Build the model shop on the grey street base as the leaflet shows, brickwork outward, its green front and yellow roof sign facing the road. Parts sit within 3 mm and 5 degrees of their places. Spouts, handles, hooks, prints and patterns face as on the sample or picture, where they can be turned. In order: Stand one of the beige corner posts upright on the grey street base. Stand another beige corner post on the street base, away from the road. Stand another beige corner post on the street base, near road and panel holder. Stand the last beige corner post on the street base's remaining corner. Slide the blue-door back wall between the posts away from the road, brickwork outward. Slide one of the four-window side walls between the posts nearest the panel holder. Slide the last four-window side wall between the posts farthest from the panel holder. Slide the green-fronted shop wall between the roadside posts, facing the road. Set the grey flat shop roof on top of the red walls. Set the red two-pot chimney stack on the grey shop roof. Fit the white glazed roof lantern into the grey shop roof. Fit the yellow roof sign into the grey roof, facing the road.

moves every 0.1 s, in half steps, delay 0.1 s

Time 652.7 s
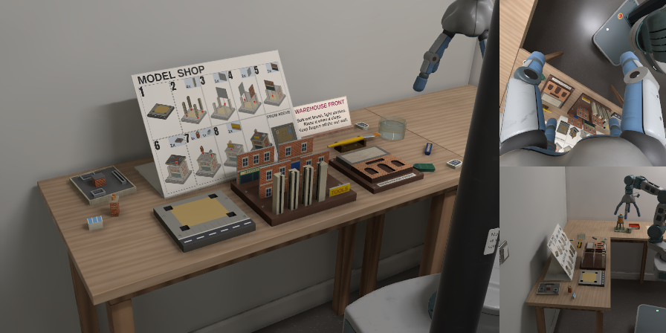C527 R606589521500600500405500468160t500407658i593500658m500593658r407500658e608545452

hold
B503500504
B511500515
B521501530
R496502505 B531501545
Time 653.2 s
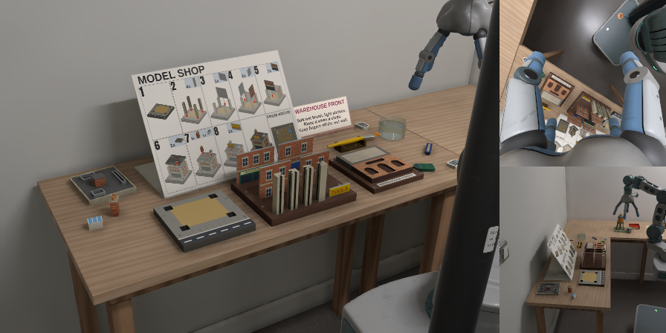C527 R602588524500600500406500466160t500407658i593500658m500593658r407500658e607545454

B539502555
R497500500 B545503563
B549503569
R497500500 B551503570
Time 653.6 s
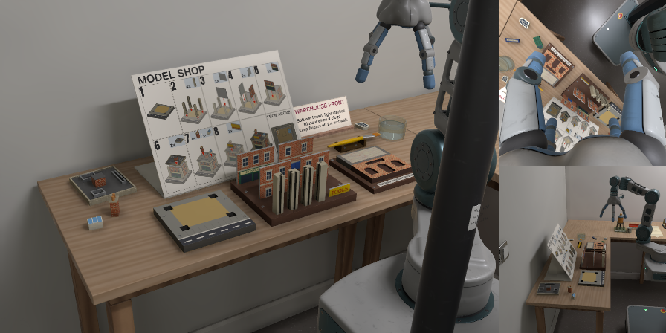C527 R574589539500600500414500450160t500407658i593500658m500593658r407500658e593545470

B551503570
B549503567
B544503560
B537502550
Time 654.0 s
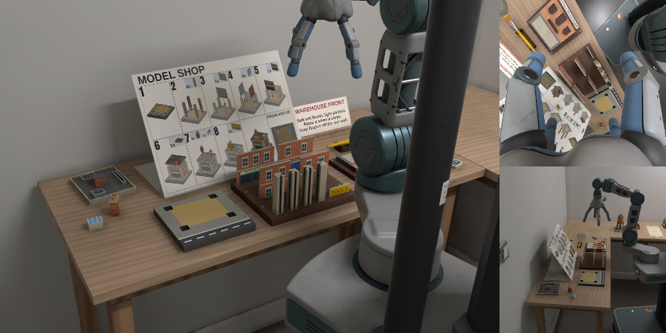C527 R537589552500600500426500433160t500407658i593500658m500593658r407500658e570545488

B528501537
B518501523
B508501511
R504498499
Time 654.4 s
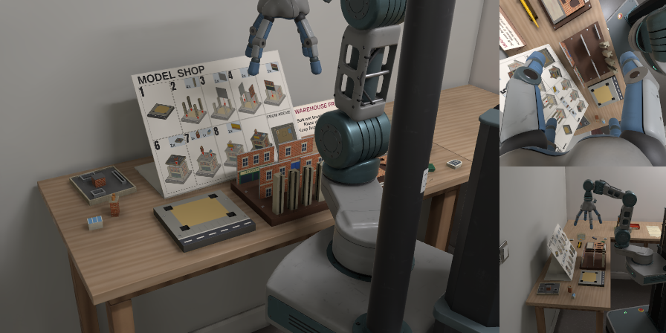C527 R518589555500600500433500425160t500407658i593500658m500593658r407500658e556545497

hold
hold
hold
hold
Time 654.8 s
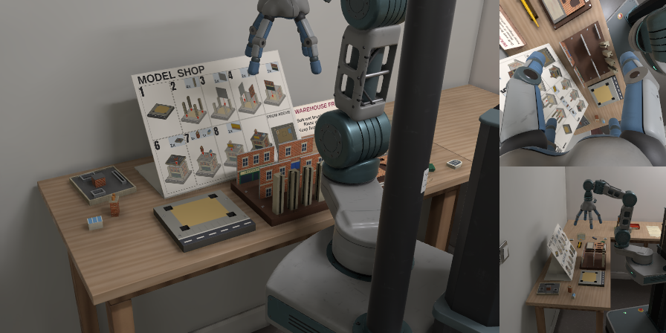C527 R519589555500600500433500425160t500407658i593500658m500593658r407500658e555545497

hold
B500500500 E494501
E472504
E440508
E407512
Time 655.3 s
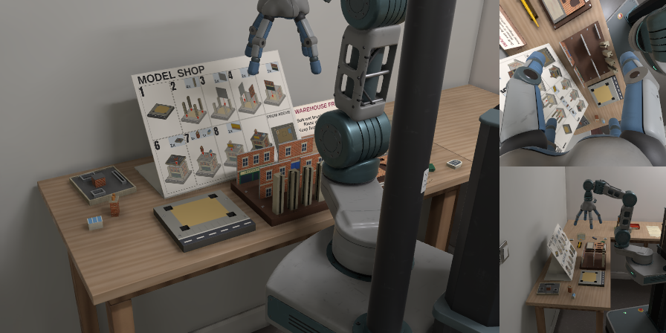C527 R519589555500600500433500425160t500407658i593500658m500593658r407500658e555545497

E383515
E373516
E378516
E400513
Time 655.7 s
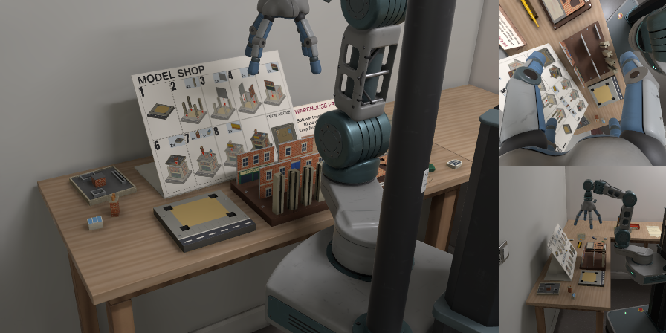C527 R519589555500600500433500425160t500407658i593500658m500593658r407500658e555545497

E434509
hold
hold
hold
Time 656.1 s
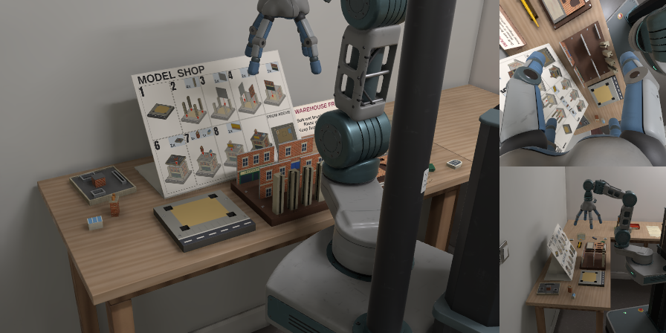C527 R519589555500600500433500425160t500407658i593500658m500593658r407500658e555545497

hold
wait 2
R501510492500518500500t500502500i498500500m500498500r502500500
R500520483500540500500t500512500i488500500m500488500r512500500
R498528476500562500500
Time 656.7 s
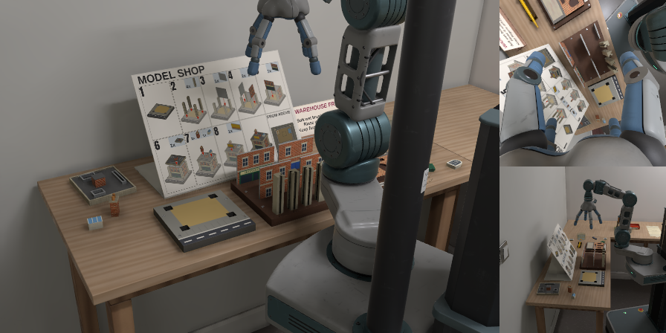C527 R519589554500600500430500429160t500407658i593500658m500593658r407500658e555546496

R498534476500576500500t500511499i489500499m500489499r511500499
R499534474500582500500t500511499i490500499m500490499r510500499
R499530474500582500500t500512500i489500500m500489500r511500500
R500528477500584500500t500513500i488500500m500488500r512500500
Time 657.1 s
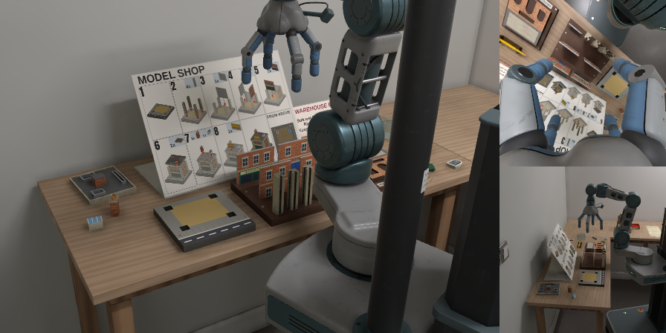C527 R519596549500600500404500473136t500423657i578500657m500578657r422500657e555547489

R499528478500584500500t500513500i488500500m500488500r512500500
R499528480500582500500t500512500i488500500m500488500r512500500
R499526480500582500500t500512500i488500500m500488500r512500500
R499524480498584499500t500512500i488500500m500488500r512500500e479508469
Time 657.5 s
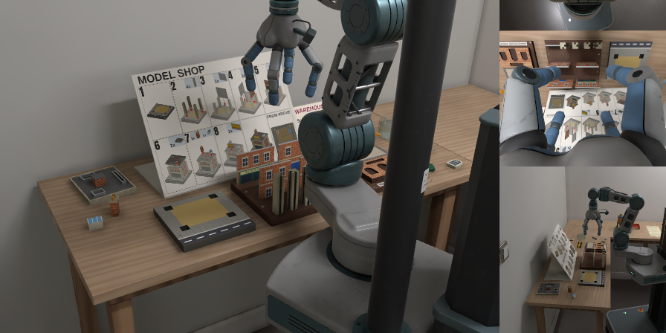C527 R518602545500600500406500534106t500439657i564500657m500564657r436500657e553549482

R499524480498582499500t500512500i488500500m500488500r512500500e477508468
R499526480500582500500t500512500i488500500m500488500r512500500e479508469
R501526481500584500500t500512500i488500500m500488500r512500500e480506467
R499524480500584500500t500512500i488500500m500488500r512500500e476506468
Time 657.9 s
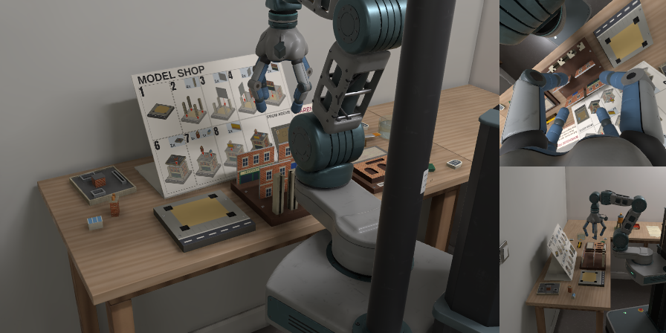C527 R518608540500600500443500582077t500454657i550500658m500550658r450500658e549550475

R499524480500582500500t500511500i488500500m500488500r512500500
R499524480500582500500t500505500i488500500m500488500r512500500
R501524481500584500500t500504500i494500500m500494500r506500500
R499524480500584500500i494500500m500494500r506500500
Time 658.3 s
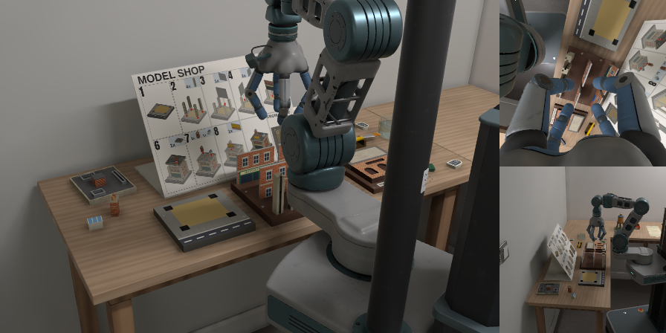C527 R518613536500600500501500600049t500468657i536500658m500536658r464500658e544552469

R499524480500582500500t500505499i495500498m500495498r505500498
R499526478500582500500t500501500i499500500m500499500r501500500
R499526478500584500500t500499500i499500500m500499500r501500500
R499526478500584500500
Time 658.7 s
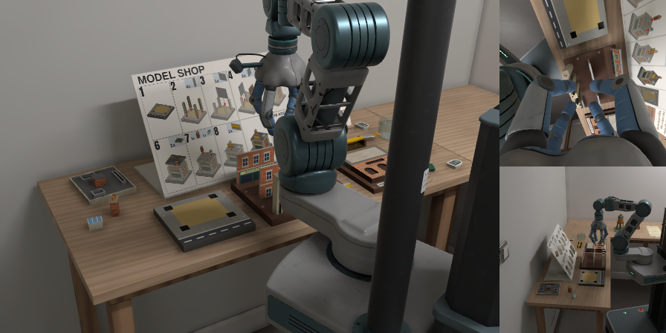C527 R518619532500600500559500581040t500471657i530500657m500530657r470500657e538553463

R499528478500584500500e453500470
R499530478500582500500e435492468
R498532476500582500500e438490471
R499536474500584500500e458494474
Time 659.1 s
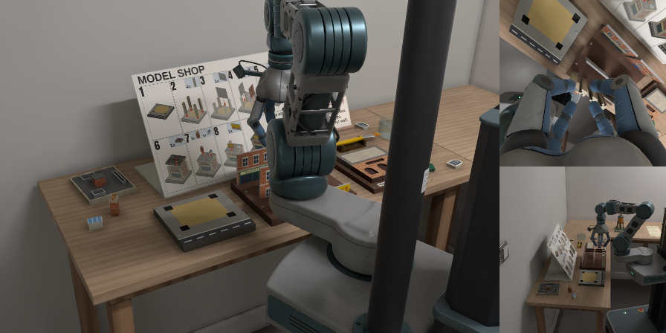C527 R518625527500600500595500531042t500469657i530500657m500530657r470500657e528553456

R501540475500580500500e465494479
R500544477501556498500e470490483
R499548478501530498500e477490492
R500550487e483488505
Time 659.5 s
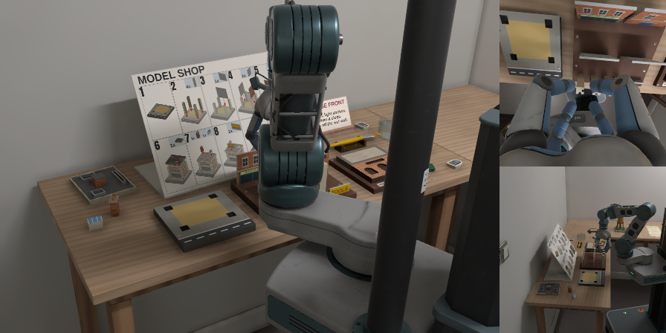C527 R518634522500600500598500478042t500469657i530500657m500530657r470500657e520551452

R499548496e485482518
R500538500e489484519
R500524500e493490514
R500512500
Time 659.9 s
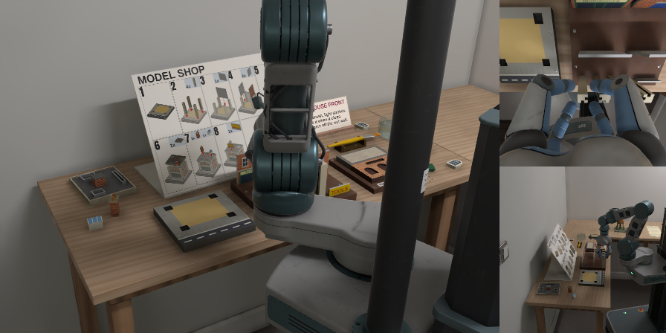C527 R517643520500600499596500473042t500469657i530500657m500530657r470500657e516548455

hold
hold
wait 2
Rt500506500i494500500m500494500r506500500
R499500502501502503500t500512500i488500500m500488500r512500500
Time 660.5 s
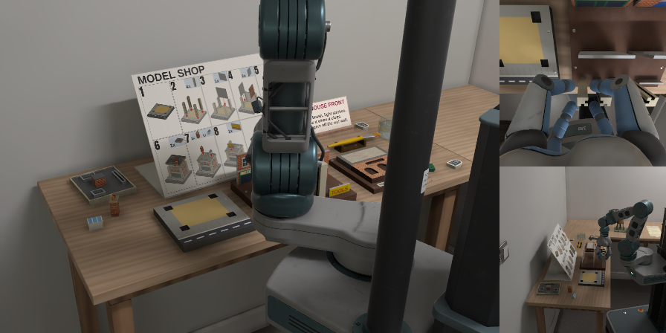C527 R517645520500600500596500474042t500469657i530500657m500530657r470500657e516547456

Rt500512500i488500500m500488500r512500500
Rt500504500i497500500m500497500r503500500
Rt500503498i495500497m500495497r505500497
Rt500504497i493500496m500492496r507500496
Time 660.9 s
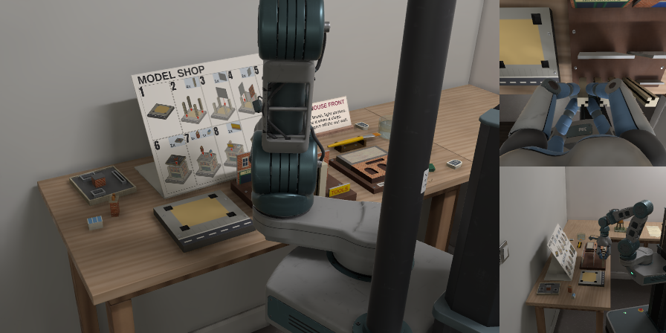C527 R517645520499600500596501473023t500479658i521500658m500522658r478500658e516548456

R500498500t500505498i492500497r509500497
R500494500r508500497
R500486500e495496496
R500474500e493494491
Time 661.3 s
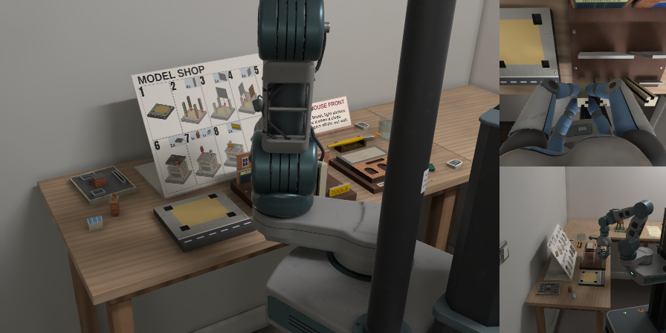C527 R517644520499600500596501473021t500480657i520500657m500520657r480500657e516548455

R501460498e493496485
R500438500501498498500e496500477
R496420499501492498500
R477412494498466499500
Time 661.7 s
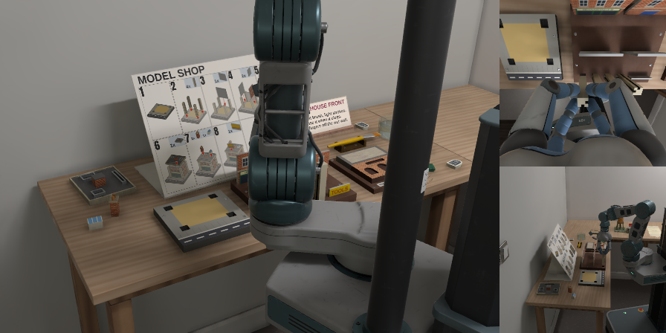C527 R517633520500600501597501474021t500480657i520500657m500520657r480500657e514547452

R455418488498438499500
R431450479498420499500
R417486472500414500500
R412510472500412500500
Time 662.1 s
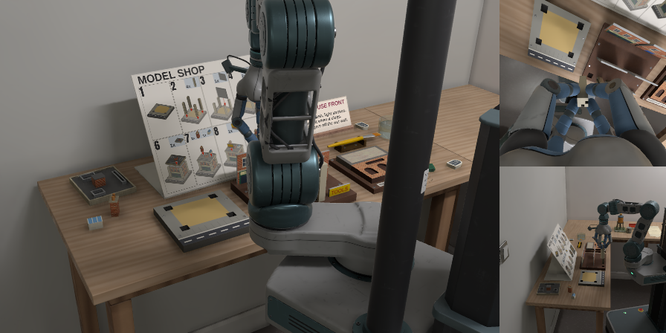C527 R506620517500600500598500519021t500480657i520500657m500520657r480500657e517548446

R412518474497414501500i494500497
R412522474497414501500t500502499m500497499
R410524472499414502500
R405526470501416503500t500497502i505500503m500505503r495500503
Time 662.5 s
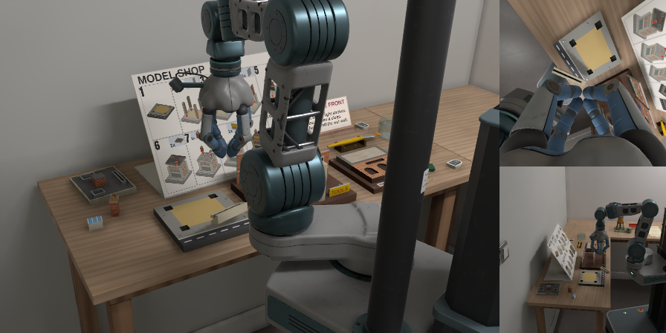C527 R488624511501600500567500574010t500485655i513500654m500513654r487500654e520546448

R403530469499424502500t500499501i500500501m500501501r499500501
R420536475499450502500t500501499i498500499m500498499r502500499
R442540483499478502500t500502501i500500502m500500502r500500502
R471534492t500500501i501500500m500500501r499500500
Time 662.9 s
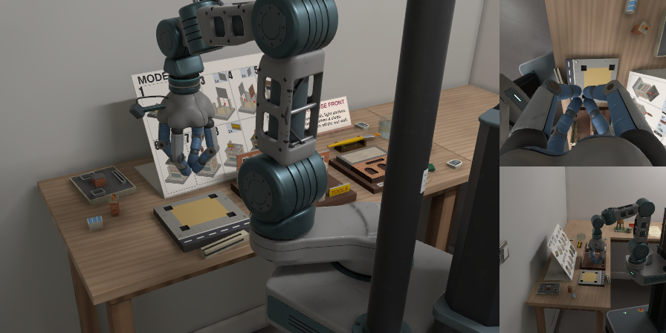C527 R469630505501600500528500596010t500484656i513500655m500514655r486500655e517545454

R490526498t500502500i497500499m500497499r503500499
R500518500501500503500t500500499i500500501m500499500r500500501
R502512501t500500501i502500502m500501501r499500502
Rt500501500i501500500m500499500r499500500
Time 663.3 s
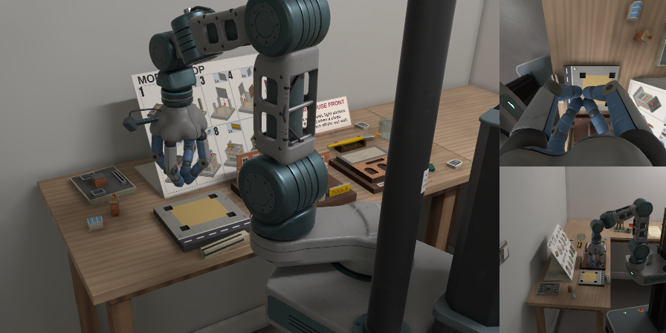C527 R467636505500600500527500596009t500485656i513500656m500513656r486500656e514545456

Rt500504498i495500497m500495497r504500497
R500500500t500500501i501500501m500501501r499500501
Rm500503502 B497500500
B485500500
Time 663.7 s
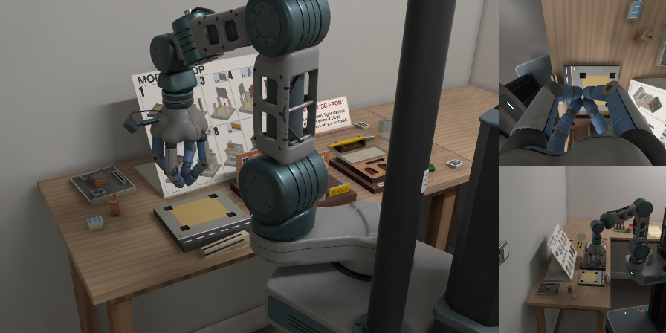C527 R467636505500600500527500596008t500486657i514500656m500513656r486500656e515545456

Rt500499500 B470500500
B457500500
B450500501
B450500501
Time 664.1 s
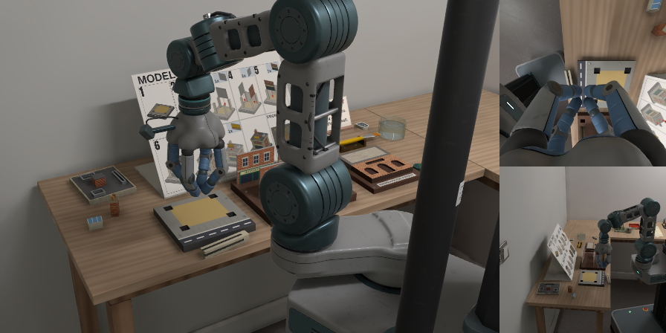C527 R478636495500600500527500596011t500485657i515500657m500515658r484500658e523545449

B457500501
B470500500
B487500500
hold
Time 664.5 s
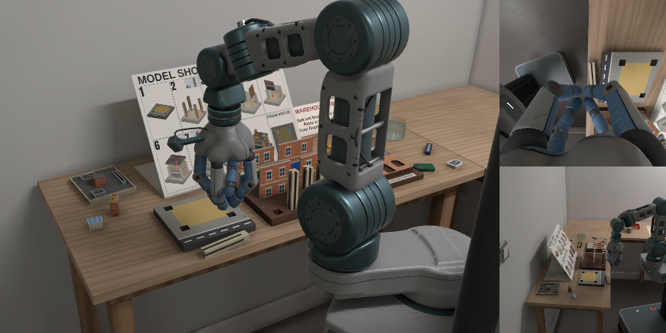C527 R490636484499600500527500596011t500485657i515500657m500515658r484500658e537545436

hold
hold
hold
hold
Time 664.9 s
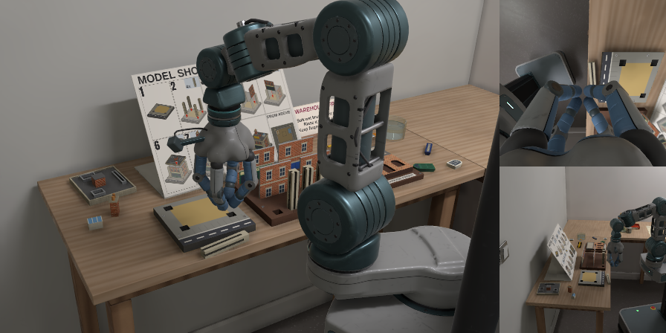C527 R490636484500600500527500596011t500485657i515500658m500515658r484500658e537545436

R494524506t500495500i505500500m500505500r495500500
R486548510500498500500t500486500i514500500m500515500r486500500
R479574516500496500500
R476588519500496500500
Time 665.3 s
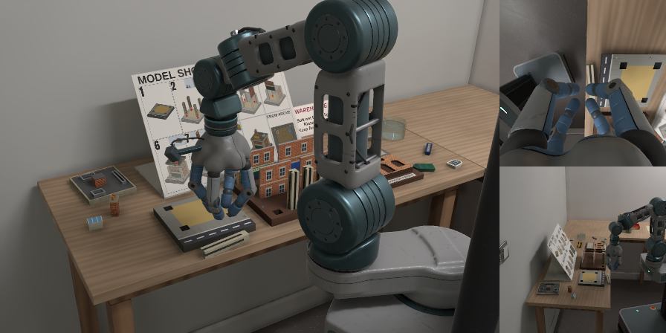C527 R488643486500600500526500597029t500476657i523500658m500523658r477500658e535545439

R479576516t500497500m500504500
R485552512500498500500
R494528504i501500500
R499518502
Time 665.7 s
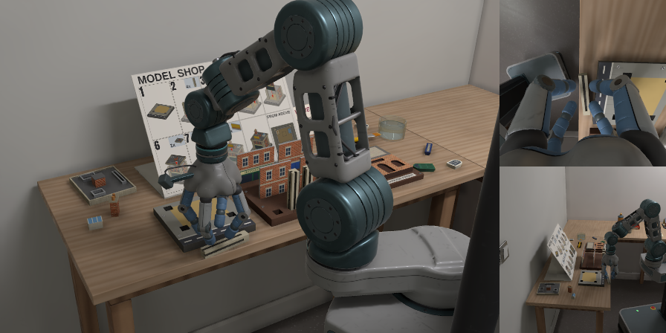C527 R484657489501600499524500597040t500470657i529500658m500530658r471500658e525548449

R500510500
R500504500
R500502500
hold
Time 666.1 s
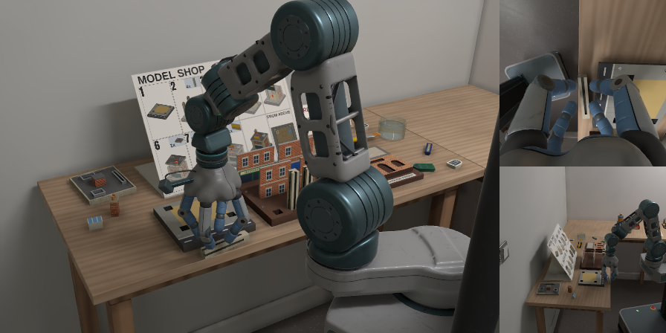C527 R484659489500600500524500597040t500470657i530500658m500530658r471500658e524548450

hold
hold
R498510499
R499522497
R499522497
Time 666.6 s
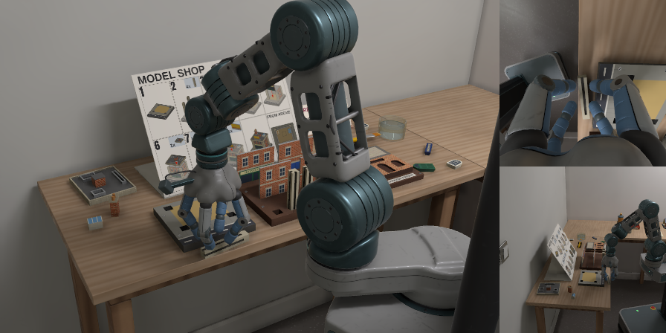C527 R484660489500600500524500597040t500470657i530500658m500530658r471500658e523548451

R501514498
R501508496
R501504496
R504502495
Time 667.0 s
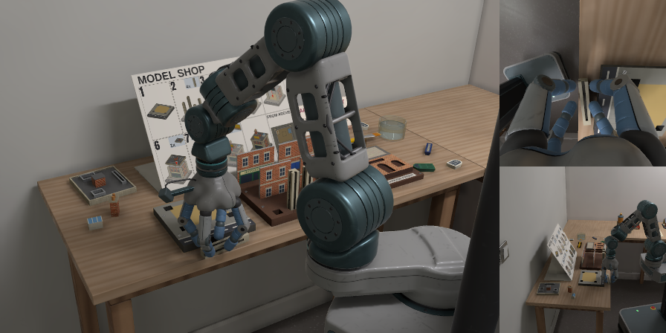C527 R484663488500600500524500597040t500470657i530500658m500530658r471500658e522549452

R504500495
R501502496
R501504498
R500508500
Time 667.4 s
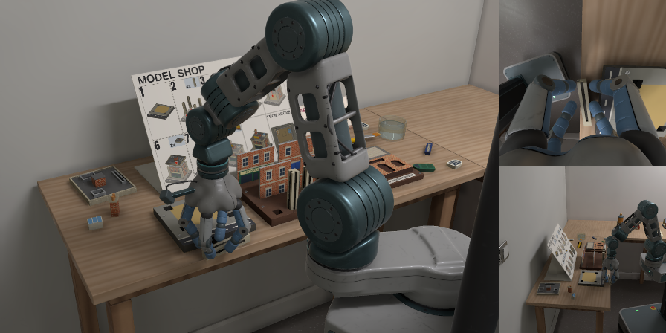C527 R484664487500600500524500597040t500470657i530500658m500530658r471500658e522549451

R499510502
R499510502
R499508502501500503500
hold
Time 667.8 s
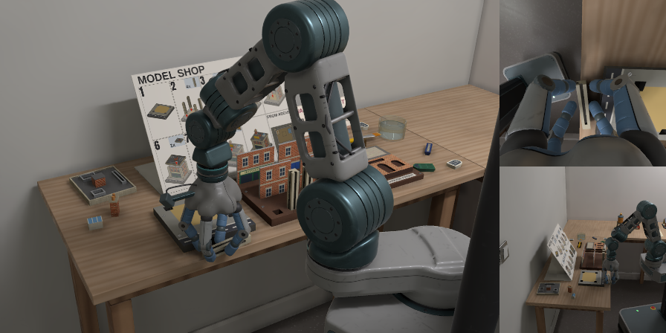C527 R484666487500600500524500597040t500470657i530500658m500530658r471500658e521549452

hold
hold
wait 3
R501500503499494497500t500512500i488500500m500488500r512500500
R503500503499488497500
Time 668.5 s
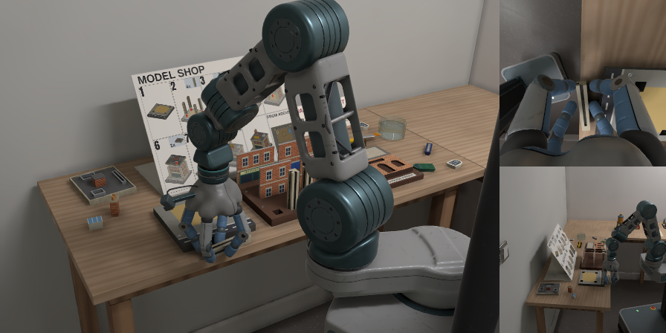C527 R484666487499600500524500597040t500470657i530500658m500530658r471500658e521549452

R503500503t500504499i497500499m500496499r503500499
R504500501500496500500t500501497i494500495m500494495r506500495
R502502501t500507494i485500491m500486491r515500491
Rt500511494i481500490m500481490r519500490
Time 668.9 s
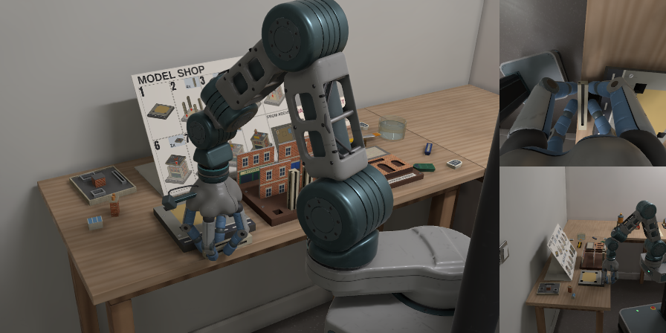C527 R485666488500600500518500598028t500476657i524500658m500524658r476500658e521549453

Rt500510495i483500491m500483491
hold
Rm500484492
R500494500i484500492r517500491
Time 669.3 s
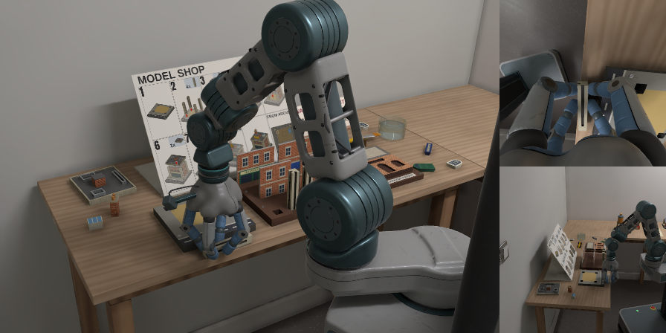C527 R485666488500600500518500598025t500478655i522500656m500522656r478500656e521549453

R500486500
R500468500
R501454504500504500500
R499454515500526500500
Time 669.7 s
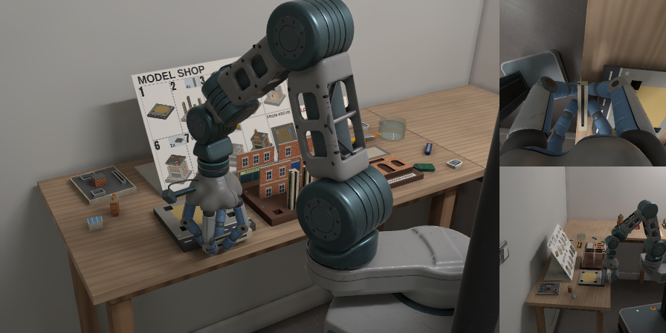C527 R485662488500600500518500598025t500478655i522500656m500522656r478500656e523549451

R499464527500550500500
R497472533500562500500
R496472535500564500500
R498472533500564500500
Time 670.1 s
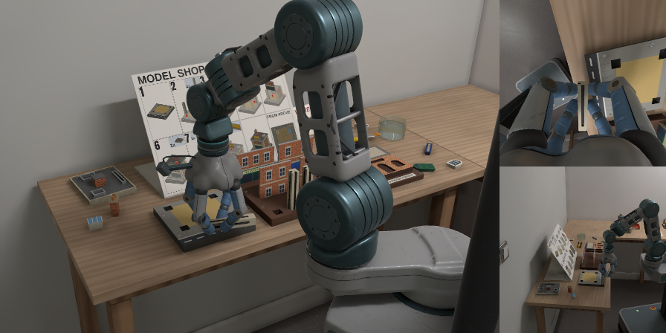C527 R484654493500600500552500586025t500478655i522500656m500522656r478500656e525548450

R498474533500564500500
R497474533500564500500
R496474535500564500500
R498476535501564498500
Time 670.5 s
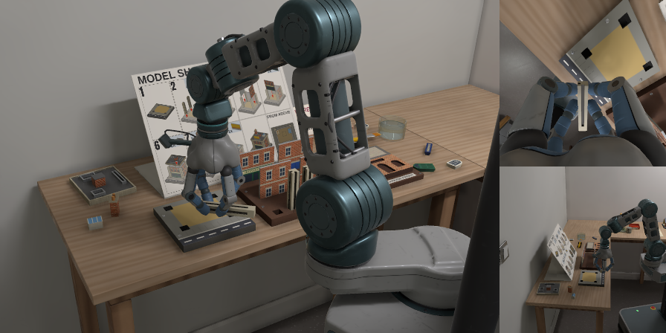C527 R483648500500600500585500552025t500478655i522500656m500522656r478500656e525548453

R498478533502564501500
R499480532509562512500
R500482530518562521500
R501482526528562527500
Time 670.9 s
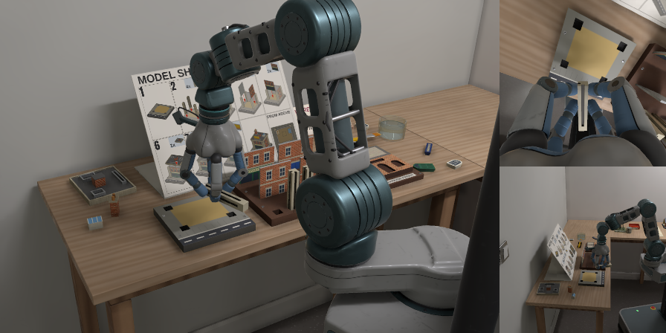C527 R483644508495600504600504508025t500478655i522500656m500522656r478500656e525548454

R499484525537558528500
R499488525541538528500
R501490528544514527500
R502492529544502525500
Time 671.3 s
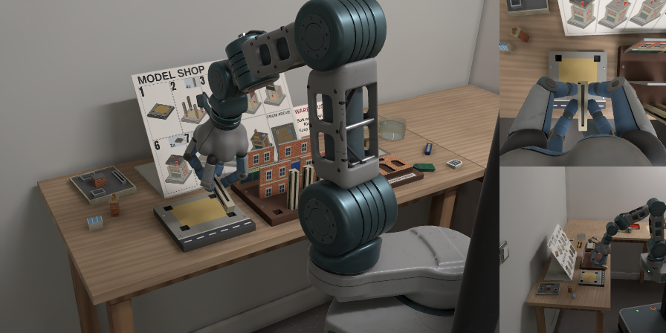C527 R483641514481592533594527478025t500478655i522500656m500522656r478500656e532546443

R502494529543498522500
R500498528543498522500
R500500528545500523500e493506491
R499500527545500523500e483512505
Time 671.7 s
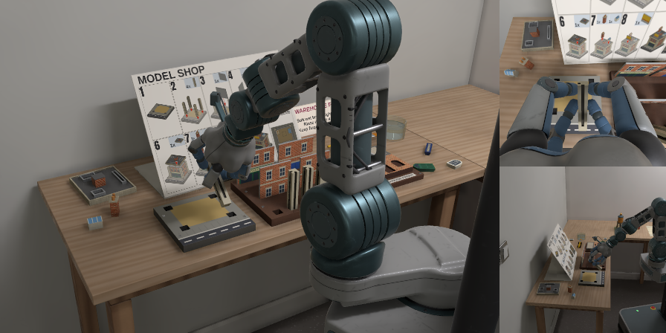C527 R482639521466573559587549490025t500478655i522500656m500522656r478500656e535545436

R499502525545498523500e480518525
R499506532545498523500e473528544
R502508530545500523500
R498506529544500525500
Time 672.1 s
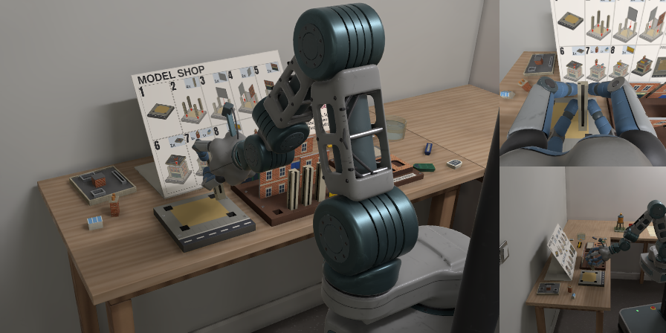C527 R482639528456544578577563508025t500478655i522500656m500522656r478500656e531549441

R495508530542498524500e479572575
R498510533542500524500t500508497i484499492r517499492e500596559
R503510527541500521500i484499492r517499492
R502516518527500514500i484499492r517499492
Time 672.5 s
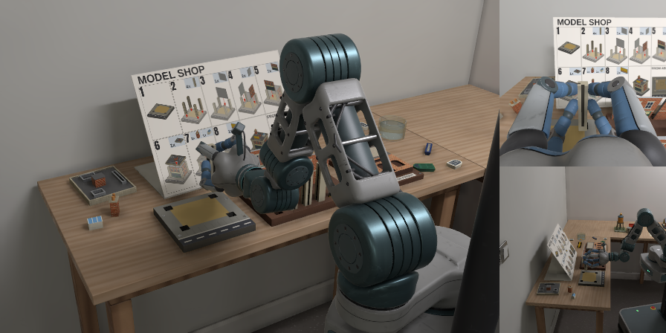C527 R481639535451510587565570529025t500478656i522500656m500522656r478500656e527563456

R500518506t500508496i484499492r517499491
R498514499i484499492r517499491
R500508500i484498492r517498491
Ri484498492r517498491
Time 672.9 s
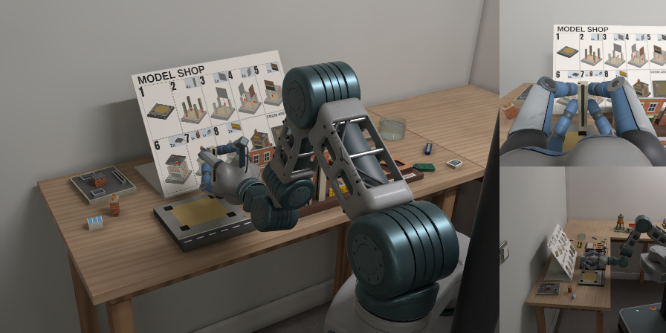C527 R481642537451501587562570534025t500478655i522500656m500522656r478500656e529575458

R500502500i484498492r517498492
Ri484498492r517498492
Ri484498492r517498491
Ri484498492r517498491
R498506499i484498492r517498491
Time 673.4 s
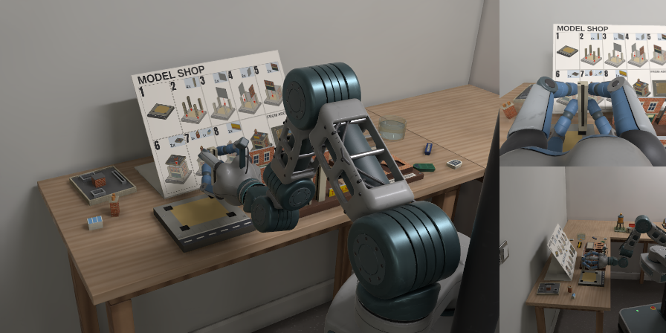C527 R481642537451501587562570534025t500478655i522500656m500522656r478500656e529575458

R496510499500502500500i484498492r517498491
R496512499i484498492r517498491
R500512500i484498492r517498491
R501510498i484498492r517498492
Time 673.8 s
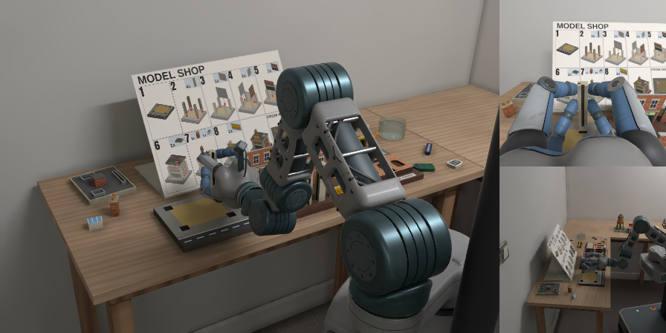C527 R481645536452501588563570534025t500478655i522500656m500522656r478500656e527576461

R500508500i484498492r517498492
R499510502i484498492r517498491
R500510500i484498492r517498491
R501510498i484498492r517498491
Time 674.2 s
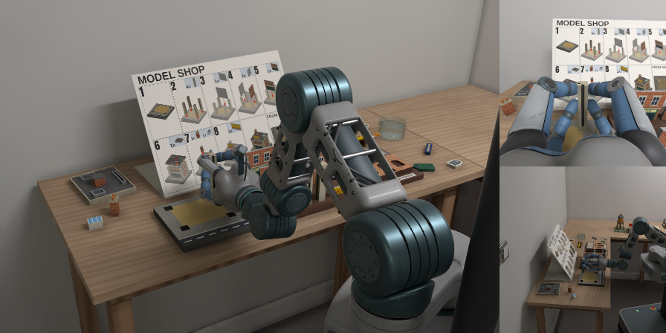C527 R481646536452500588562570534025t500478655i522500656m500522656r478500656e526578461

R500510500i484498492r517498491
Ri484498492r517498492
Ri484498492r517498492
Ri484498492r517498492
Ri484498492r517498491
Rt500511495i480498490m500480489r520498489
R500508500t500515493i474498485m500474485r526498484
R500512500i473498484m500473484r527498483
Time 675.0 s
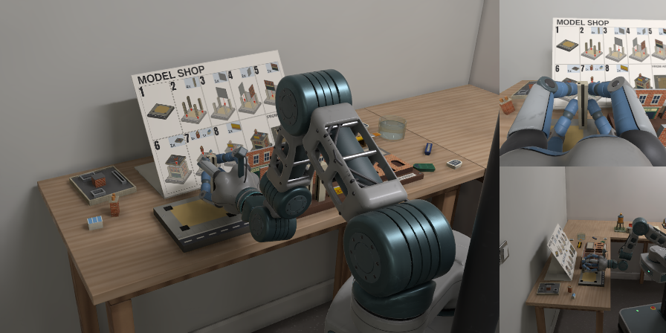C527 R481647536452500588562570534025t500478655i522500656m500522656r478500656e526579462

R500516500t500515492i473498484r527498484
R500516500i474498484r527498484
R501514498i474498484r527498484
R501512498i473497484r527498484
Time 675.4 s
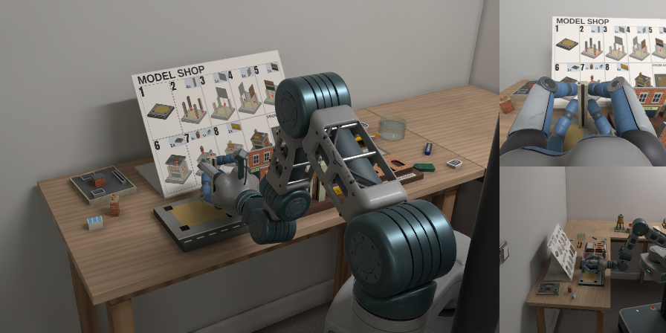C527 R481648536452500588562570535024t500478655i522500656m500522656r479500655e526580462

Ri474497484r527497484
R500510500i474497484r527497484
Ri474497484r527497484
Ri474497484r527497484
Ri474497484r527497484
R500510500i474497484r527497484
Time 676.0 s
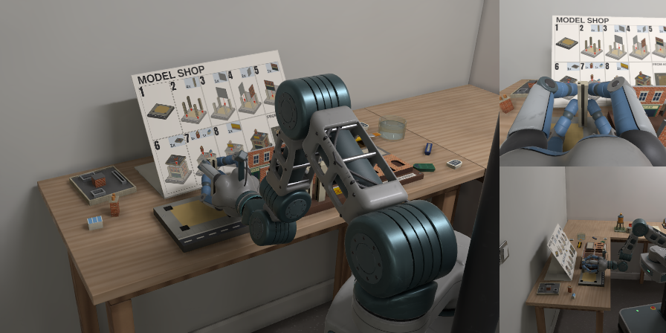C527 R481649536452500588562570535024t500478655i522500655m500522656r479500655e526581462

R500512500i474497484r527497484
Ri474497484r527497484
Ri473497484r527497484
Ri473497484r527497484
Ri473497484r527497484
Ri473497484r527497484
Rt500515493i473497484r527497484
Rt500511495i479498489m500480489r521498489
R501504498t500504499i493499497m500493497r507499497
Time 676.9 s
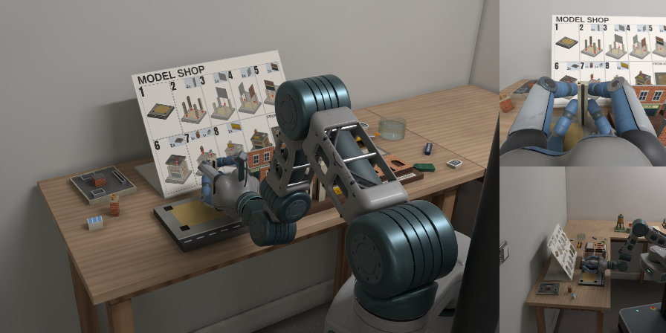C527 R481649536452500588562570534024t500478655i522500655m500522656r479500656e526581462

R501500498t500499500i501500500m500501500r499500500
Rt500497500i503500500m500503500r497500500
R498500499t500495500i505500500m500504500r496500500
hold
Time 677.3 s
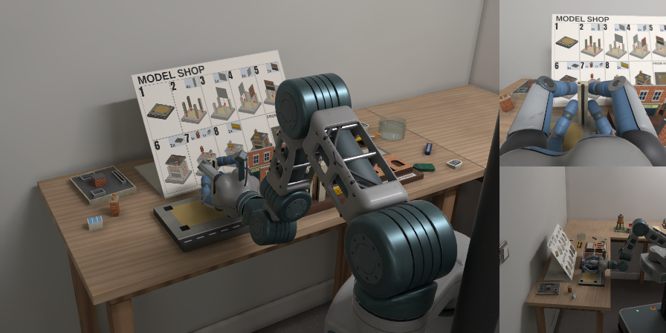C527 R481649536452501588562570534030t500475656i525500656m500525656r476500656e526581462

Rt500498500m500503500r497500500
Rt500502499i499500499m500500499r501500499
R503500497m500499499
R507500492i498500500m500498500
R511498481t500501500r501500500
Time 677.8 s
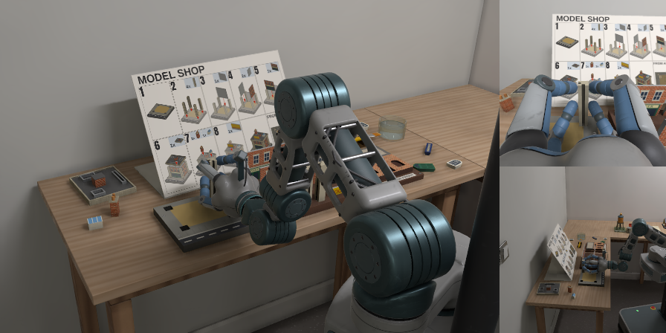C527 R481649536452501588563570534034t500474655i527500655m500527656r474500656e526580462

R517494470i500500501m500500501r499500500
R524486468492500497500t500499501r498500501
R530476470480498491500t500497502i503500501m500503501r497500502
R537468475466500481500t500496502i503500501m500503501r497500502
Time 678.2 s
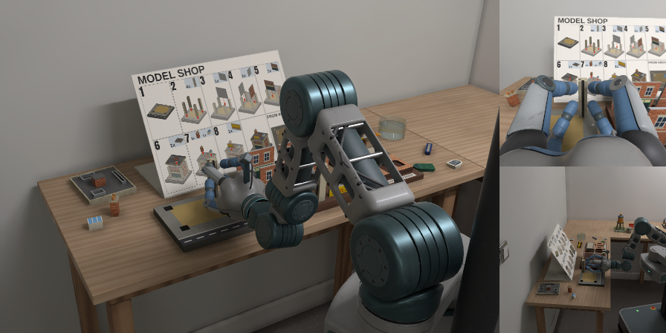C527 R485648531451503587563570533032t500475655i526500656m500526656r474500656e529577458

R544462480454500475500i503500501m500503501r497500501
R546462489445500469500t500498501e555392396
R551460495441500468500t500498500m500502500e549418390
R556460499440500465500i501500500r499500500e527442414
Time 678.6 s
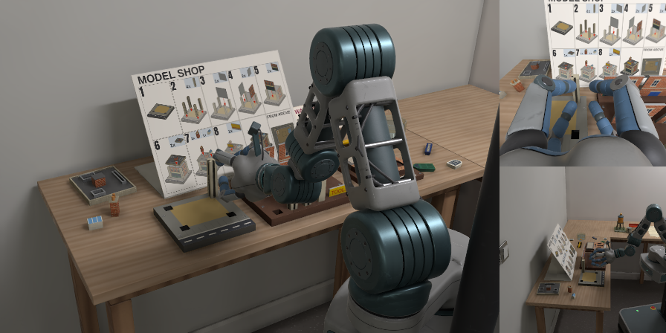C527 R493642526454537581574566512039t500471657i529500657m500529657r471500657e539555443

R554462505436500464500t500499500m500501500
R557462508435500463500i501500500
R563462508433500463500
R567472509431500462500
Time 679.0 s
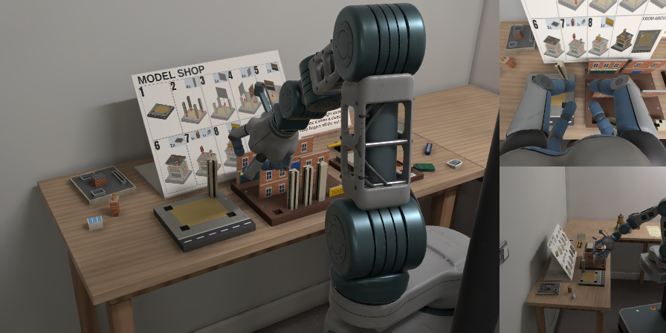C527 R505634526469578555589544487042t500469657i530500657m500530657r470500657e542546431

R569492508433500463500
R564514504441500468500
R555534501456500475500
R539548499471500485500
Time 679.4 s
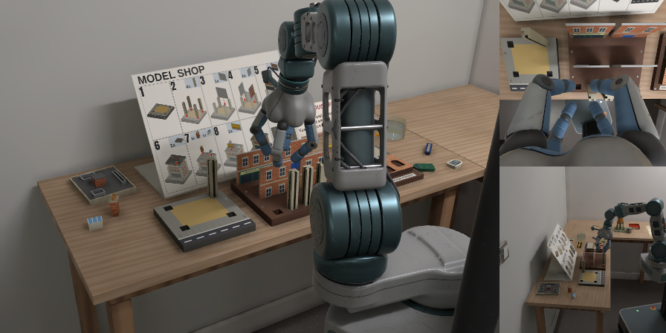C527 R520632525493599513596511473042t500469657i530500657m500530657r470500657e537548448

R520554499486500493500
R506548500
R500536500
R499522502
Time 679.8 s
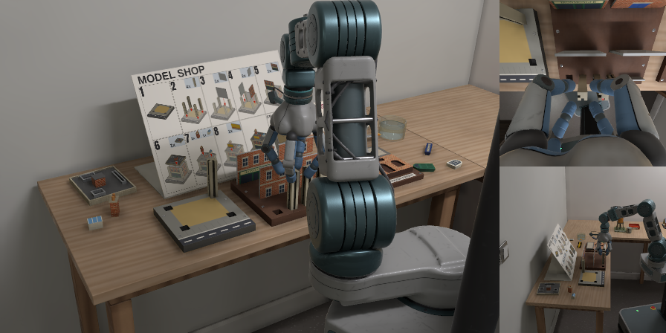C527 R526642525500600499596500472042t500469657i530500657m500530657r470500657e535551458

R500510500
hold
hold
R499500502t500503500i497500500m500497500r503500500
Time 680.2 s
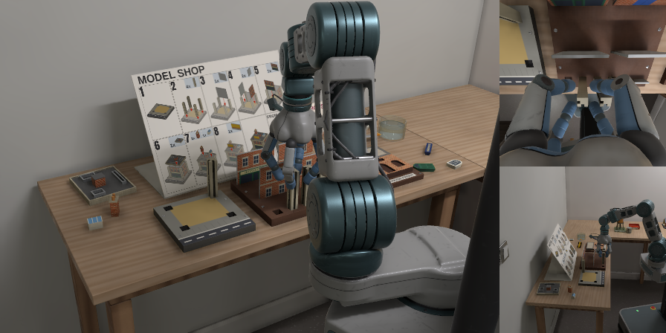C527 R526645525500600500596500472042t500469657i530500657m500530657r470500657e535551459

R499500502502498501500t500512500i489500500m500489500r512500500
R499500502i489500500m500489500
Rt500511500i488500500m500488500r511500500
Rt500503499i496500498m500496498r504500498
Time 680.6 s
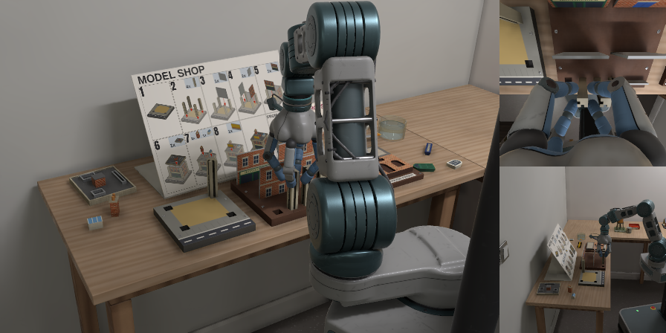C527 R526645525500600501596501473025t500479658i523500657m500523657r478500658e535551459

Rt500504497i493500496m500493496r507500496
R500500500
R500494500i494500497
R500486500
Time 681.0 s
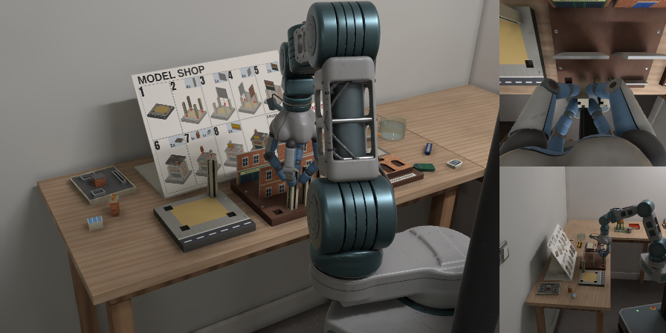C527 R526645525500600501596501473021t500480657i520500657m500521657r480500657e535551459

R500474500
R500466500
R500470500
R499480502
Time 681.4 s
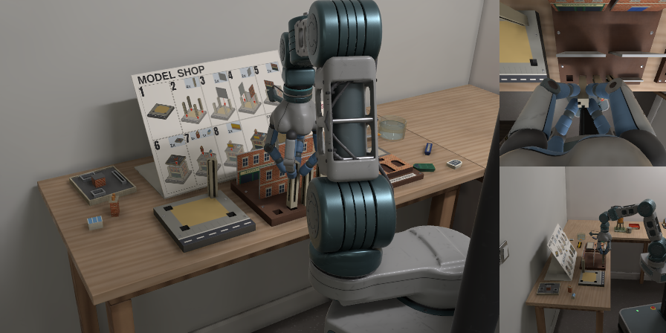C527 R526639525500600501596501473021t500480657i520500657m500521657r480500657e535550457

R499490502
hold
hold
hold
R475498499500488500500
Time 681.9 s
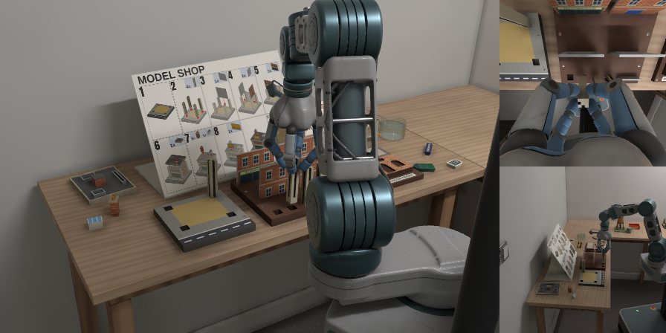C527 R525638525500600501596501473021t500480657i520500657m500521657r480500657e535550457

R447494500500472500500
R418490498500452500500
R402488500500436500500
R394486500500424500500e464522512
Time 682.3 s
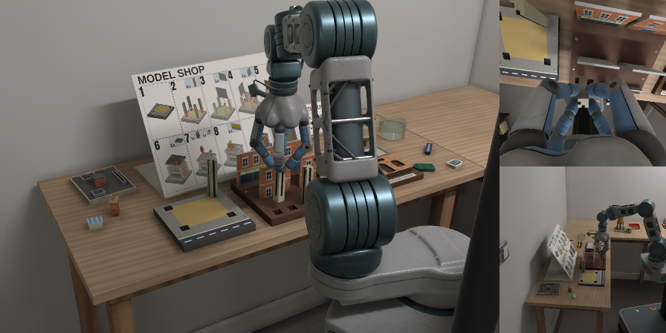C527 R515636525500600500600500493021t500480657i520500657m500521657r480500657e532551458

R394488500500418500500e462520518
R396488498500416500500e458518521
R397488503500416500500
R394488500500416500500
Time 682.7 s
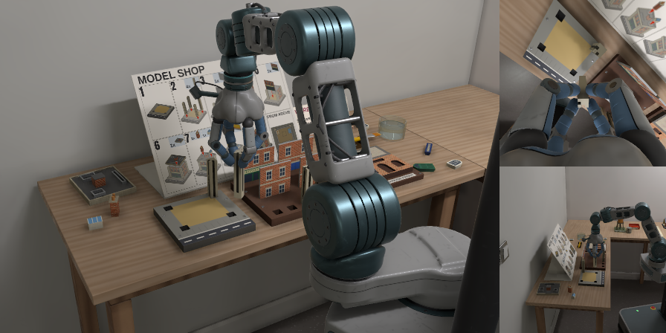C527 R493634525500600500587500549021t500480657i520500657m500521657r480500657e524555461

R394488500499420502500
R393490501499426502500
R396492500499436502500
R413504500500460500500
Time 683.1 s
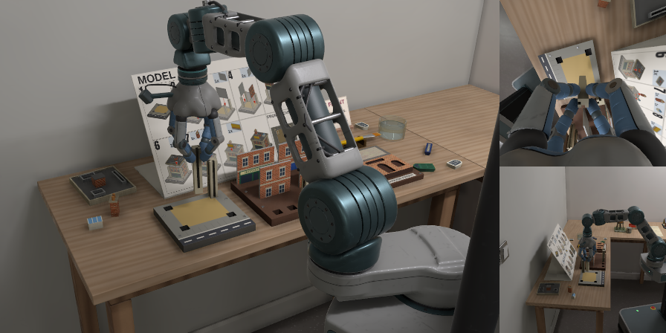C527 R470631525500600500545500590021t500480657i520500657m500521657r480500657e513559468

R438518501502484501500
R468524501501496503500
R490522498
R500516500
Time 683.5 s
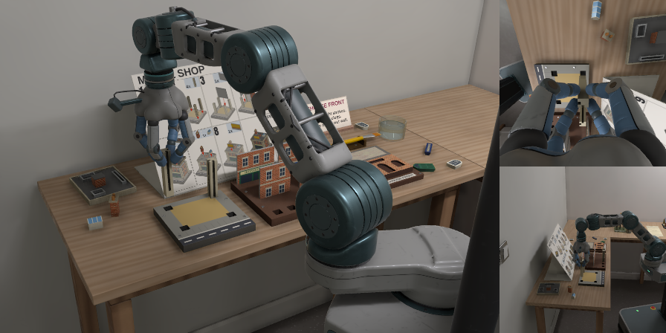C527 R456634525501600500527500596021t500480657i520500657m500521657r480500657e505565472

R502512501
R500508500
R500506500
R500502500
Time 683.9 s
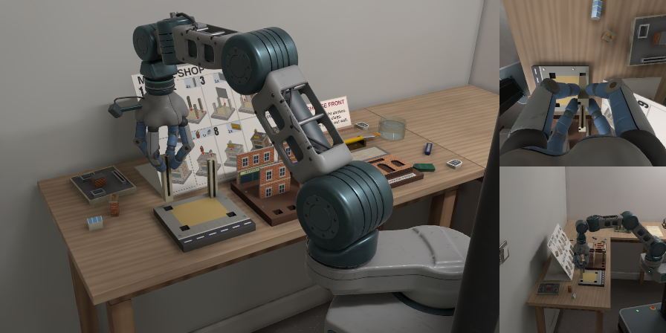C527 R456637525500600500527500596021t500480657i520500657m500521657r480500657e505565472

hold
hold
R500510500
R501520498502500501500
R501520496
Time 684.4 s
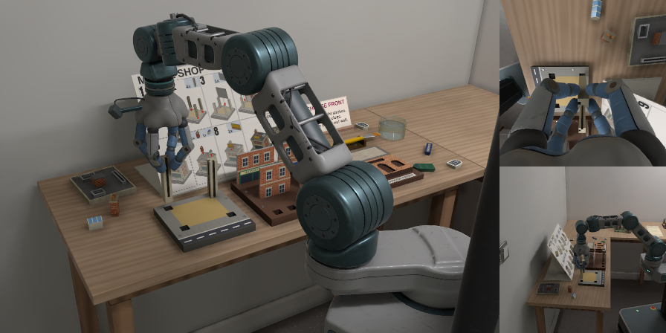C527 R456638525500600500527500596021t500480657i520500657m500521657r480500657e505565472

R501514498502500501500
R500512500
R500512500
R500510500
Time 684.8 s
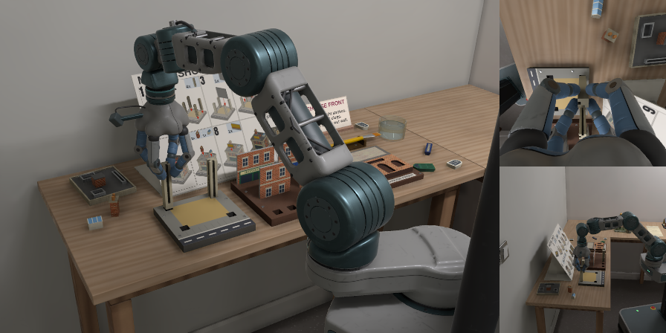C527 R456642524499600501527499596021t500480657i520500657m500521657r480500657e505566471

R500508500t500503499
R500506500
hold
hold
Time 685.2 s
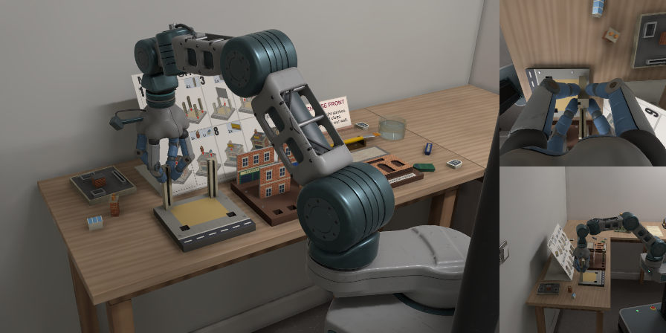C527 R456643524499600501527499596021t500480657i520500657m500521657r480500657e505566471

R500508500t500507497i487500494m500486493r513500494
R500514500t500514493i478500488m500477487r522500488
R500518500t500517491i473500484m500472483r527500484
R500520500
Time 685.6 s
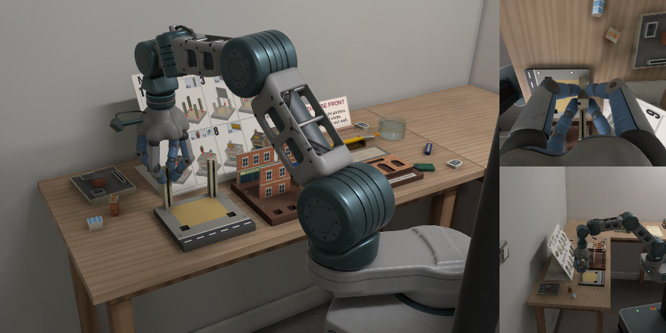C527 R456644524499600502527499596019t500481656i519500656m500520656r481500656e505566471

R500520500
R500518500
R500514500
hold
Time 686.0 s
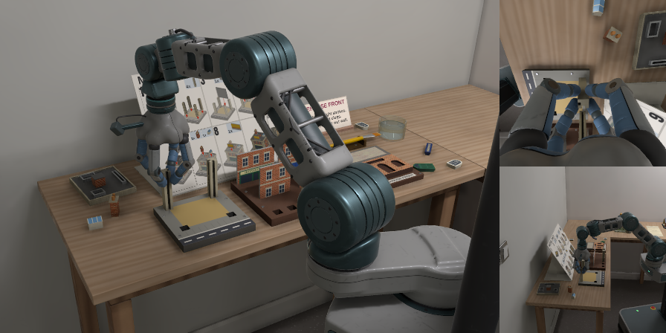C527 R456646524499600502527499596019t500482656i519500656m500520656r481500656e504567472

hold
R500506500t500508496i486500493m500485493r514500493
R500500500t500500501i501500500m500499500r501500500
R500498500t500498500i502500500m500502500r498500500
Rt500496500i504500500m500504500r496500500
Rt500491500i508500500m500508500r492500500
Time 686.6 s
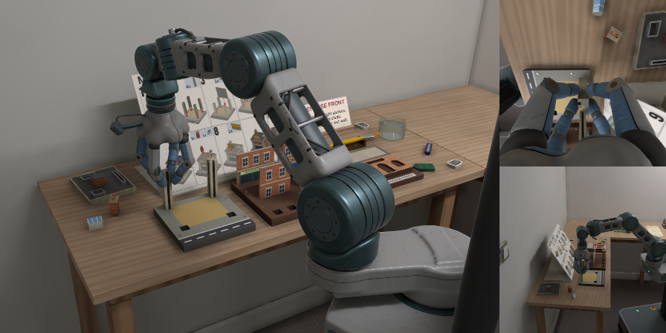C527 R456646524499600501527499596023t500480657i521500657m500522657r479500657e504567472

Rt500491500i509500500m500509500r491500500
Rt500494501i506500501m500506501
Rr497500501
R500492500
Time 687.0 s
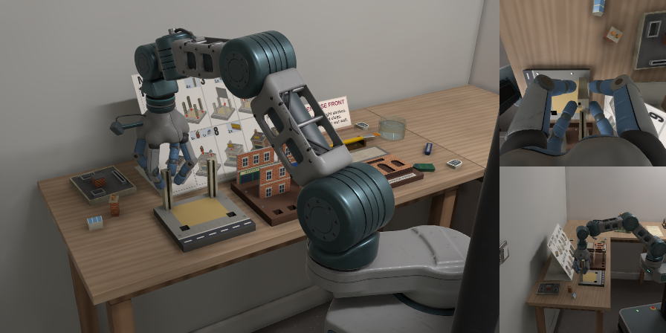C527 R456646524499600501527499596040t500471657i529500657m500530657r471500657e504567472

R500482500t500499500
R502468501e501500496
R504454501
R517442500
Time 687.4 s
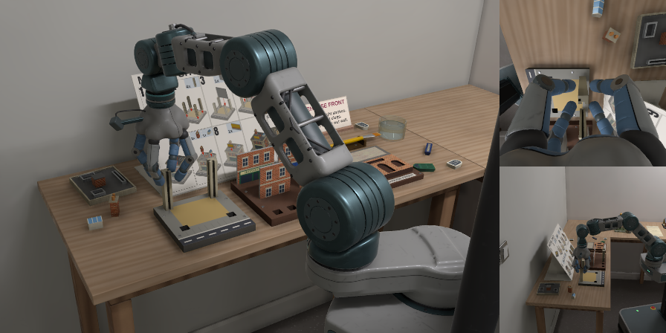C527 R456642524499600501527499596042t500470657i530500657m500531658r470500658e505566471

R537438503500498500500
R568454506500480500500r499500500
R593476506498458499500
R606494507499442497500
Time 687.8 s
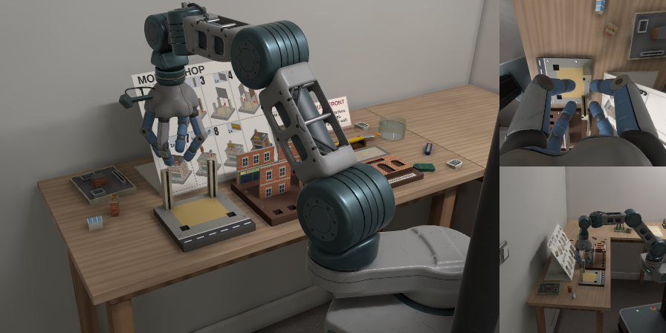C527 R464631525499600502521499598042t500469657i530500657m500531658r470500658e510561468

R608504507499430497500
R606508507499422497500
R606508507499418497500
R606508507499418497500
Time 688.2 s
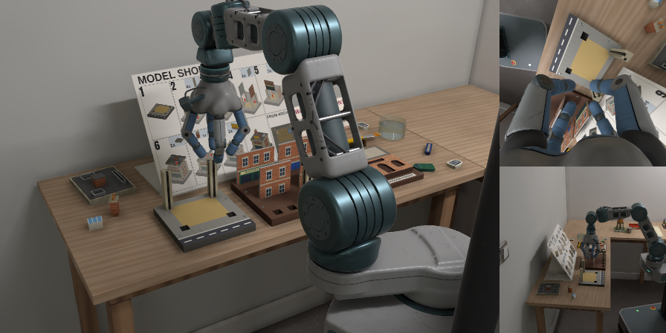C527 R486630526499600501472499596042t500469657i530500657m500531658r469500658e522554464

R606508507501418498500
R607508509501420498500
R607508509499424497500e529498491
R605510509499432497500e527498497
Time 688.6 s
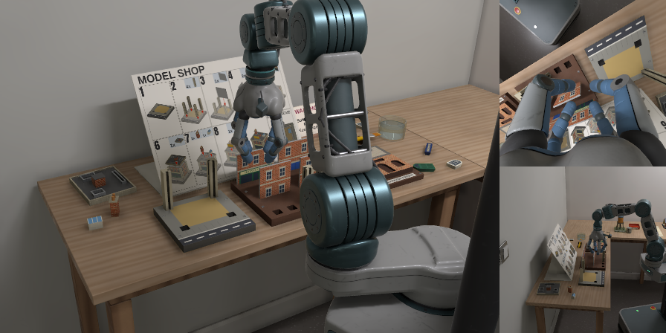C527 R509632528499600501423499564042t500469657i530500657m500531658r469500658e531550461

R602514505501442498500e524496498
R585522506501466498500
R560530505
R529538502499498497500
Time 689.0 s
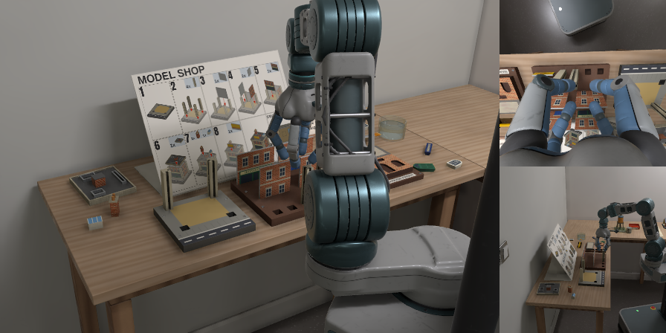C527 R530635529499600500404499528042t500469657i530500657m500531658r469500658e536549460

R510544502
R500538500
R498524499
R498512499
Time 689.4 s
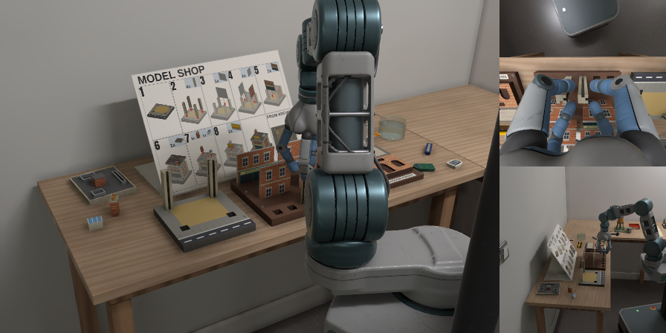C527 R534644530500600500404500527042t500469657i530500657m500531658r469500658e537550463

R500504500
hold
hold
Rt500512500i488500500m500487500r513500500
R500500500503500499500
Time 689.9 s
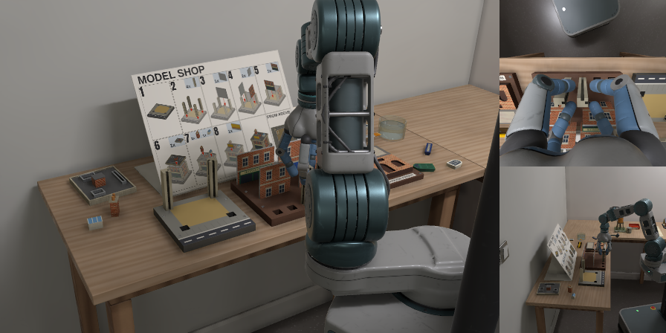C527 R534645529500600500404500527042t500469657i530500657m500531658r469500658e537551464

Rt500512500i488500500m500487500r513500500
Rt500503499i495500498m500495498r505500498
Rt500504497i493500496m500492495r508500495
hold
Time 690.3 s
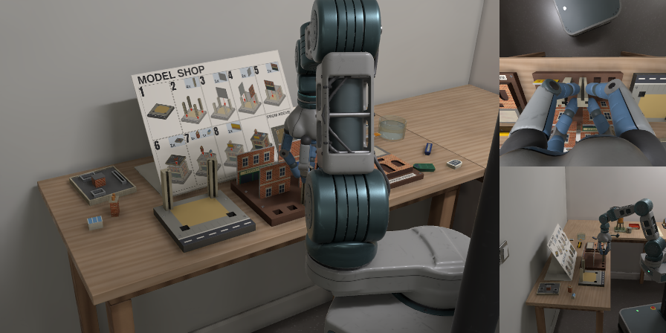C527 R534645529501600501404500527022t500480658i521500658m500521659r479500659e536551463

R500498500
R502494501r507500497
R502486501
R500474500
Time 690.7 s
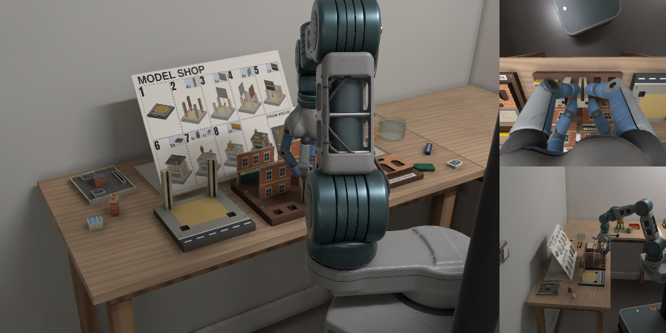C527 R534645529501600501404500527021t500480657i520500657m500520657r480500657e536550463

R500466500
R500470500
R500480500
hold
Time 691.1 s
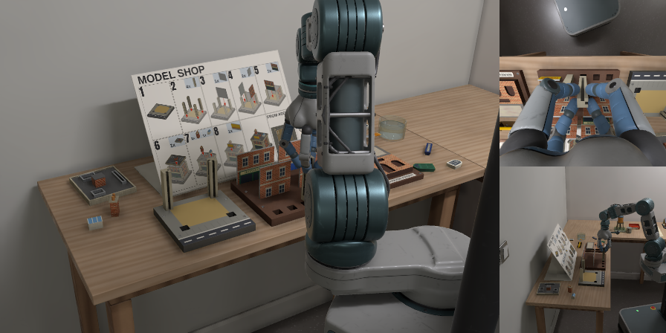C527 R534639529501600501404500527021t500480657i520500657m500520657r480500657e537549461

hold
hold
R477494494500518500500
R453490489500542500500
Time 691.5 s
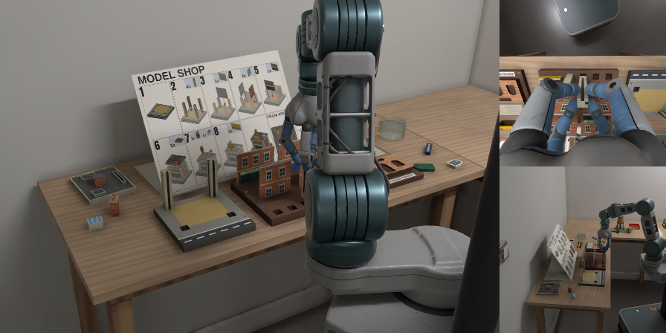C527 R534638530501600501404500527021t500480657i520500657m500520657r480500657e537549461

R436486483500564500500
R430486481499578502500
R430486481499586502500
R431488484499588502500
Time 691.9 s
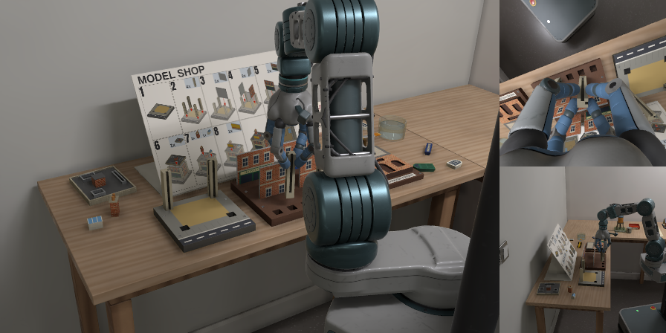C527 R522635526501600501424500565021t500480657i520500657m500520657r480500657e534549458

R433488484499590502500
R434486482499590502500
R428486480500588500500
R427490480500584500500
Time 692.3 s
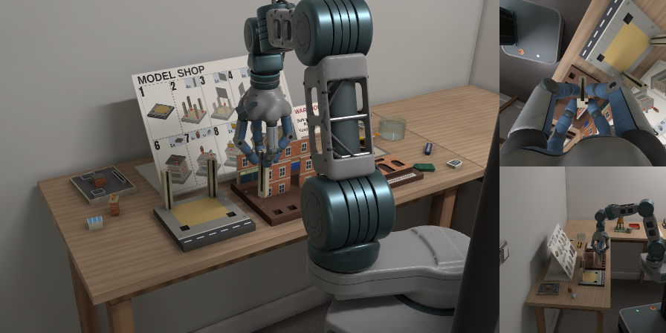C527 R507632523500600500479500598021t500480657i520500657m500520657r480500657e530549457

R430504483499562502500
R443514486499538502500
R467520492499518502500
R489520496e494510498
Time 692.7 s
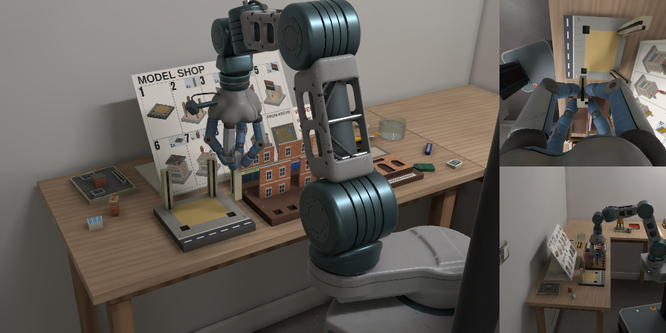C527 R493633519501600499525500597021t500480657i520500657m500520657r480500657e525551457

R502518501
R502512501
R501508503
R500504500
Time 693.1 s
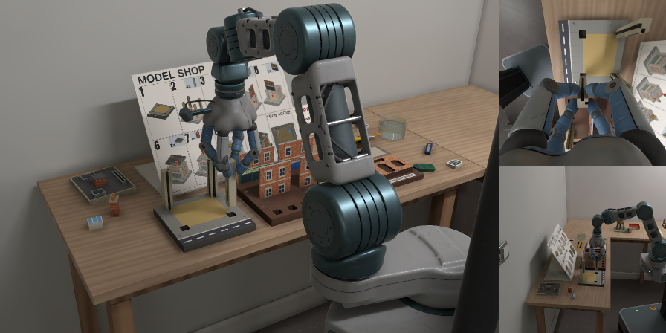C527 R491636518500600499527501596021t500480657i520500657m500520657r480500657e524552457

R501502498
hold
hold
hold
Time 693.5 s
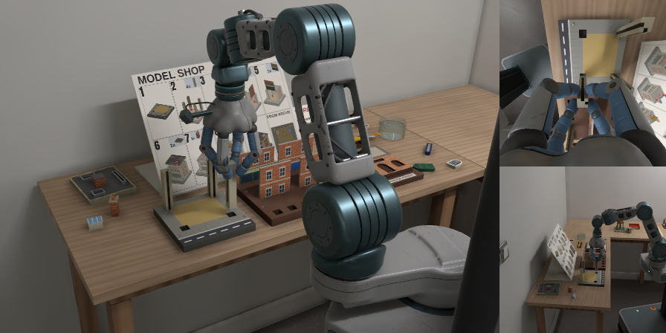C527 R491637518500600499527501596021t500480657i520500657m500520657r480500657e524553458

R500508500
R501518498502498501500
R501520498
R501516498
R500514500
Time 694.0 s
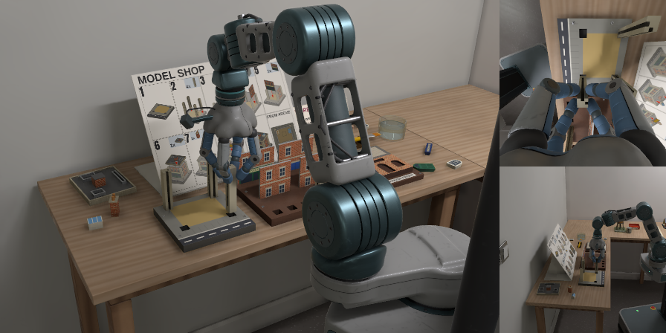C527 R491640518500600500526500596021t500480657i520500657m500520657r480500657e524553457

R500512500
R500510500
R502508501
R502506501
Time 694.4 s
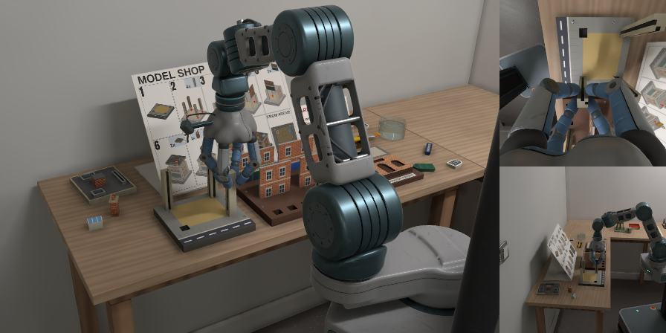C527 R491643518500600500526500596021t500480657i520500657m500520657r480500657e524553458

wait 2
R500502500
Rt500505498i490499496m500491496r510499496
R500506500t500511494i482499490m500482491r519499490
R500512500t500518490i472499483m500472484r528499483
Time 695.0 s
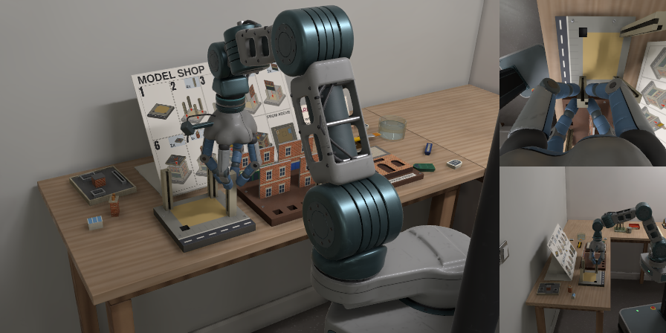C527 R492643518499600500526500596021t500480657i520500657m500520657r480500657e524553458

R500516500i472499483r528499483
R500518500i473499483r527499483
R501520498r527499484
R501518498m500472484r527499484
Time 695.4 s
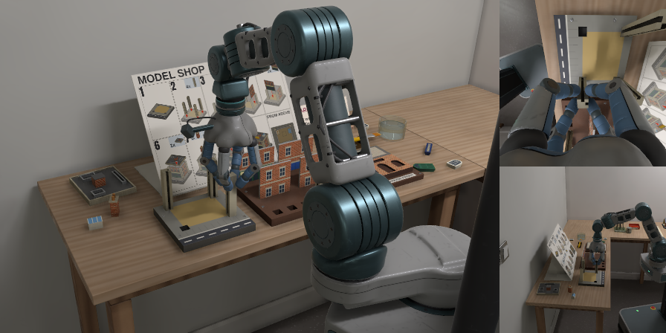C527 R492645518499600501526500596019t500481656i519500656m500519657r481500657e524554459

hold
hold
R500504500t500508496i486500493m500485493r514500493
R500500500t500501500i501500500m500501500r501500500
R500498500t500498500i502500500m500502500r498500500
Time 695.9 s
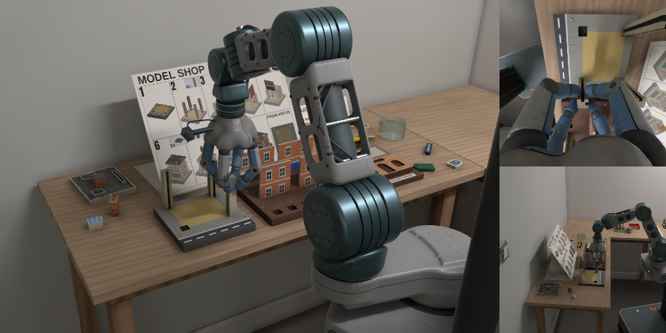C527 R492646518499600501526500596019t500481656i519500656m500519657r481500657e523554459

Rt500496500i504500500m500504500r496500500
Rt500491500i508500500m500509500r491500500
Rt500491501i508500500m500509500r491500500
Rt500494501i506500501m500506500
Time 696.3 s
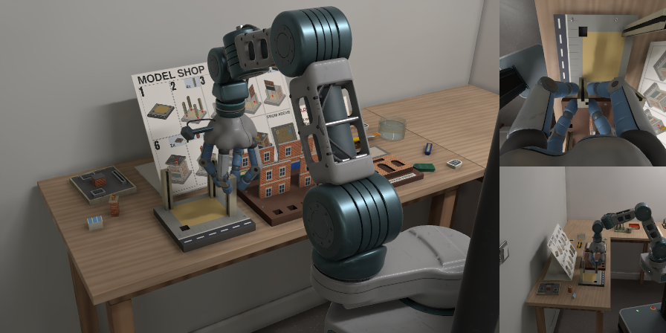C527 R491646518500600500526500596029t500476656i524500657m500524657r476500657e523554459

Rr497500500
R500492500
R500482500i501500500
R500468500
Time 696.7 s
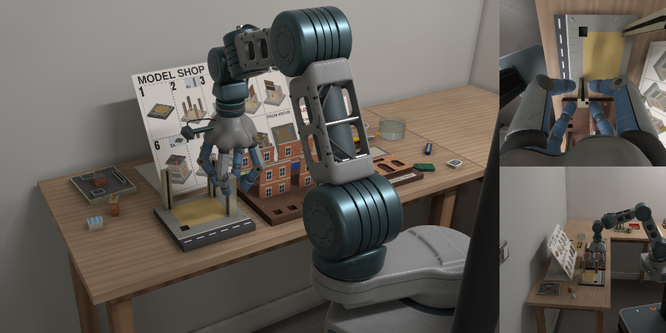C527 R492645518500600500526500596041t500470657i530500657m500530657r470500657e524554459

R502454501
R516442504500496500500
R533440510498488499500
R559456519498462499500
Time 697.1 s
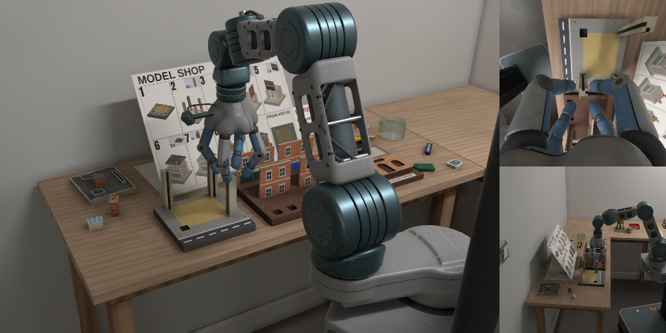C527 R493636518499600501525500597041t500470657i530500657m500530657r470500657e525552456

R578480526500436500500
R582496526500422500500
R577504524501420498500
R570508523501420498500
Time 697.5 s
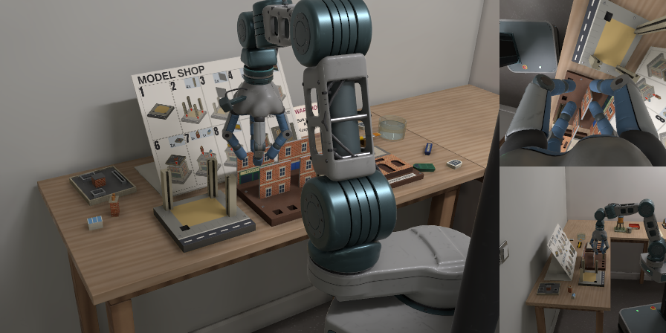C527 R507630523499600500485500599041t500470657i530500657m500530657r470500657e531549456

R568508523501418498500
R570508523501418498500
R573508522501418498500e513506516
R578512524498420499500
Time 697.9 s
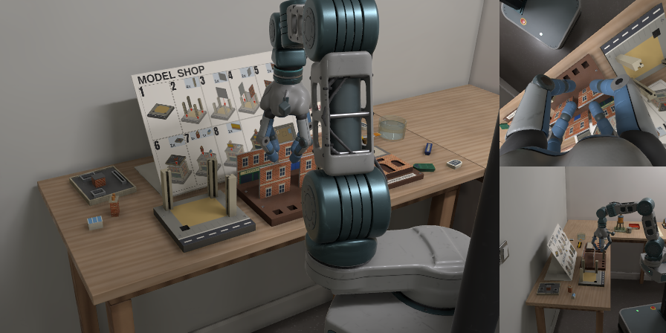C527 R522632528500600500432499573041t500470657i530500657m500530657r470500657e534548459

R582516526500424500500
R570524523501448498500
R552532515501474498500
R527540508
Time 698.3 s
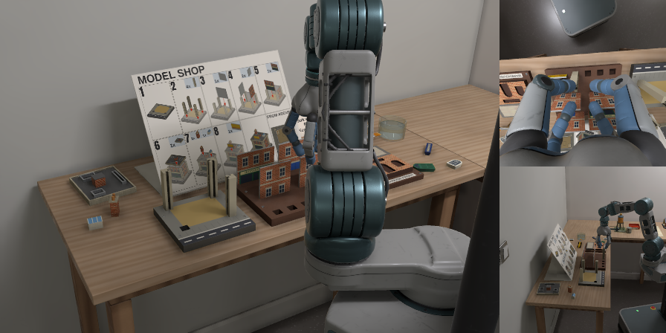C527 R539635533499600500405499531041t500470657i530500657m500530657r470500657e538550464

R509544503
R500536500
R498524499
R500512500
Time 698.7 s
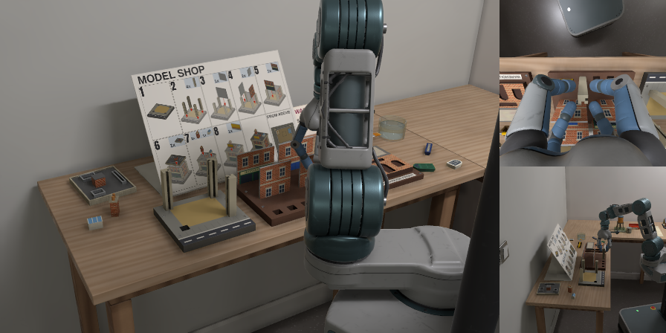C527 R542644534500600500404500527041t500470657i530500657m500530657r470500657e539551468

hold
hold
hold
Rt500511500i489500500m500489500r511500500
hold
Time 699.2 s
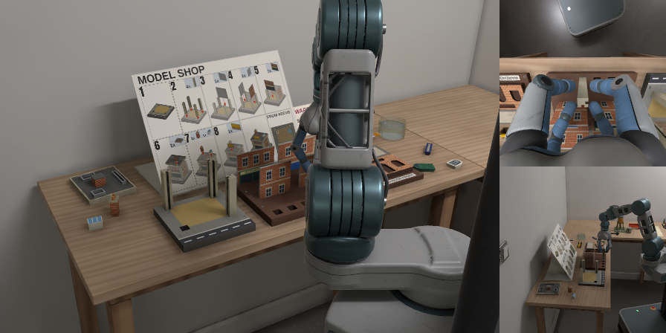C527 R542645534500600500404500527041t500470657i530500657m500530657r470500657e539551468

R500500500501498498500t500511500i488500500m500488500r512500500
Rt500501500i497500499m500497499r503500499
R499500502500500500500t500503498i494500497m500493497r506500497
Rt500504497i494500496m500493496
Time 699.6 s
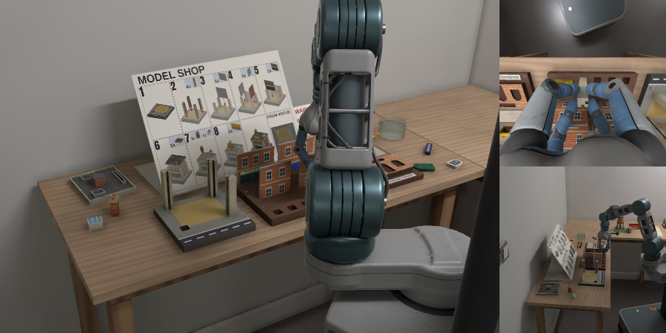C527 R542645534501600500404501527022t500480658i521500658m500521658r479500658e539551468

Rr506500497
R501498498
R501494498t500503499i495500498
R500486500
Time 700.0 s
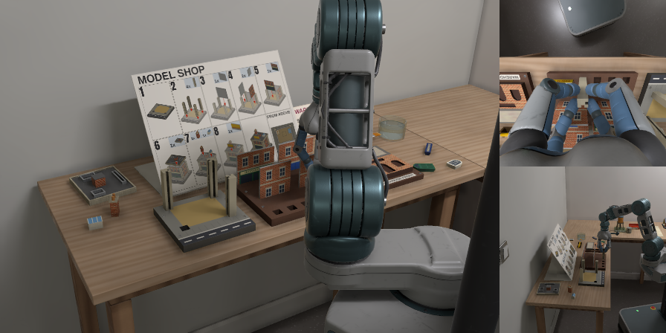C527 R542645534500600500404500527021t500480656i520500657m500521657r479500657e539551468

R500474500
R500466500
R500470500
R500480500
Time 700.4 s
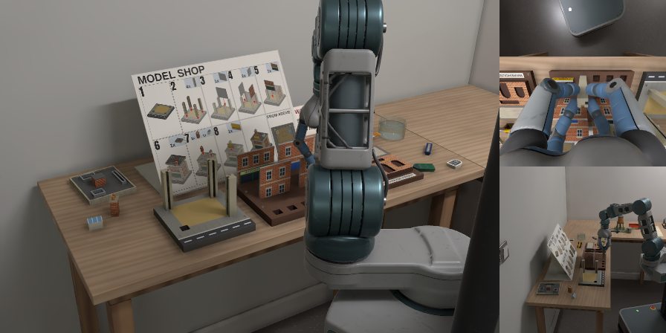C527 R542640534500600500404500527021t500480657i520500657m500521657r479500657e539550466

hold
hold
hold
R481496487500510500500
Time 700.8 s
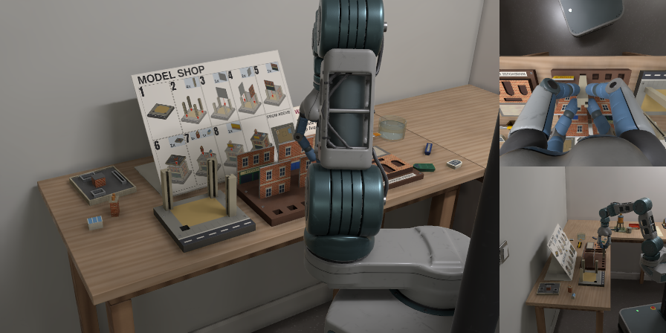C527 R542638534500600500404500527021t500480657i520500657m500521657r479500657e539550466

R458494470500522500500
R432492452500538500500
R417490442500552500500
R410488437500564500500
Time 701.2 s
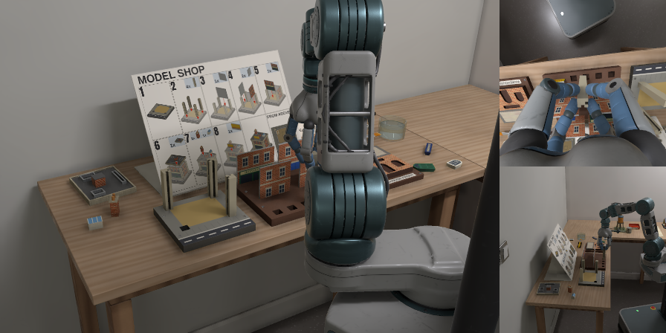C527 R534637528501600500409500542021t500480657i520500657m500521657r479500657e537549460

R410488437500570500500
R408488443499574502500
R405488451499576502500
R400488459499576502500
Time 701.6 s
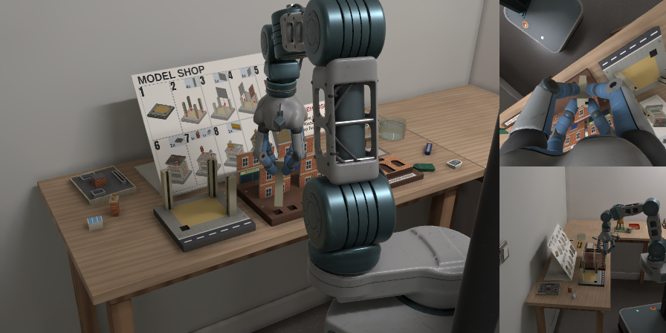C527 R515634515501600500440500580021t500480657i520500657m500521657r479500657e533547449

R396490469499576502500
R394490476499572502500
R393488484499568502500
R392490486499560502500e455524518
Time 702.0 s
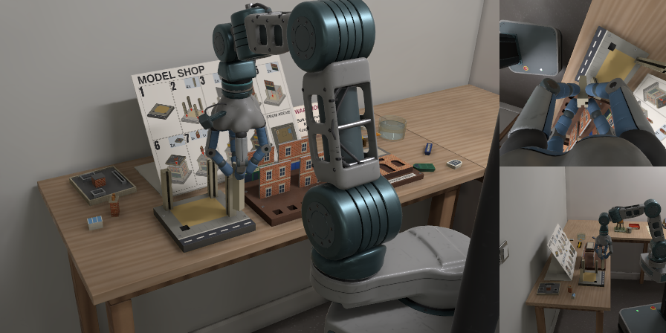C527 R493632508501600500491500600021t500480657i520500657m500521657r479500657e528549448

R394496487499550502500
R412508489501530503500
R437518496501512503500
R468524499
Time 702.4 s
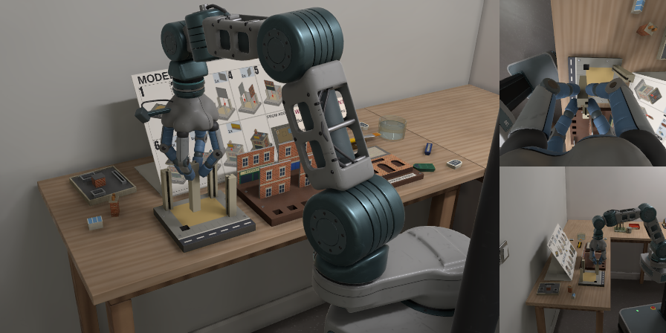C527 R471631505501600500526500597021t500480657i520500657m500521657r479500657e518554452

R491522501
R500518500
R502512501
R501508503
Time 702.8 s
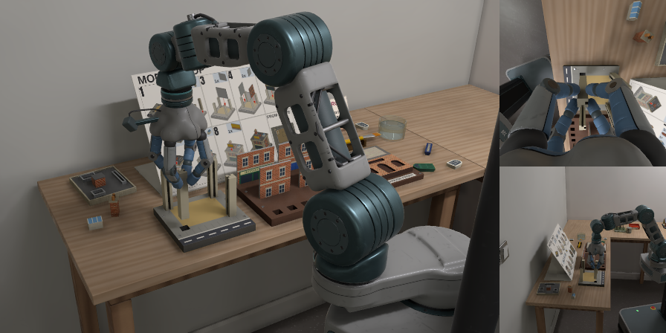C527 R467636505500600500527500596021t500480657i520500657m500521657r479500657e516555454

R502504501
hold
R500500500
hold
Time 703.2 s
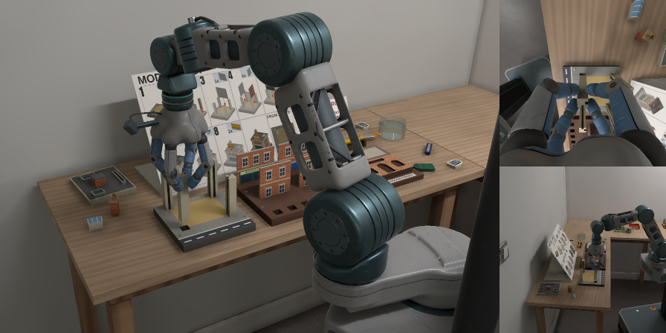C527 R467637505500600500527500596021t500480657i520500657m500521657r479500657e516555454

hold
R500510500
R501520498499502497500i495499498r505499497
R501520498i495499498r505499497
R500516500i495499498r505499497
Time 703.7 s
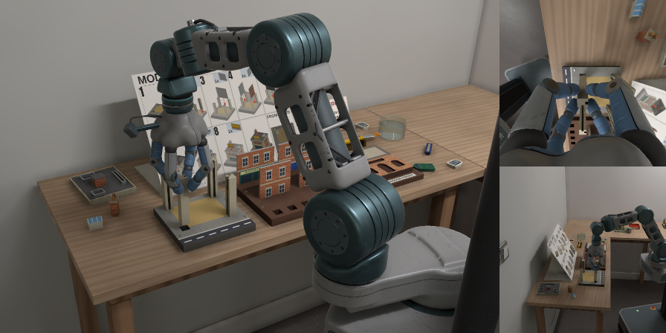C527 R467639505500600500527500596021t500480657i520500657m500521657r479500657e515556454

R500512500i496499498r505499498
R500512500i496499498r505499498
R500510500i495499498r505499498
R500508500i495499498r506499498
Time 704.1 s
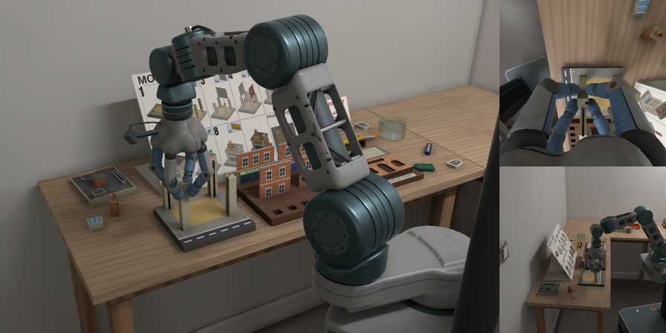C527 R467642504501600499528500596021t500480657i520500657m500521657r479500656e514557455

R500506500t500504498i496499498r506499498
Ri496499498r505499498
Ri496499498r505499498
Ri496499499r505499498
Rt500505498i493499497m500491495r508499496
R500508500t500511494i484499492m500482490r517499491
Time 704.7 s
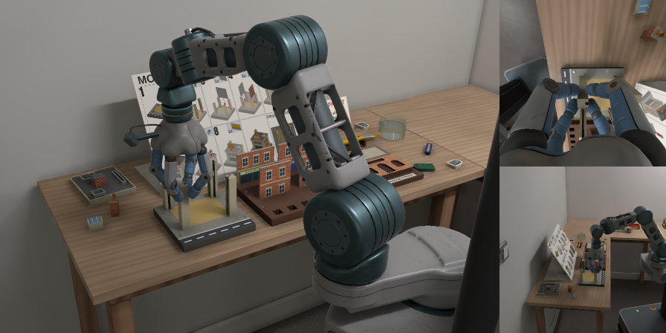C527 R467643505501600500528500596021t500480656i520500657m500520657r479500656e514557455

R500512500t500517491i474499486m500473484r526499485
R500516500t500517491i475499485m500473484r526499485
R501520498i475499486r526499485
R501520498i476499486r526499485
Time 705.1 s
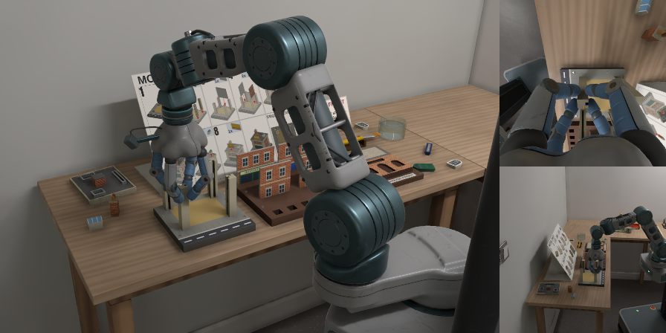C527 R467645505501600500528500596019t500481656i519500656m500520656r481500656e514557455

R501518498i476499486r525499485
Ri476499486r525499485
Ri476499486m500473484r525499485
Ri476499486r525499486
Ri476499486r525499486
Rt500512494i481499490m500479489r519499490
R500504500t500504498i493500497m500493497r507500497
R500500500t500499500i501500500m500501500r499500500
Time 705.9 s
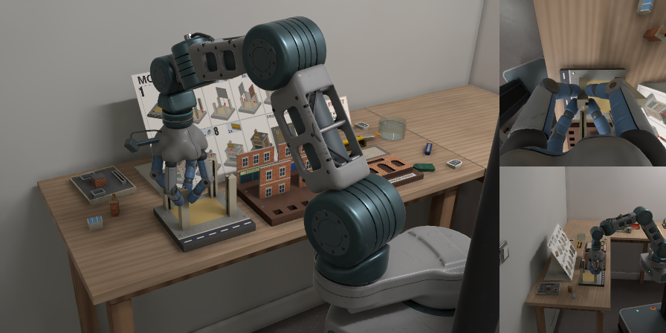C527 R467646504500600500528500596019t500481656i519500656m500520656r481500656e513557455

R500498500t500497500i503500500m500503500r497500500
Rt500495500i505500500m500505500r495500500
Rt500491500i509500500m500508500r492500500
Rt500492501i508500501m500507501r493500501
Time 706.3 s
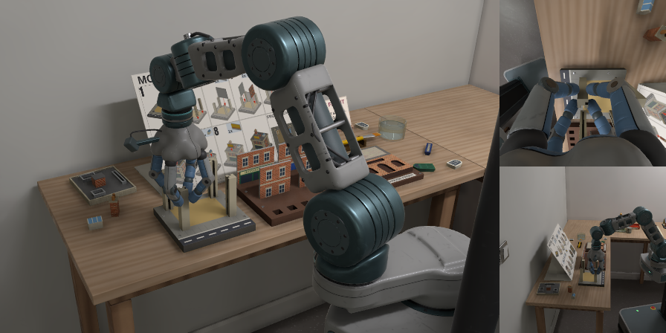C527 R467646504501600500528500596026t500478656i522500656m500523656r477500656e514557455

hold
Rt500502501i498500501m500498501r502500501
R500492500t500503501
R500482500t500504500
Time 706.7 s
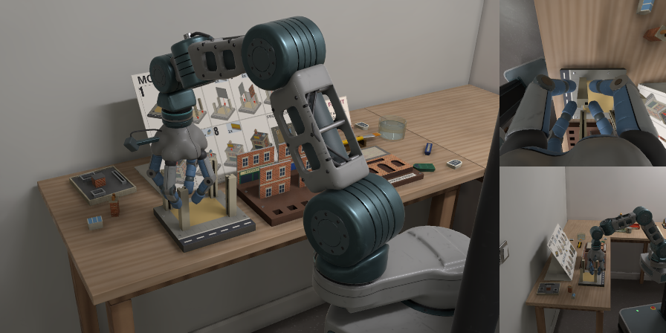C527 R467645504501600499528500596037t500472657i528500657m500528658r472500657e514557455

R500468500t500504499i493500498m500493498r507500498
R505456504t500501500i499500500m500499500r501500500
R520454520
R540460542500502500500
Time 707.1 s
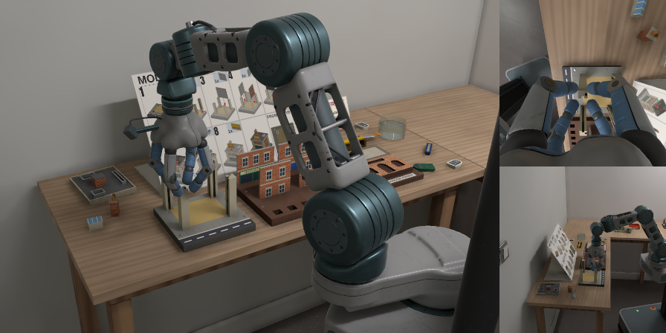C527 R468638505501600500528500596030t500475657i524500657m500524657r476500657e515556454

R558478562500514500500
R569492574500530500500
R572502577498546499500
R573506580500556500500e516510544
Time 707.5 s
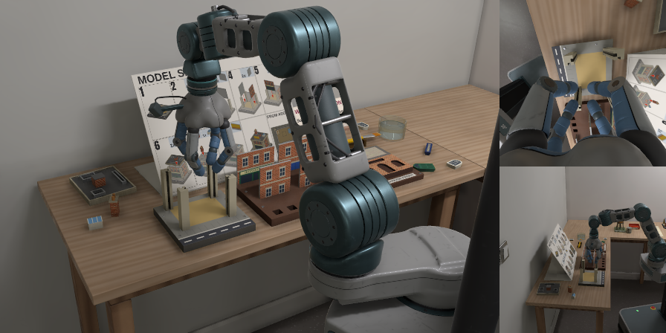C527 R480634518500600500542500591031t500475657i525500657m500525658r475500657e519554459

R574506578500564500500e518510545
R574504576500570500500e519510547
R575504581502574501500e520510550
R573504580503574499500e518514551
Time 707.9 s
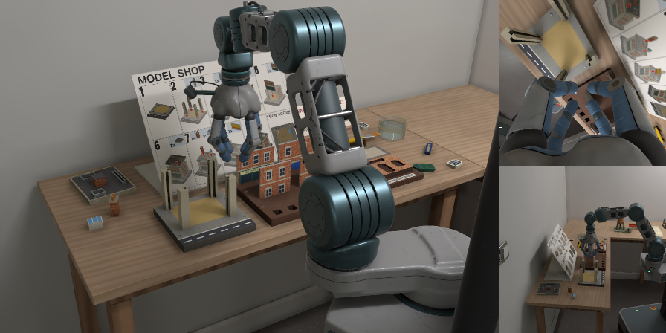C527 R496635535500600499580501561031t500475657i525500657m500525658r475500657e523556469

R572504577501572498500
R574506578500572500500
R574506578502568501500
R574504578503562499500
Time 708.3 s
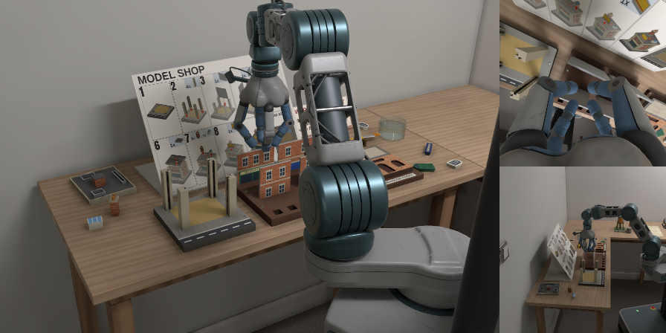C527 R512636552500600499599500511031t500475657i525500657m500525658r475500657e528559482

R572506577503554499500
R571510575500544500500
R557518561500526500500
R540528542
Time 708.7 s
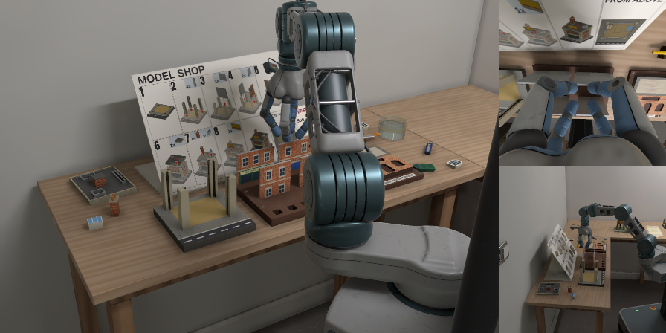C527 R527638568500600499597500474031t500475657i525500657m500525658r475500657e533563496

R520538522
R508540507
R500534500
R499524497
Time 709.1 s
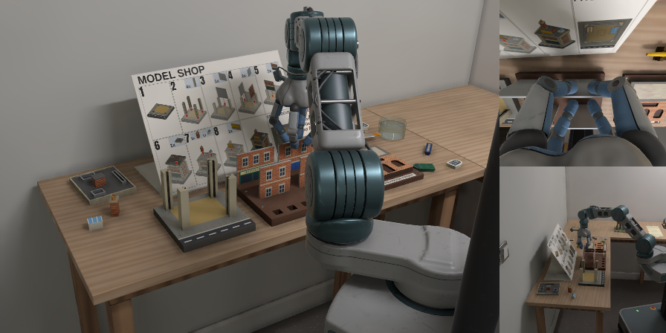C527 R531645572500600499596500473031t500475657i525500657m500525658r475500657e536567502

R500512500
R500504500
hold
hold
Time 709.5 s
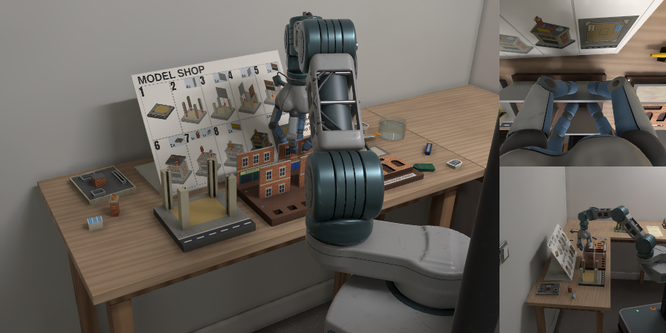C527 R531648572500600500596500473031t500475657i525500657m500525658r475500657e536567502

hold
R500500500502500501500t500504500i495500500m500495500r505500500
R499500502
Rt500505500i495500500m500495500r505500500
Rt500505500i495500500m500495500r505500500
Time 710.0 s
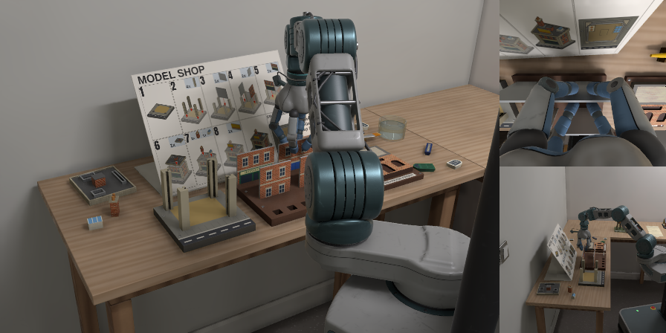C527 R531648572500600501596500473026t500477657i522500657m500522658r478500657e536567502

Rt500505500i495500500m500495500r505500500
Rt500505500i495500500m500495500r505500500
Rt500505500i495500500m500494500r505500500
Rt500505500i495500500m500494500r505500500
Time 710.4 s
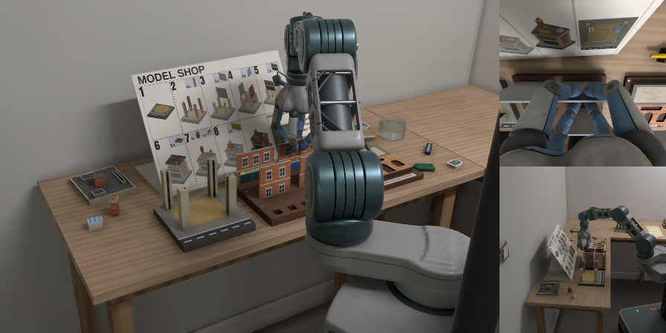C527 R531648572500600501596500473014t500483657i516500658m500517658r484500657e536567502

R498498499t500501499i499500499m500498499r501500499
R498494499t500508495i487500492m500487492r513500492
R500488500t500516490i475500484m500475483r525500484
R502474501t500521487i468500478m500468477r531500478e500500494
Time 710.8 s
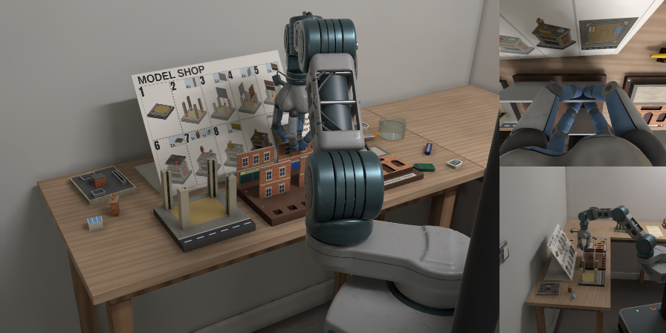C527 R530647572500600500596500473009t500486657i514500657m500514658r486500657e536567502

R500460500
R498436499t500519488i470500479
R500416500500496500500
R502400501499474502500r529500480
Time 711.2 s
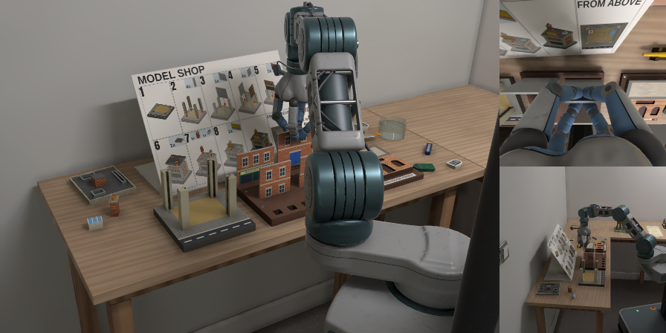C527 R530639572500600501596500473005t500488656i512500656m500512656r488500656e536566500

R500396500499452502500
R498414499498446499500
R492438497498448499500
R491452495500450500500e537456509
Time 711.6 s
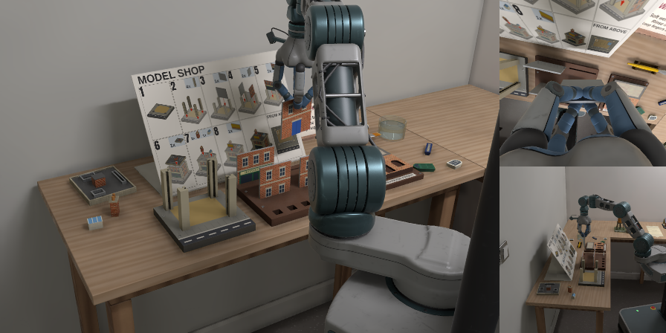C527 R530618572500600501600500500005t500488656i512500656m500512656r488500656e538561501

R495462492500454500500e546458508
R491478488499464502500e541470504
R487492489497474501500e533478502
R485494488497476501500e529484502
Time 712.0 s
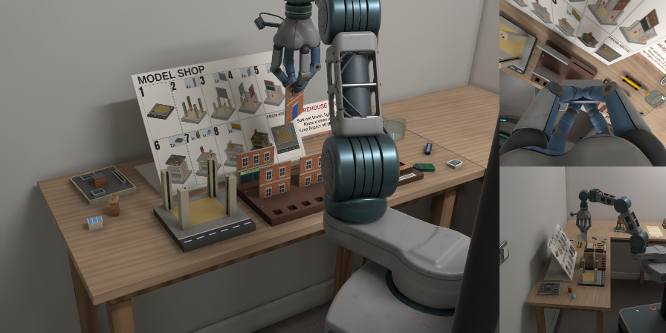C527 R528609571500600501595500532005t500488656i512500656m500512656r488500656e545554502

R487494489499476502500e533490503
R486494491500478500500e537490505
R486494491500478500500e532492501
R485494488500474500500e511494493
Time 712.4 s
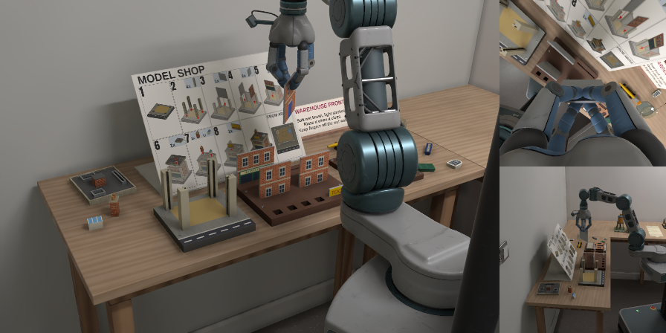C527 R525607569500600500588500548005t500488656i512500656m500512656r488500656e552551504

R468494478499454502500e495496490
R447496466500430500500e493498491
R440498461499416502500e495502496
R442504462499412502500e497502497
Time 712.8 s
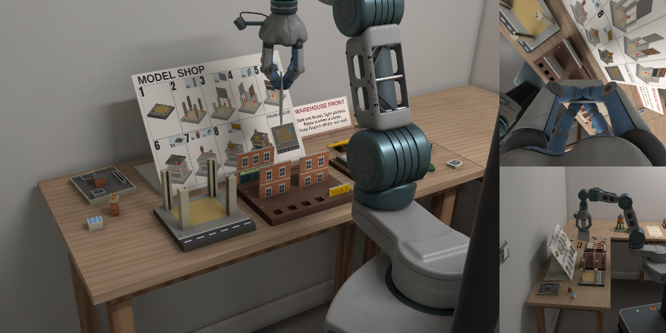C527 R518606565500600500567500574005t500488656i512500656m500512656r488500656e553550502

R442508460499410502500e494504500
R440506461500410500500e490506505
R440510459498412499500e489508500
R440512459497412501500e484510496
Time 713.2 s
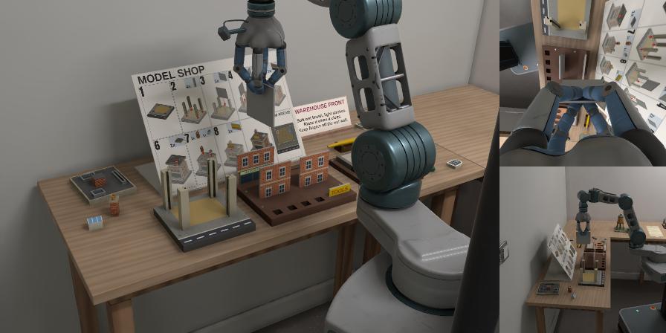C527 R506606557500600501507499600005t500488656i512500656m500512656r488500656e551551502

R439508457499410502500e482510498
R435506457499410502500e475514499
R431506456499410502500e467516498
R426506452500412500500
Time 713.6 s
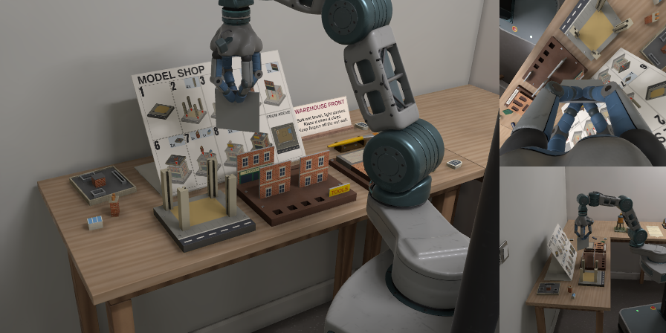C527 R493608548500600500445500584005t500488656i512500656m500512656r488500656e547553502

R419508447500416500500
R414512445500422500500
R424520451499448502500
R443528462
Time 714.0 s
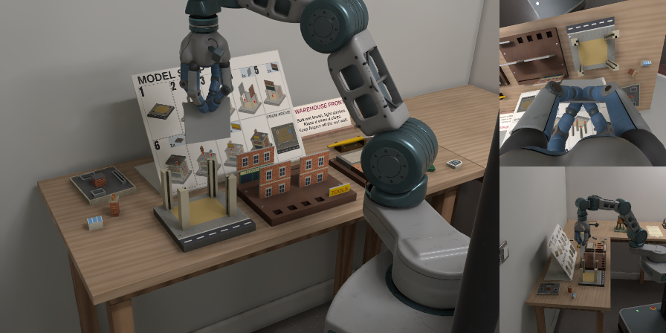C527 R476610537500600500407500536005t500488656i512500656m500512656r488500656e537557501

R470530478499496502500
R488526491t500518489e494496494
R498518499e500490494
R500512500e502490494
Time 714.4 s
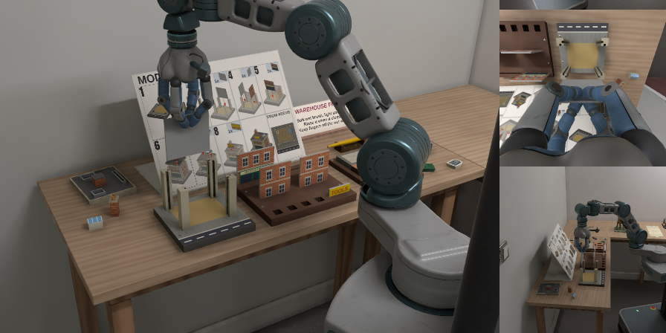C527 R468616532500600500404500527005t500488656i512500656m500512656r488500656e531558498

R502508501
hold
R502502501
hold
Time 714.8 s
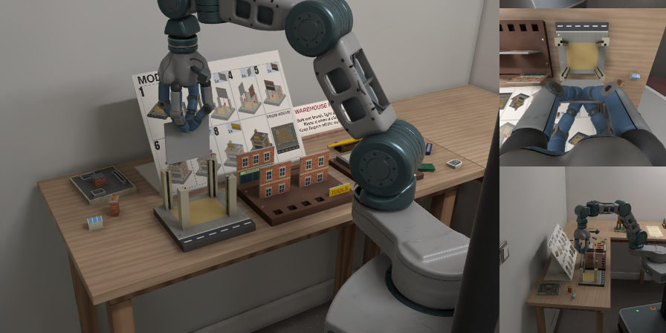C527 R468618532500600500404500527005t500488656i512500656m500512656r488500656e531557498

R500500500
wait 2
R501504498
R501510496
R501510498
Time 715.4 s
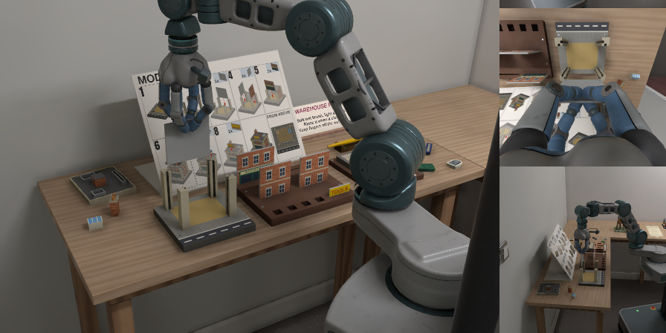C527 R468618532500600500404500527005t500488656i512500656m500512656r488500656e532557498

R500510500
R500510500
R500512500
R500518500
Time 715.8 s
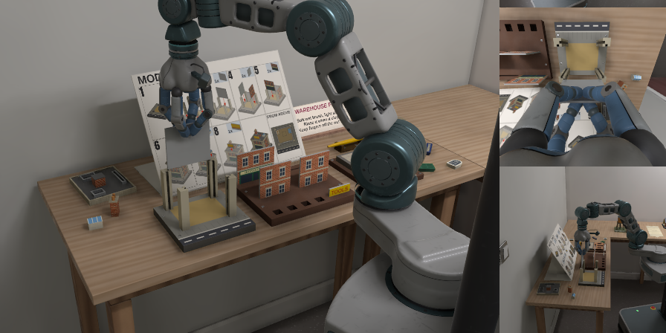C527 R468620531500600500404500527005t500488656i512500656m500512656r488500656e532557498

R500528500
R500542500
R500554500
R500558500
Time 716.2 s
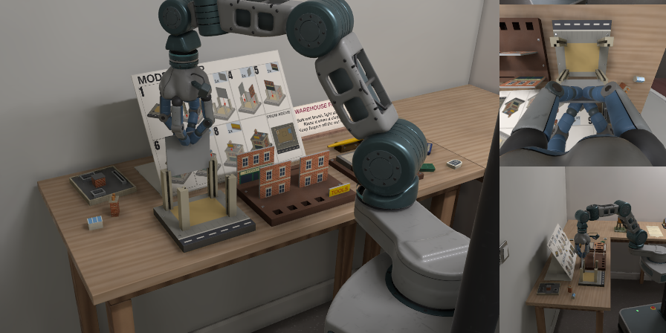C527 R468627531500600500404500527005t500488656i512500656m500512656r488500656e532557498

R500558500
R500554500
R502546501
R502536501
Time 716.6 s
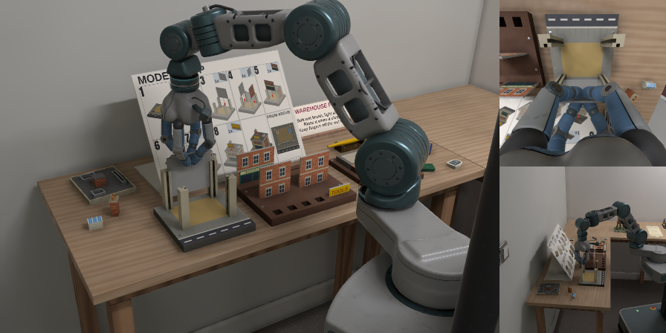C527 R468639531500600500404500527005t500488656i512500656m500512656r488500656e531559499

R500528500
R501516498
hold
R500504500
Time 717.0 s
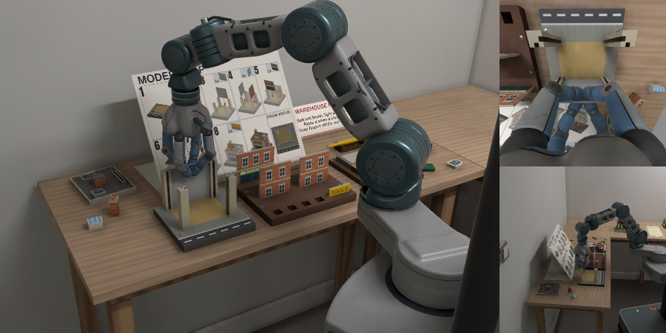C527 R468645531500600500404500527005t500488656i512500656m500512656r488500656e530560500

hold
Rt500515491i474500482m500474481r525500483
Rt500506497i488500494m500488494r511500494
R500500500t500499500i501500500m500501500r499500500
Rt500497500i503500500m500503500r497500500
Rt500496500i504500500m500504500r496500500
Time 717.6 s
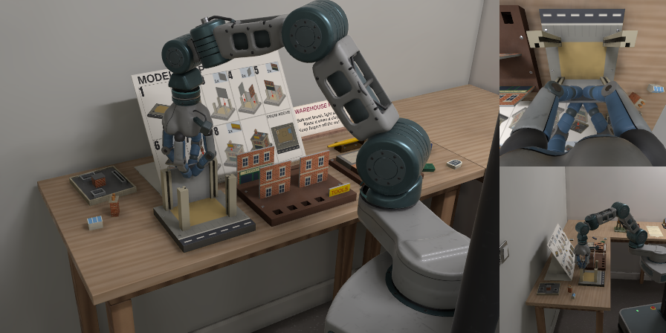C527 R468645531499600500404500527008t500486656i514500657m500514657r486500656e530560500

Rt500489500i511500500m500511500r489500500
Rt500488501i512500500m500513500r488500501
Rt500492501i509500500m500509500r491500501
Rt500498501i503500501m500503501r497500501
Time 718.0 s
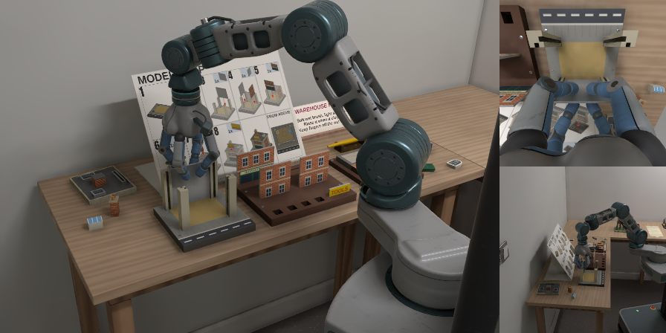C527 R468645531500600500404500527030t500475657i524500657m500524657r476500657e530560500

R500494500
R500484500
R500470500
R503458499
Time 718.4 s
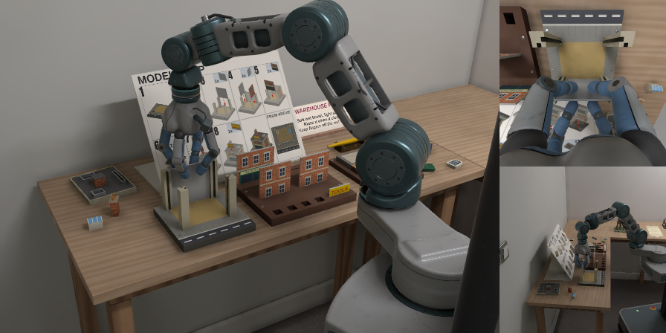C527 R468643531500600500404500527032t500474657i526500658m500526658r474500657e530560500

R519454505
R544458514
R572474524e562482506
R588492528
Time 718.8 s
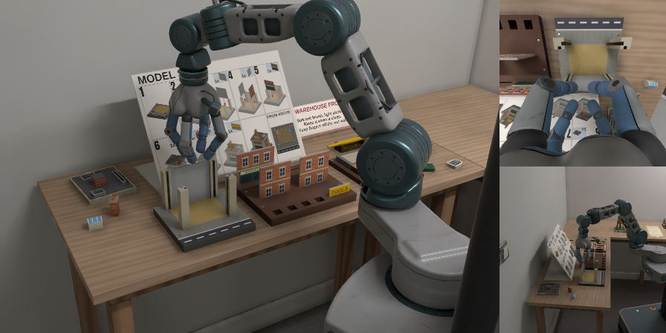C527 R474634533499600500404499527032t500475657i525500658m500526658r475500657e535556499

R596502529
R594504528
R594504528
R596506529
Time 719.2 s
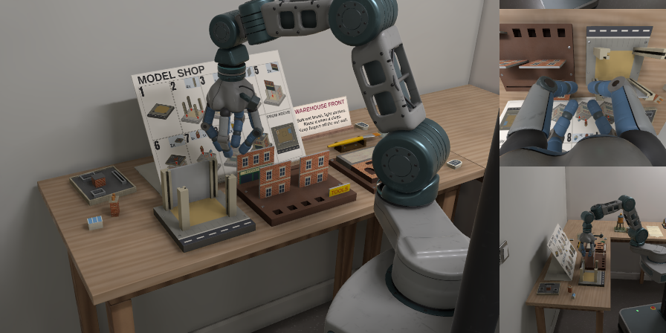C527 R494634539499600500404499527032t500475657i525500658m500526658r475500657e550552499

R596506529
R596506529
R595506530501500498500
R595506530
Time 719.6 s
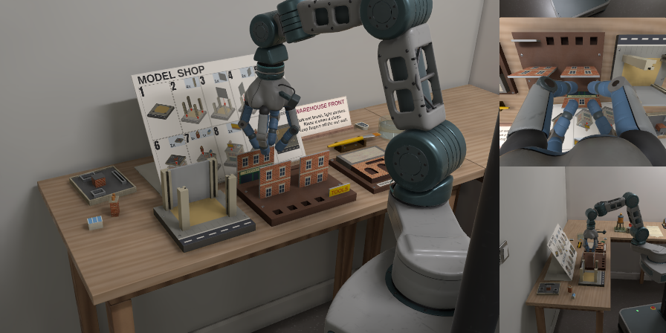C527 R515635546499600500404499527032t500475657i525500658m500526658r475500657e564550498

R593508530
R594510528
R579518522
R558526517
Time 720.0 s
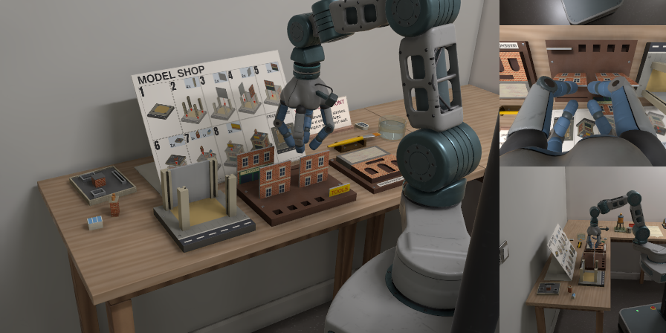C527 R535637552500600500404500527032t500475657i525500658m500526658r475500657e575548497

R530536511
R509542503
R500536500
R498526499
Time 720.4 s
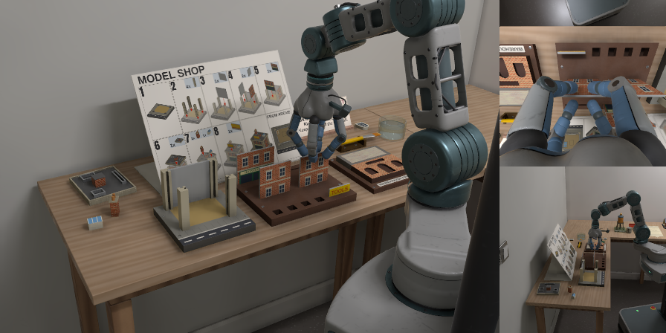C527 R540645553500600500404500527032t500475657i525500658m500526658r475500657e577549499

R500512500
R500504500
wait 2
Rt500504500i495500500m500494500r505500500
R501500498
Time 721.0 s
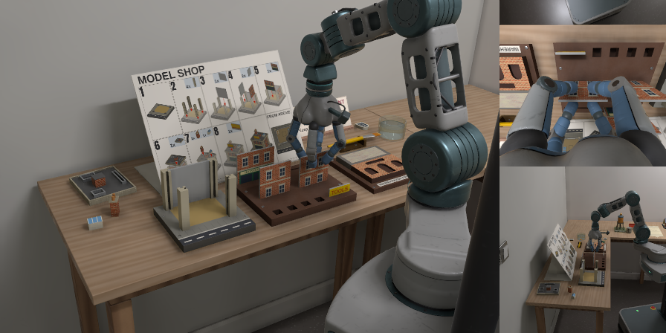C527 R540648553500600500404500527032t500475657i525500658m500526658r475500657e576549500

Rt500505500i495500500m500494500r505500500
Rt500505500i495500500m500494500r505500500
Rt500505500i495500500m500494500r505500500
Rt500505500i495500500m500494500r505500500
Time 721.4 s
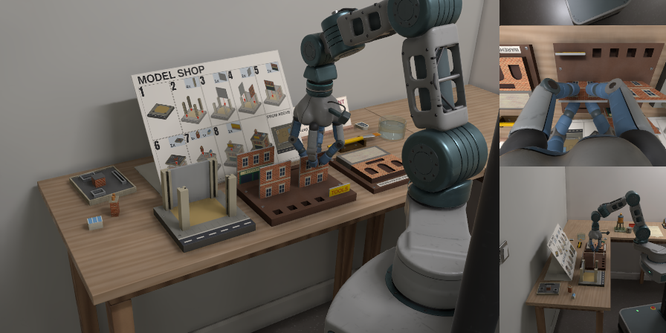C527 R540648553500600500404500527019t500480657i520500658m500519658r480500658e577549500

Rt500505500i495500500m500494500r505500500
R500498500t500505500i494500500m500494500r505500500
R500494500t500499500i499500500m500499499r505500500
R500488500t500505497i492500496m500490495r508500496
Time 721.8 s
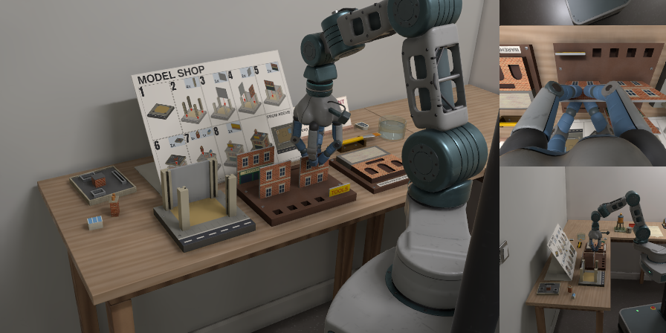C527 R540648553500600500404500527010t500485658i515500658m500514659r485500658e577549500

R498474499t500514492i479500487m500478486r520500488e511498493
R498460499t500521487i469500478m500468478r529500479
R500438500t500521487i467500477m500467476r530500478
R500420500500498500500i469500477
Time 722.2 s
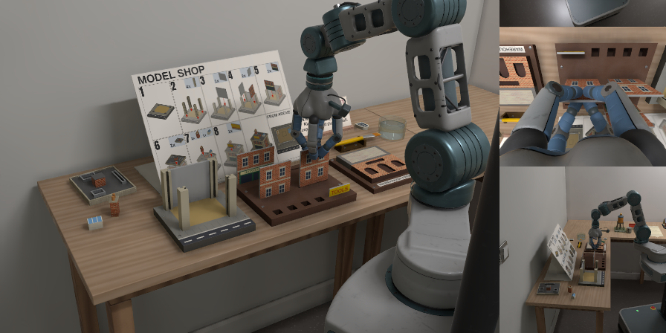C527 R540642553500600500404500527005t500487656i513500657m500512657r488500657e578549499

R498406499500480500500i469500478
R492400497500458500500
R469406486498440499500
R445420476499430497500
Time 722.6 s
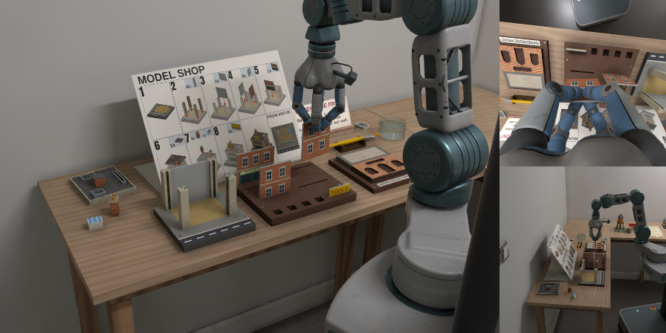C527 R540623553499600501401499513005t500487656i513500657m500511657r489500657e581547494

R421448465501422498500
R406474459500418500500
R401492456498416499500
R401496456500416500500
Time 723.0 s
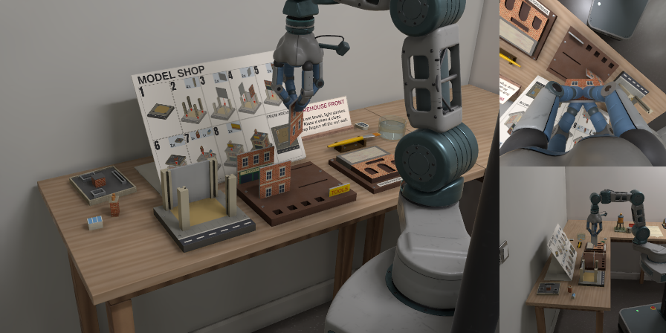C527 R525611546500600500409500459005t500487656i513500657m500511657r489500657e574547494

R401496456500418500500
R401498456500424500500
R399500457500432500500
R403502456499444502500
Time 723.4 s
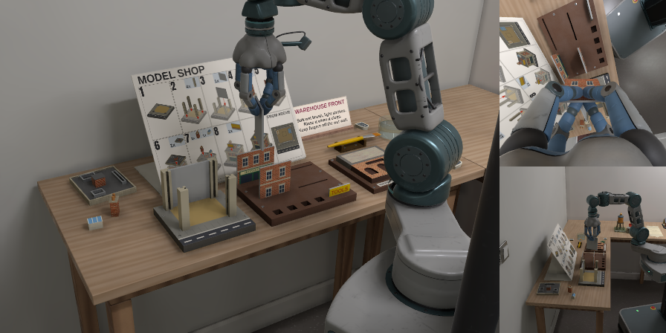C527 R504610537501600500448500415005t500487656i513500657m500511657r489500657e562549495

R422512463499466502500
R445522476
R472526488
R492524497
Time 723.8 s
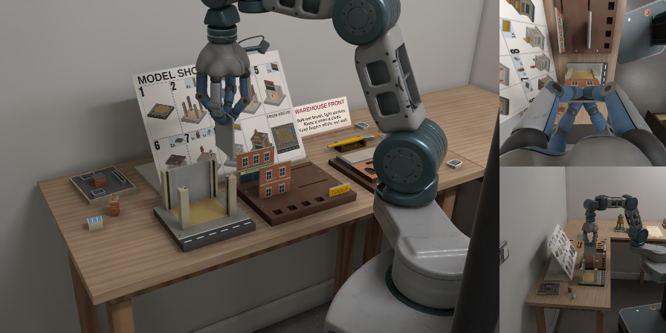C527 R487613529500600500473500404005t500487656i513500657m500511657r489500657e550551495

R502518501e504506506
R502512501
R500506500
R500504500
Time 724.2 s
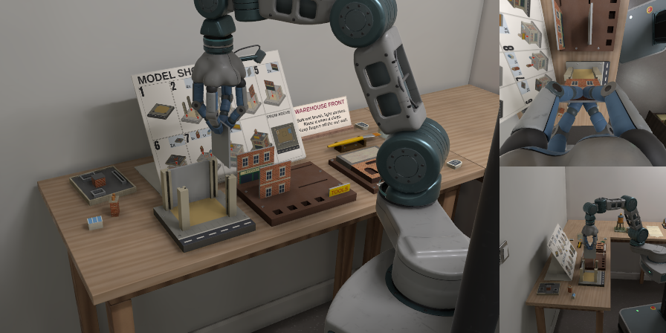C527 R486617529500600500473500404005t500487656i513500657m500511657r489500657e550552496

hold
hold
hold
R500506500
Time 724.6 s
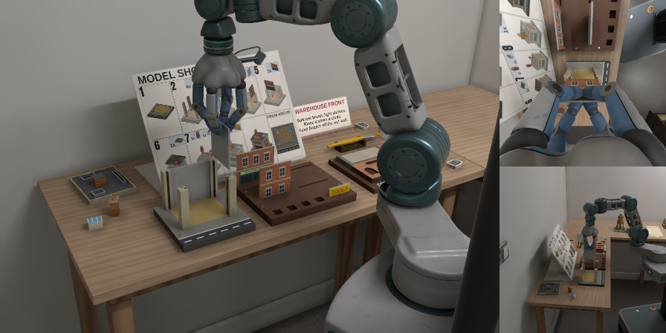C527 R486617529500600500473500404005t500487656i513500657m500511657r489500657e550552496

R501512498498500499500
R501512498
R500510500498500499500
R500510500
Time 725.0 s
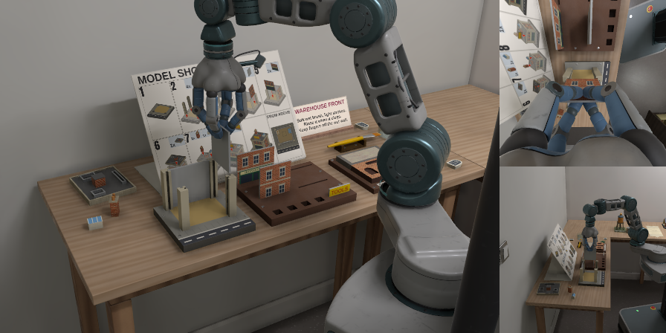C527 R486620528500600499473499404005t500487656i513500657m500511657r489500657e550552496

R500514500
R500522500
R500530500
R500544500
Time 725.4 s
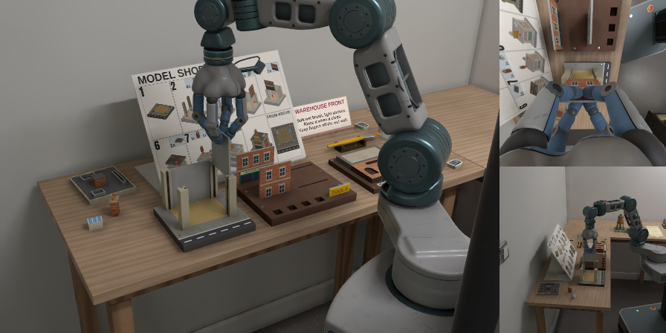C527 R486624528500600498473499404005t500487656i513500657m500511657r489500657e550553497

R500554500
R500560500
R500558500
R500552500
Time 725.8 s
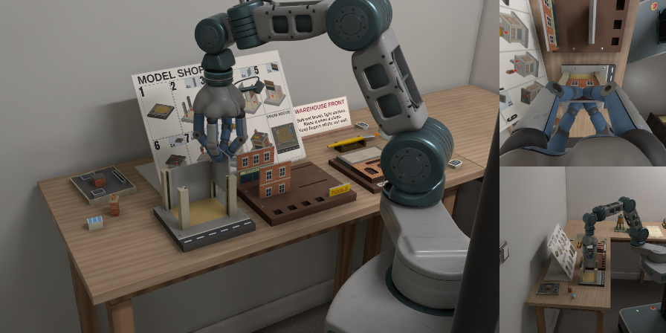C527 R486635528501600498473498404005t500487656i513500657m500511657r489500657e549554498

R500544500t500519489m501468477r530500478
R500534500m501468477
R502526501m501468477
R502514501m501468477
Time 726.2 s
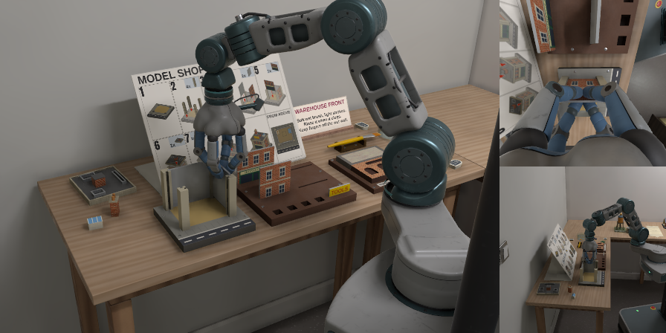C527 R486644528500600498473499404005t500487656i513500657m500511657r489500657e547556499

Rm501468477
R500506500m501468477
Rm501468477
Rt500514492i476500484m501475483r523500484
R500502500t500505497i491500495m500491495r508500495
R500500500t500499500i501500500m500501500r499500500
Rt500497500i503500500m500503500r497500500
Rt500495500i505500500m500505500r496500500
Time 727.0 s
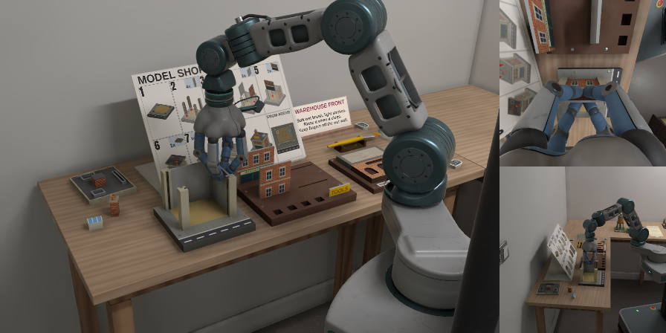C527 R486645528500600499473499404008t500486656i514500657m500513658r487500657e547556499

Rt500488501i511500500m500514500r487500500
Rt500487501i512500500m500515499r486500500
Rt500494500i508500500m500509499r491500500
R500498500t500499500i502500500m500502500r498500500
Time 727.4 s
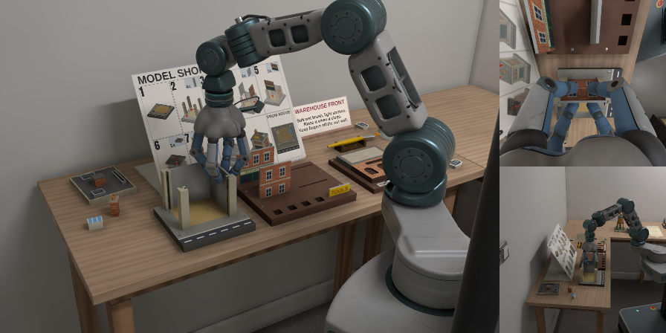C527 R486645528500600498473499404033t500473657i525500657m500526657r475500657e547556499

R500492500t500502500
R500482500
R500466500
R504456501500502500500
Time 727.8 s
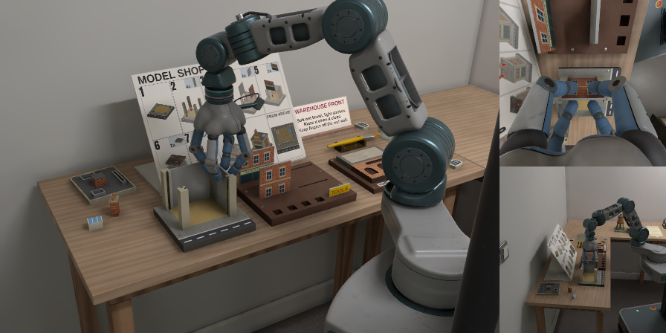C527 R486642528500600498473499404032t500475657i526500657m500526657r475500657e547555499

R523458508500516500500
R543466516500534500500
R554482522500558500500
R554496520500578500500
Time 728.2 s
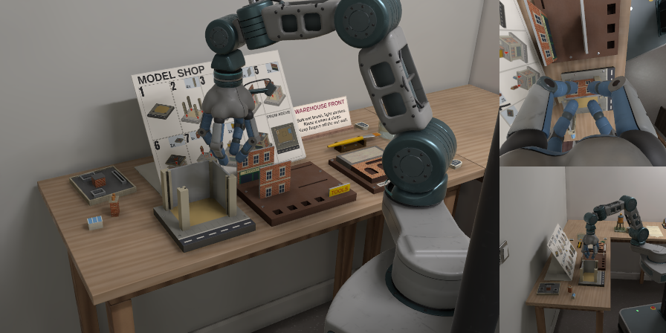C527 R492634531500600499457499410032t500475657i525500657m500526657r475500657e552553497

R549504518501588498500e536494500
R547506517501588498500
R544508518500588500500
R543510518500588500500
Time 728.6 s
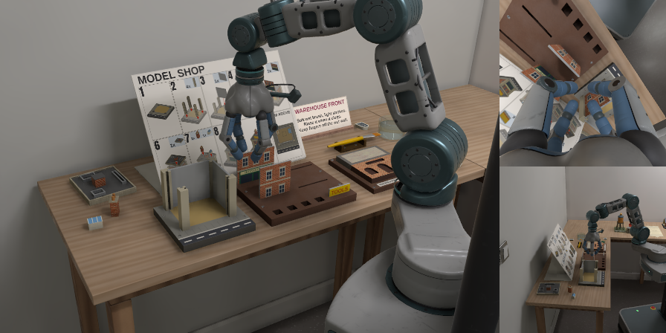C527 R502635535499600500411499454032t500475657i525500657m500526657r475500657e560551497

R547510517501588498500
R551514518501584498500
R544522518500564500500
R539530516500542500500
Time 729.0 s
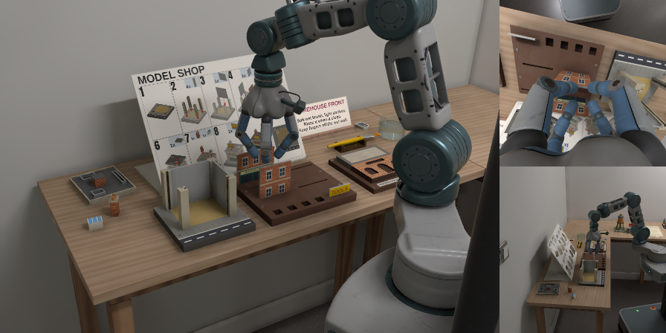C527 R512638539500600500401500514032t500475657i525500657m500526657r475500657e566549496

R523538508500520500500
R508540503
R500534500
R500524500500500500500
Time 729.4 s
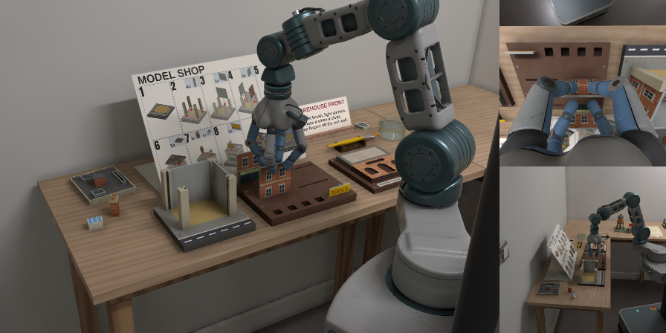C527 R516646540500600500404500527032t500475657i525500657m500526657r475500657e567550498

R501512498
hold
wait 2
Rt500504500i496500500m500495500r504500500
R501500498
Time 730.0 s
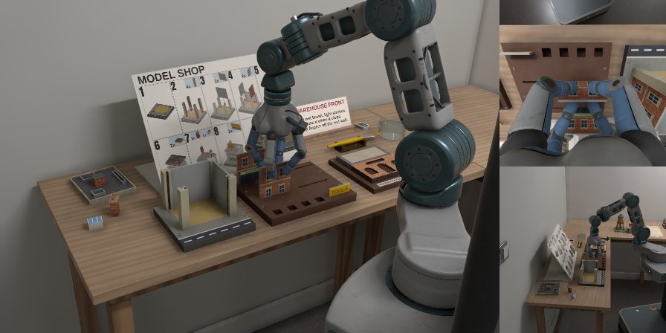C527 R516648540500600500404500527032t500475657i525500657m500526657r475500657e566550499

Rt500504500i496500500m500495500
R501500498t500504500i496500500m500495500r504500500
Rt500504500i496500500m500495500
Rt500504500i496500500m500495500r504500500
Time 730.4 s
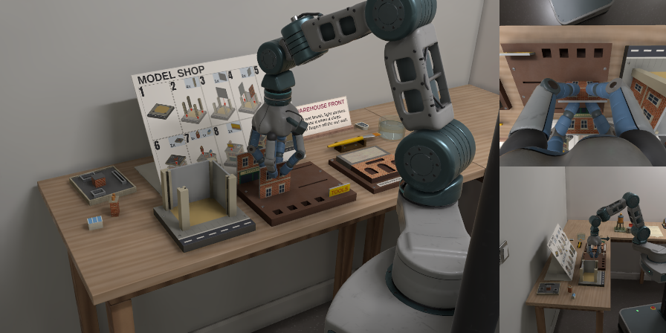C527 R516648540500600500404500527020t500481657i520500657m500520657r480500657e566550498

Rt500504500i496500500m500495500r504500500
Rt500504500i496500500m500495500r504500500
Rt500504500i496500500m500495500r504500500
R500496500t500499500i496500500m500500499r504500500
R500490500t500499500i501500500m500500499r504500500
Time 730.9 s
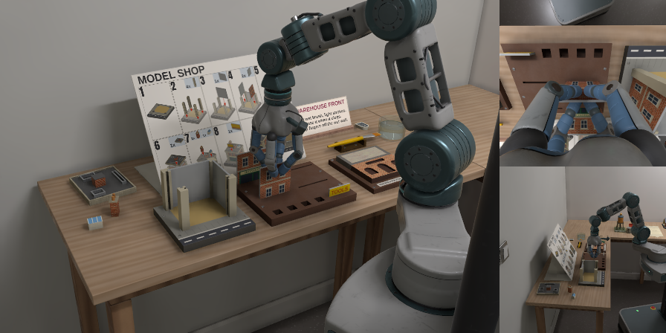C527 R516648540500600500404500527010t500485658i516500657m500514658r484500657e566550498

R500480500t500509496i488500494m500486493r511500495
R500468500t500518490i476500485m500474485r522500486
R500452500t500523486i467500477m500467477r530500478
R500434500i469500478m500469478
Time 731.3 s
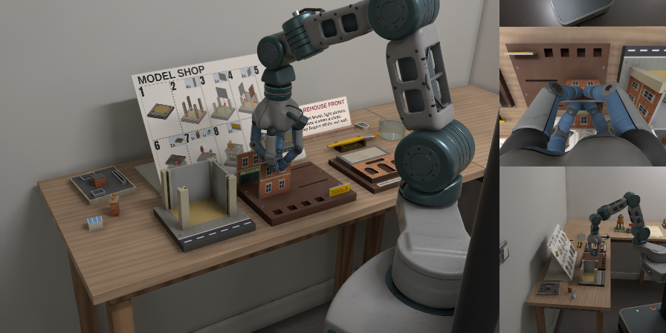C527 R516644540500600500404500527006t500487657i514500657m500512657r487500657e567549497

R492418497501512498500
R482408491501532498500t500520488r528500480
R460416481498552499500
R437434473498566499500e467502498
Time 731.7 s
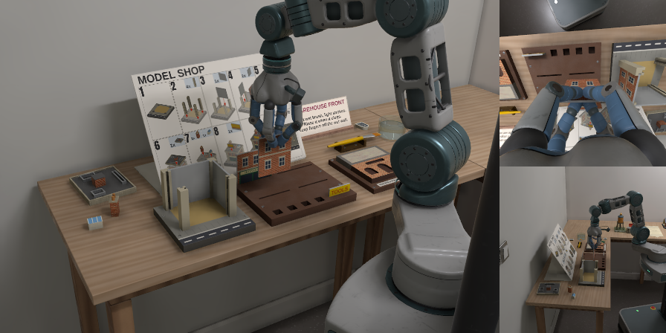C527 R515627539500600501407500537004t500488656i513500656m500511656r488500656e569547493

R421454467500576500500e452506502
R414472462500580500500
R413482460500580500500
R412486462500580500500
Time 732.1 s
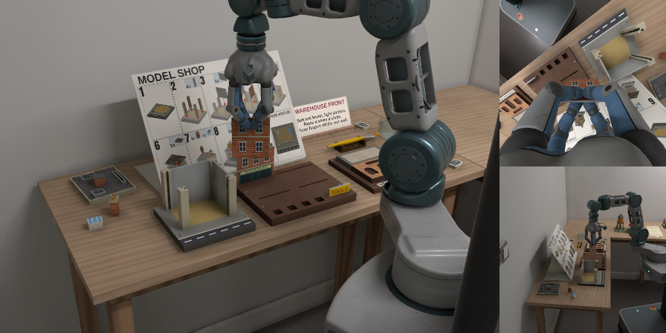C527 R500616532500600500439500579004t500488656i513500656m500511656r488500656e560548493

R412486462500580500500
R410486461500578500500
R408488460499572502500
R407488458501566503500
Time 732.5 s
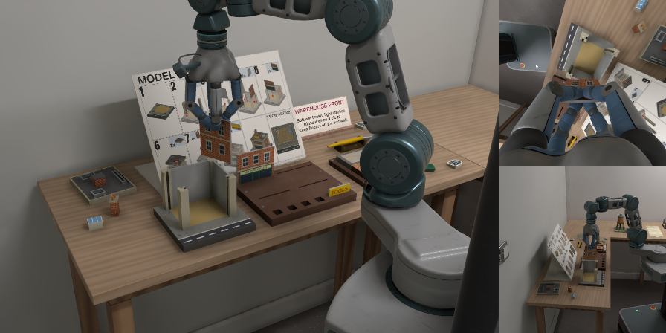C527 R481613524501600500493500600004t500488656i513500656m500511656r488500656e545550492

R418496462502548501500
R434510470500522500500
R459520483500506500500
R485522495
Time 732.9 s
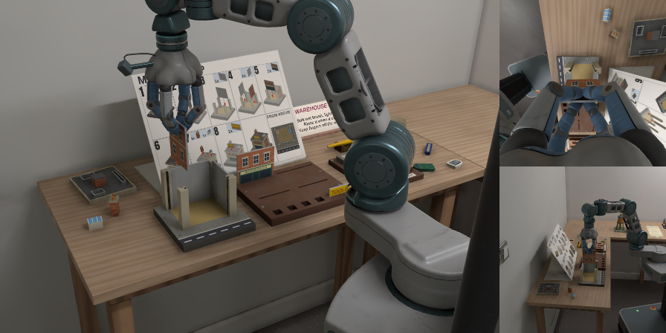C527 R463613516501600500527500596004t500488656i513500656m500511656r488500656e530553489

R497520497
R500516500
R501510503m501470479r528500479
R502504501
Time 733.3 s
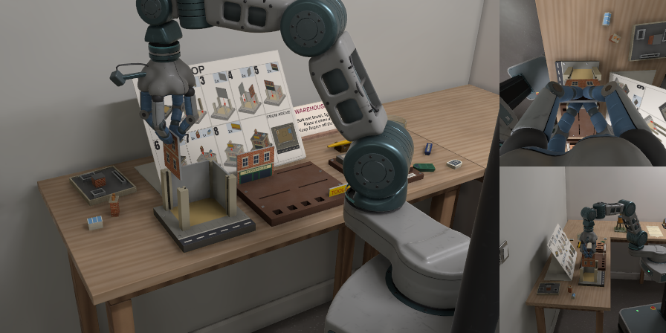C527 R461617515501600500527500596004t500488656i513500656m500511656r488500656e528554489

R501502498
hold
hold
hold
R503504499501500503500
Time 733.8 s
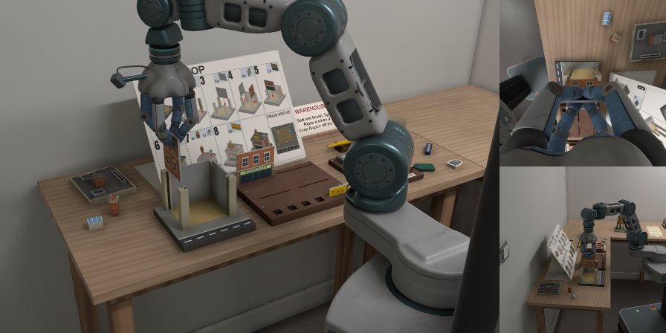C527 R461618515500600500527500596004t500488656i513500656m500511656r488500656e528554489

R503510497
R501510496m501470480r528499479
R500510500499500502500m501470480r528499479
R500510500i469499478m501470480r528499479
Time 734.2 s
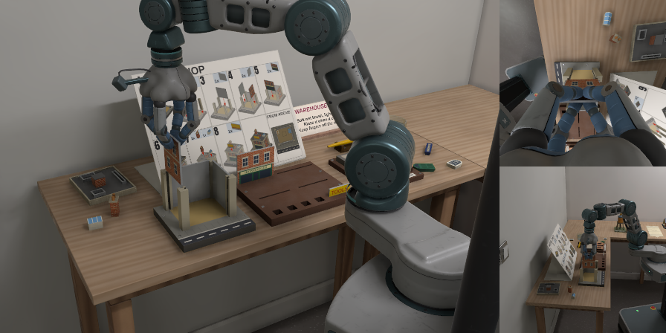C527 R461619514499600501527500596004t500488656i513500656m500511656r488500656e530553489

R502512501i469499478m501470480r528499479
R500520500i469499478m501470479r528499479
R500532500i469499478m501470479r528499479
R500544500i469499478m501470480r528499479
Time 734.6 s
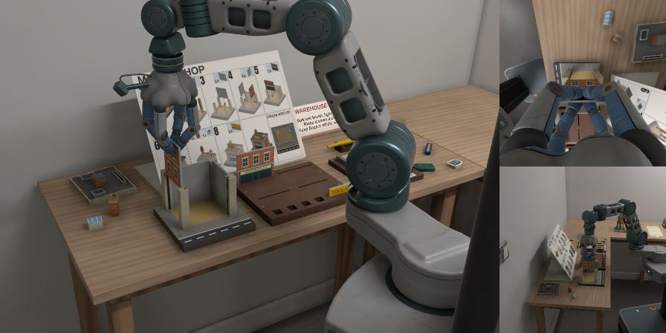C527 R461622515498600500527500596004t500488656i513500656m500511657r488500656e530554489

R500554500i469499478m501470480r528499479
R500560500i469499477m502470479r528499479
R500560500i469499477m502470479r528499479
R500552500i469499477m502470479r528499479
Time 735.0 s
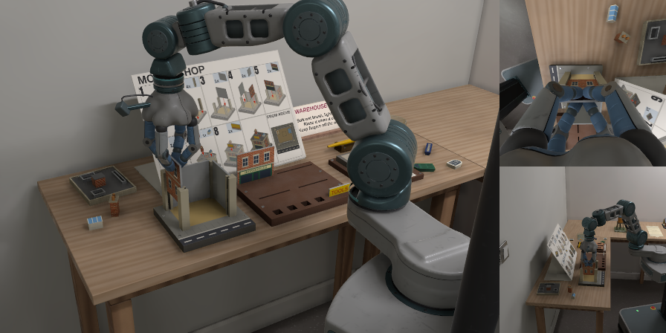C527 R461634515499600500527500596004t500488656i513500656m500511657r488500656e529555490

R500544500i469499477m502470479r528499479
R500534500i469499477m502470479r528499479
R500526500i469499477m502470479r528499479e497510508
R501514498i469499477m502470479r528499479
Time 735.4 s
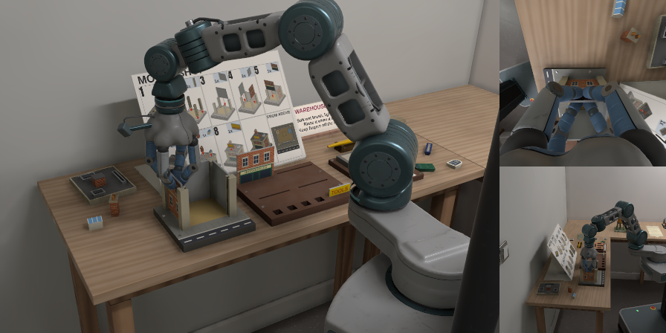C527 R461643515499600500527500596004t500488656i513500656m500511657r488500656e527556491

Rt501519488i470499478m502471480r528499479
Ri469499478m502471480r528499479
R500506500i469499478m502471480r528499479
Rt500515492i476499484m502477486r522499485
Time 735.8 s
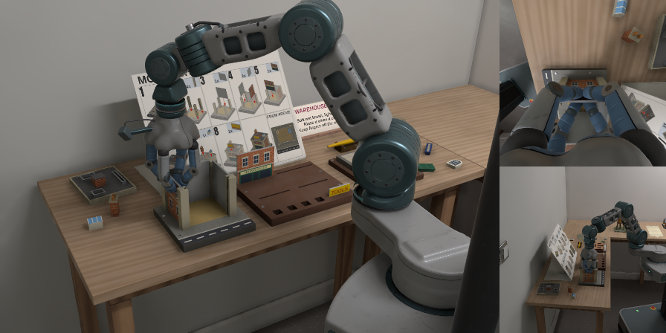C527 R461645514498600501527500596004t500488656i512500656m500511657r488500656e527557492

R500502500t500505498i491500496m501492496r508500496
R500500500t500499500i501500500m500501500r499500500
Rt500497500i503500500m500503500r497500500
Rt500495499i505500499m500505499r496500499
Rt500489500i511500500m500513500r488500500
Rt500487501i512500500m500514500r487500501
Rt500493501i508500501m500509501r491500501
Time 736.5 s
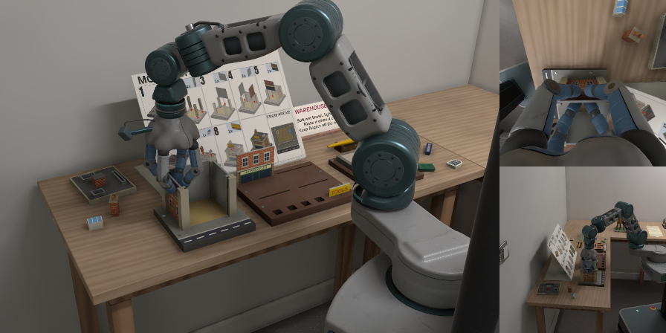C527 R461645514498600500527500596018t500481656i519500656m500518657r482500656e527557492

R500498500t500499501i502500501m500502501r497500501
R500492500
R500482500m500499500
R500468500r501500500
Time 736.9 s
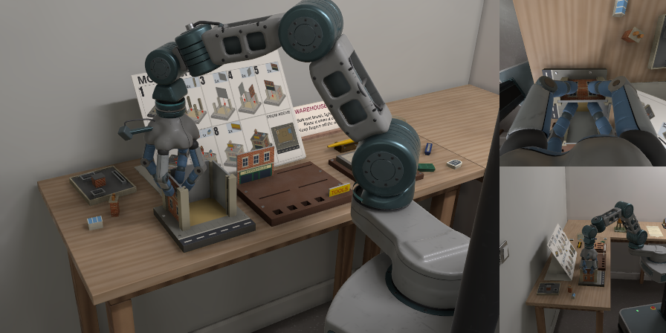C527 R461644514498600500527500596032t500474658i526500658m500526658r474500657e527557492

R503456503
R520454520500498500500
R541462540500490500500
R559480560501464498500
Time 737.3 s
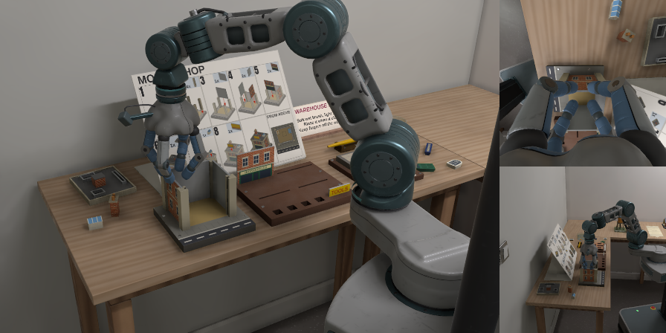C527 R463636516498600500526500596031t500475658i525500658m500525657r475500657e530555491

R568496570501436498500
R569506568499422497500
R564506564498418499500
R557506559500416500500
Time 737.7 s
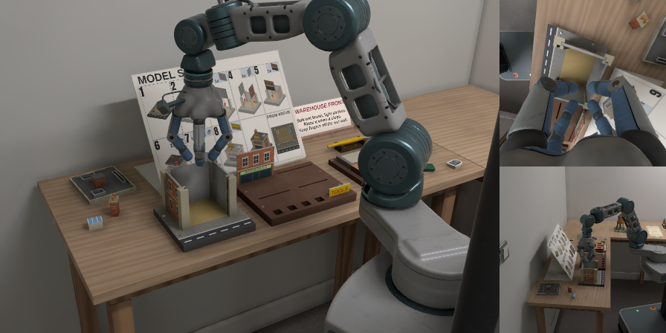C527 R477634530499600500487500599032t500475658i525500658m500525657r475500657e540554497

R558506557503416499500
R560506558501416498500
R559508560501416498500
R565510566501418498500e536512530
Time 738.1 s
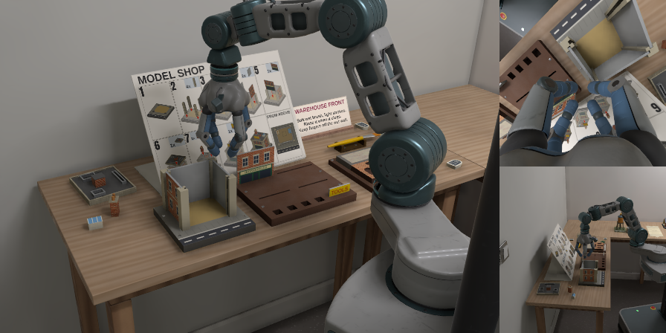C527 R489635542499600500432500573032t500475658i525500658m500525657r475500657e547554502

R567514567502424501500
R558522557500450500500
R541530540500476500500
R518538519
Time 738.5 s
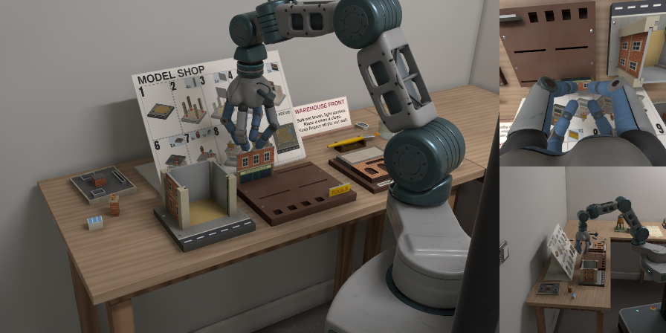C527 R503638556500600499405500531032t500475658i525500658m500525657r475500657e554556508

R508540507
R500534500
R498524499
R501512498
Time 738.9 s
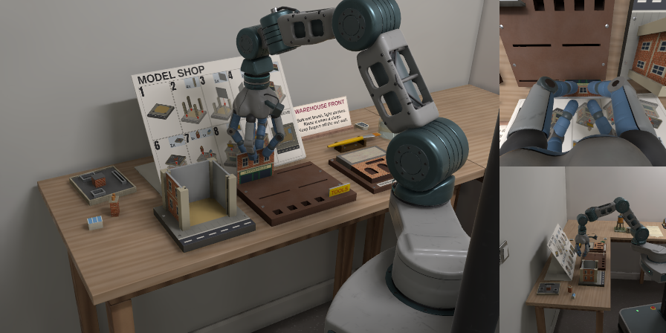C527 R505646558500600499404500527032t500475658i525500658m500525657r475500657e554558510

hold
hold
hold
R501500498501498498500t500505500i495500500m500495500r504500500
R503500499
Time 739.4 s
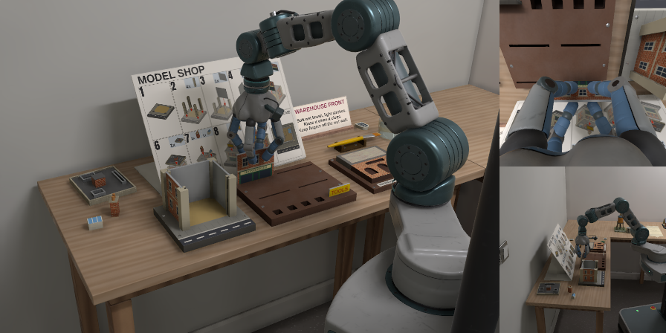C527 R505648558500600500404500528032t500475658i525500658m500525657r475500657e554558511

Rt500505500i494500500m500495500r504500500
Rt500505500i494500500m500495500r504500500
Rt500505500i494500500m500495500r504500500
Rt500506500i494500500m500495500r504500500
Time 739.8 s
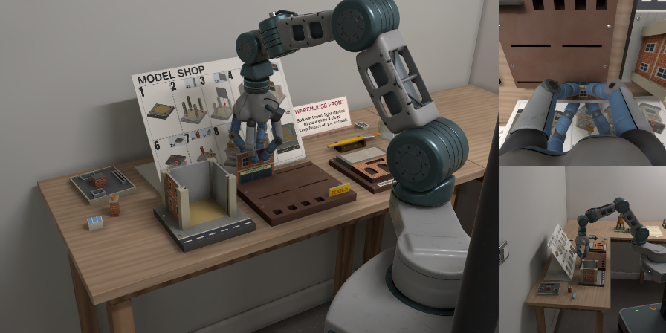C527 R506648558501600500404501527020t500481658i519500658m500520658r479500657e554558510

Rt500506500i494500500m500495500r504500500
Rt500506500i494500500m500495500r504500500
R501498498t500501499i499500499m500500499r505500500
R501494498t500505497i493500496m500492496r506500497
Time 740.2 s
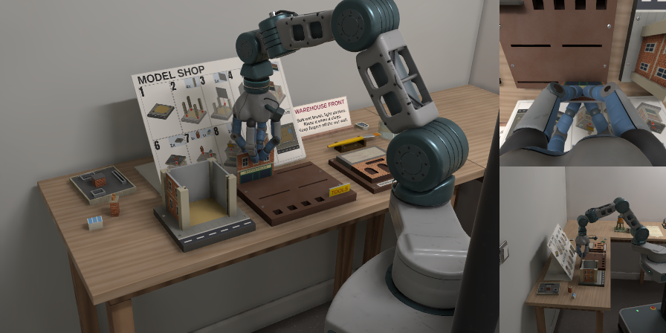C527 R506648558501600500404501527010t500487658i513500658m500516658r483500658e554558510

R500488500t500514492i480500488m500479488r518500490
R500474500t500521487i469500479m500469480r528500481
R500460500t500522485i467500476m500467477r530500478
R500440500t500521486i468500477r529500479
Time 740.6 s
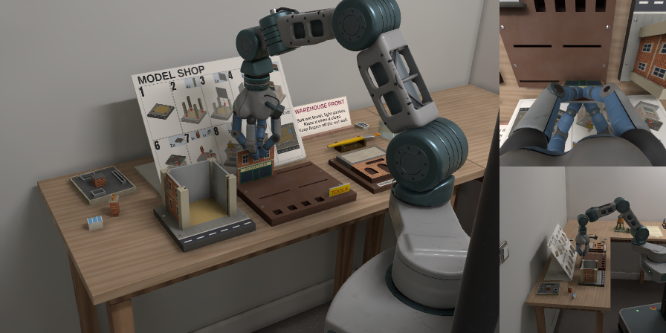C527 R506645558501600500404501527005t500489657i511500657m500514657r486500656e554558510

R499422497t500521487
R492410486r528500480
R482408472
R470422449
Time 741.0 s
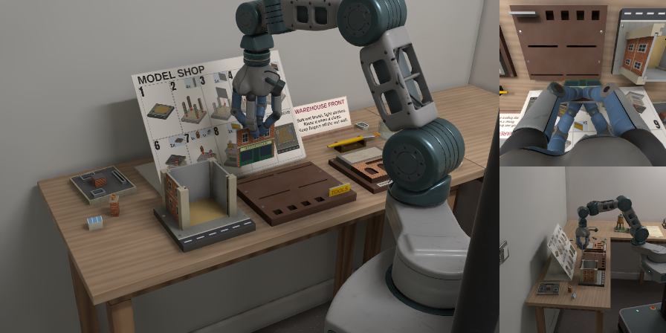C527 R505629557500600500404500527005t500489656i511500657m500513657r487500656e556554506

R460444430500500500500
R452464416
R449476411
R448482409e487496472
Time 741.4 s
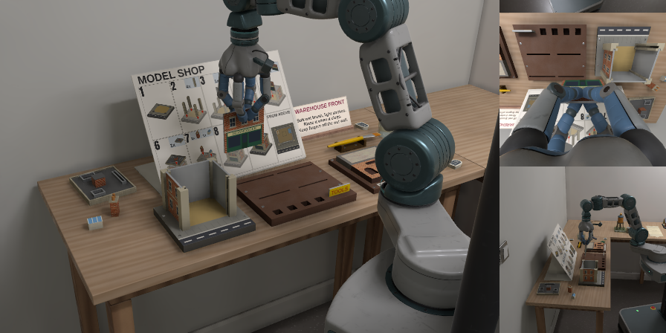C527 R497616543500600501404500527005t500489656i511500657m500513657r487500656e554551499

R448482409
R447484411
R449488413
R458500427
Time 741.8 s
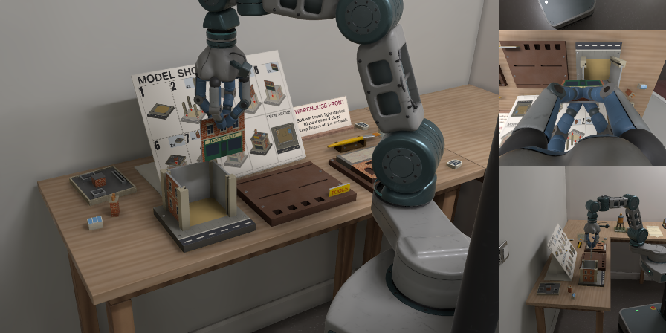C527 R486613524500600501404500527005t500489656i511500657m500513657r487500656e551550492

R470514447
R484522473
R495522492
R500516500
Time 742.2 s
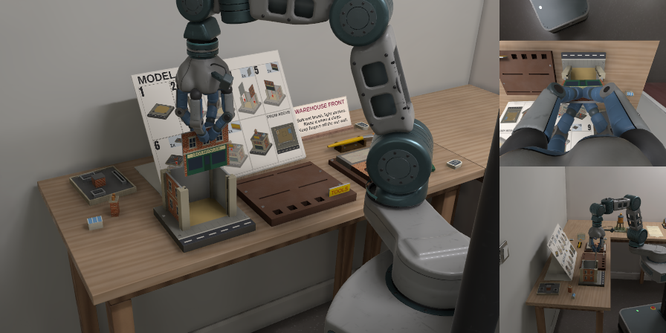C527 R479615512500600501404500527005t500489656i511500657m500513657r487500656e547549489

R502512501
R499508502
R499504502
hold
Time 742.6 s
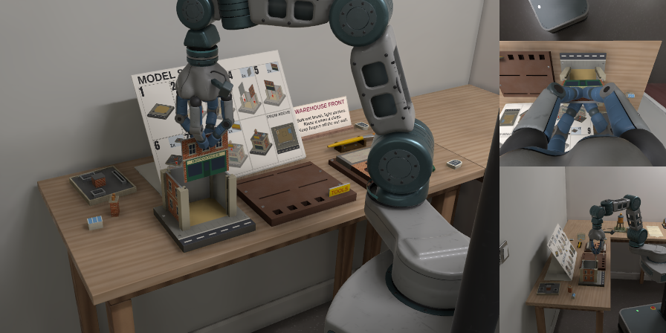C527 R479618512500600500404500527005t500489656i511500657m500513657r487500656e547550489

hold
R503506499497502501500
R503512497497502503500
R503512497
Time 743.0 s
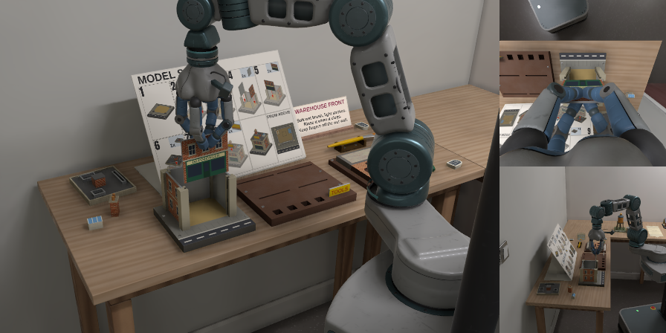C527 R479618512500600500404500527005t500489656i511500657m500513657r487500656e548550489

R501510498
R500510500
R502512501
R502520501
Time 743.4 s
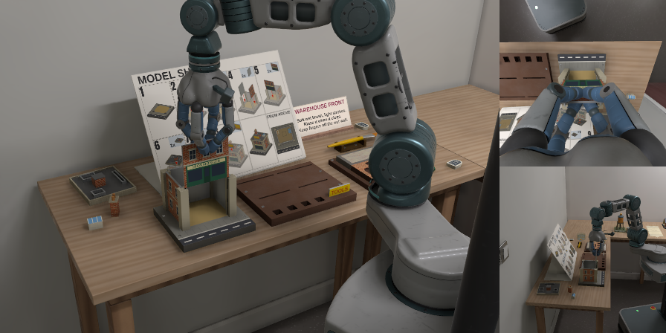C527 R479621511499600499404499528005t500489656i511500657m500513657r487500656e549550490

R500530500
R500544500
R500556500
R500560500
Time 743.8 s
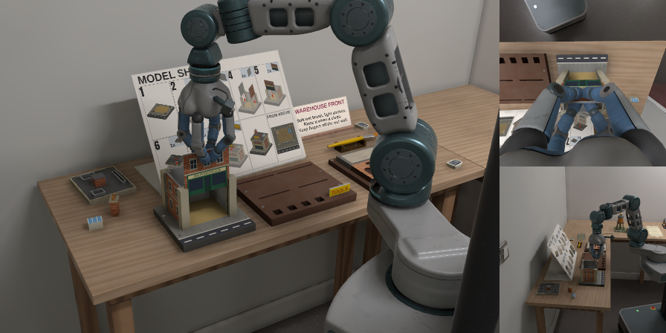C527 R480627511499600499404499528005t500489656i511500657m500513657r487500656e548550490

R500558500t500520488m501468477
R500550500m501468477
R502544501m501468477
R500536500m501468477
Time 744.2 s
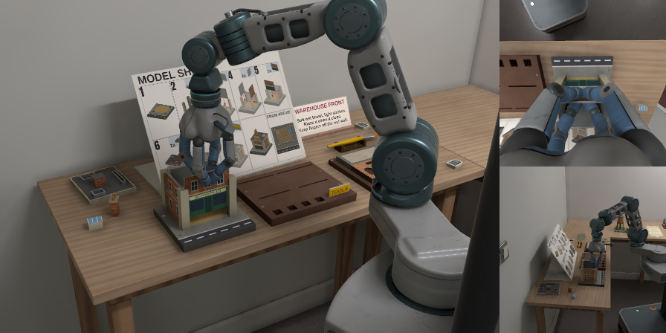C527 R480640511499600499404499528005t500489657i511500657m500513657r487500656e545552491

R500526500m501468477
R500514500m501468477
Rm502468477
Rm502468477
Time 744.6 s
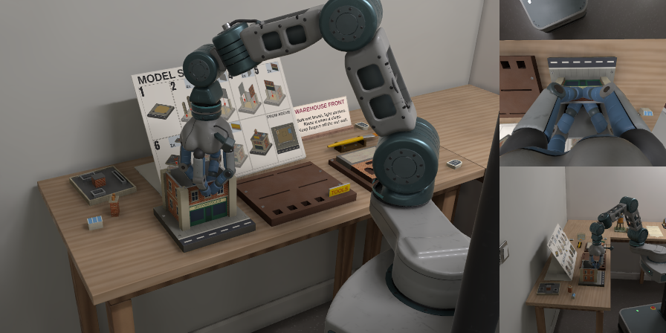C527 R480645511499600499404499528004t500489657i511500657m500513657r487500656e544552492

Rm502468477
Rt500515491i475500484m501475484r522500486
R500504500t500505497i491500495m500491495r508500496
R500502500t500499500i501500500m500501500r499500500
R500500500t500497500i503500500m500503500r497500500
Rt500495500i505500500m500505500r495500500
Rt500487500i514500500m500512500r487500500
Rt500485500i515500500m500513500r485500501
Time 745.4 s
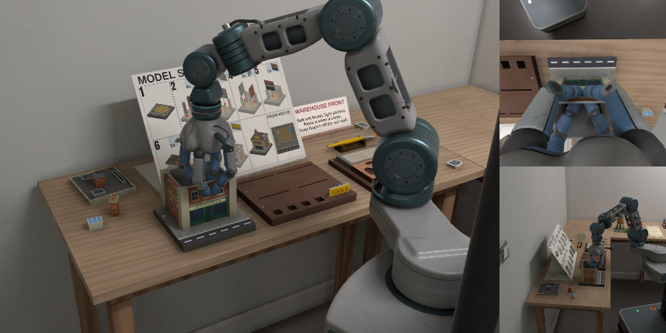C527 R480645511499600499404499528014t500484657i516500657m500518657r482500656e544553492

Rt500492500i509500500m500507500r493500501
Ri502500500m500501500r500500501
R500492500
R500482500t500501501
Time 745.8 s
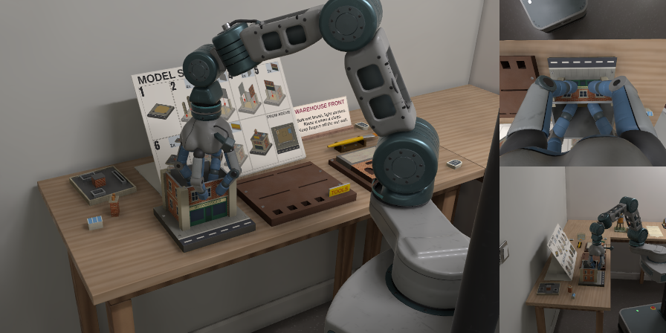C527 R480645511499600499404499528034t500474657i526500657m500526657r473500657e544552492

R500468500
R499456497
R481450489
R459452479501500498500
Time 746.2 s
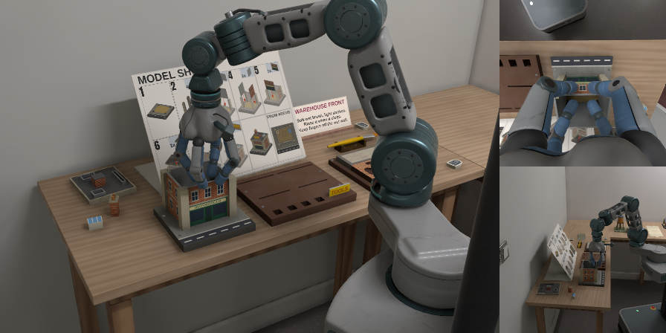C527 R479637511499600499404499528032t500474658i526500657m500525657r474500658e546551491

R436464464
R428476459503500499500
R438486465503500499500e448520490
R458492476e463518495
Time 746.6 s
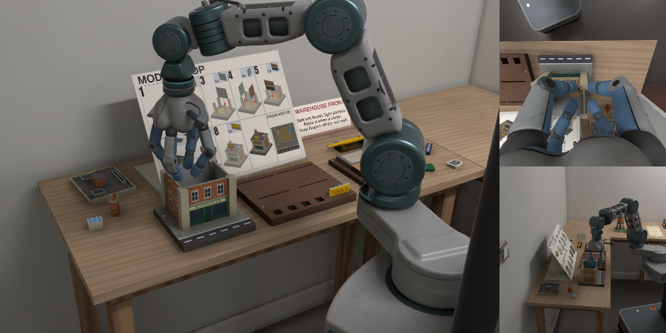C527 R466630504500600500404500528032t500474658i526500657m500525657r474500658e537552488

R482498491e482506496
hold
R501500498
hold
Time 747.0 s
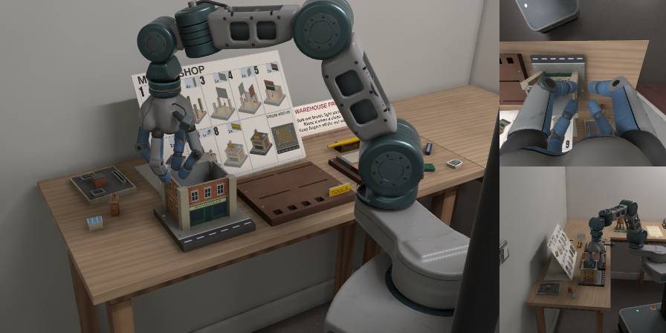C527 R462629502500600500404500528032t500474658i526500657m500525657r474500658e532554487

B501500500
B509500501
B523500501
B538500501
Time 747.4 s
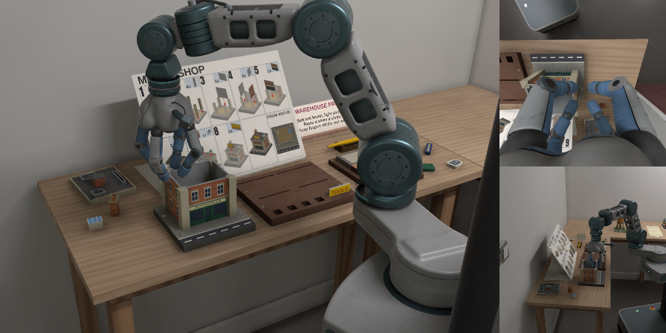C527 R461629503500600500404500528032t500474658i526500657m500525657r474500658e531554488

B549500501
B553500501
B551500501
B544500501
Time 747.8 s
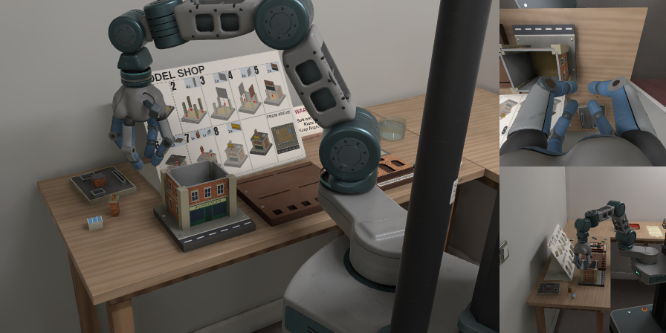C527 R444629517500600500404500527032t500474658i526500657m500525657r474500658e517554501

B532500501
R501498498 B516500500
hold
hold
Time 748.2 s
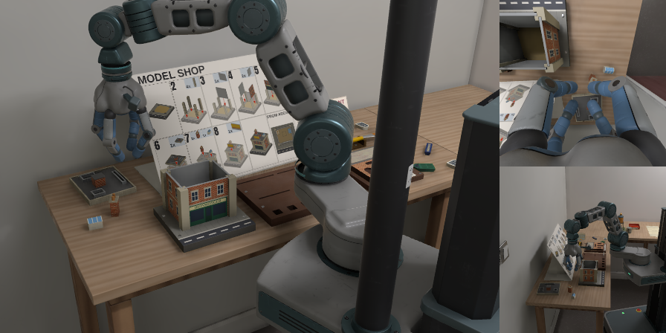C527 R435630525500600500404500527032t500474658i526500657m500525657r474500658e505554510

hold
hold
hold
R485508518500488500500
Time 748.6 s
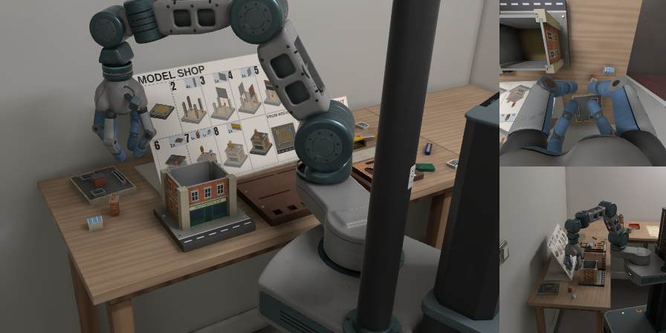C527 R436629524500600500404500527032t500474658i526500657m500525657r474500658e506554510

R469518538500474500500
R451530559500456500500
R442534570500438500500
R435538578500428500500
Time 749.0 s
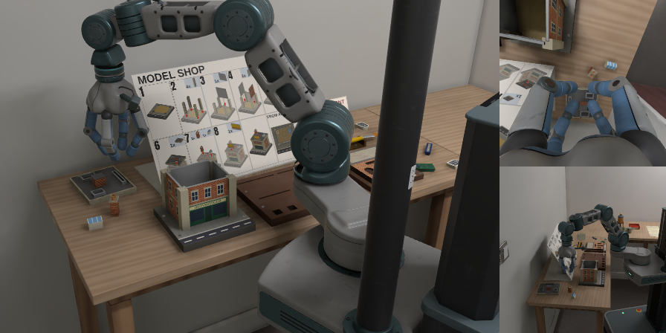C527 R428633533500600500400500503032t500474658i526500657m500525657r474500658e499559513

R435538578501424503500
R436542576501430503500
R440544571502440501500
R455542554502462501500
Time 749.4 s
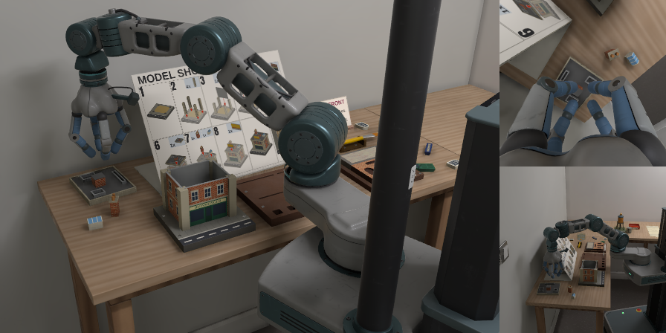C527 R415642550501600499412500453032t500474658i526500657m500525657r474500658e483573521

R473536528501484503500
R489524513
R496518505
R498510499502500501500
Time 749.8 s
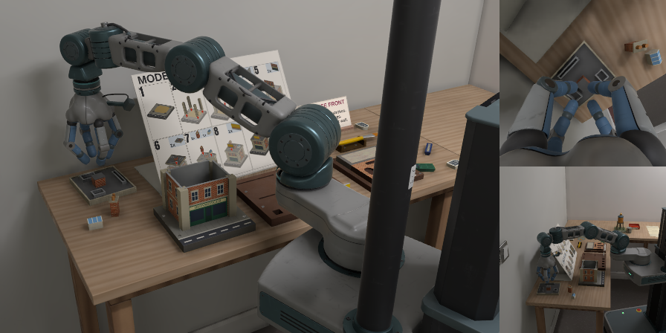C527 R410649556500600500418500443032t500474658i526500657m500525657r474500658e475583524

R500504500
hold
hold
hold
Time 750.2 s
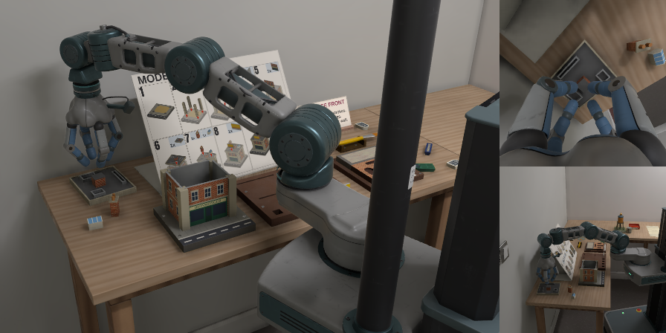C527 R410650556500600500418500443032t500474658i526500657m500525657r474500658e475583524

R501508498
R501520498
R501528498
R500528500
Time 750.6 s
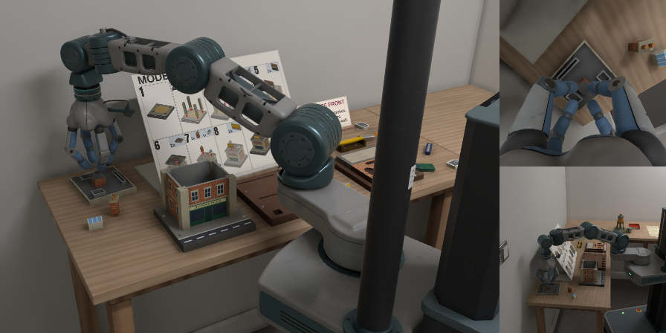C527 R410653556500600500418500443032t500474658i526500657m500525657r474500658e475583524

R500528500
R500526500500502500500
R500524500
R500524500
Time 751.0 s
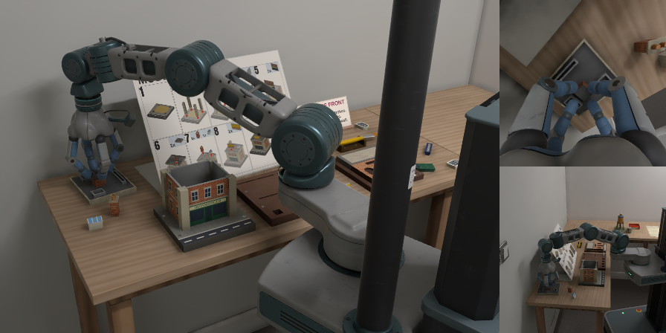C527 R410659556500600500418500443032t500474658i526500657m500525657r474500658e474585525

R500520500
R500514500
R500506500
hold
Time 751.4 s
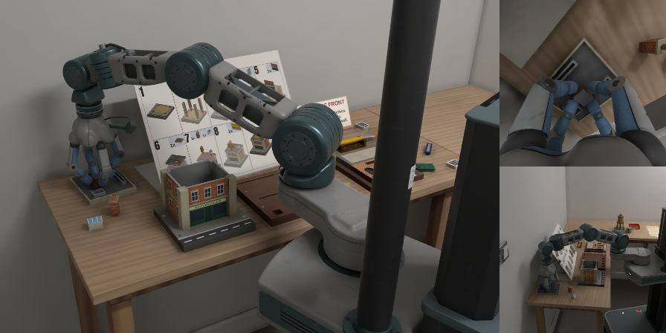C527 R410662556500600500418500443032t500474658i526500657m500525657r474500658e474586525

hold
Rt500506500i495500500m500496500r505500500
hold
Rt500506500i495500500m500496500r505500500
Rt500504500i495500500m500495500r505500500
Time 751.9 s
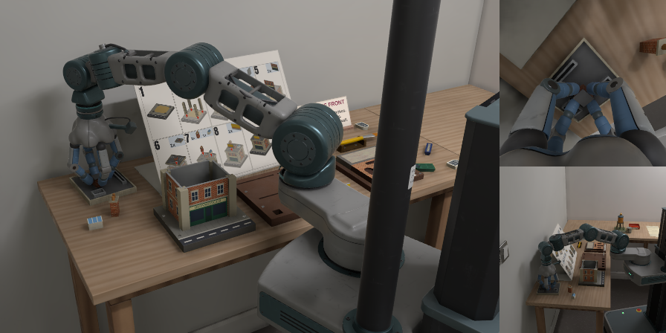C527 R410662556500600500418500443025t500479658i522500657m500523657r478500658e474586525

Rt500505497i494500497m500494497r506500497
Rt500511494i484500492m500483492r516500492
Rt500515491i479500487m500478487r521500487
Rt500509495i487500493m500486493r512500493
Ri487500493m500485492r513500493
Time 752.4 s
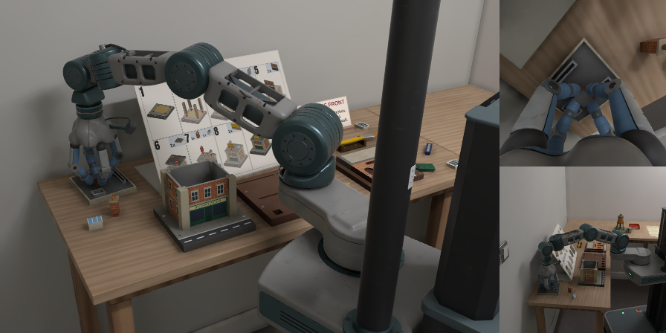C527 R410662556500600500418500443020t500482657i519500657m500521657r482500657e474586525

Rt500511495i484500492m500483491r515500492
Rt500512494i482500490m500481490r517500491
Rt500513494m500480490r518500491
R500494500
R500486500i482500490e504502501
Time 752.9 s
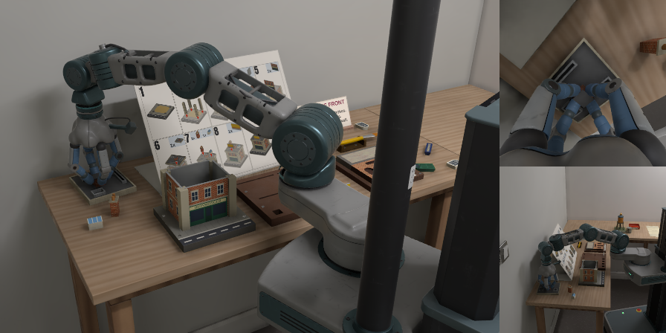C527 R410662556500600500418500443020t500481657i519500656m500521657r482500656e474586525

R500474500
R503464499
R505444493i481500490m500479489r519500490
R509426486500502500500t500515493i478500488m500477487r521500488
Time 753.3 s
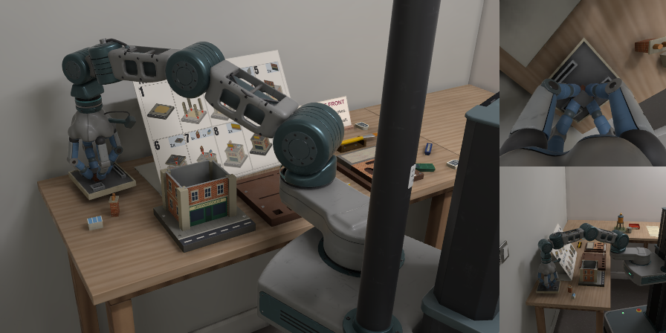C527 R410658556500600500418500443020t500482657i519500656m500521657r482500656e475585525

R521420467500516500500t500516491i476500486m500474485r524500486
R531424445500532500500t500517491i475500485m500473484r525500485
R542440426498548499500r524500485
R550458416498560499500
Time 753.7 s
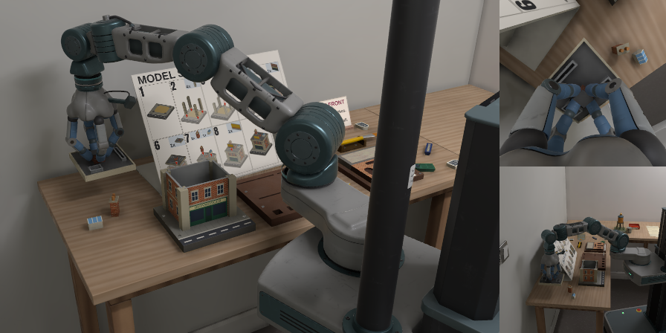C527 R413642549499600501411500453020t500482656i519500656m500521657r482500656e481574521

R553470413498568499500
R557472415499574497500e564450464
R565472422499578497500e571454469
R575470436498580499500
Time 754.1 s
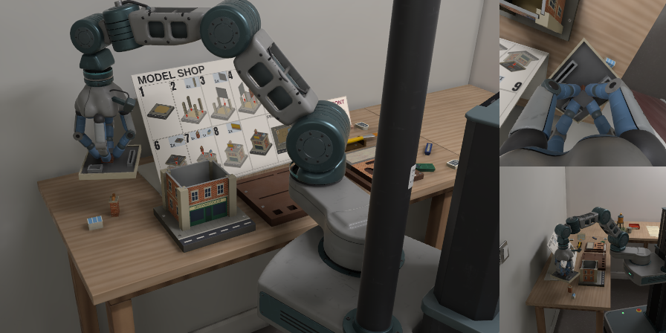C527 R425634531500600501400500500020t500482656i519500656m500521657r482500656e494561513

R589470456498580499500
R598472477498578499500
R602472495498574499500
R604472506498568499500
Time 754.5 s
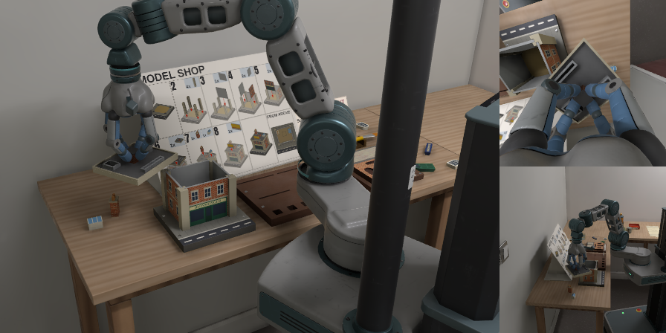C527 R442628521499600501416499555020t500482656i519500656m500521657r482500656e513551508

R605474511499558497500
R601480510499548497500
R585494508498530499500
R562508506
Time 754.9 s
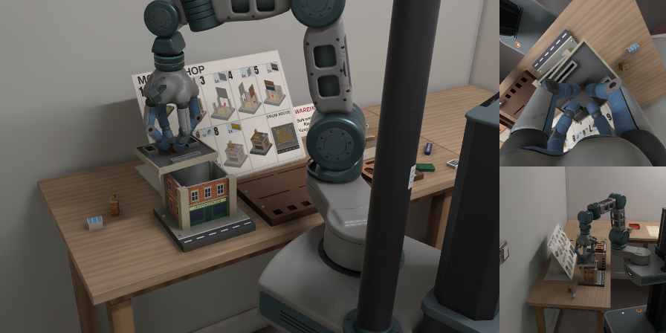C527 R464623522499600501447499585020t500482656i519500656m500521657r482500656e534546507

R533518504
R510520502
R502518501
R500512500
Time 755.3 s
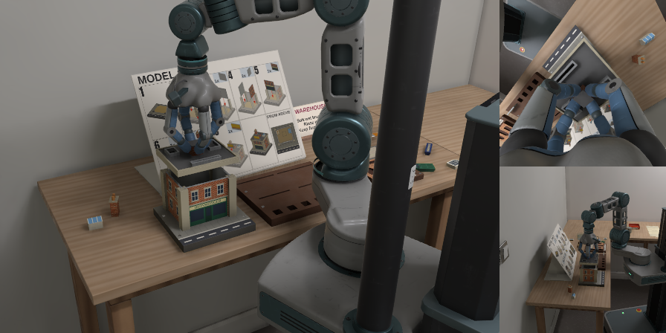C527 R473626523499600500451500587020t500482656i519500656m500521657r482500656e542546507

R500506500
R500504500
hold
hold
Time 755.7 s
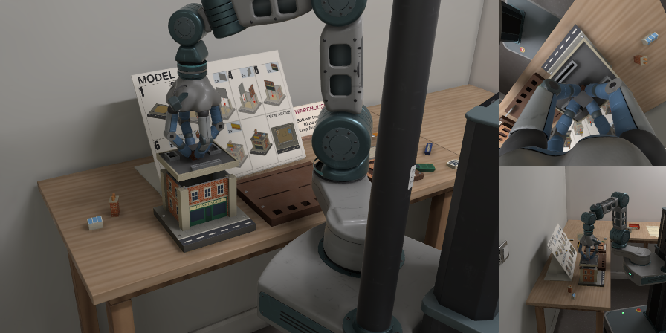C527 R473628523500600500451500587020t500482656i519500656m500521657r482500656e541546507

hold
R500514500i475501485m501472483r523501486
R500528500
R502528501
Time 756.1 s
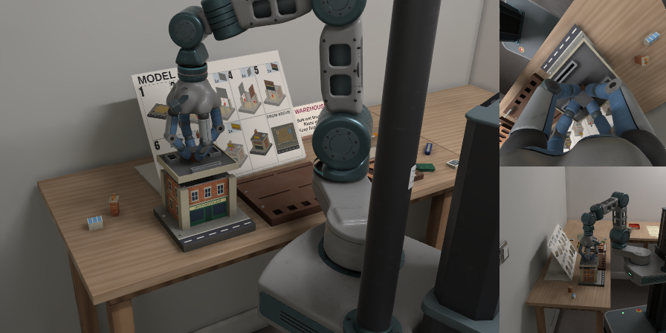C527 R473630523500600500451500587019t500482656i519500656m500521657r482500656e541546507

R500518500
R501512498
R501510498
R500508500
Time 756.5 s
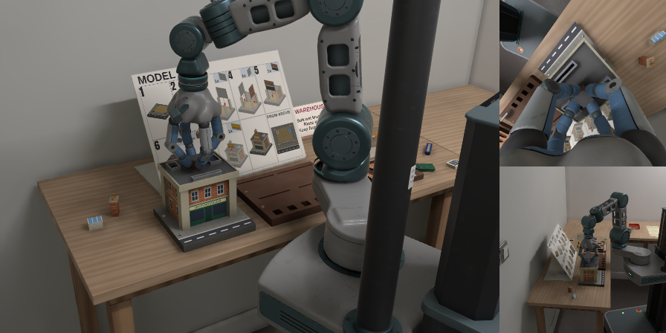C527 R473634523500600500451500587019t500482656i519500656m500521656r482500656e540546507

R499508502
R500508500
R500508500
hold
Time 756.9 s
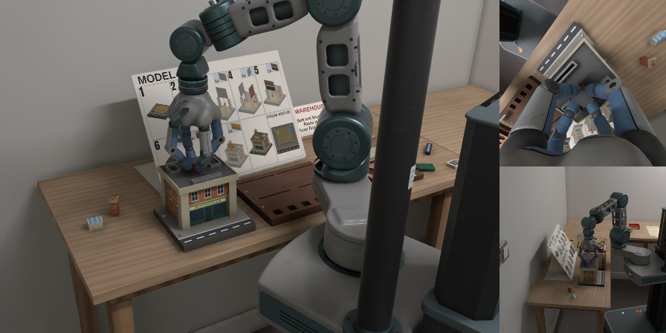C527 R473636523500600500451500587019t500482656i519500656m500520656r482500656e539546508

R500506500501500498500i474501484r523501486
hold
hold
R502502501t500513494i480501489m501478488r518501490
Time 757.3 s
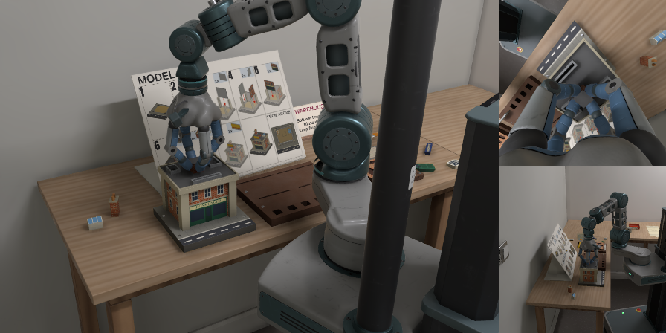C527 R473636523500600500451500587020t500482657i519500656m500520656r482500656e539546508

R502500501t500504498i493500497m500492497r506500497
Rt500499500i501500500m500501500r499500500
Rt500497500i503500500m500503500r497500500
Rt500496500i504500500m500504500r496500500
R500500500
R500498500t500496500i503500500m500503500r496500500
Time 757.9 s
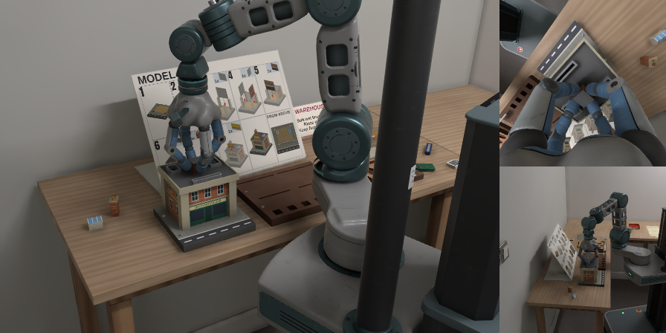C527 R473636523500600500451500587026t500478657i522500657m500524657r479500656e539546508

R500492500t500496500i503500500r496500500
R500484500
R500472500i502500501r497500501
R494464500t500499501i502500501
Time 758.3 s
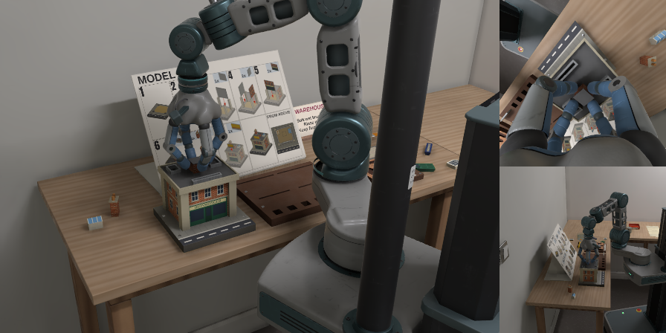C527 R473634523500600500451500587033t500474657i526500657m500526657r474500657e539546507

R472468500500502500500m500501501
R444478501500504500500
R420500503500512500500
R407518504500520500500
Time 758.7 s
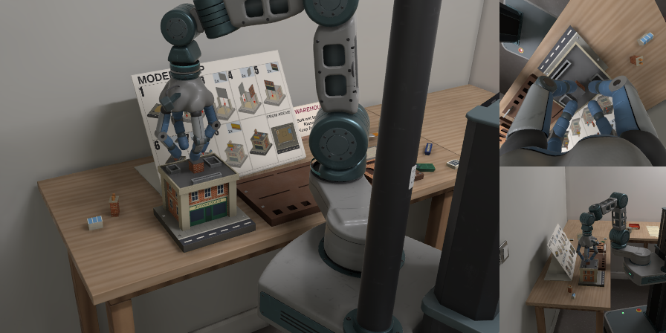C527 R467628523500600500452500588035t500473658i527500657m500527658r473500657e536546507

R402528504500528500500e403524513
R402530504500532500500
R405532503501532503500
R405536503501530503500
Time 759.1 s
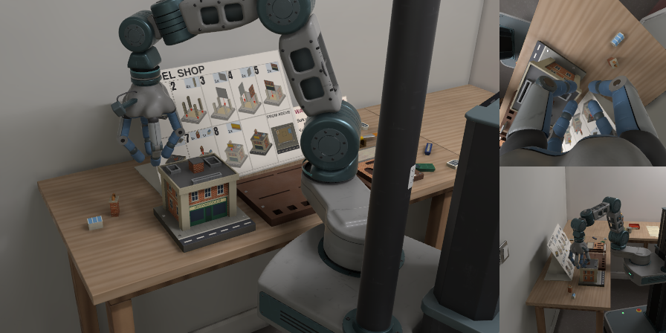C527 R447632524501600500470501595036t500473658i527500657m500528658r473500657e515551510

R413548504501528503500
R426558505501524503500
R452554502501514503500
R477544500
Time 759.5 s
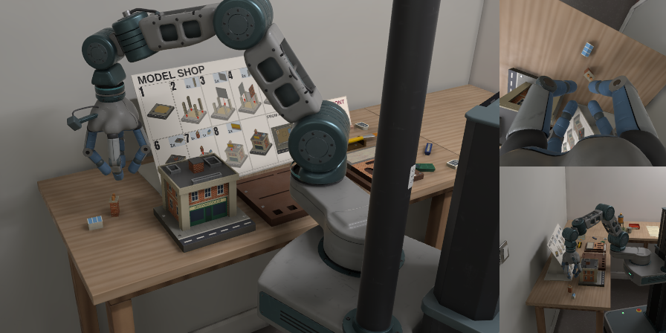C527 R429642525501600500489500599036t500473658i527500657m500528658r473500657e497558510

R493530502
R499520502500500500500
R500510500
hold
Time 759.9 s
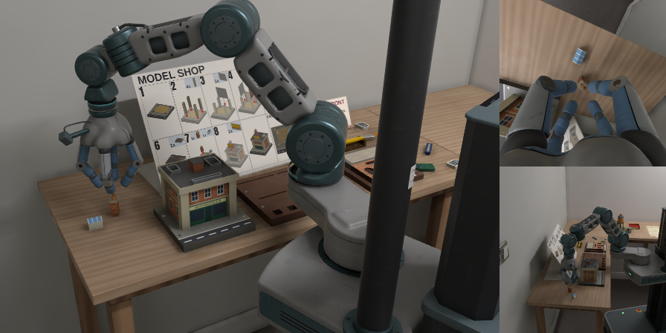C527 R426649525500600500492500600036t500473658i527500657m500528658r473500657e492561511

R503502499
hold
R500500500
hold
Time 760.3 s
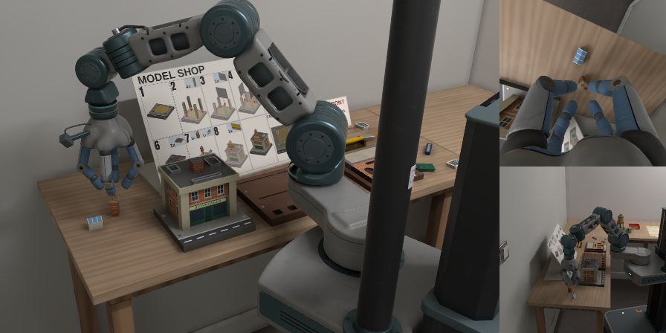C527 R426650525500600500492500600036t500473658i527500657m500528658r473500657e492561511

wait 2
R500508500500498500500
R498516499500496500500
R498522499500496500500
R498524499500496500500
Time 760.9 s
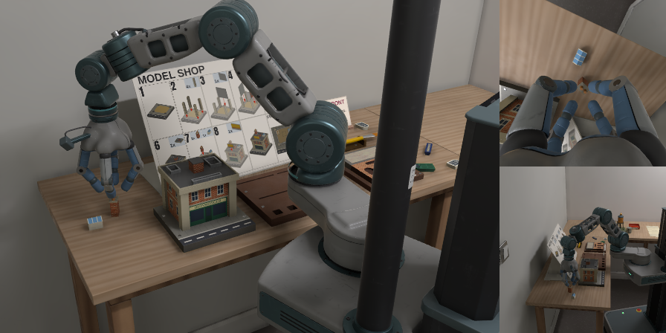C527 R426652525500600500490500599036t500473658i527500657m500528658r473500657e492562511

R500532500
R500540500
R500540500
R500530500
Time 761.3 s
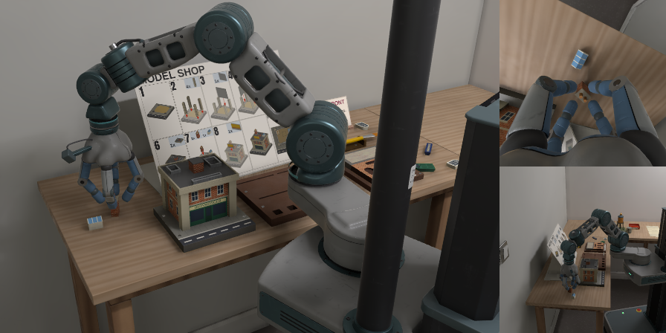C527 R426660525501600500488500599036t500473658i527500657m500528658r473500657e490564511

hold
R500504500
hold
hold
Rt500507500i494500500m500493500r506500500
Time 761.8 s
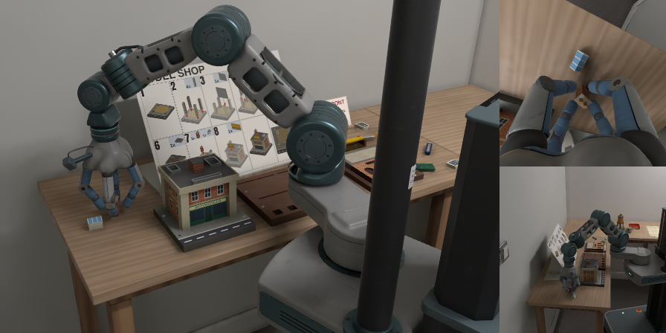C527 R425663525500600500488500599036t500473658i527500657m500528658r473500657e488565512

Rt500504499i498500499m500497499r502500499
Rt500506498i492500497m500491497r508500497
Rt500505500i495500500m500494500r505500500
Rt500504501m500496501r506500501
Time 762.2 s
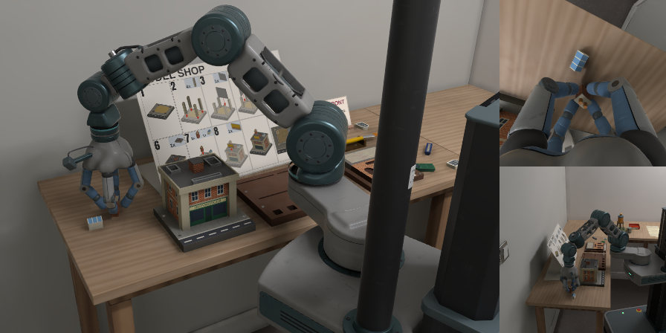C527 R425663525500600500488500599023t500479657i522500656m500521656r478500656e488565512

Rt500503501m500497501r502500502
Rt500498500i496500501m500502500r504500501
Rt500503499i498500499m500496498r502500499
Rt500508497i492500496m500489495r509500496
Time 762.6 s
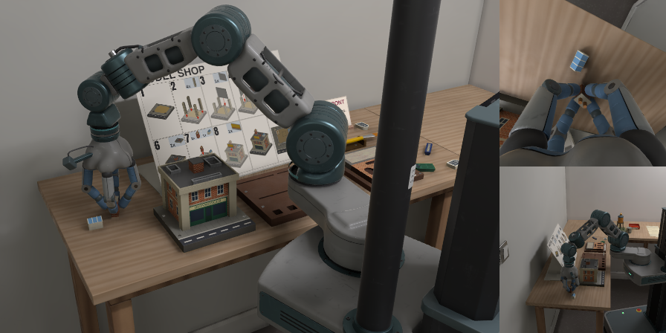C527 R425662525500600500488500599021t500480658i518500658m500520658r483500658e488565512

Rt500512494i487500492m500483492r514500492
Rt500509496i491500495m500486494r510500494
hold
Rt500508496
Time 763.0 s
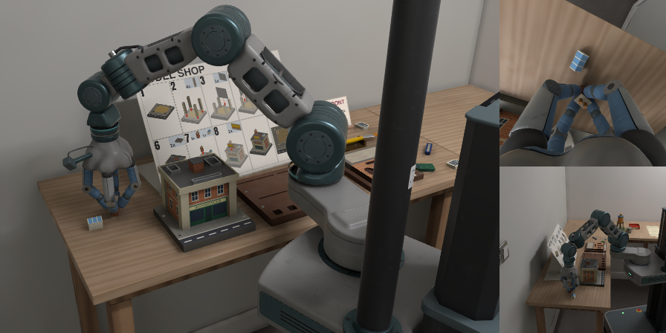C527 R425663525500600500488500599017t500483657i515500656m500518657r485500656e488565512

Rt500509496m500486493
hold
R500498500i491500496m500485493r510500495
R500494500t500510495i491500495m500485492
R500486500i490500495m500484492r511500494
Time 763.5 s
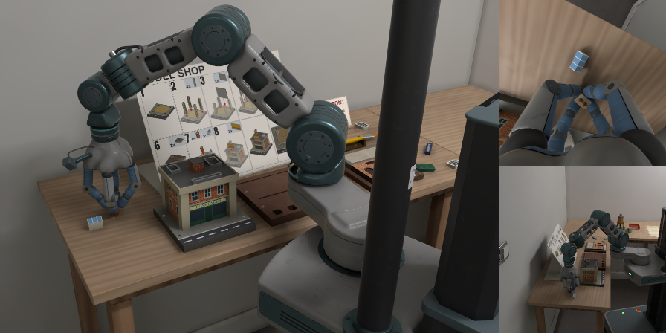C527 R425662525500600500488500599017t500483657i515500656m500518657r485500656e488565512

R500476500
R502464501
R511444500500498500500m500483491r512500494
R522424499500494500500t500511495i489500494
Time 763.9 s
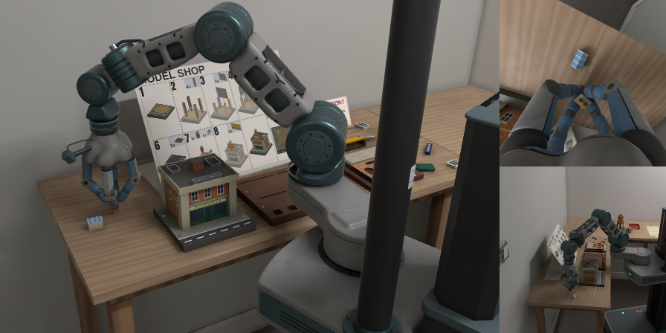C527 R426658525500600500488500599016t500483657i515500656m500518657r485500656e490563511

R544416497500484500500
R563418496500474500500t500512494i488500493m500481490r513500493
R579424493500468500500e588464498
R586430493499466497500
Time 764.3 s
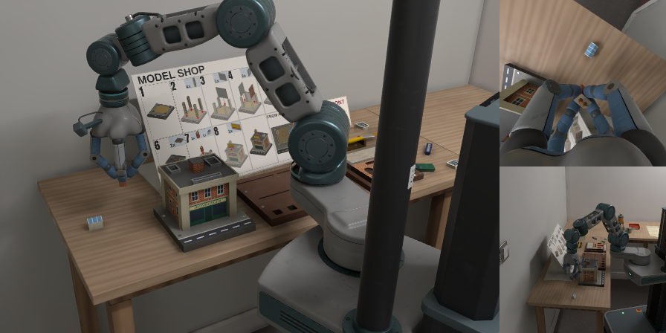C527 R434641524499600500478500597016t500483657i515500655m500518657r485500656e502555510

R589434495499466497500
R588438494499470497500
R577458492501480498500
R560482494499490497500
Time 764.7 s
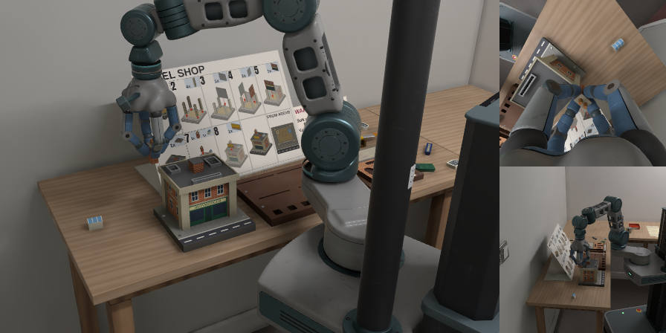C527 R452626523499600500455499589016t500483657i515500655m500518657r485500656e522548509

R531504497499496497500
R511516500
R500518500
R500514500
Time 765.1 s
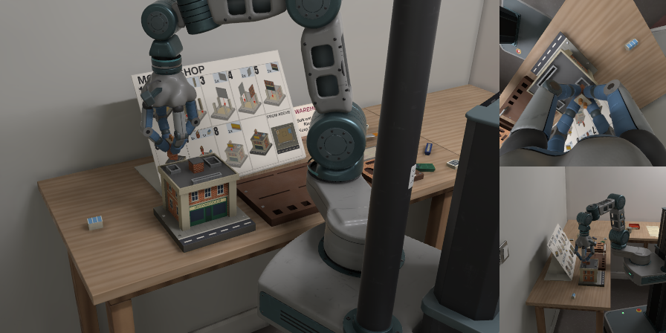C527 R460626522500600500451500587016t500483657i515500655m500518657r485500656e530547508

hold
R500504500
hold
Ri489501494m499481489
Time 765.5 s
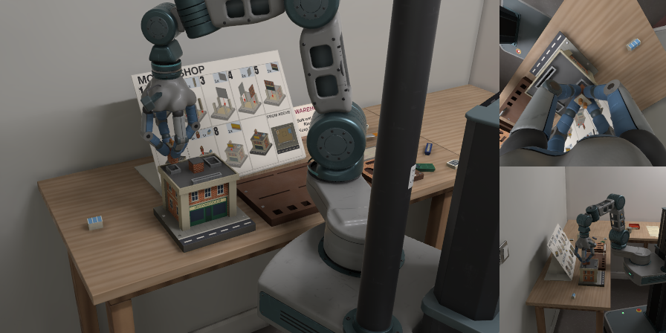C527 R460628522500600500451500587016t500483657i515500655m500518657r485500656e529547508

hold
hold
R500508500500498500500m499481490r512501494
R500516500498496499500m499481490r512501494
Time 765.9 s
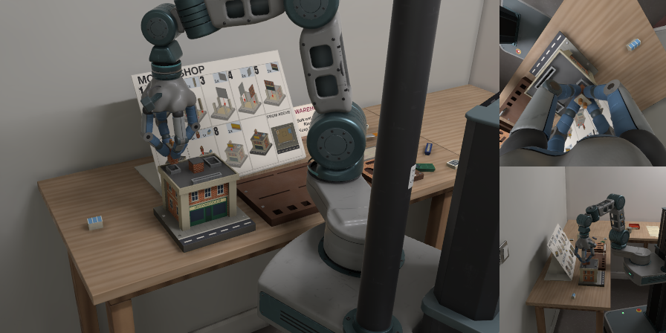C527 R460628522500600500451500587016t500483657i515500655m500518657r485500656e529547508

R500516500m499480490r512501494
R502512501m499480490r512501494
R501510498i489501495m499480490r512501494
R501512498i489501495m499480489r512501494
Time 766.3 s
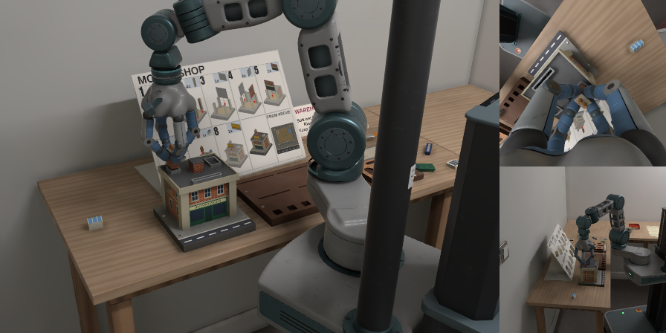C527 R460631522501600499450501586016t500483657i515500655m500518657r485500656e528547509

R500512500m499480489r512501494
R500514500i489501494m499480489r512501494
Ri489501494m499480489r512501494
Ri489501494m499480489r512501494
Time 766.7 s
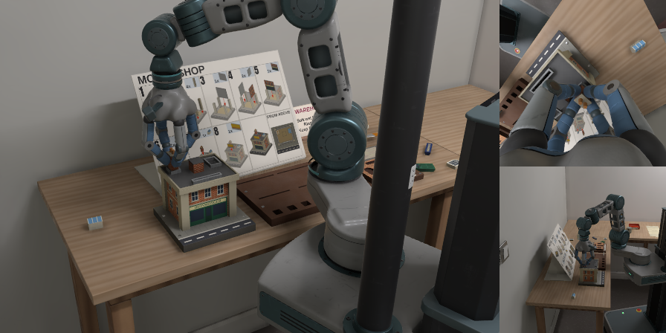C527 R460633522501600499450501586016t500483657i515500656m500518657r485500656e528547509

Ri489501494m499480489r512501494
Ri489501494m498480489r512501494
Rt500509495i492501496m499485492r509501496
R502502501t500503499i497500499m500495498r503500499
R502500501t500499500i501500500m500501500r499500500
Rt500497500i503500500m500503500r497500500
Rt500495500i505500500m500505500r495500500
R500500500t500494500i507500501m500505500r493500500
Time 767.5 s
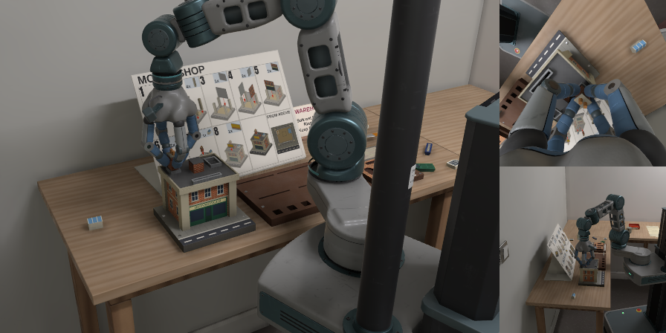C527 R461633522501600499450501586021t500480657i517500656m500521657r483500656e528547509

Rt500496500r494500501
hold
hold
R500492500t500492500i509500500m500508500r491500500
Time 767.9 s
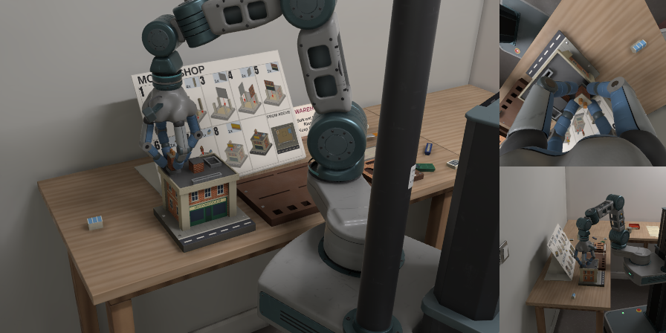C527 R461633522501600499450501586030t500475657i523500657m500525657r477500657e528547509

R500482500r491500500
R500468500
R496456499
R478450496500502500500
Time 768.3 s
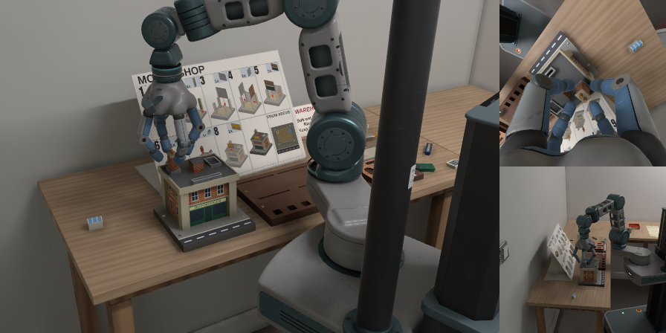C527 R460628522500600499450501586045t500468657i532500657m500532657r468500657e529547508

R457454490500508500500
R431490485500522500500
R413528481500536500500
R406552478502548501500
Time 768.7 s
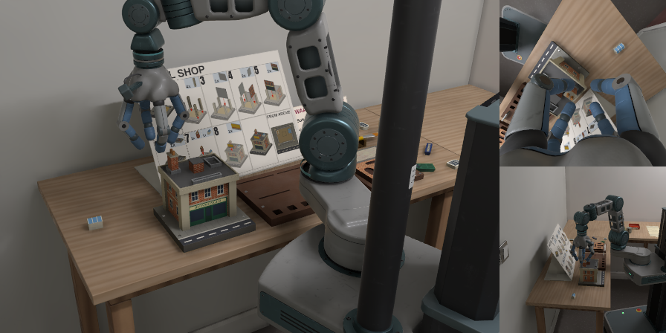C527 R450623520500600499460501591046t500467657i532500657m500533657r468500657e522548508

R406556478502554501500
R408558479502556501500
R411562480502556501500e412540491
R420570481501550503500
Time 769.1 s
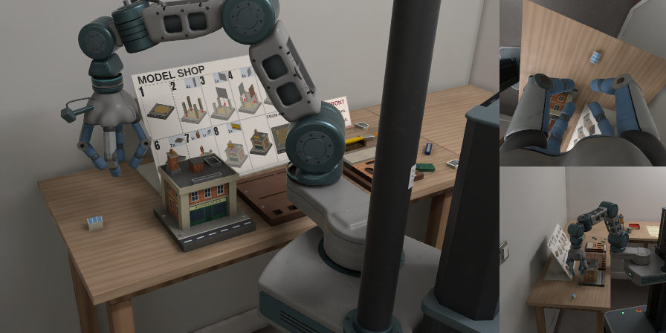C527 R430635515501600500497500600046t500467657i532500657m500533657r467500657e502554506

R431576485501540503500
R455566490501524503500
R479550494
R496532500
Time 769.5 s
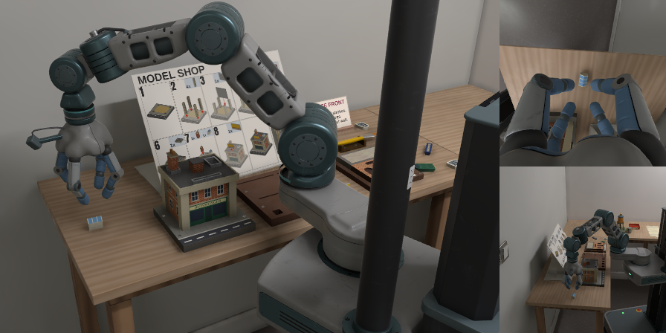C527 R417649512501600500522500598046t500467657i532500657m500533657r467500657e486562504

R499520502499500502500
R500512500
hold
R500502500
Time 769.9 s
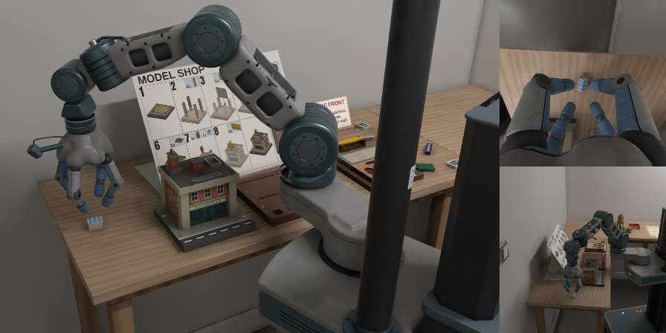C527 R417653512500600500522500598046t500467657i532500657m500533657r467500657e485563505

hold
hold
hold
R500514500
R501528498500502500500
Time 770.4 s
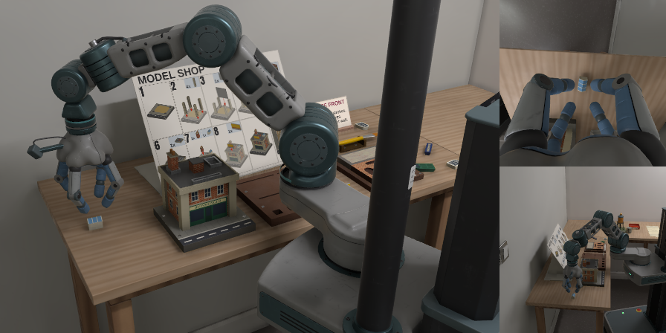C527 R417653512500600500522500598046t500467657i532500657m500533657r467500657e485564505

R501536498
R501538498
R500534500
R500530500
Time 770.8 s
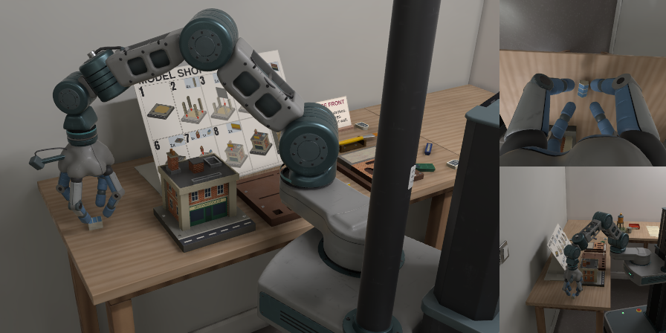C527 R417660512500600500523500597046t500467657i532500657m500533657r467500657e483566505

R500522500
R500516500
R500508500
hold
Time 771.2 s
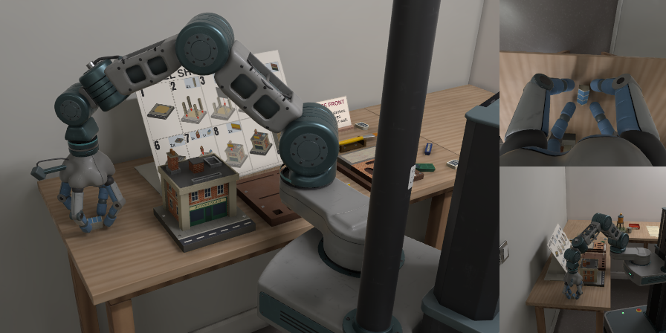C527 R417665512500600500523500597046t500467657i532500657m500533657r467500657e481567505

hold
Rt500505500i495500500m500494500r506500500
R500500500t500511500i489500500m500488500r512500500
Rt500511500m500488500r512500500
Rt500501500i498500500m500497499r502500499
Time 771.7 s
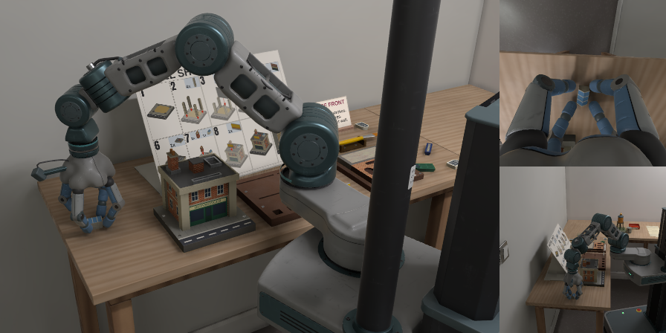C527 R417665512500600500523500597036t500472657i528500657m500528658r472500657e481567505

Rt500501498i495500497m500495497r506500496
Rt500504497i489500494m500490494r512500494
Rt500507496i486500493m500487493r515500493
Rm500488494
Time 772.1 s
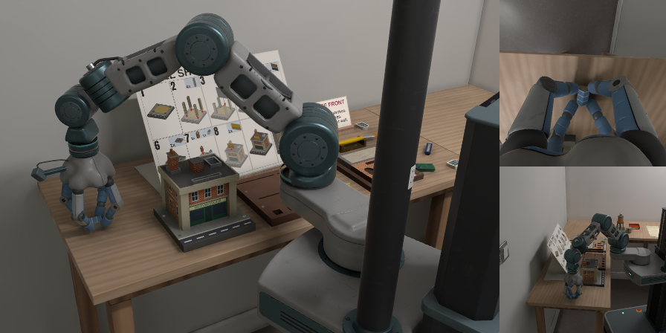C527 R417665512500600500523500597026t500477656i525500657m500523656r475500657e481567505

Rt500504498m500489495
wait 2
R500494500
R500486500
R500476500
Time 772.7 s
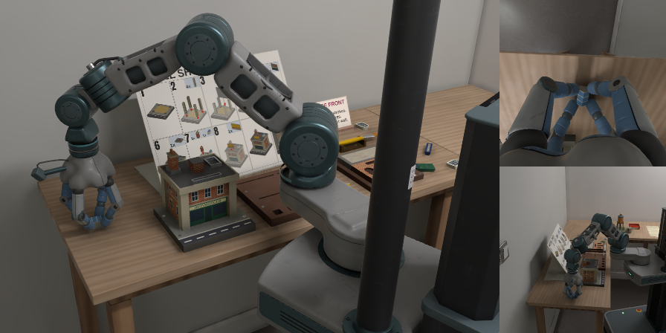C527 R417665512500600500523500597024t500479655i525500656m500522656r475500657e481567505

R500464500
R500442500
R500422500500498500500
R502406501500484500500r515500493
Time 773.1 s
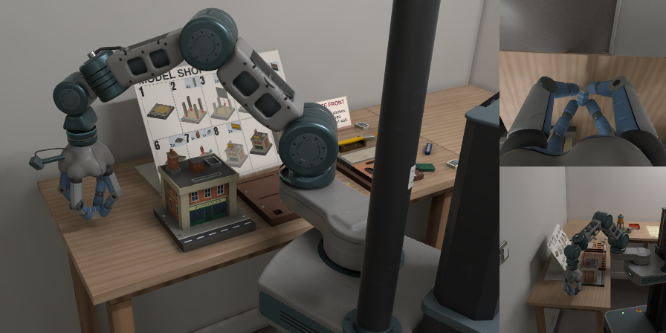C527 R417657512500600500523500597024t500479655i525500656m500522656r475500657e484564504

R508400503501468498500e528480500
R527404508501452498500
R548414515500438500500
R573436523500430500500
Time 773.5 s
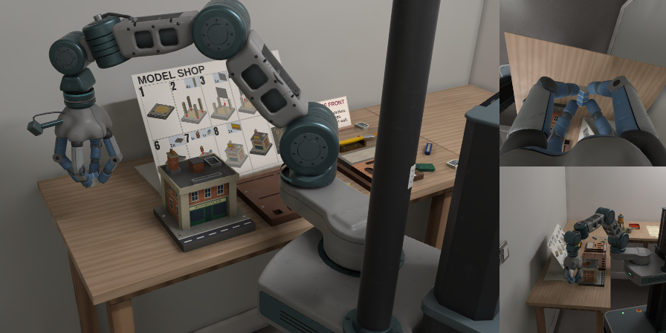C527 R420637513500600500501500600024t500479655i525500656m500522656r475500657e490559504

R588458526501424498500t500503499
R598472528499422497500
R600478529499420497500
R602482529501420498500
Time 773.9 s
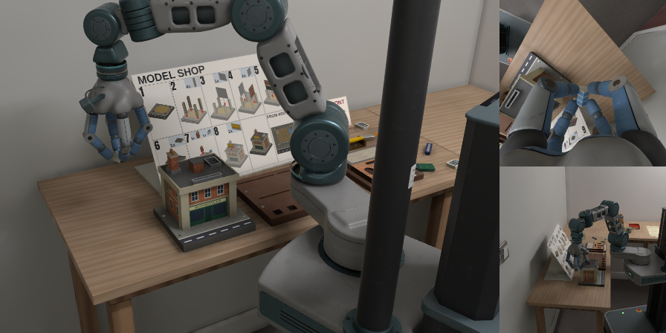C527 R437626518499600500449499586024t500478655i525500656m500522656r475500657e508552507

R602482529501420498500
R602482531499424497500
R602484531499430497500
R602492531501440498500
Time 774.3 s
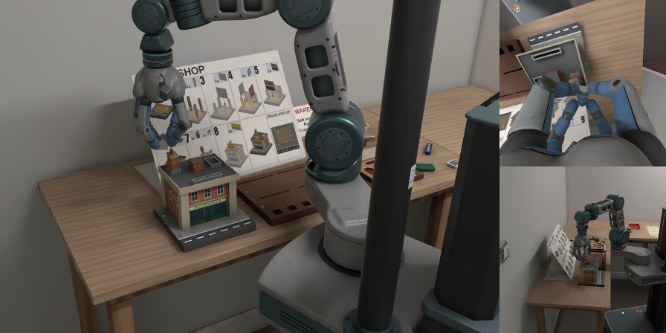C527 R459622524499600500410499544024t500478655i525500656m500522656r475500657e529547509

R597504527501452498500
R572524520499472497500
R540540513m500490496
R515540506
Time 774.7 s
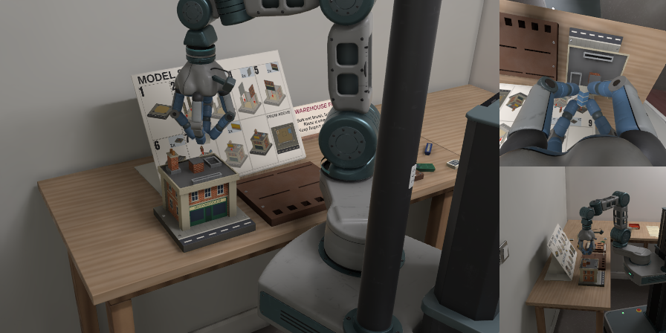C527 R478623530500600500401500511024t500478655i525500656m500522656r475500657e546545508

R506530502500500500500
R502518501
R500512500
hold
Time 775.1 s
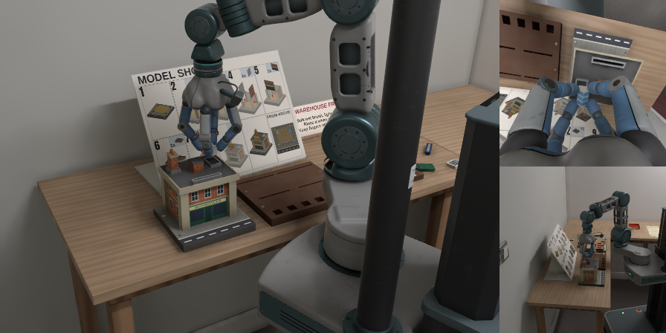C527 R480630530500600500400500510024t500478655i525500656m500522656r475500657e546545508

R500504500
R500502500
Ri487501494r515501493
Ri487501494r515501493
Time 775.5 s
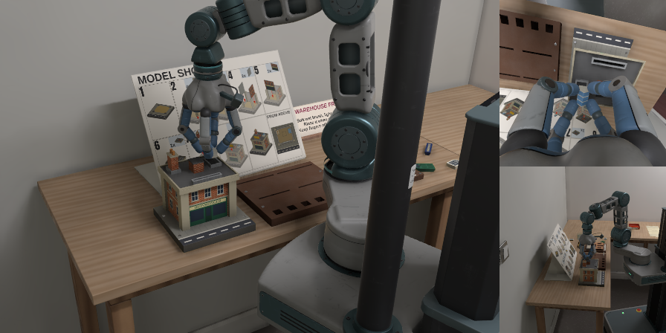C527 R480631530500600500400500510024t500478655i525500656m500522656r475500657e546545508

Ri487501494r515501493
R500502500i487501494r515501493
R503508503496502499500i487501494r515501493
R507516505492504497500i487501494r515501493
R505516504i487501494r515501493
R502512501498500499500i487501494r515501493
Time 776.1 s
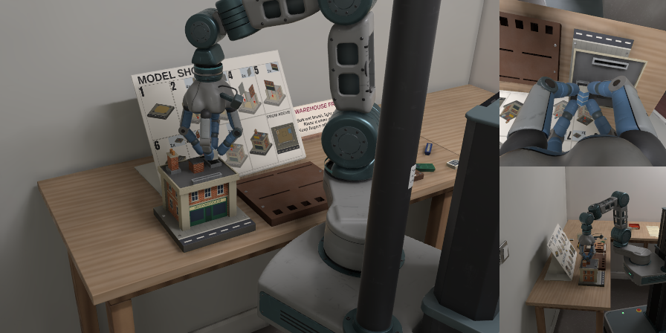C527 R481633531501600497401501511024t500478655i525500656m500522656r475500657e545546509

R500508500i487501494r515501493
R500508500i487501494r515501493
R500510500i487501494r515501493
R500508500i487501494r515501493
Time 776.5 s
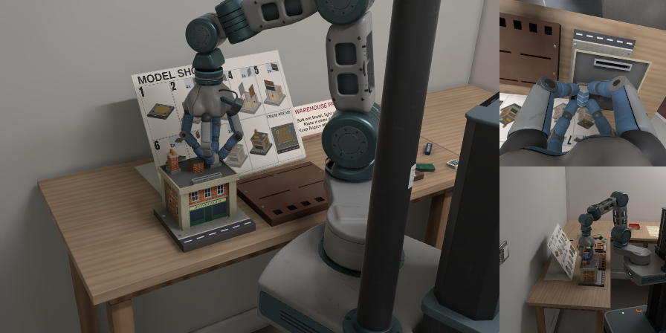C527 R481635531501600497401502511024t500478655i525500656m500522656r475500657e544546510

R500504500i487501494m499490495r515501493
Ri487501494m499490495r515501493
Ri487501494m499490495r515501493
Ri487501494m499490496r515501493
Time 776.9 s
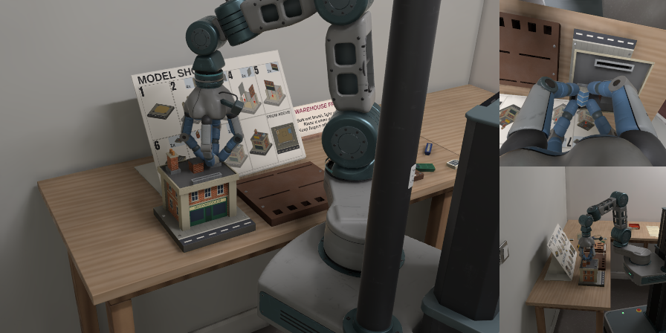C527 R481636531501600497401502511024t500478655i525500656m500521656r475500657e544546510

Rt500502499i490501496m500493497r511501495
Rt500501500i497500499m500498499r504500499
Rt500499500i501500500m500501500r499500500
Rt500497500i503500500m500503500r497500500
R500500500t500496500i504500500m500503500r496500500
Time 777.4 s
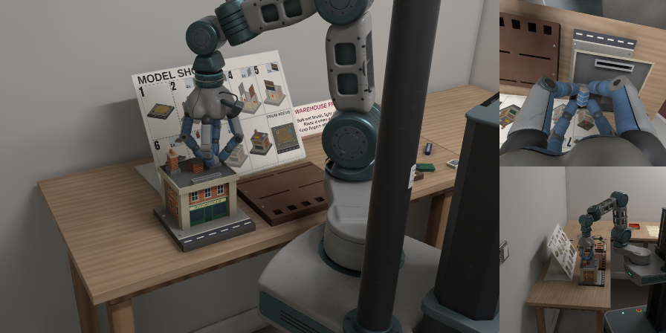C527 R481636531501600497401502511027t500477655i527500657m500523656r474500657e544546510

Rm500503500
Rt500497500i501500500m500504500
Rt500496501i501500500m500505500r498500500
Rt500496502i501500501m500504501
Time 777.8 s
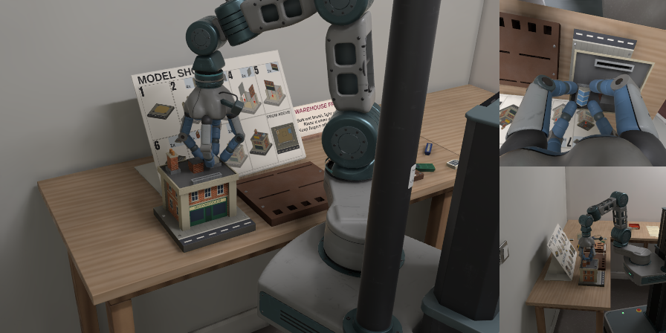C527 R481636531501600497401502511035t500473655i530500657m500527656r471500657e544546510

Rt500497502i502500501m500503501
Rt500498501m500502501
Rr499500500
Rt500499500
R500498500t500505500i495500500m500496500r504500500
R500492500t500505500
R500482500i495500500m500495500
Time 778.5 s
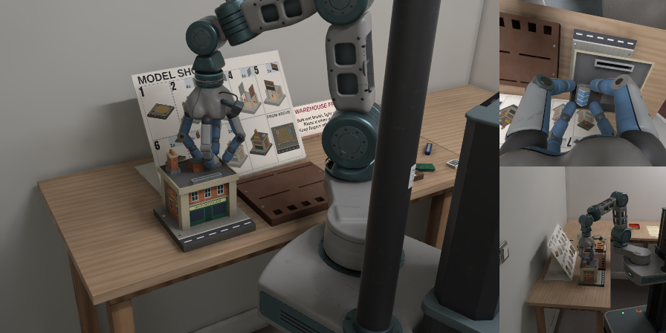C527 R481636531501600497401502511041t500470657i530500658m500530657r470500657e544546510

R500468500i498500499m500498500r501500500
R506458500t500504498i493500497m500494498r506500498
R530464505t500501499i497500499m500498499r501500499
R561482508500504500500t500504499i494500498m500494498r505500498
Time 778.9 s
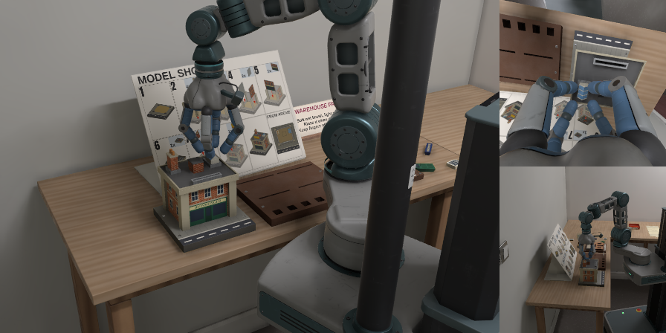C527 R481629531501600497401501511032t500475657i525500657m500525657r474500657e546546509

R586506510500526500500t500505498i491500497m500491496r508500497
R598526513500550500500t500506498i490500496m500490496r510500497
R600536513501568498500t500496502i506500503m500505503r496500503
R597536514501578498500i510500504m500509504e568502476
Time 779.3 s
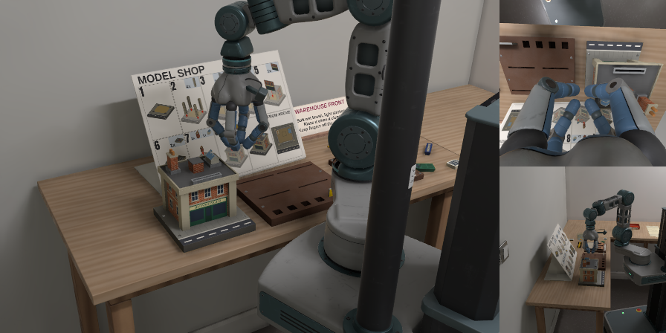C527 R498630533500600497404501530017t500480655i516500654m500517653r482500654e560545505

R593536513503584499500
R591534512503584499500r497500501
R588534511501584498500
R587534513501584498500e543500475
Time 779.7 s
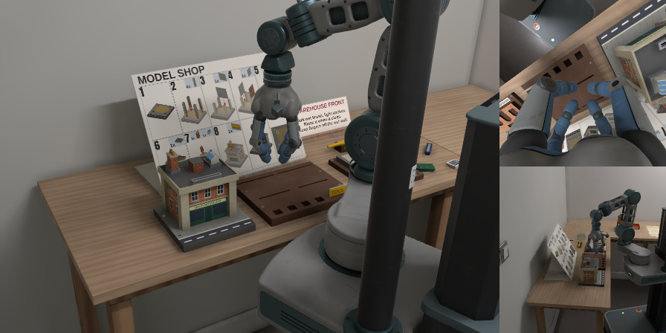C527 R518638536499600498438501578031t500475658i525500657m500525657r475500658e573546499

R591534512503584499500e544496480
R596536512503584499500e537496480
R596540512501576498500e527496480
R593542513501564498500e519500484
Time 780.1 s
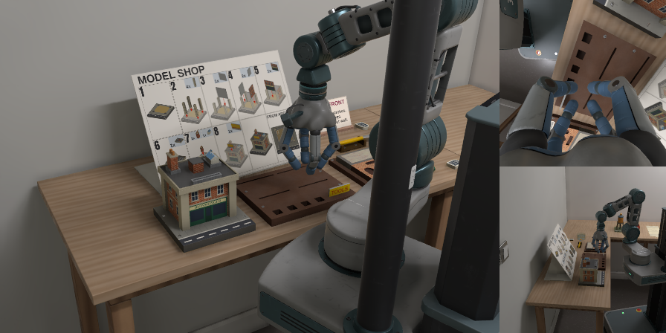C527 R537645539499600500496500600032t500475658i525500658m500525657r475500657e582545494

R575544511500540500500e510502495
R553544507500516500500
R526542503
R508538501
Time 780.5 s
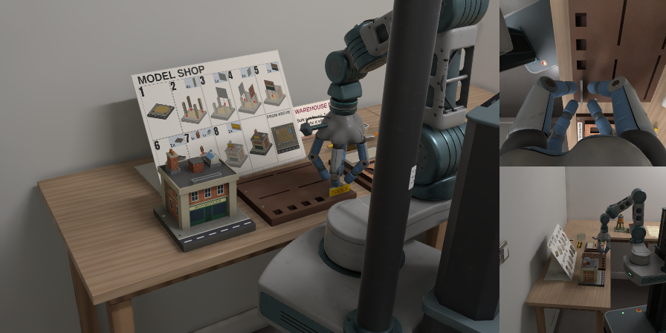C527 R553655541500600500527501596032t500475658i525500658m500525657r475500657e584546493

R500528500
R500520500
hold
hold
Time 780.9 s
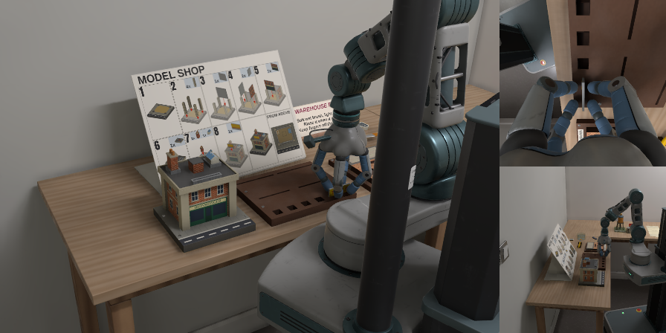C527 R555661541500600500527500596032t500475658i525500658m500525657r475500657e582546497

hold
hold
R498500499t500505500i495500500m500495500r505500500
hold
R498500499t500505500i495500500m500495500r505500500
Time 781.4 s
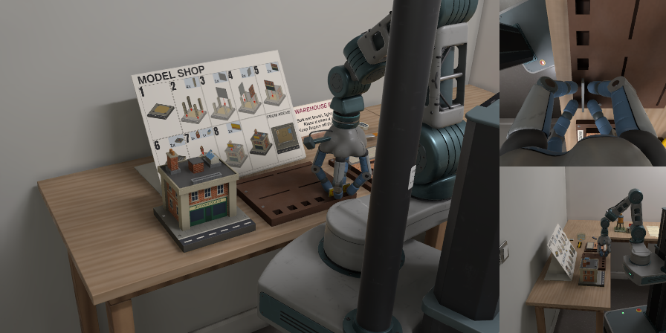C527 R555662541500600500527500596030t500476658i525500658m500525657r476500657e582546497

Rt500505500i495500500m500495500r505500500
Rt500505500i495500500m500495500r505500500
Rt500505500i495500500m500495500r505500500
Rt500505500i495500500m500495500r505500500
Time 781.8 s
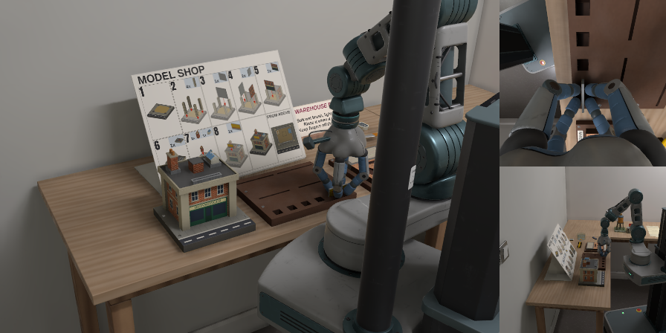C527 R554662541500600500527500596017t500483658i518500658m500518657r482500658e581546497

Rt500505500i495500500m500495500r505500500
Rt500501500i499500500m500499500r505500500
R500496500t500505497i493500496m500493496r506500496
R500488500t500509494i486500492m500486492r513500492
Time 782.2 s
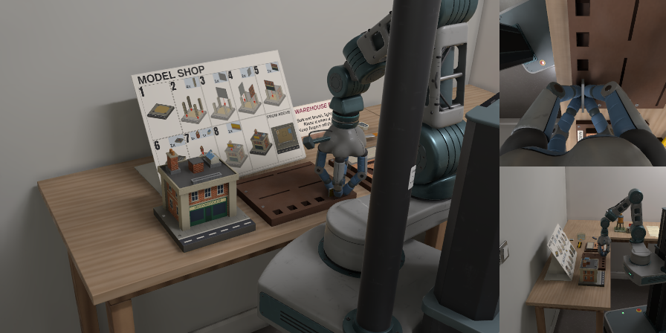C527 R554661541500600500527500596010t500486658i515500658m500515658r486500658e582546497

R500474500t500512493i481500489m500481489r517500489
R500460500
R500438500m500483490
R496420499
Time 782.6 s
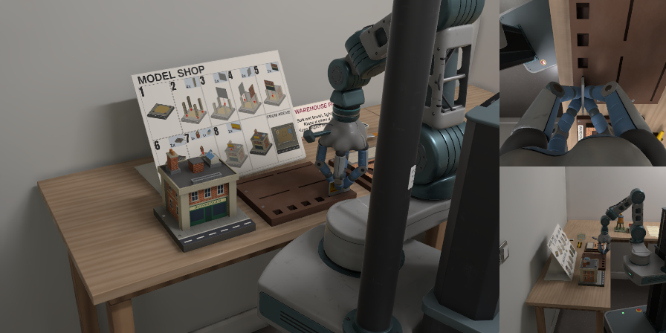C527 R554656541500600500527500596006t500488657i513500657m500513657r488500657e584546493

R483408494
R464406489
R436424478
R412446472
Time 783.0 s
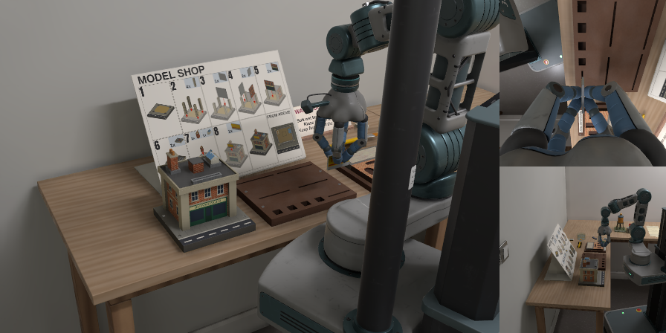C527 R551638540500600500527500596006t500488657i513500657m500513657r488500657e589546484

R399466467
R394478463
R394484463
R394484463
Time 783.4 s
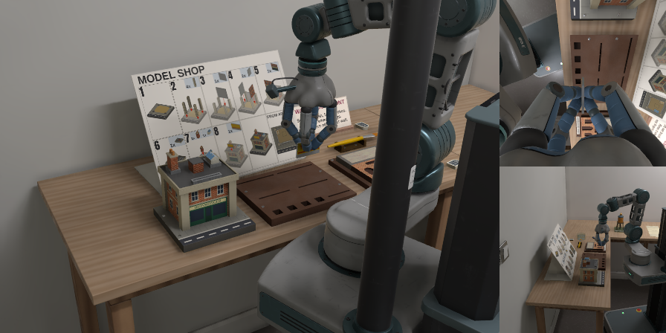C527 R531629533500600500527500596006t500488657i513500657m500513657r488500657e587546491

R394482463
R394482463
R394482463
R396484464
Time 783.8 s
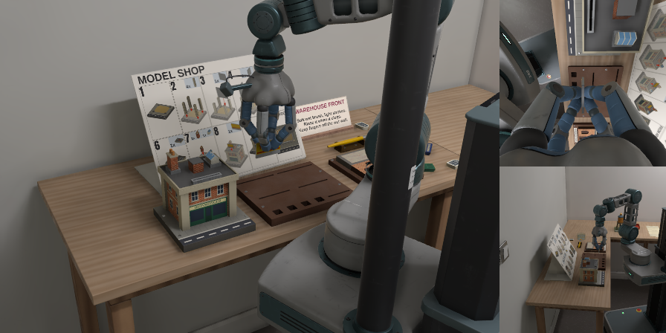C527 R508625525500600500527500596006t500488657i513500657m500513657r488500657e574545500

R395484466
R399488467e414510513
R417502471
R443516477
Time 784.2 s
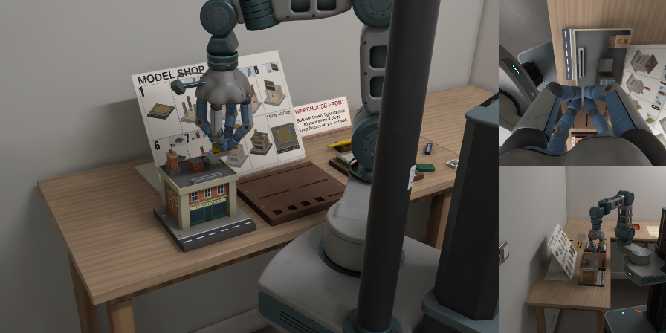C527 R486622517501600500527500596006t500488657i513500657m500513657r488500657e556546505

R466522489
R488522498
R502518501
R502512501
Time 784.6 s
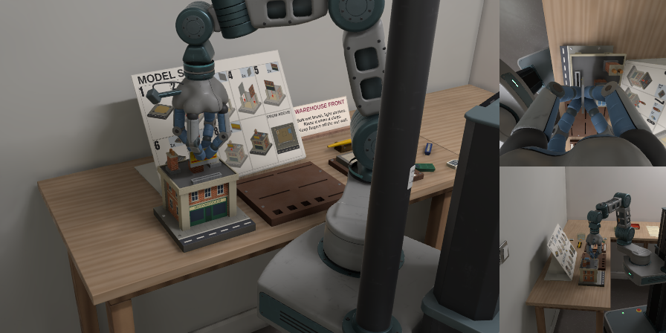C527 R477626514500600500527500596006t500488657i513500657m500513657r488500657e548548506

R500508500
hold
R502502501
hold
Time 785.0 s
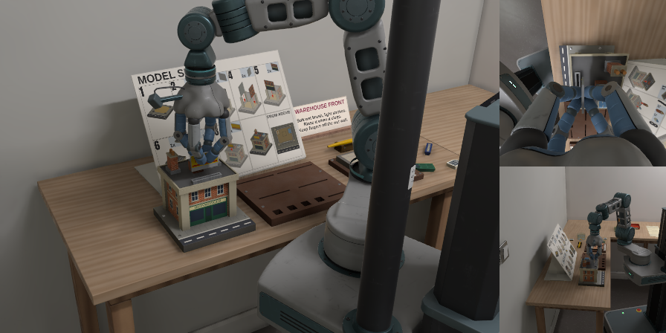C527 R478628514500600500527500596006t500488657i513500657m500513657r488500657e548548506

hold
hold
R504506489
R507512481
R506514485
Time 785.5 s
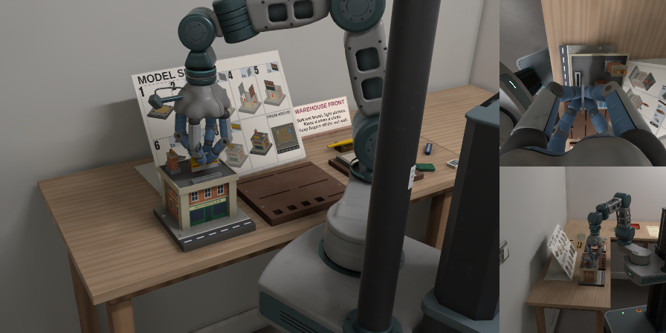C527 R478628514500600500527500596006t500488657i513500657m500513657r488500657e548548506

R502510494
R500508500
R500508500500498500500
R500508500
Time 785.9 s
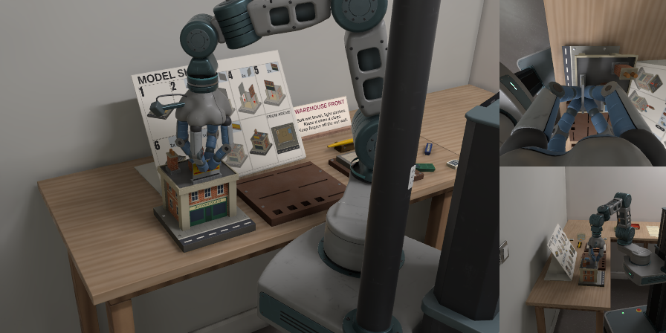C527 R479631512500600500527500596006t500488657i513500657m500513657r488500657e548548505

R500508500
R500510500
R500514500
hold
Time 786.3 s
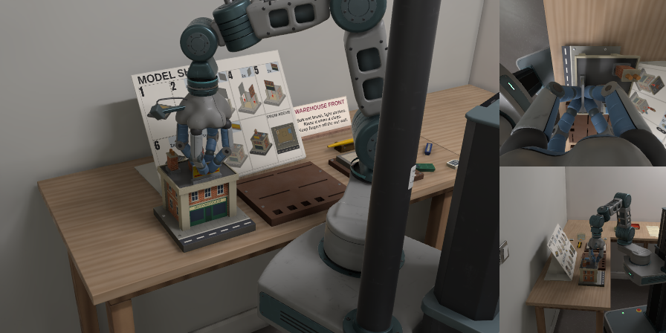C527 R479632512500600500526500597006t500488657i513500657m500513657r488500656e548548505

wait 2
Rt500505498i491500496m501491496r508500496
R500500500t500501500i499500500m500499500r499500500
Rt500498500i502500500m500502500r498500500
Rt500496500i504500500m500504500r496500500
Rt500492500i508500500m500508500r493500500
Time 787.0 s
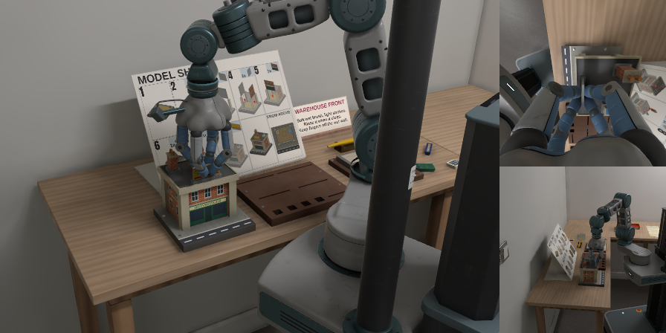C527 R479633512500600500526500597010t500486657i515500657m500515657r486500657e548548505

Rt500491500i509500500m500509500r491500500
Rt500494500i505500500m500505500r494500500
R500498500t500494500i505500500m500505500r494500500
R500492500t500491500i509500500m500509500r490500500
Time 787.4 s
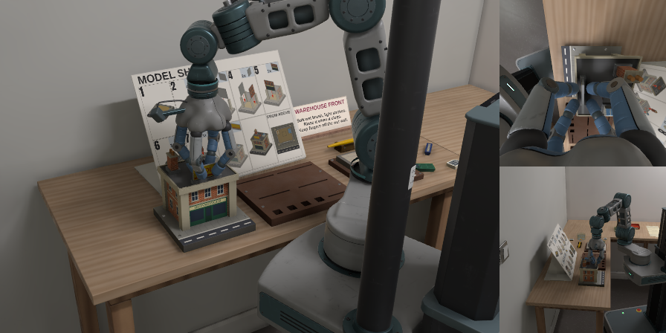C527 R479633512500600500526500597027t500477657i523500657m500523657r477500657e548548505

R500482500
R500468500
R504454501i503500500
R518438504
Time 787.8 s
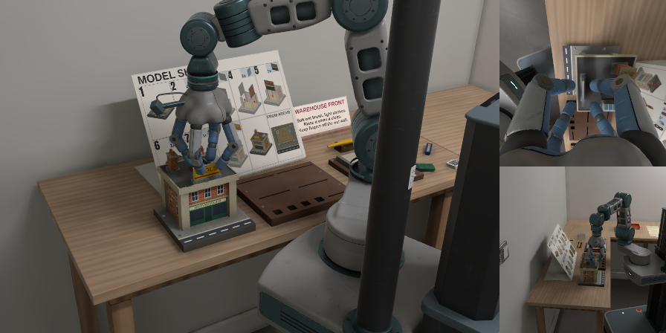C527 R479628512500600500526500597043t500469657i531500657m500531657r469500657e549548505

R537428509
R560424516
R573428521
R564446517
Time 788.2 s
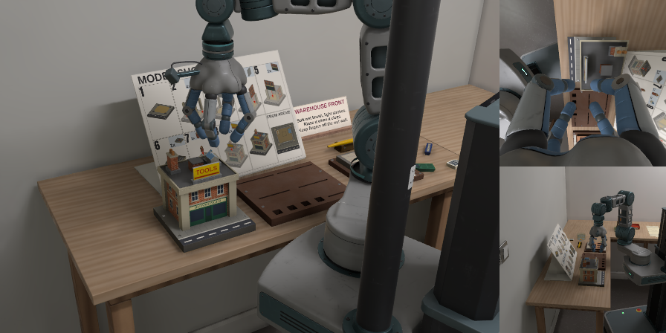C527 R488613514499600500526500597044t500469657i532500657m500532657r468500657e558546505

R543466511
R519484505
hold
hold
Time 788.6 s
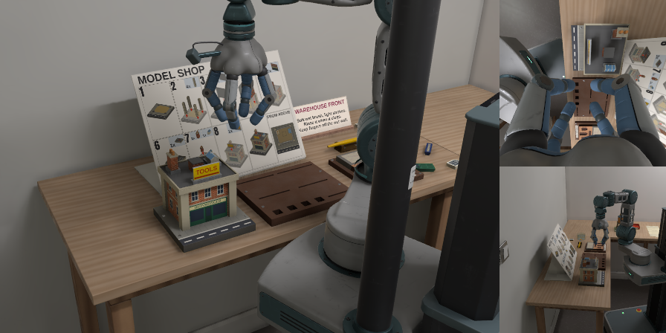C527 R496607516500600500526500597044t500469657i532500657m500532657r468500657e567545503

hold
hold
hold
hold
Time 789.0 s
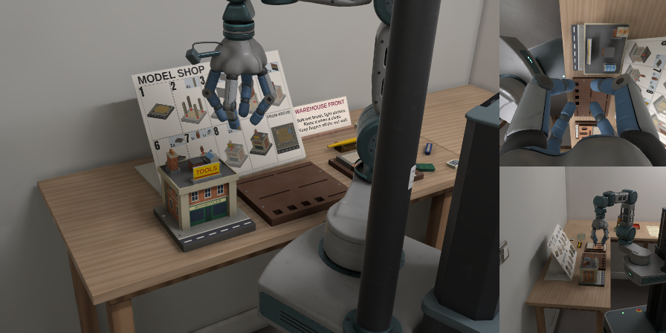C527 R496607516500600500526500596044t500469657i532500657m500532657r468500657e567545503

hold
hold
hold
hold
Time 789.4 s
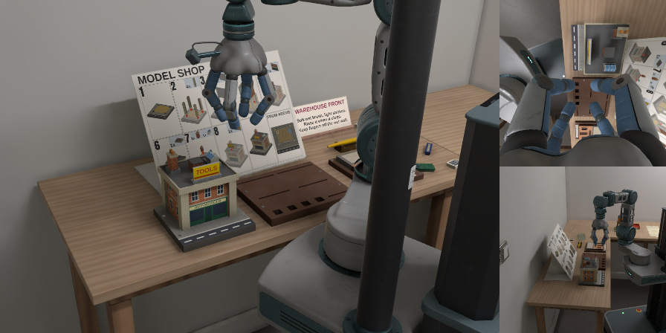C527 R496607516500600500526500597044t500469657i532500657m500532657r468500657e567545503

done
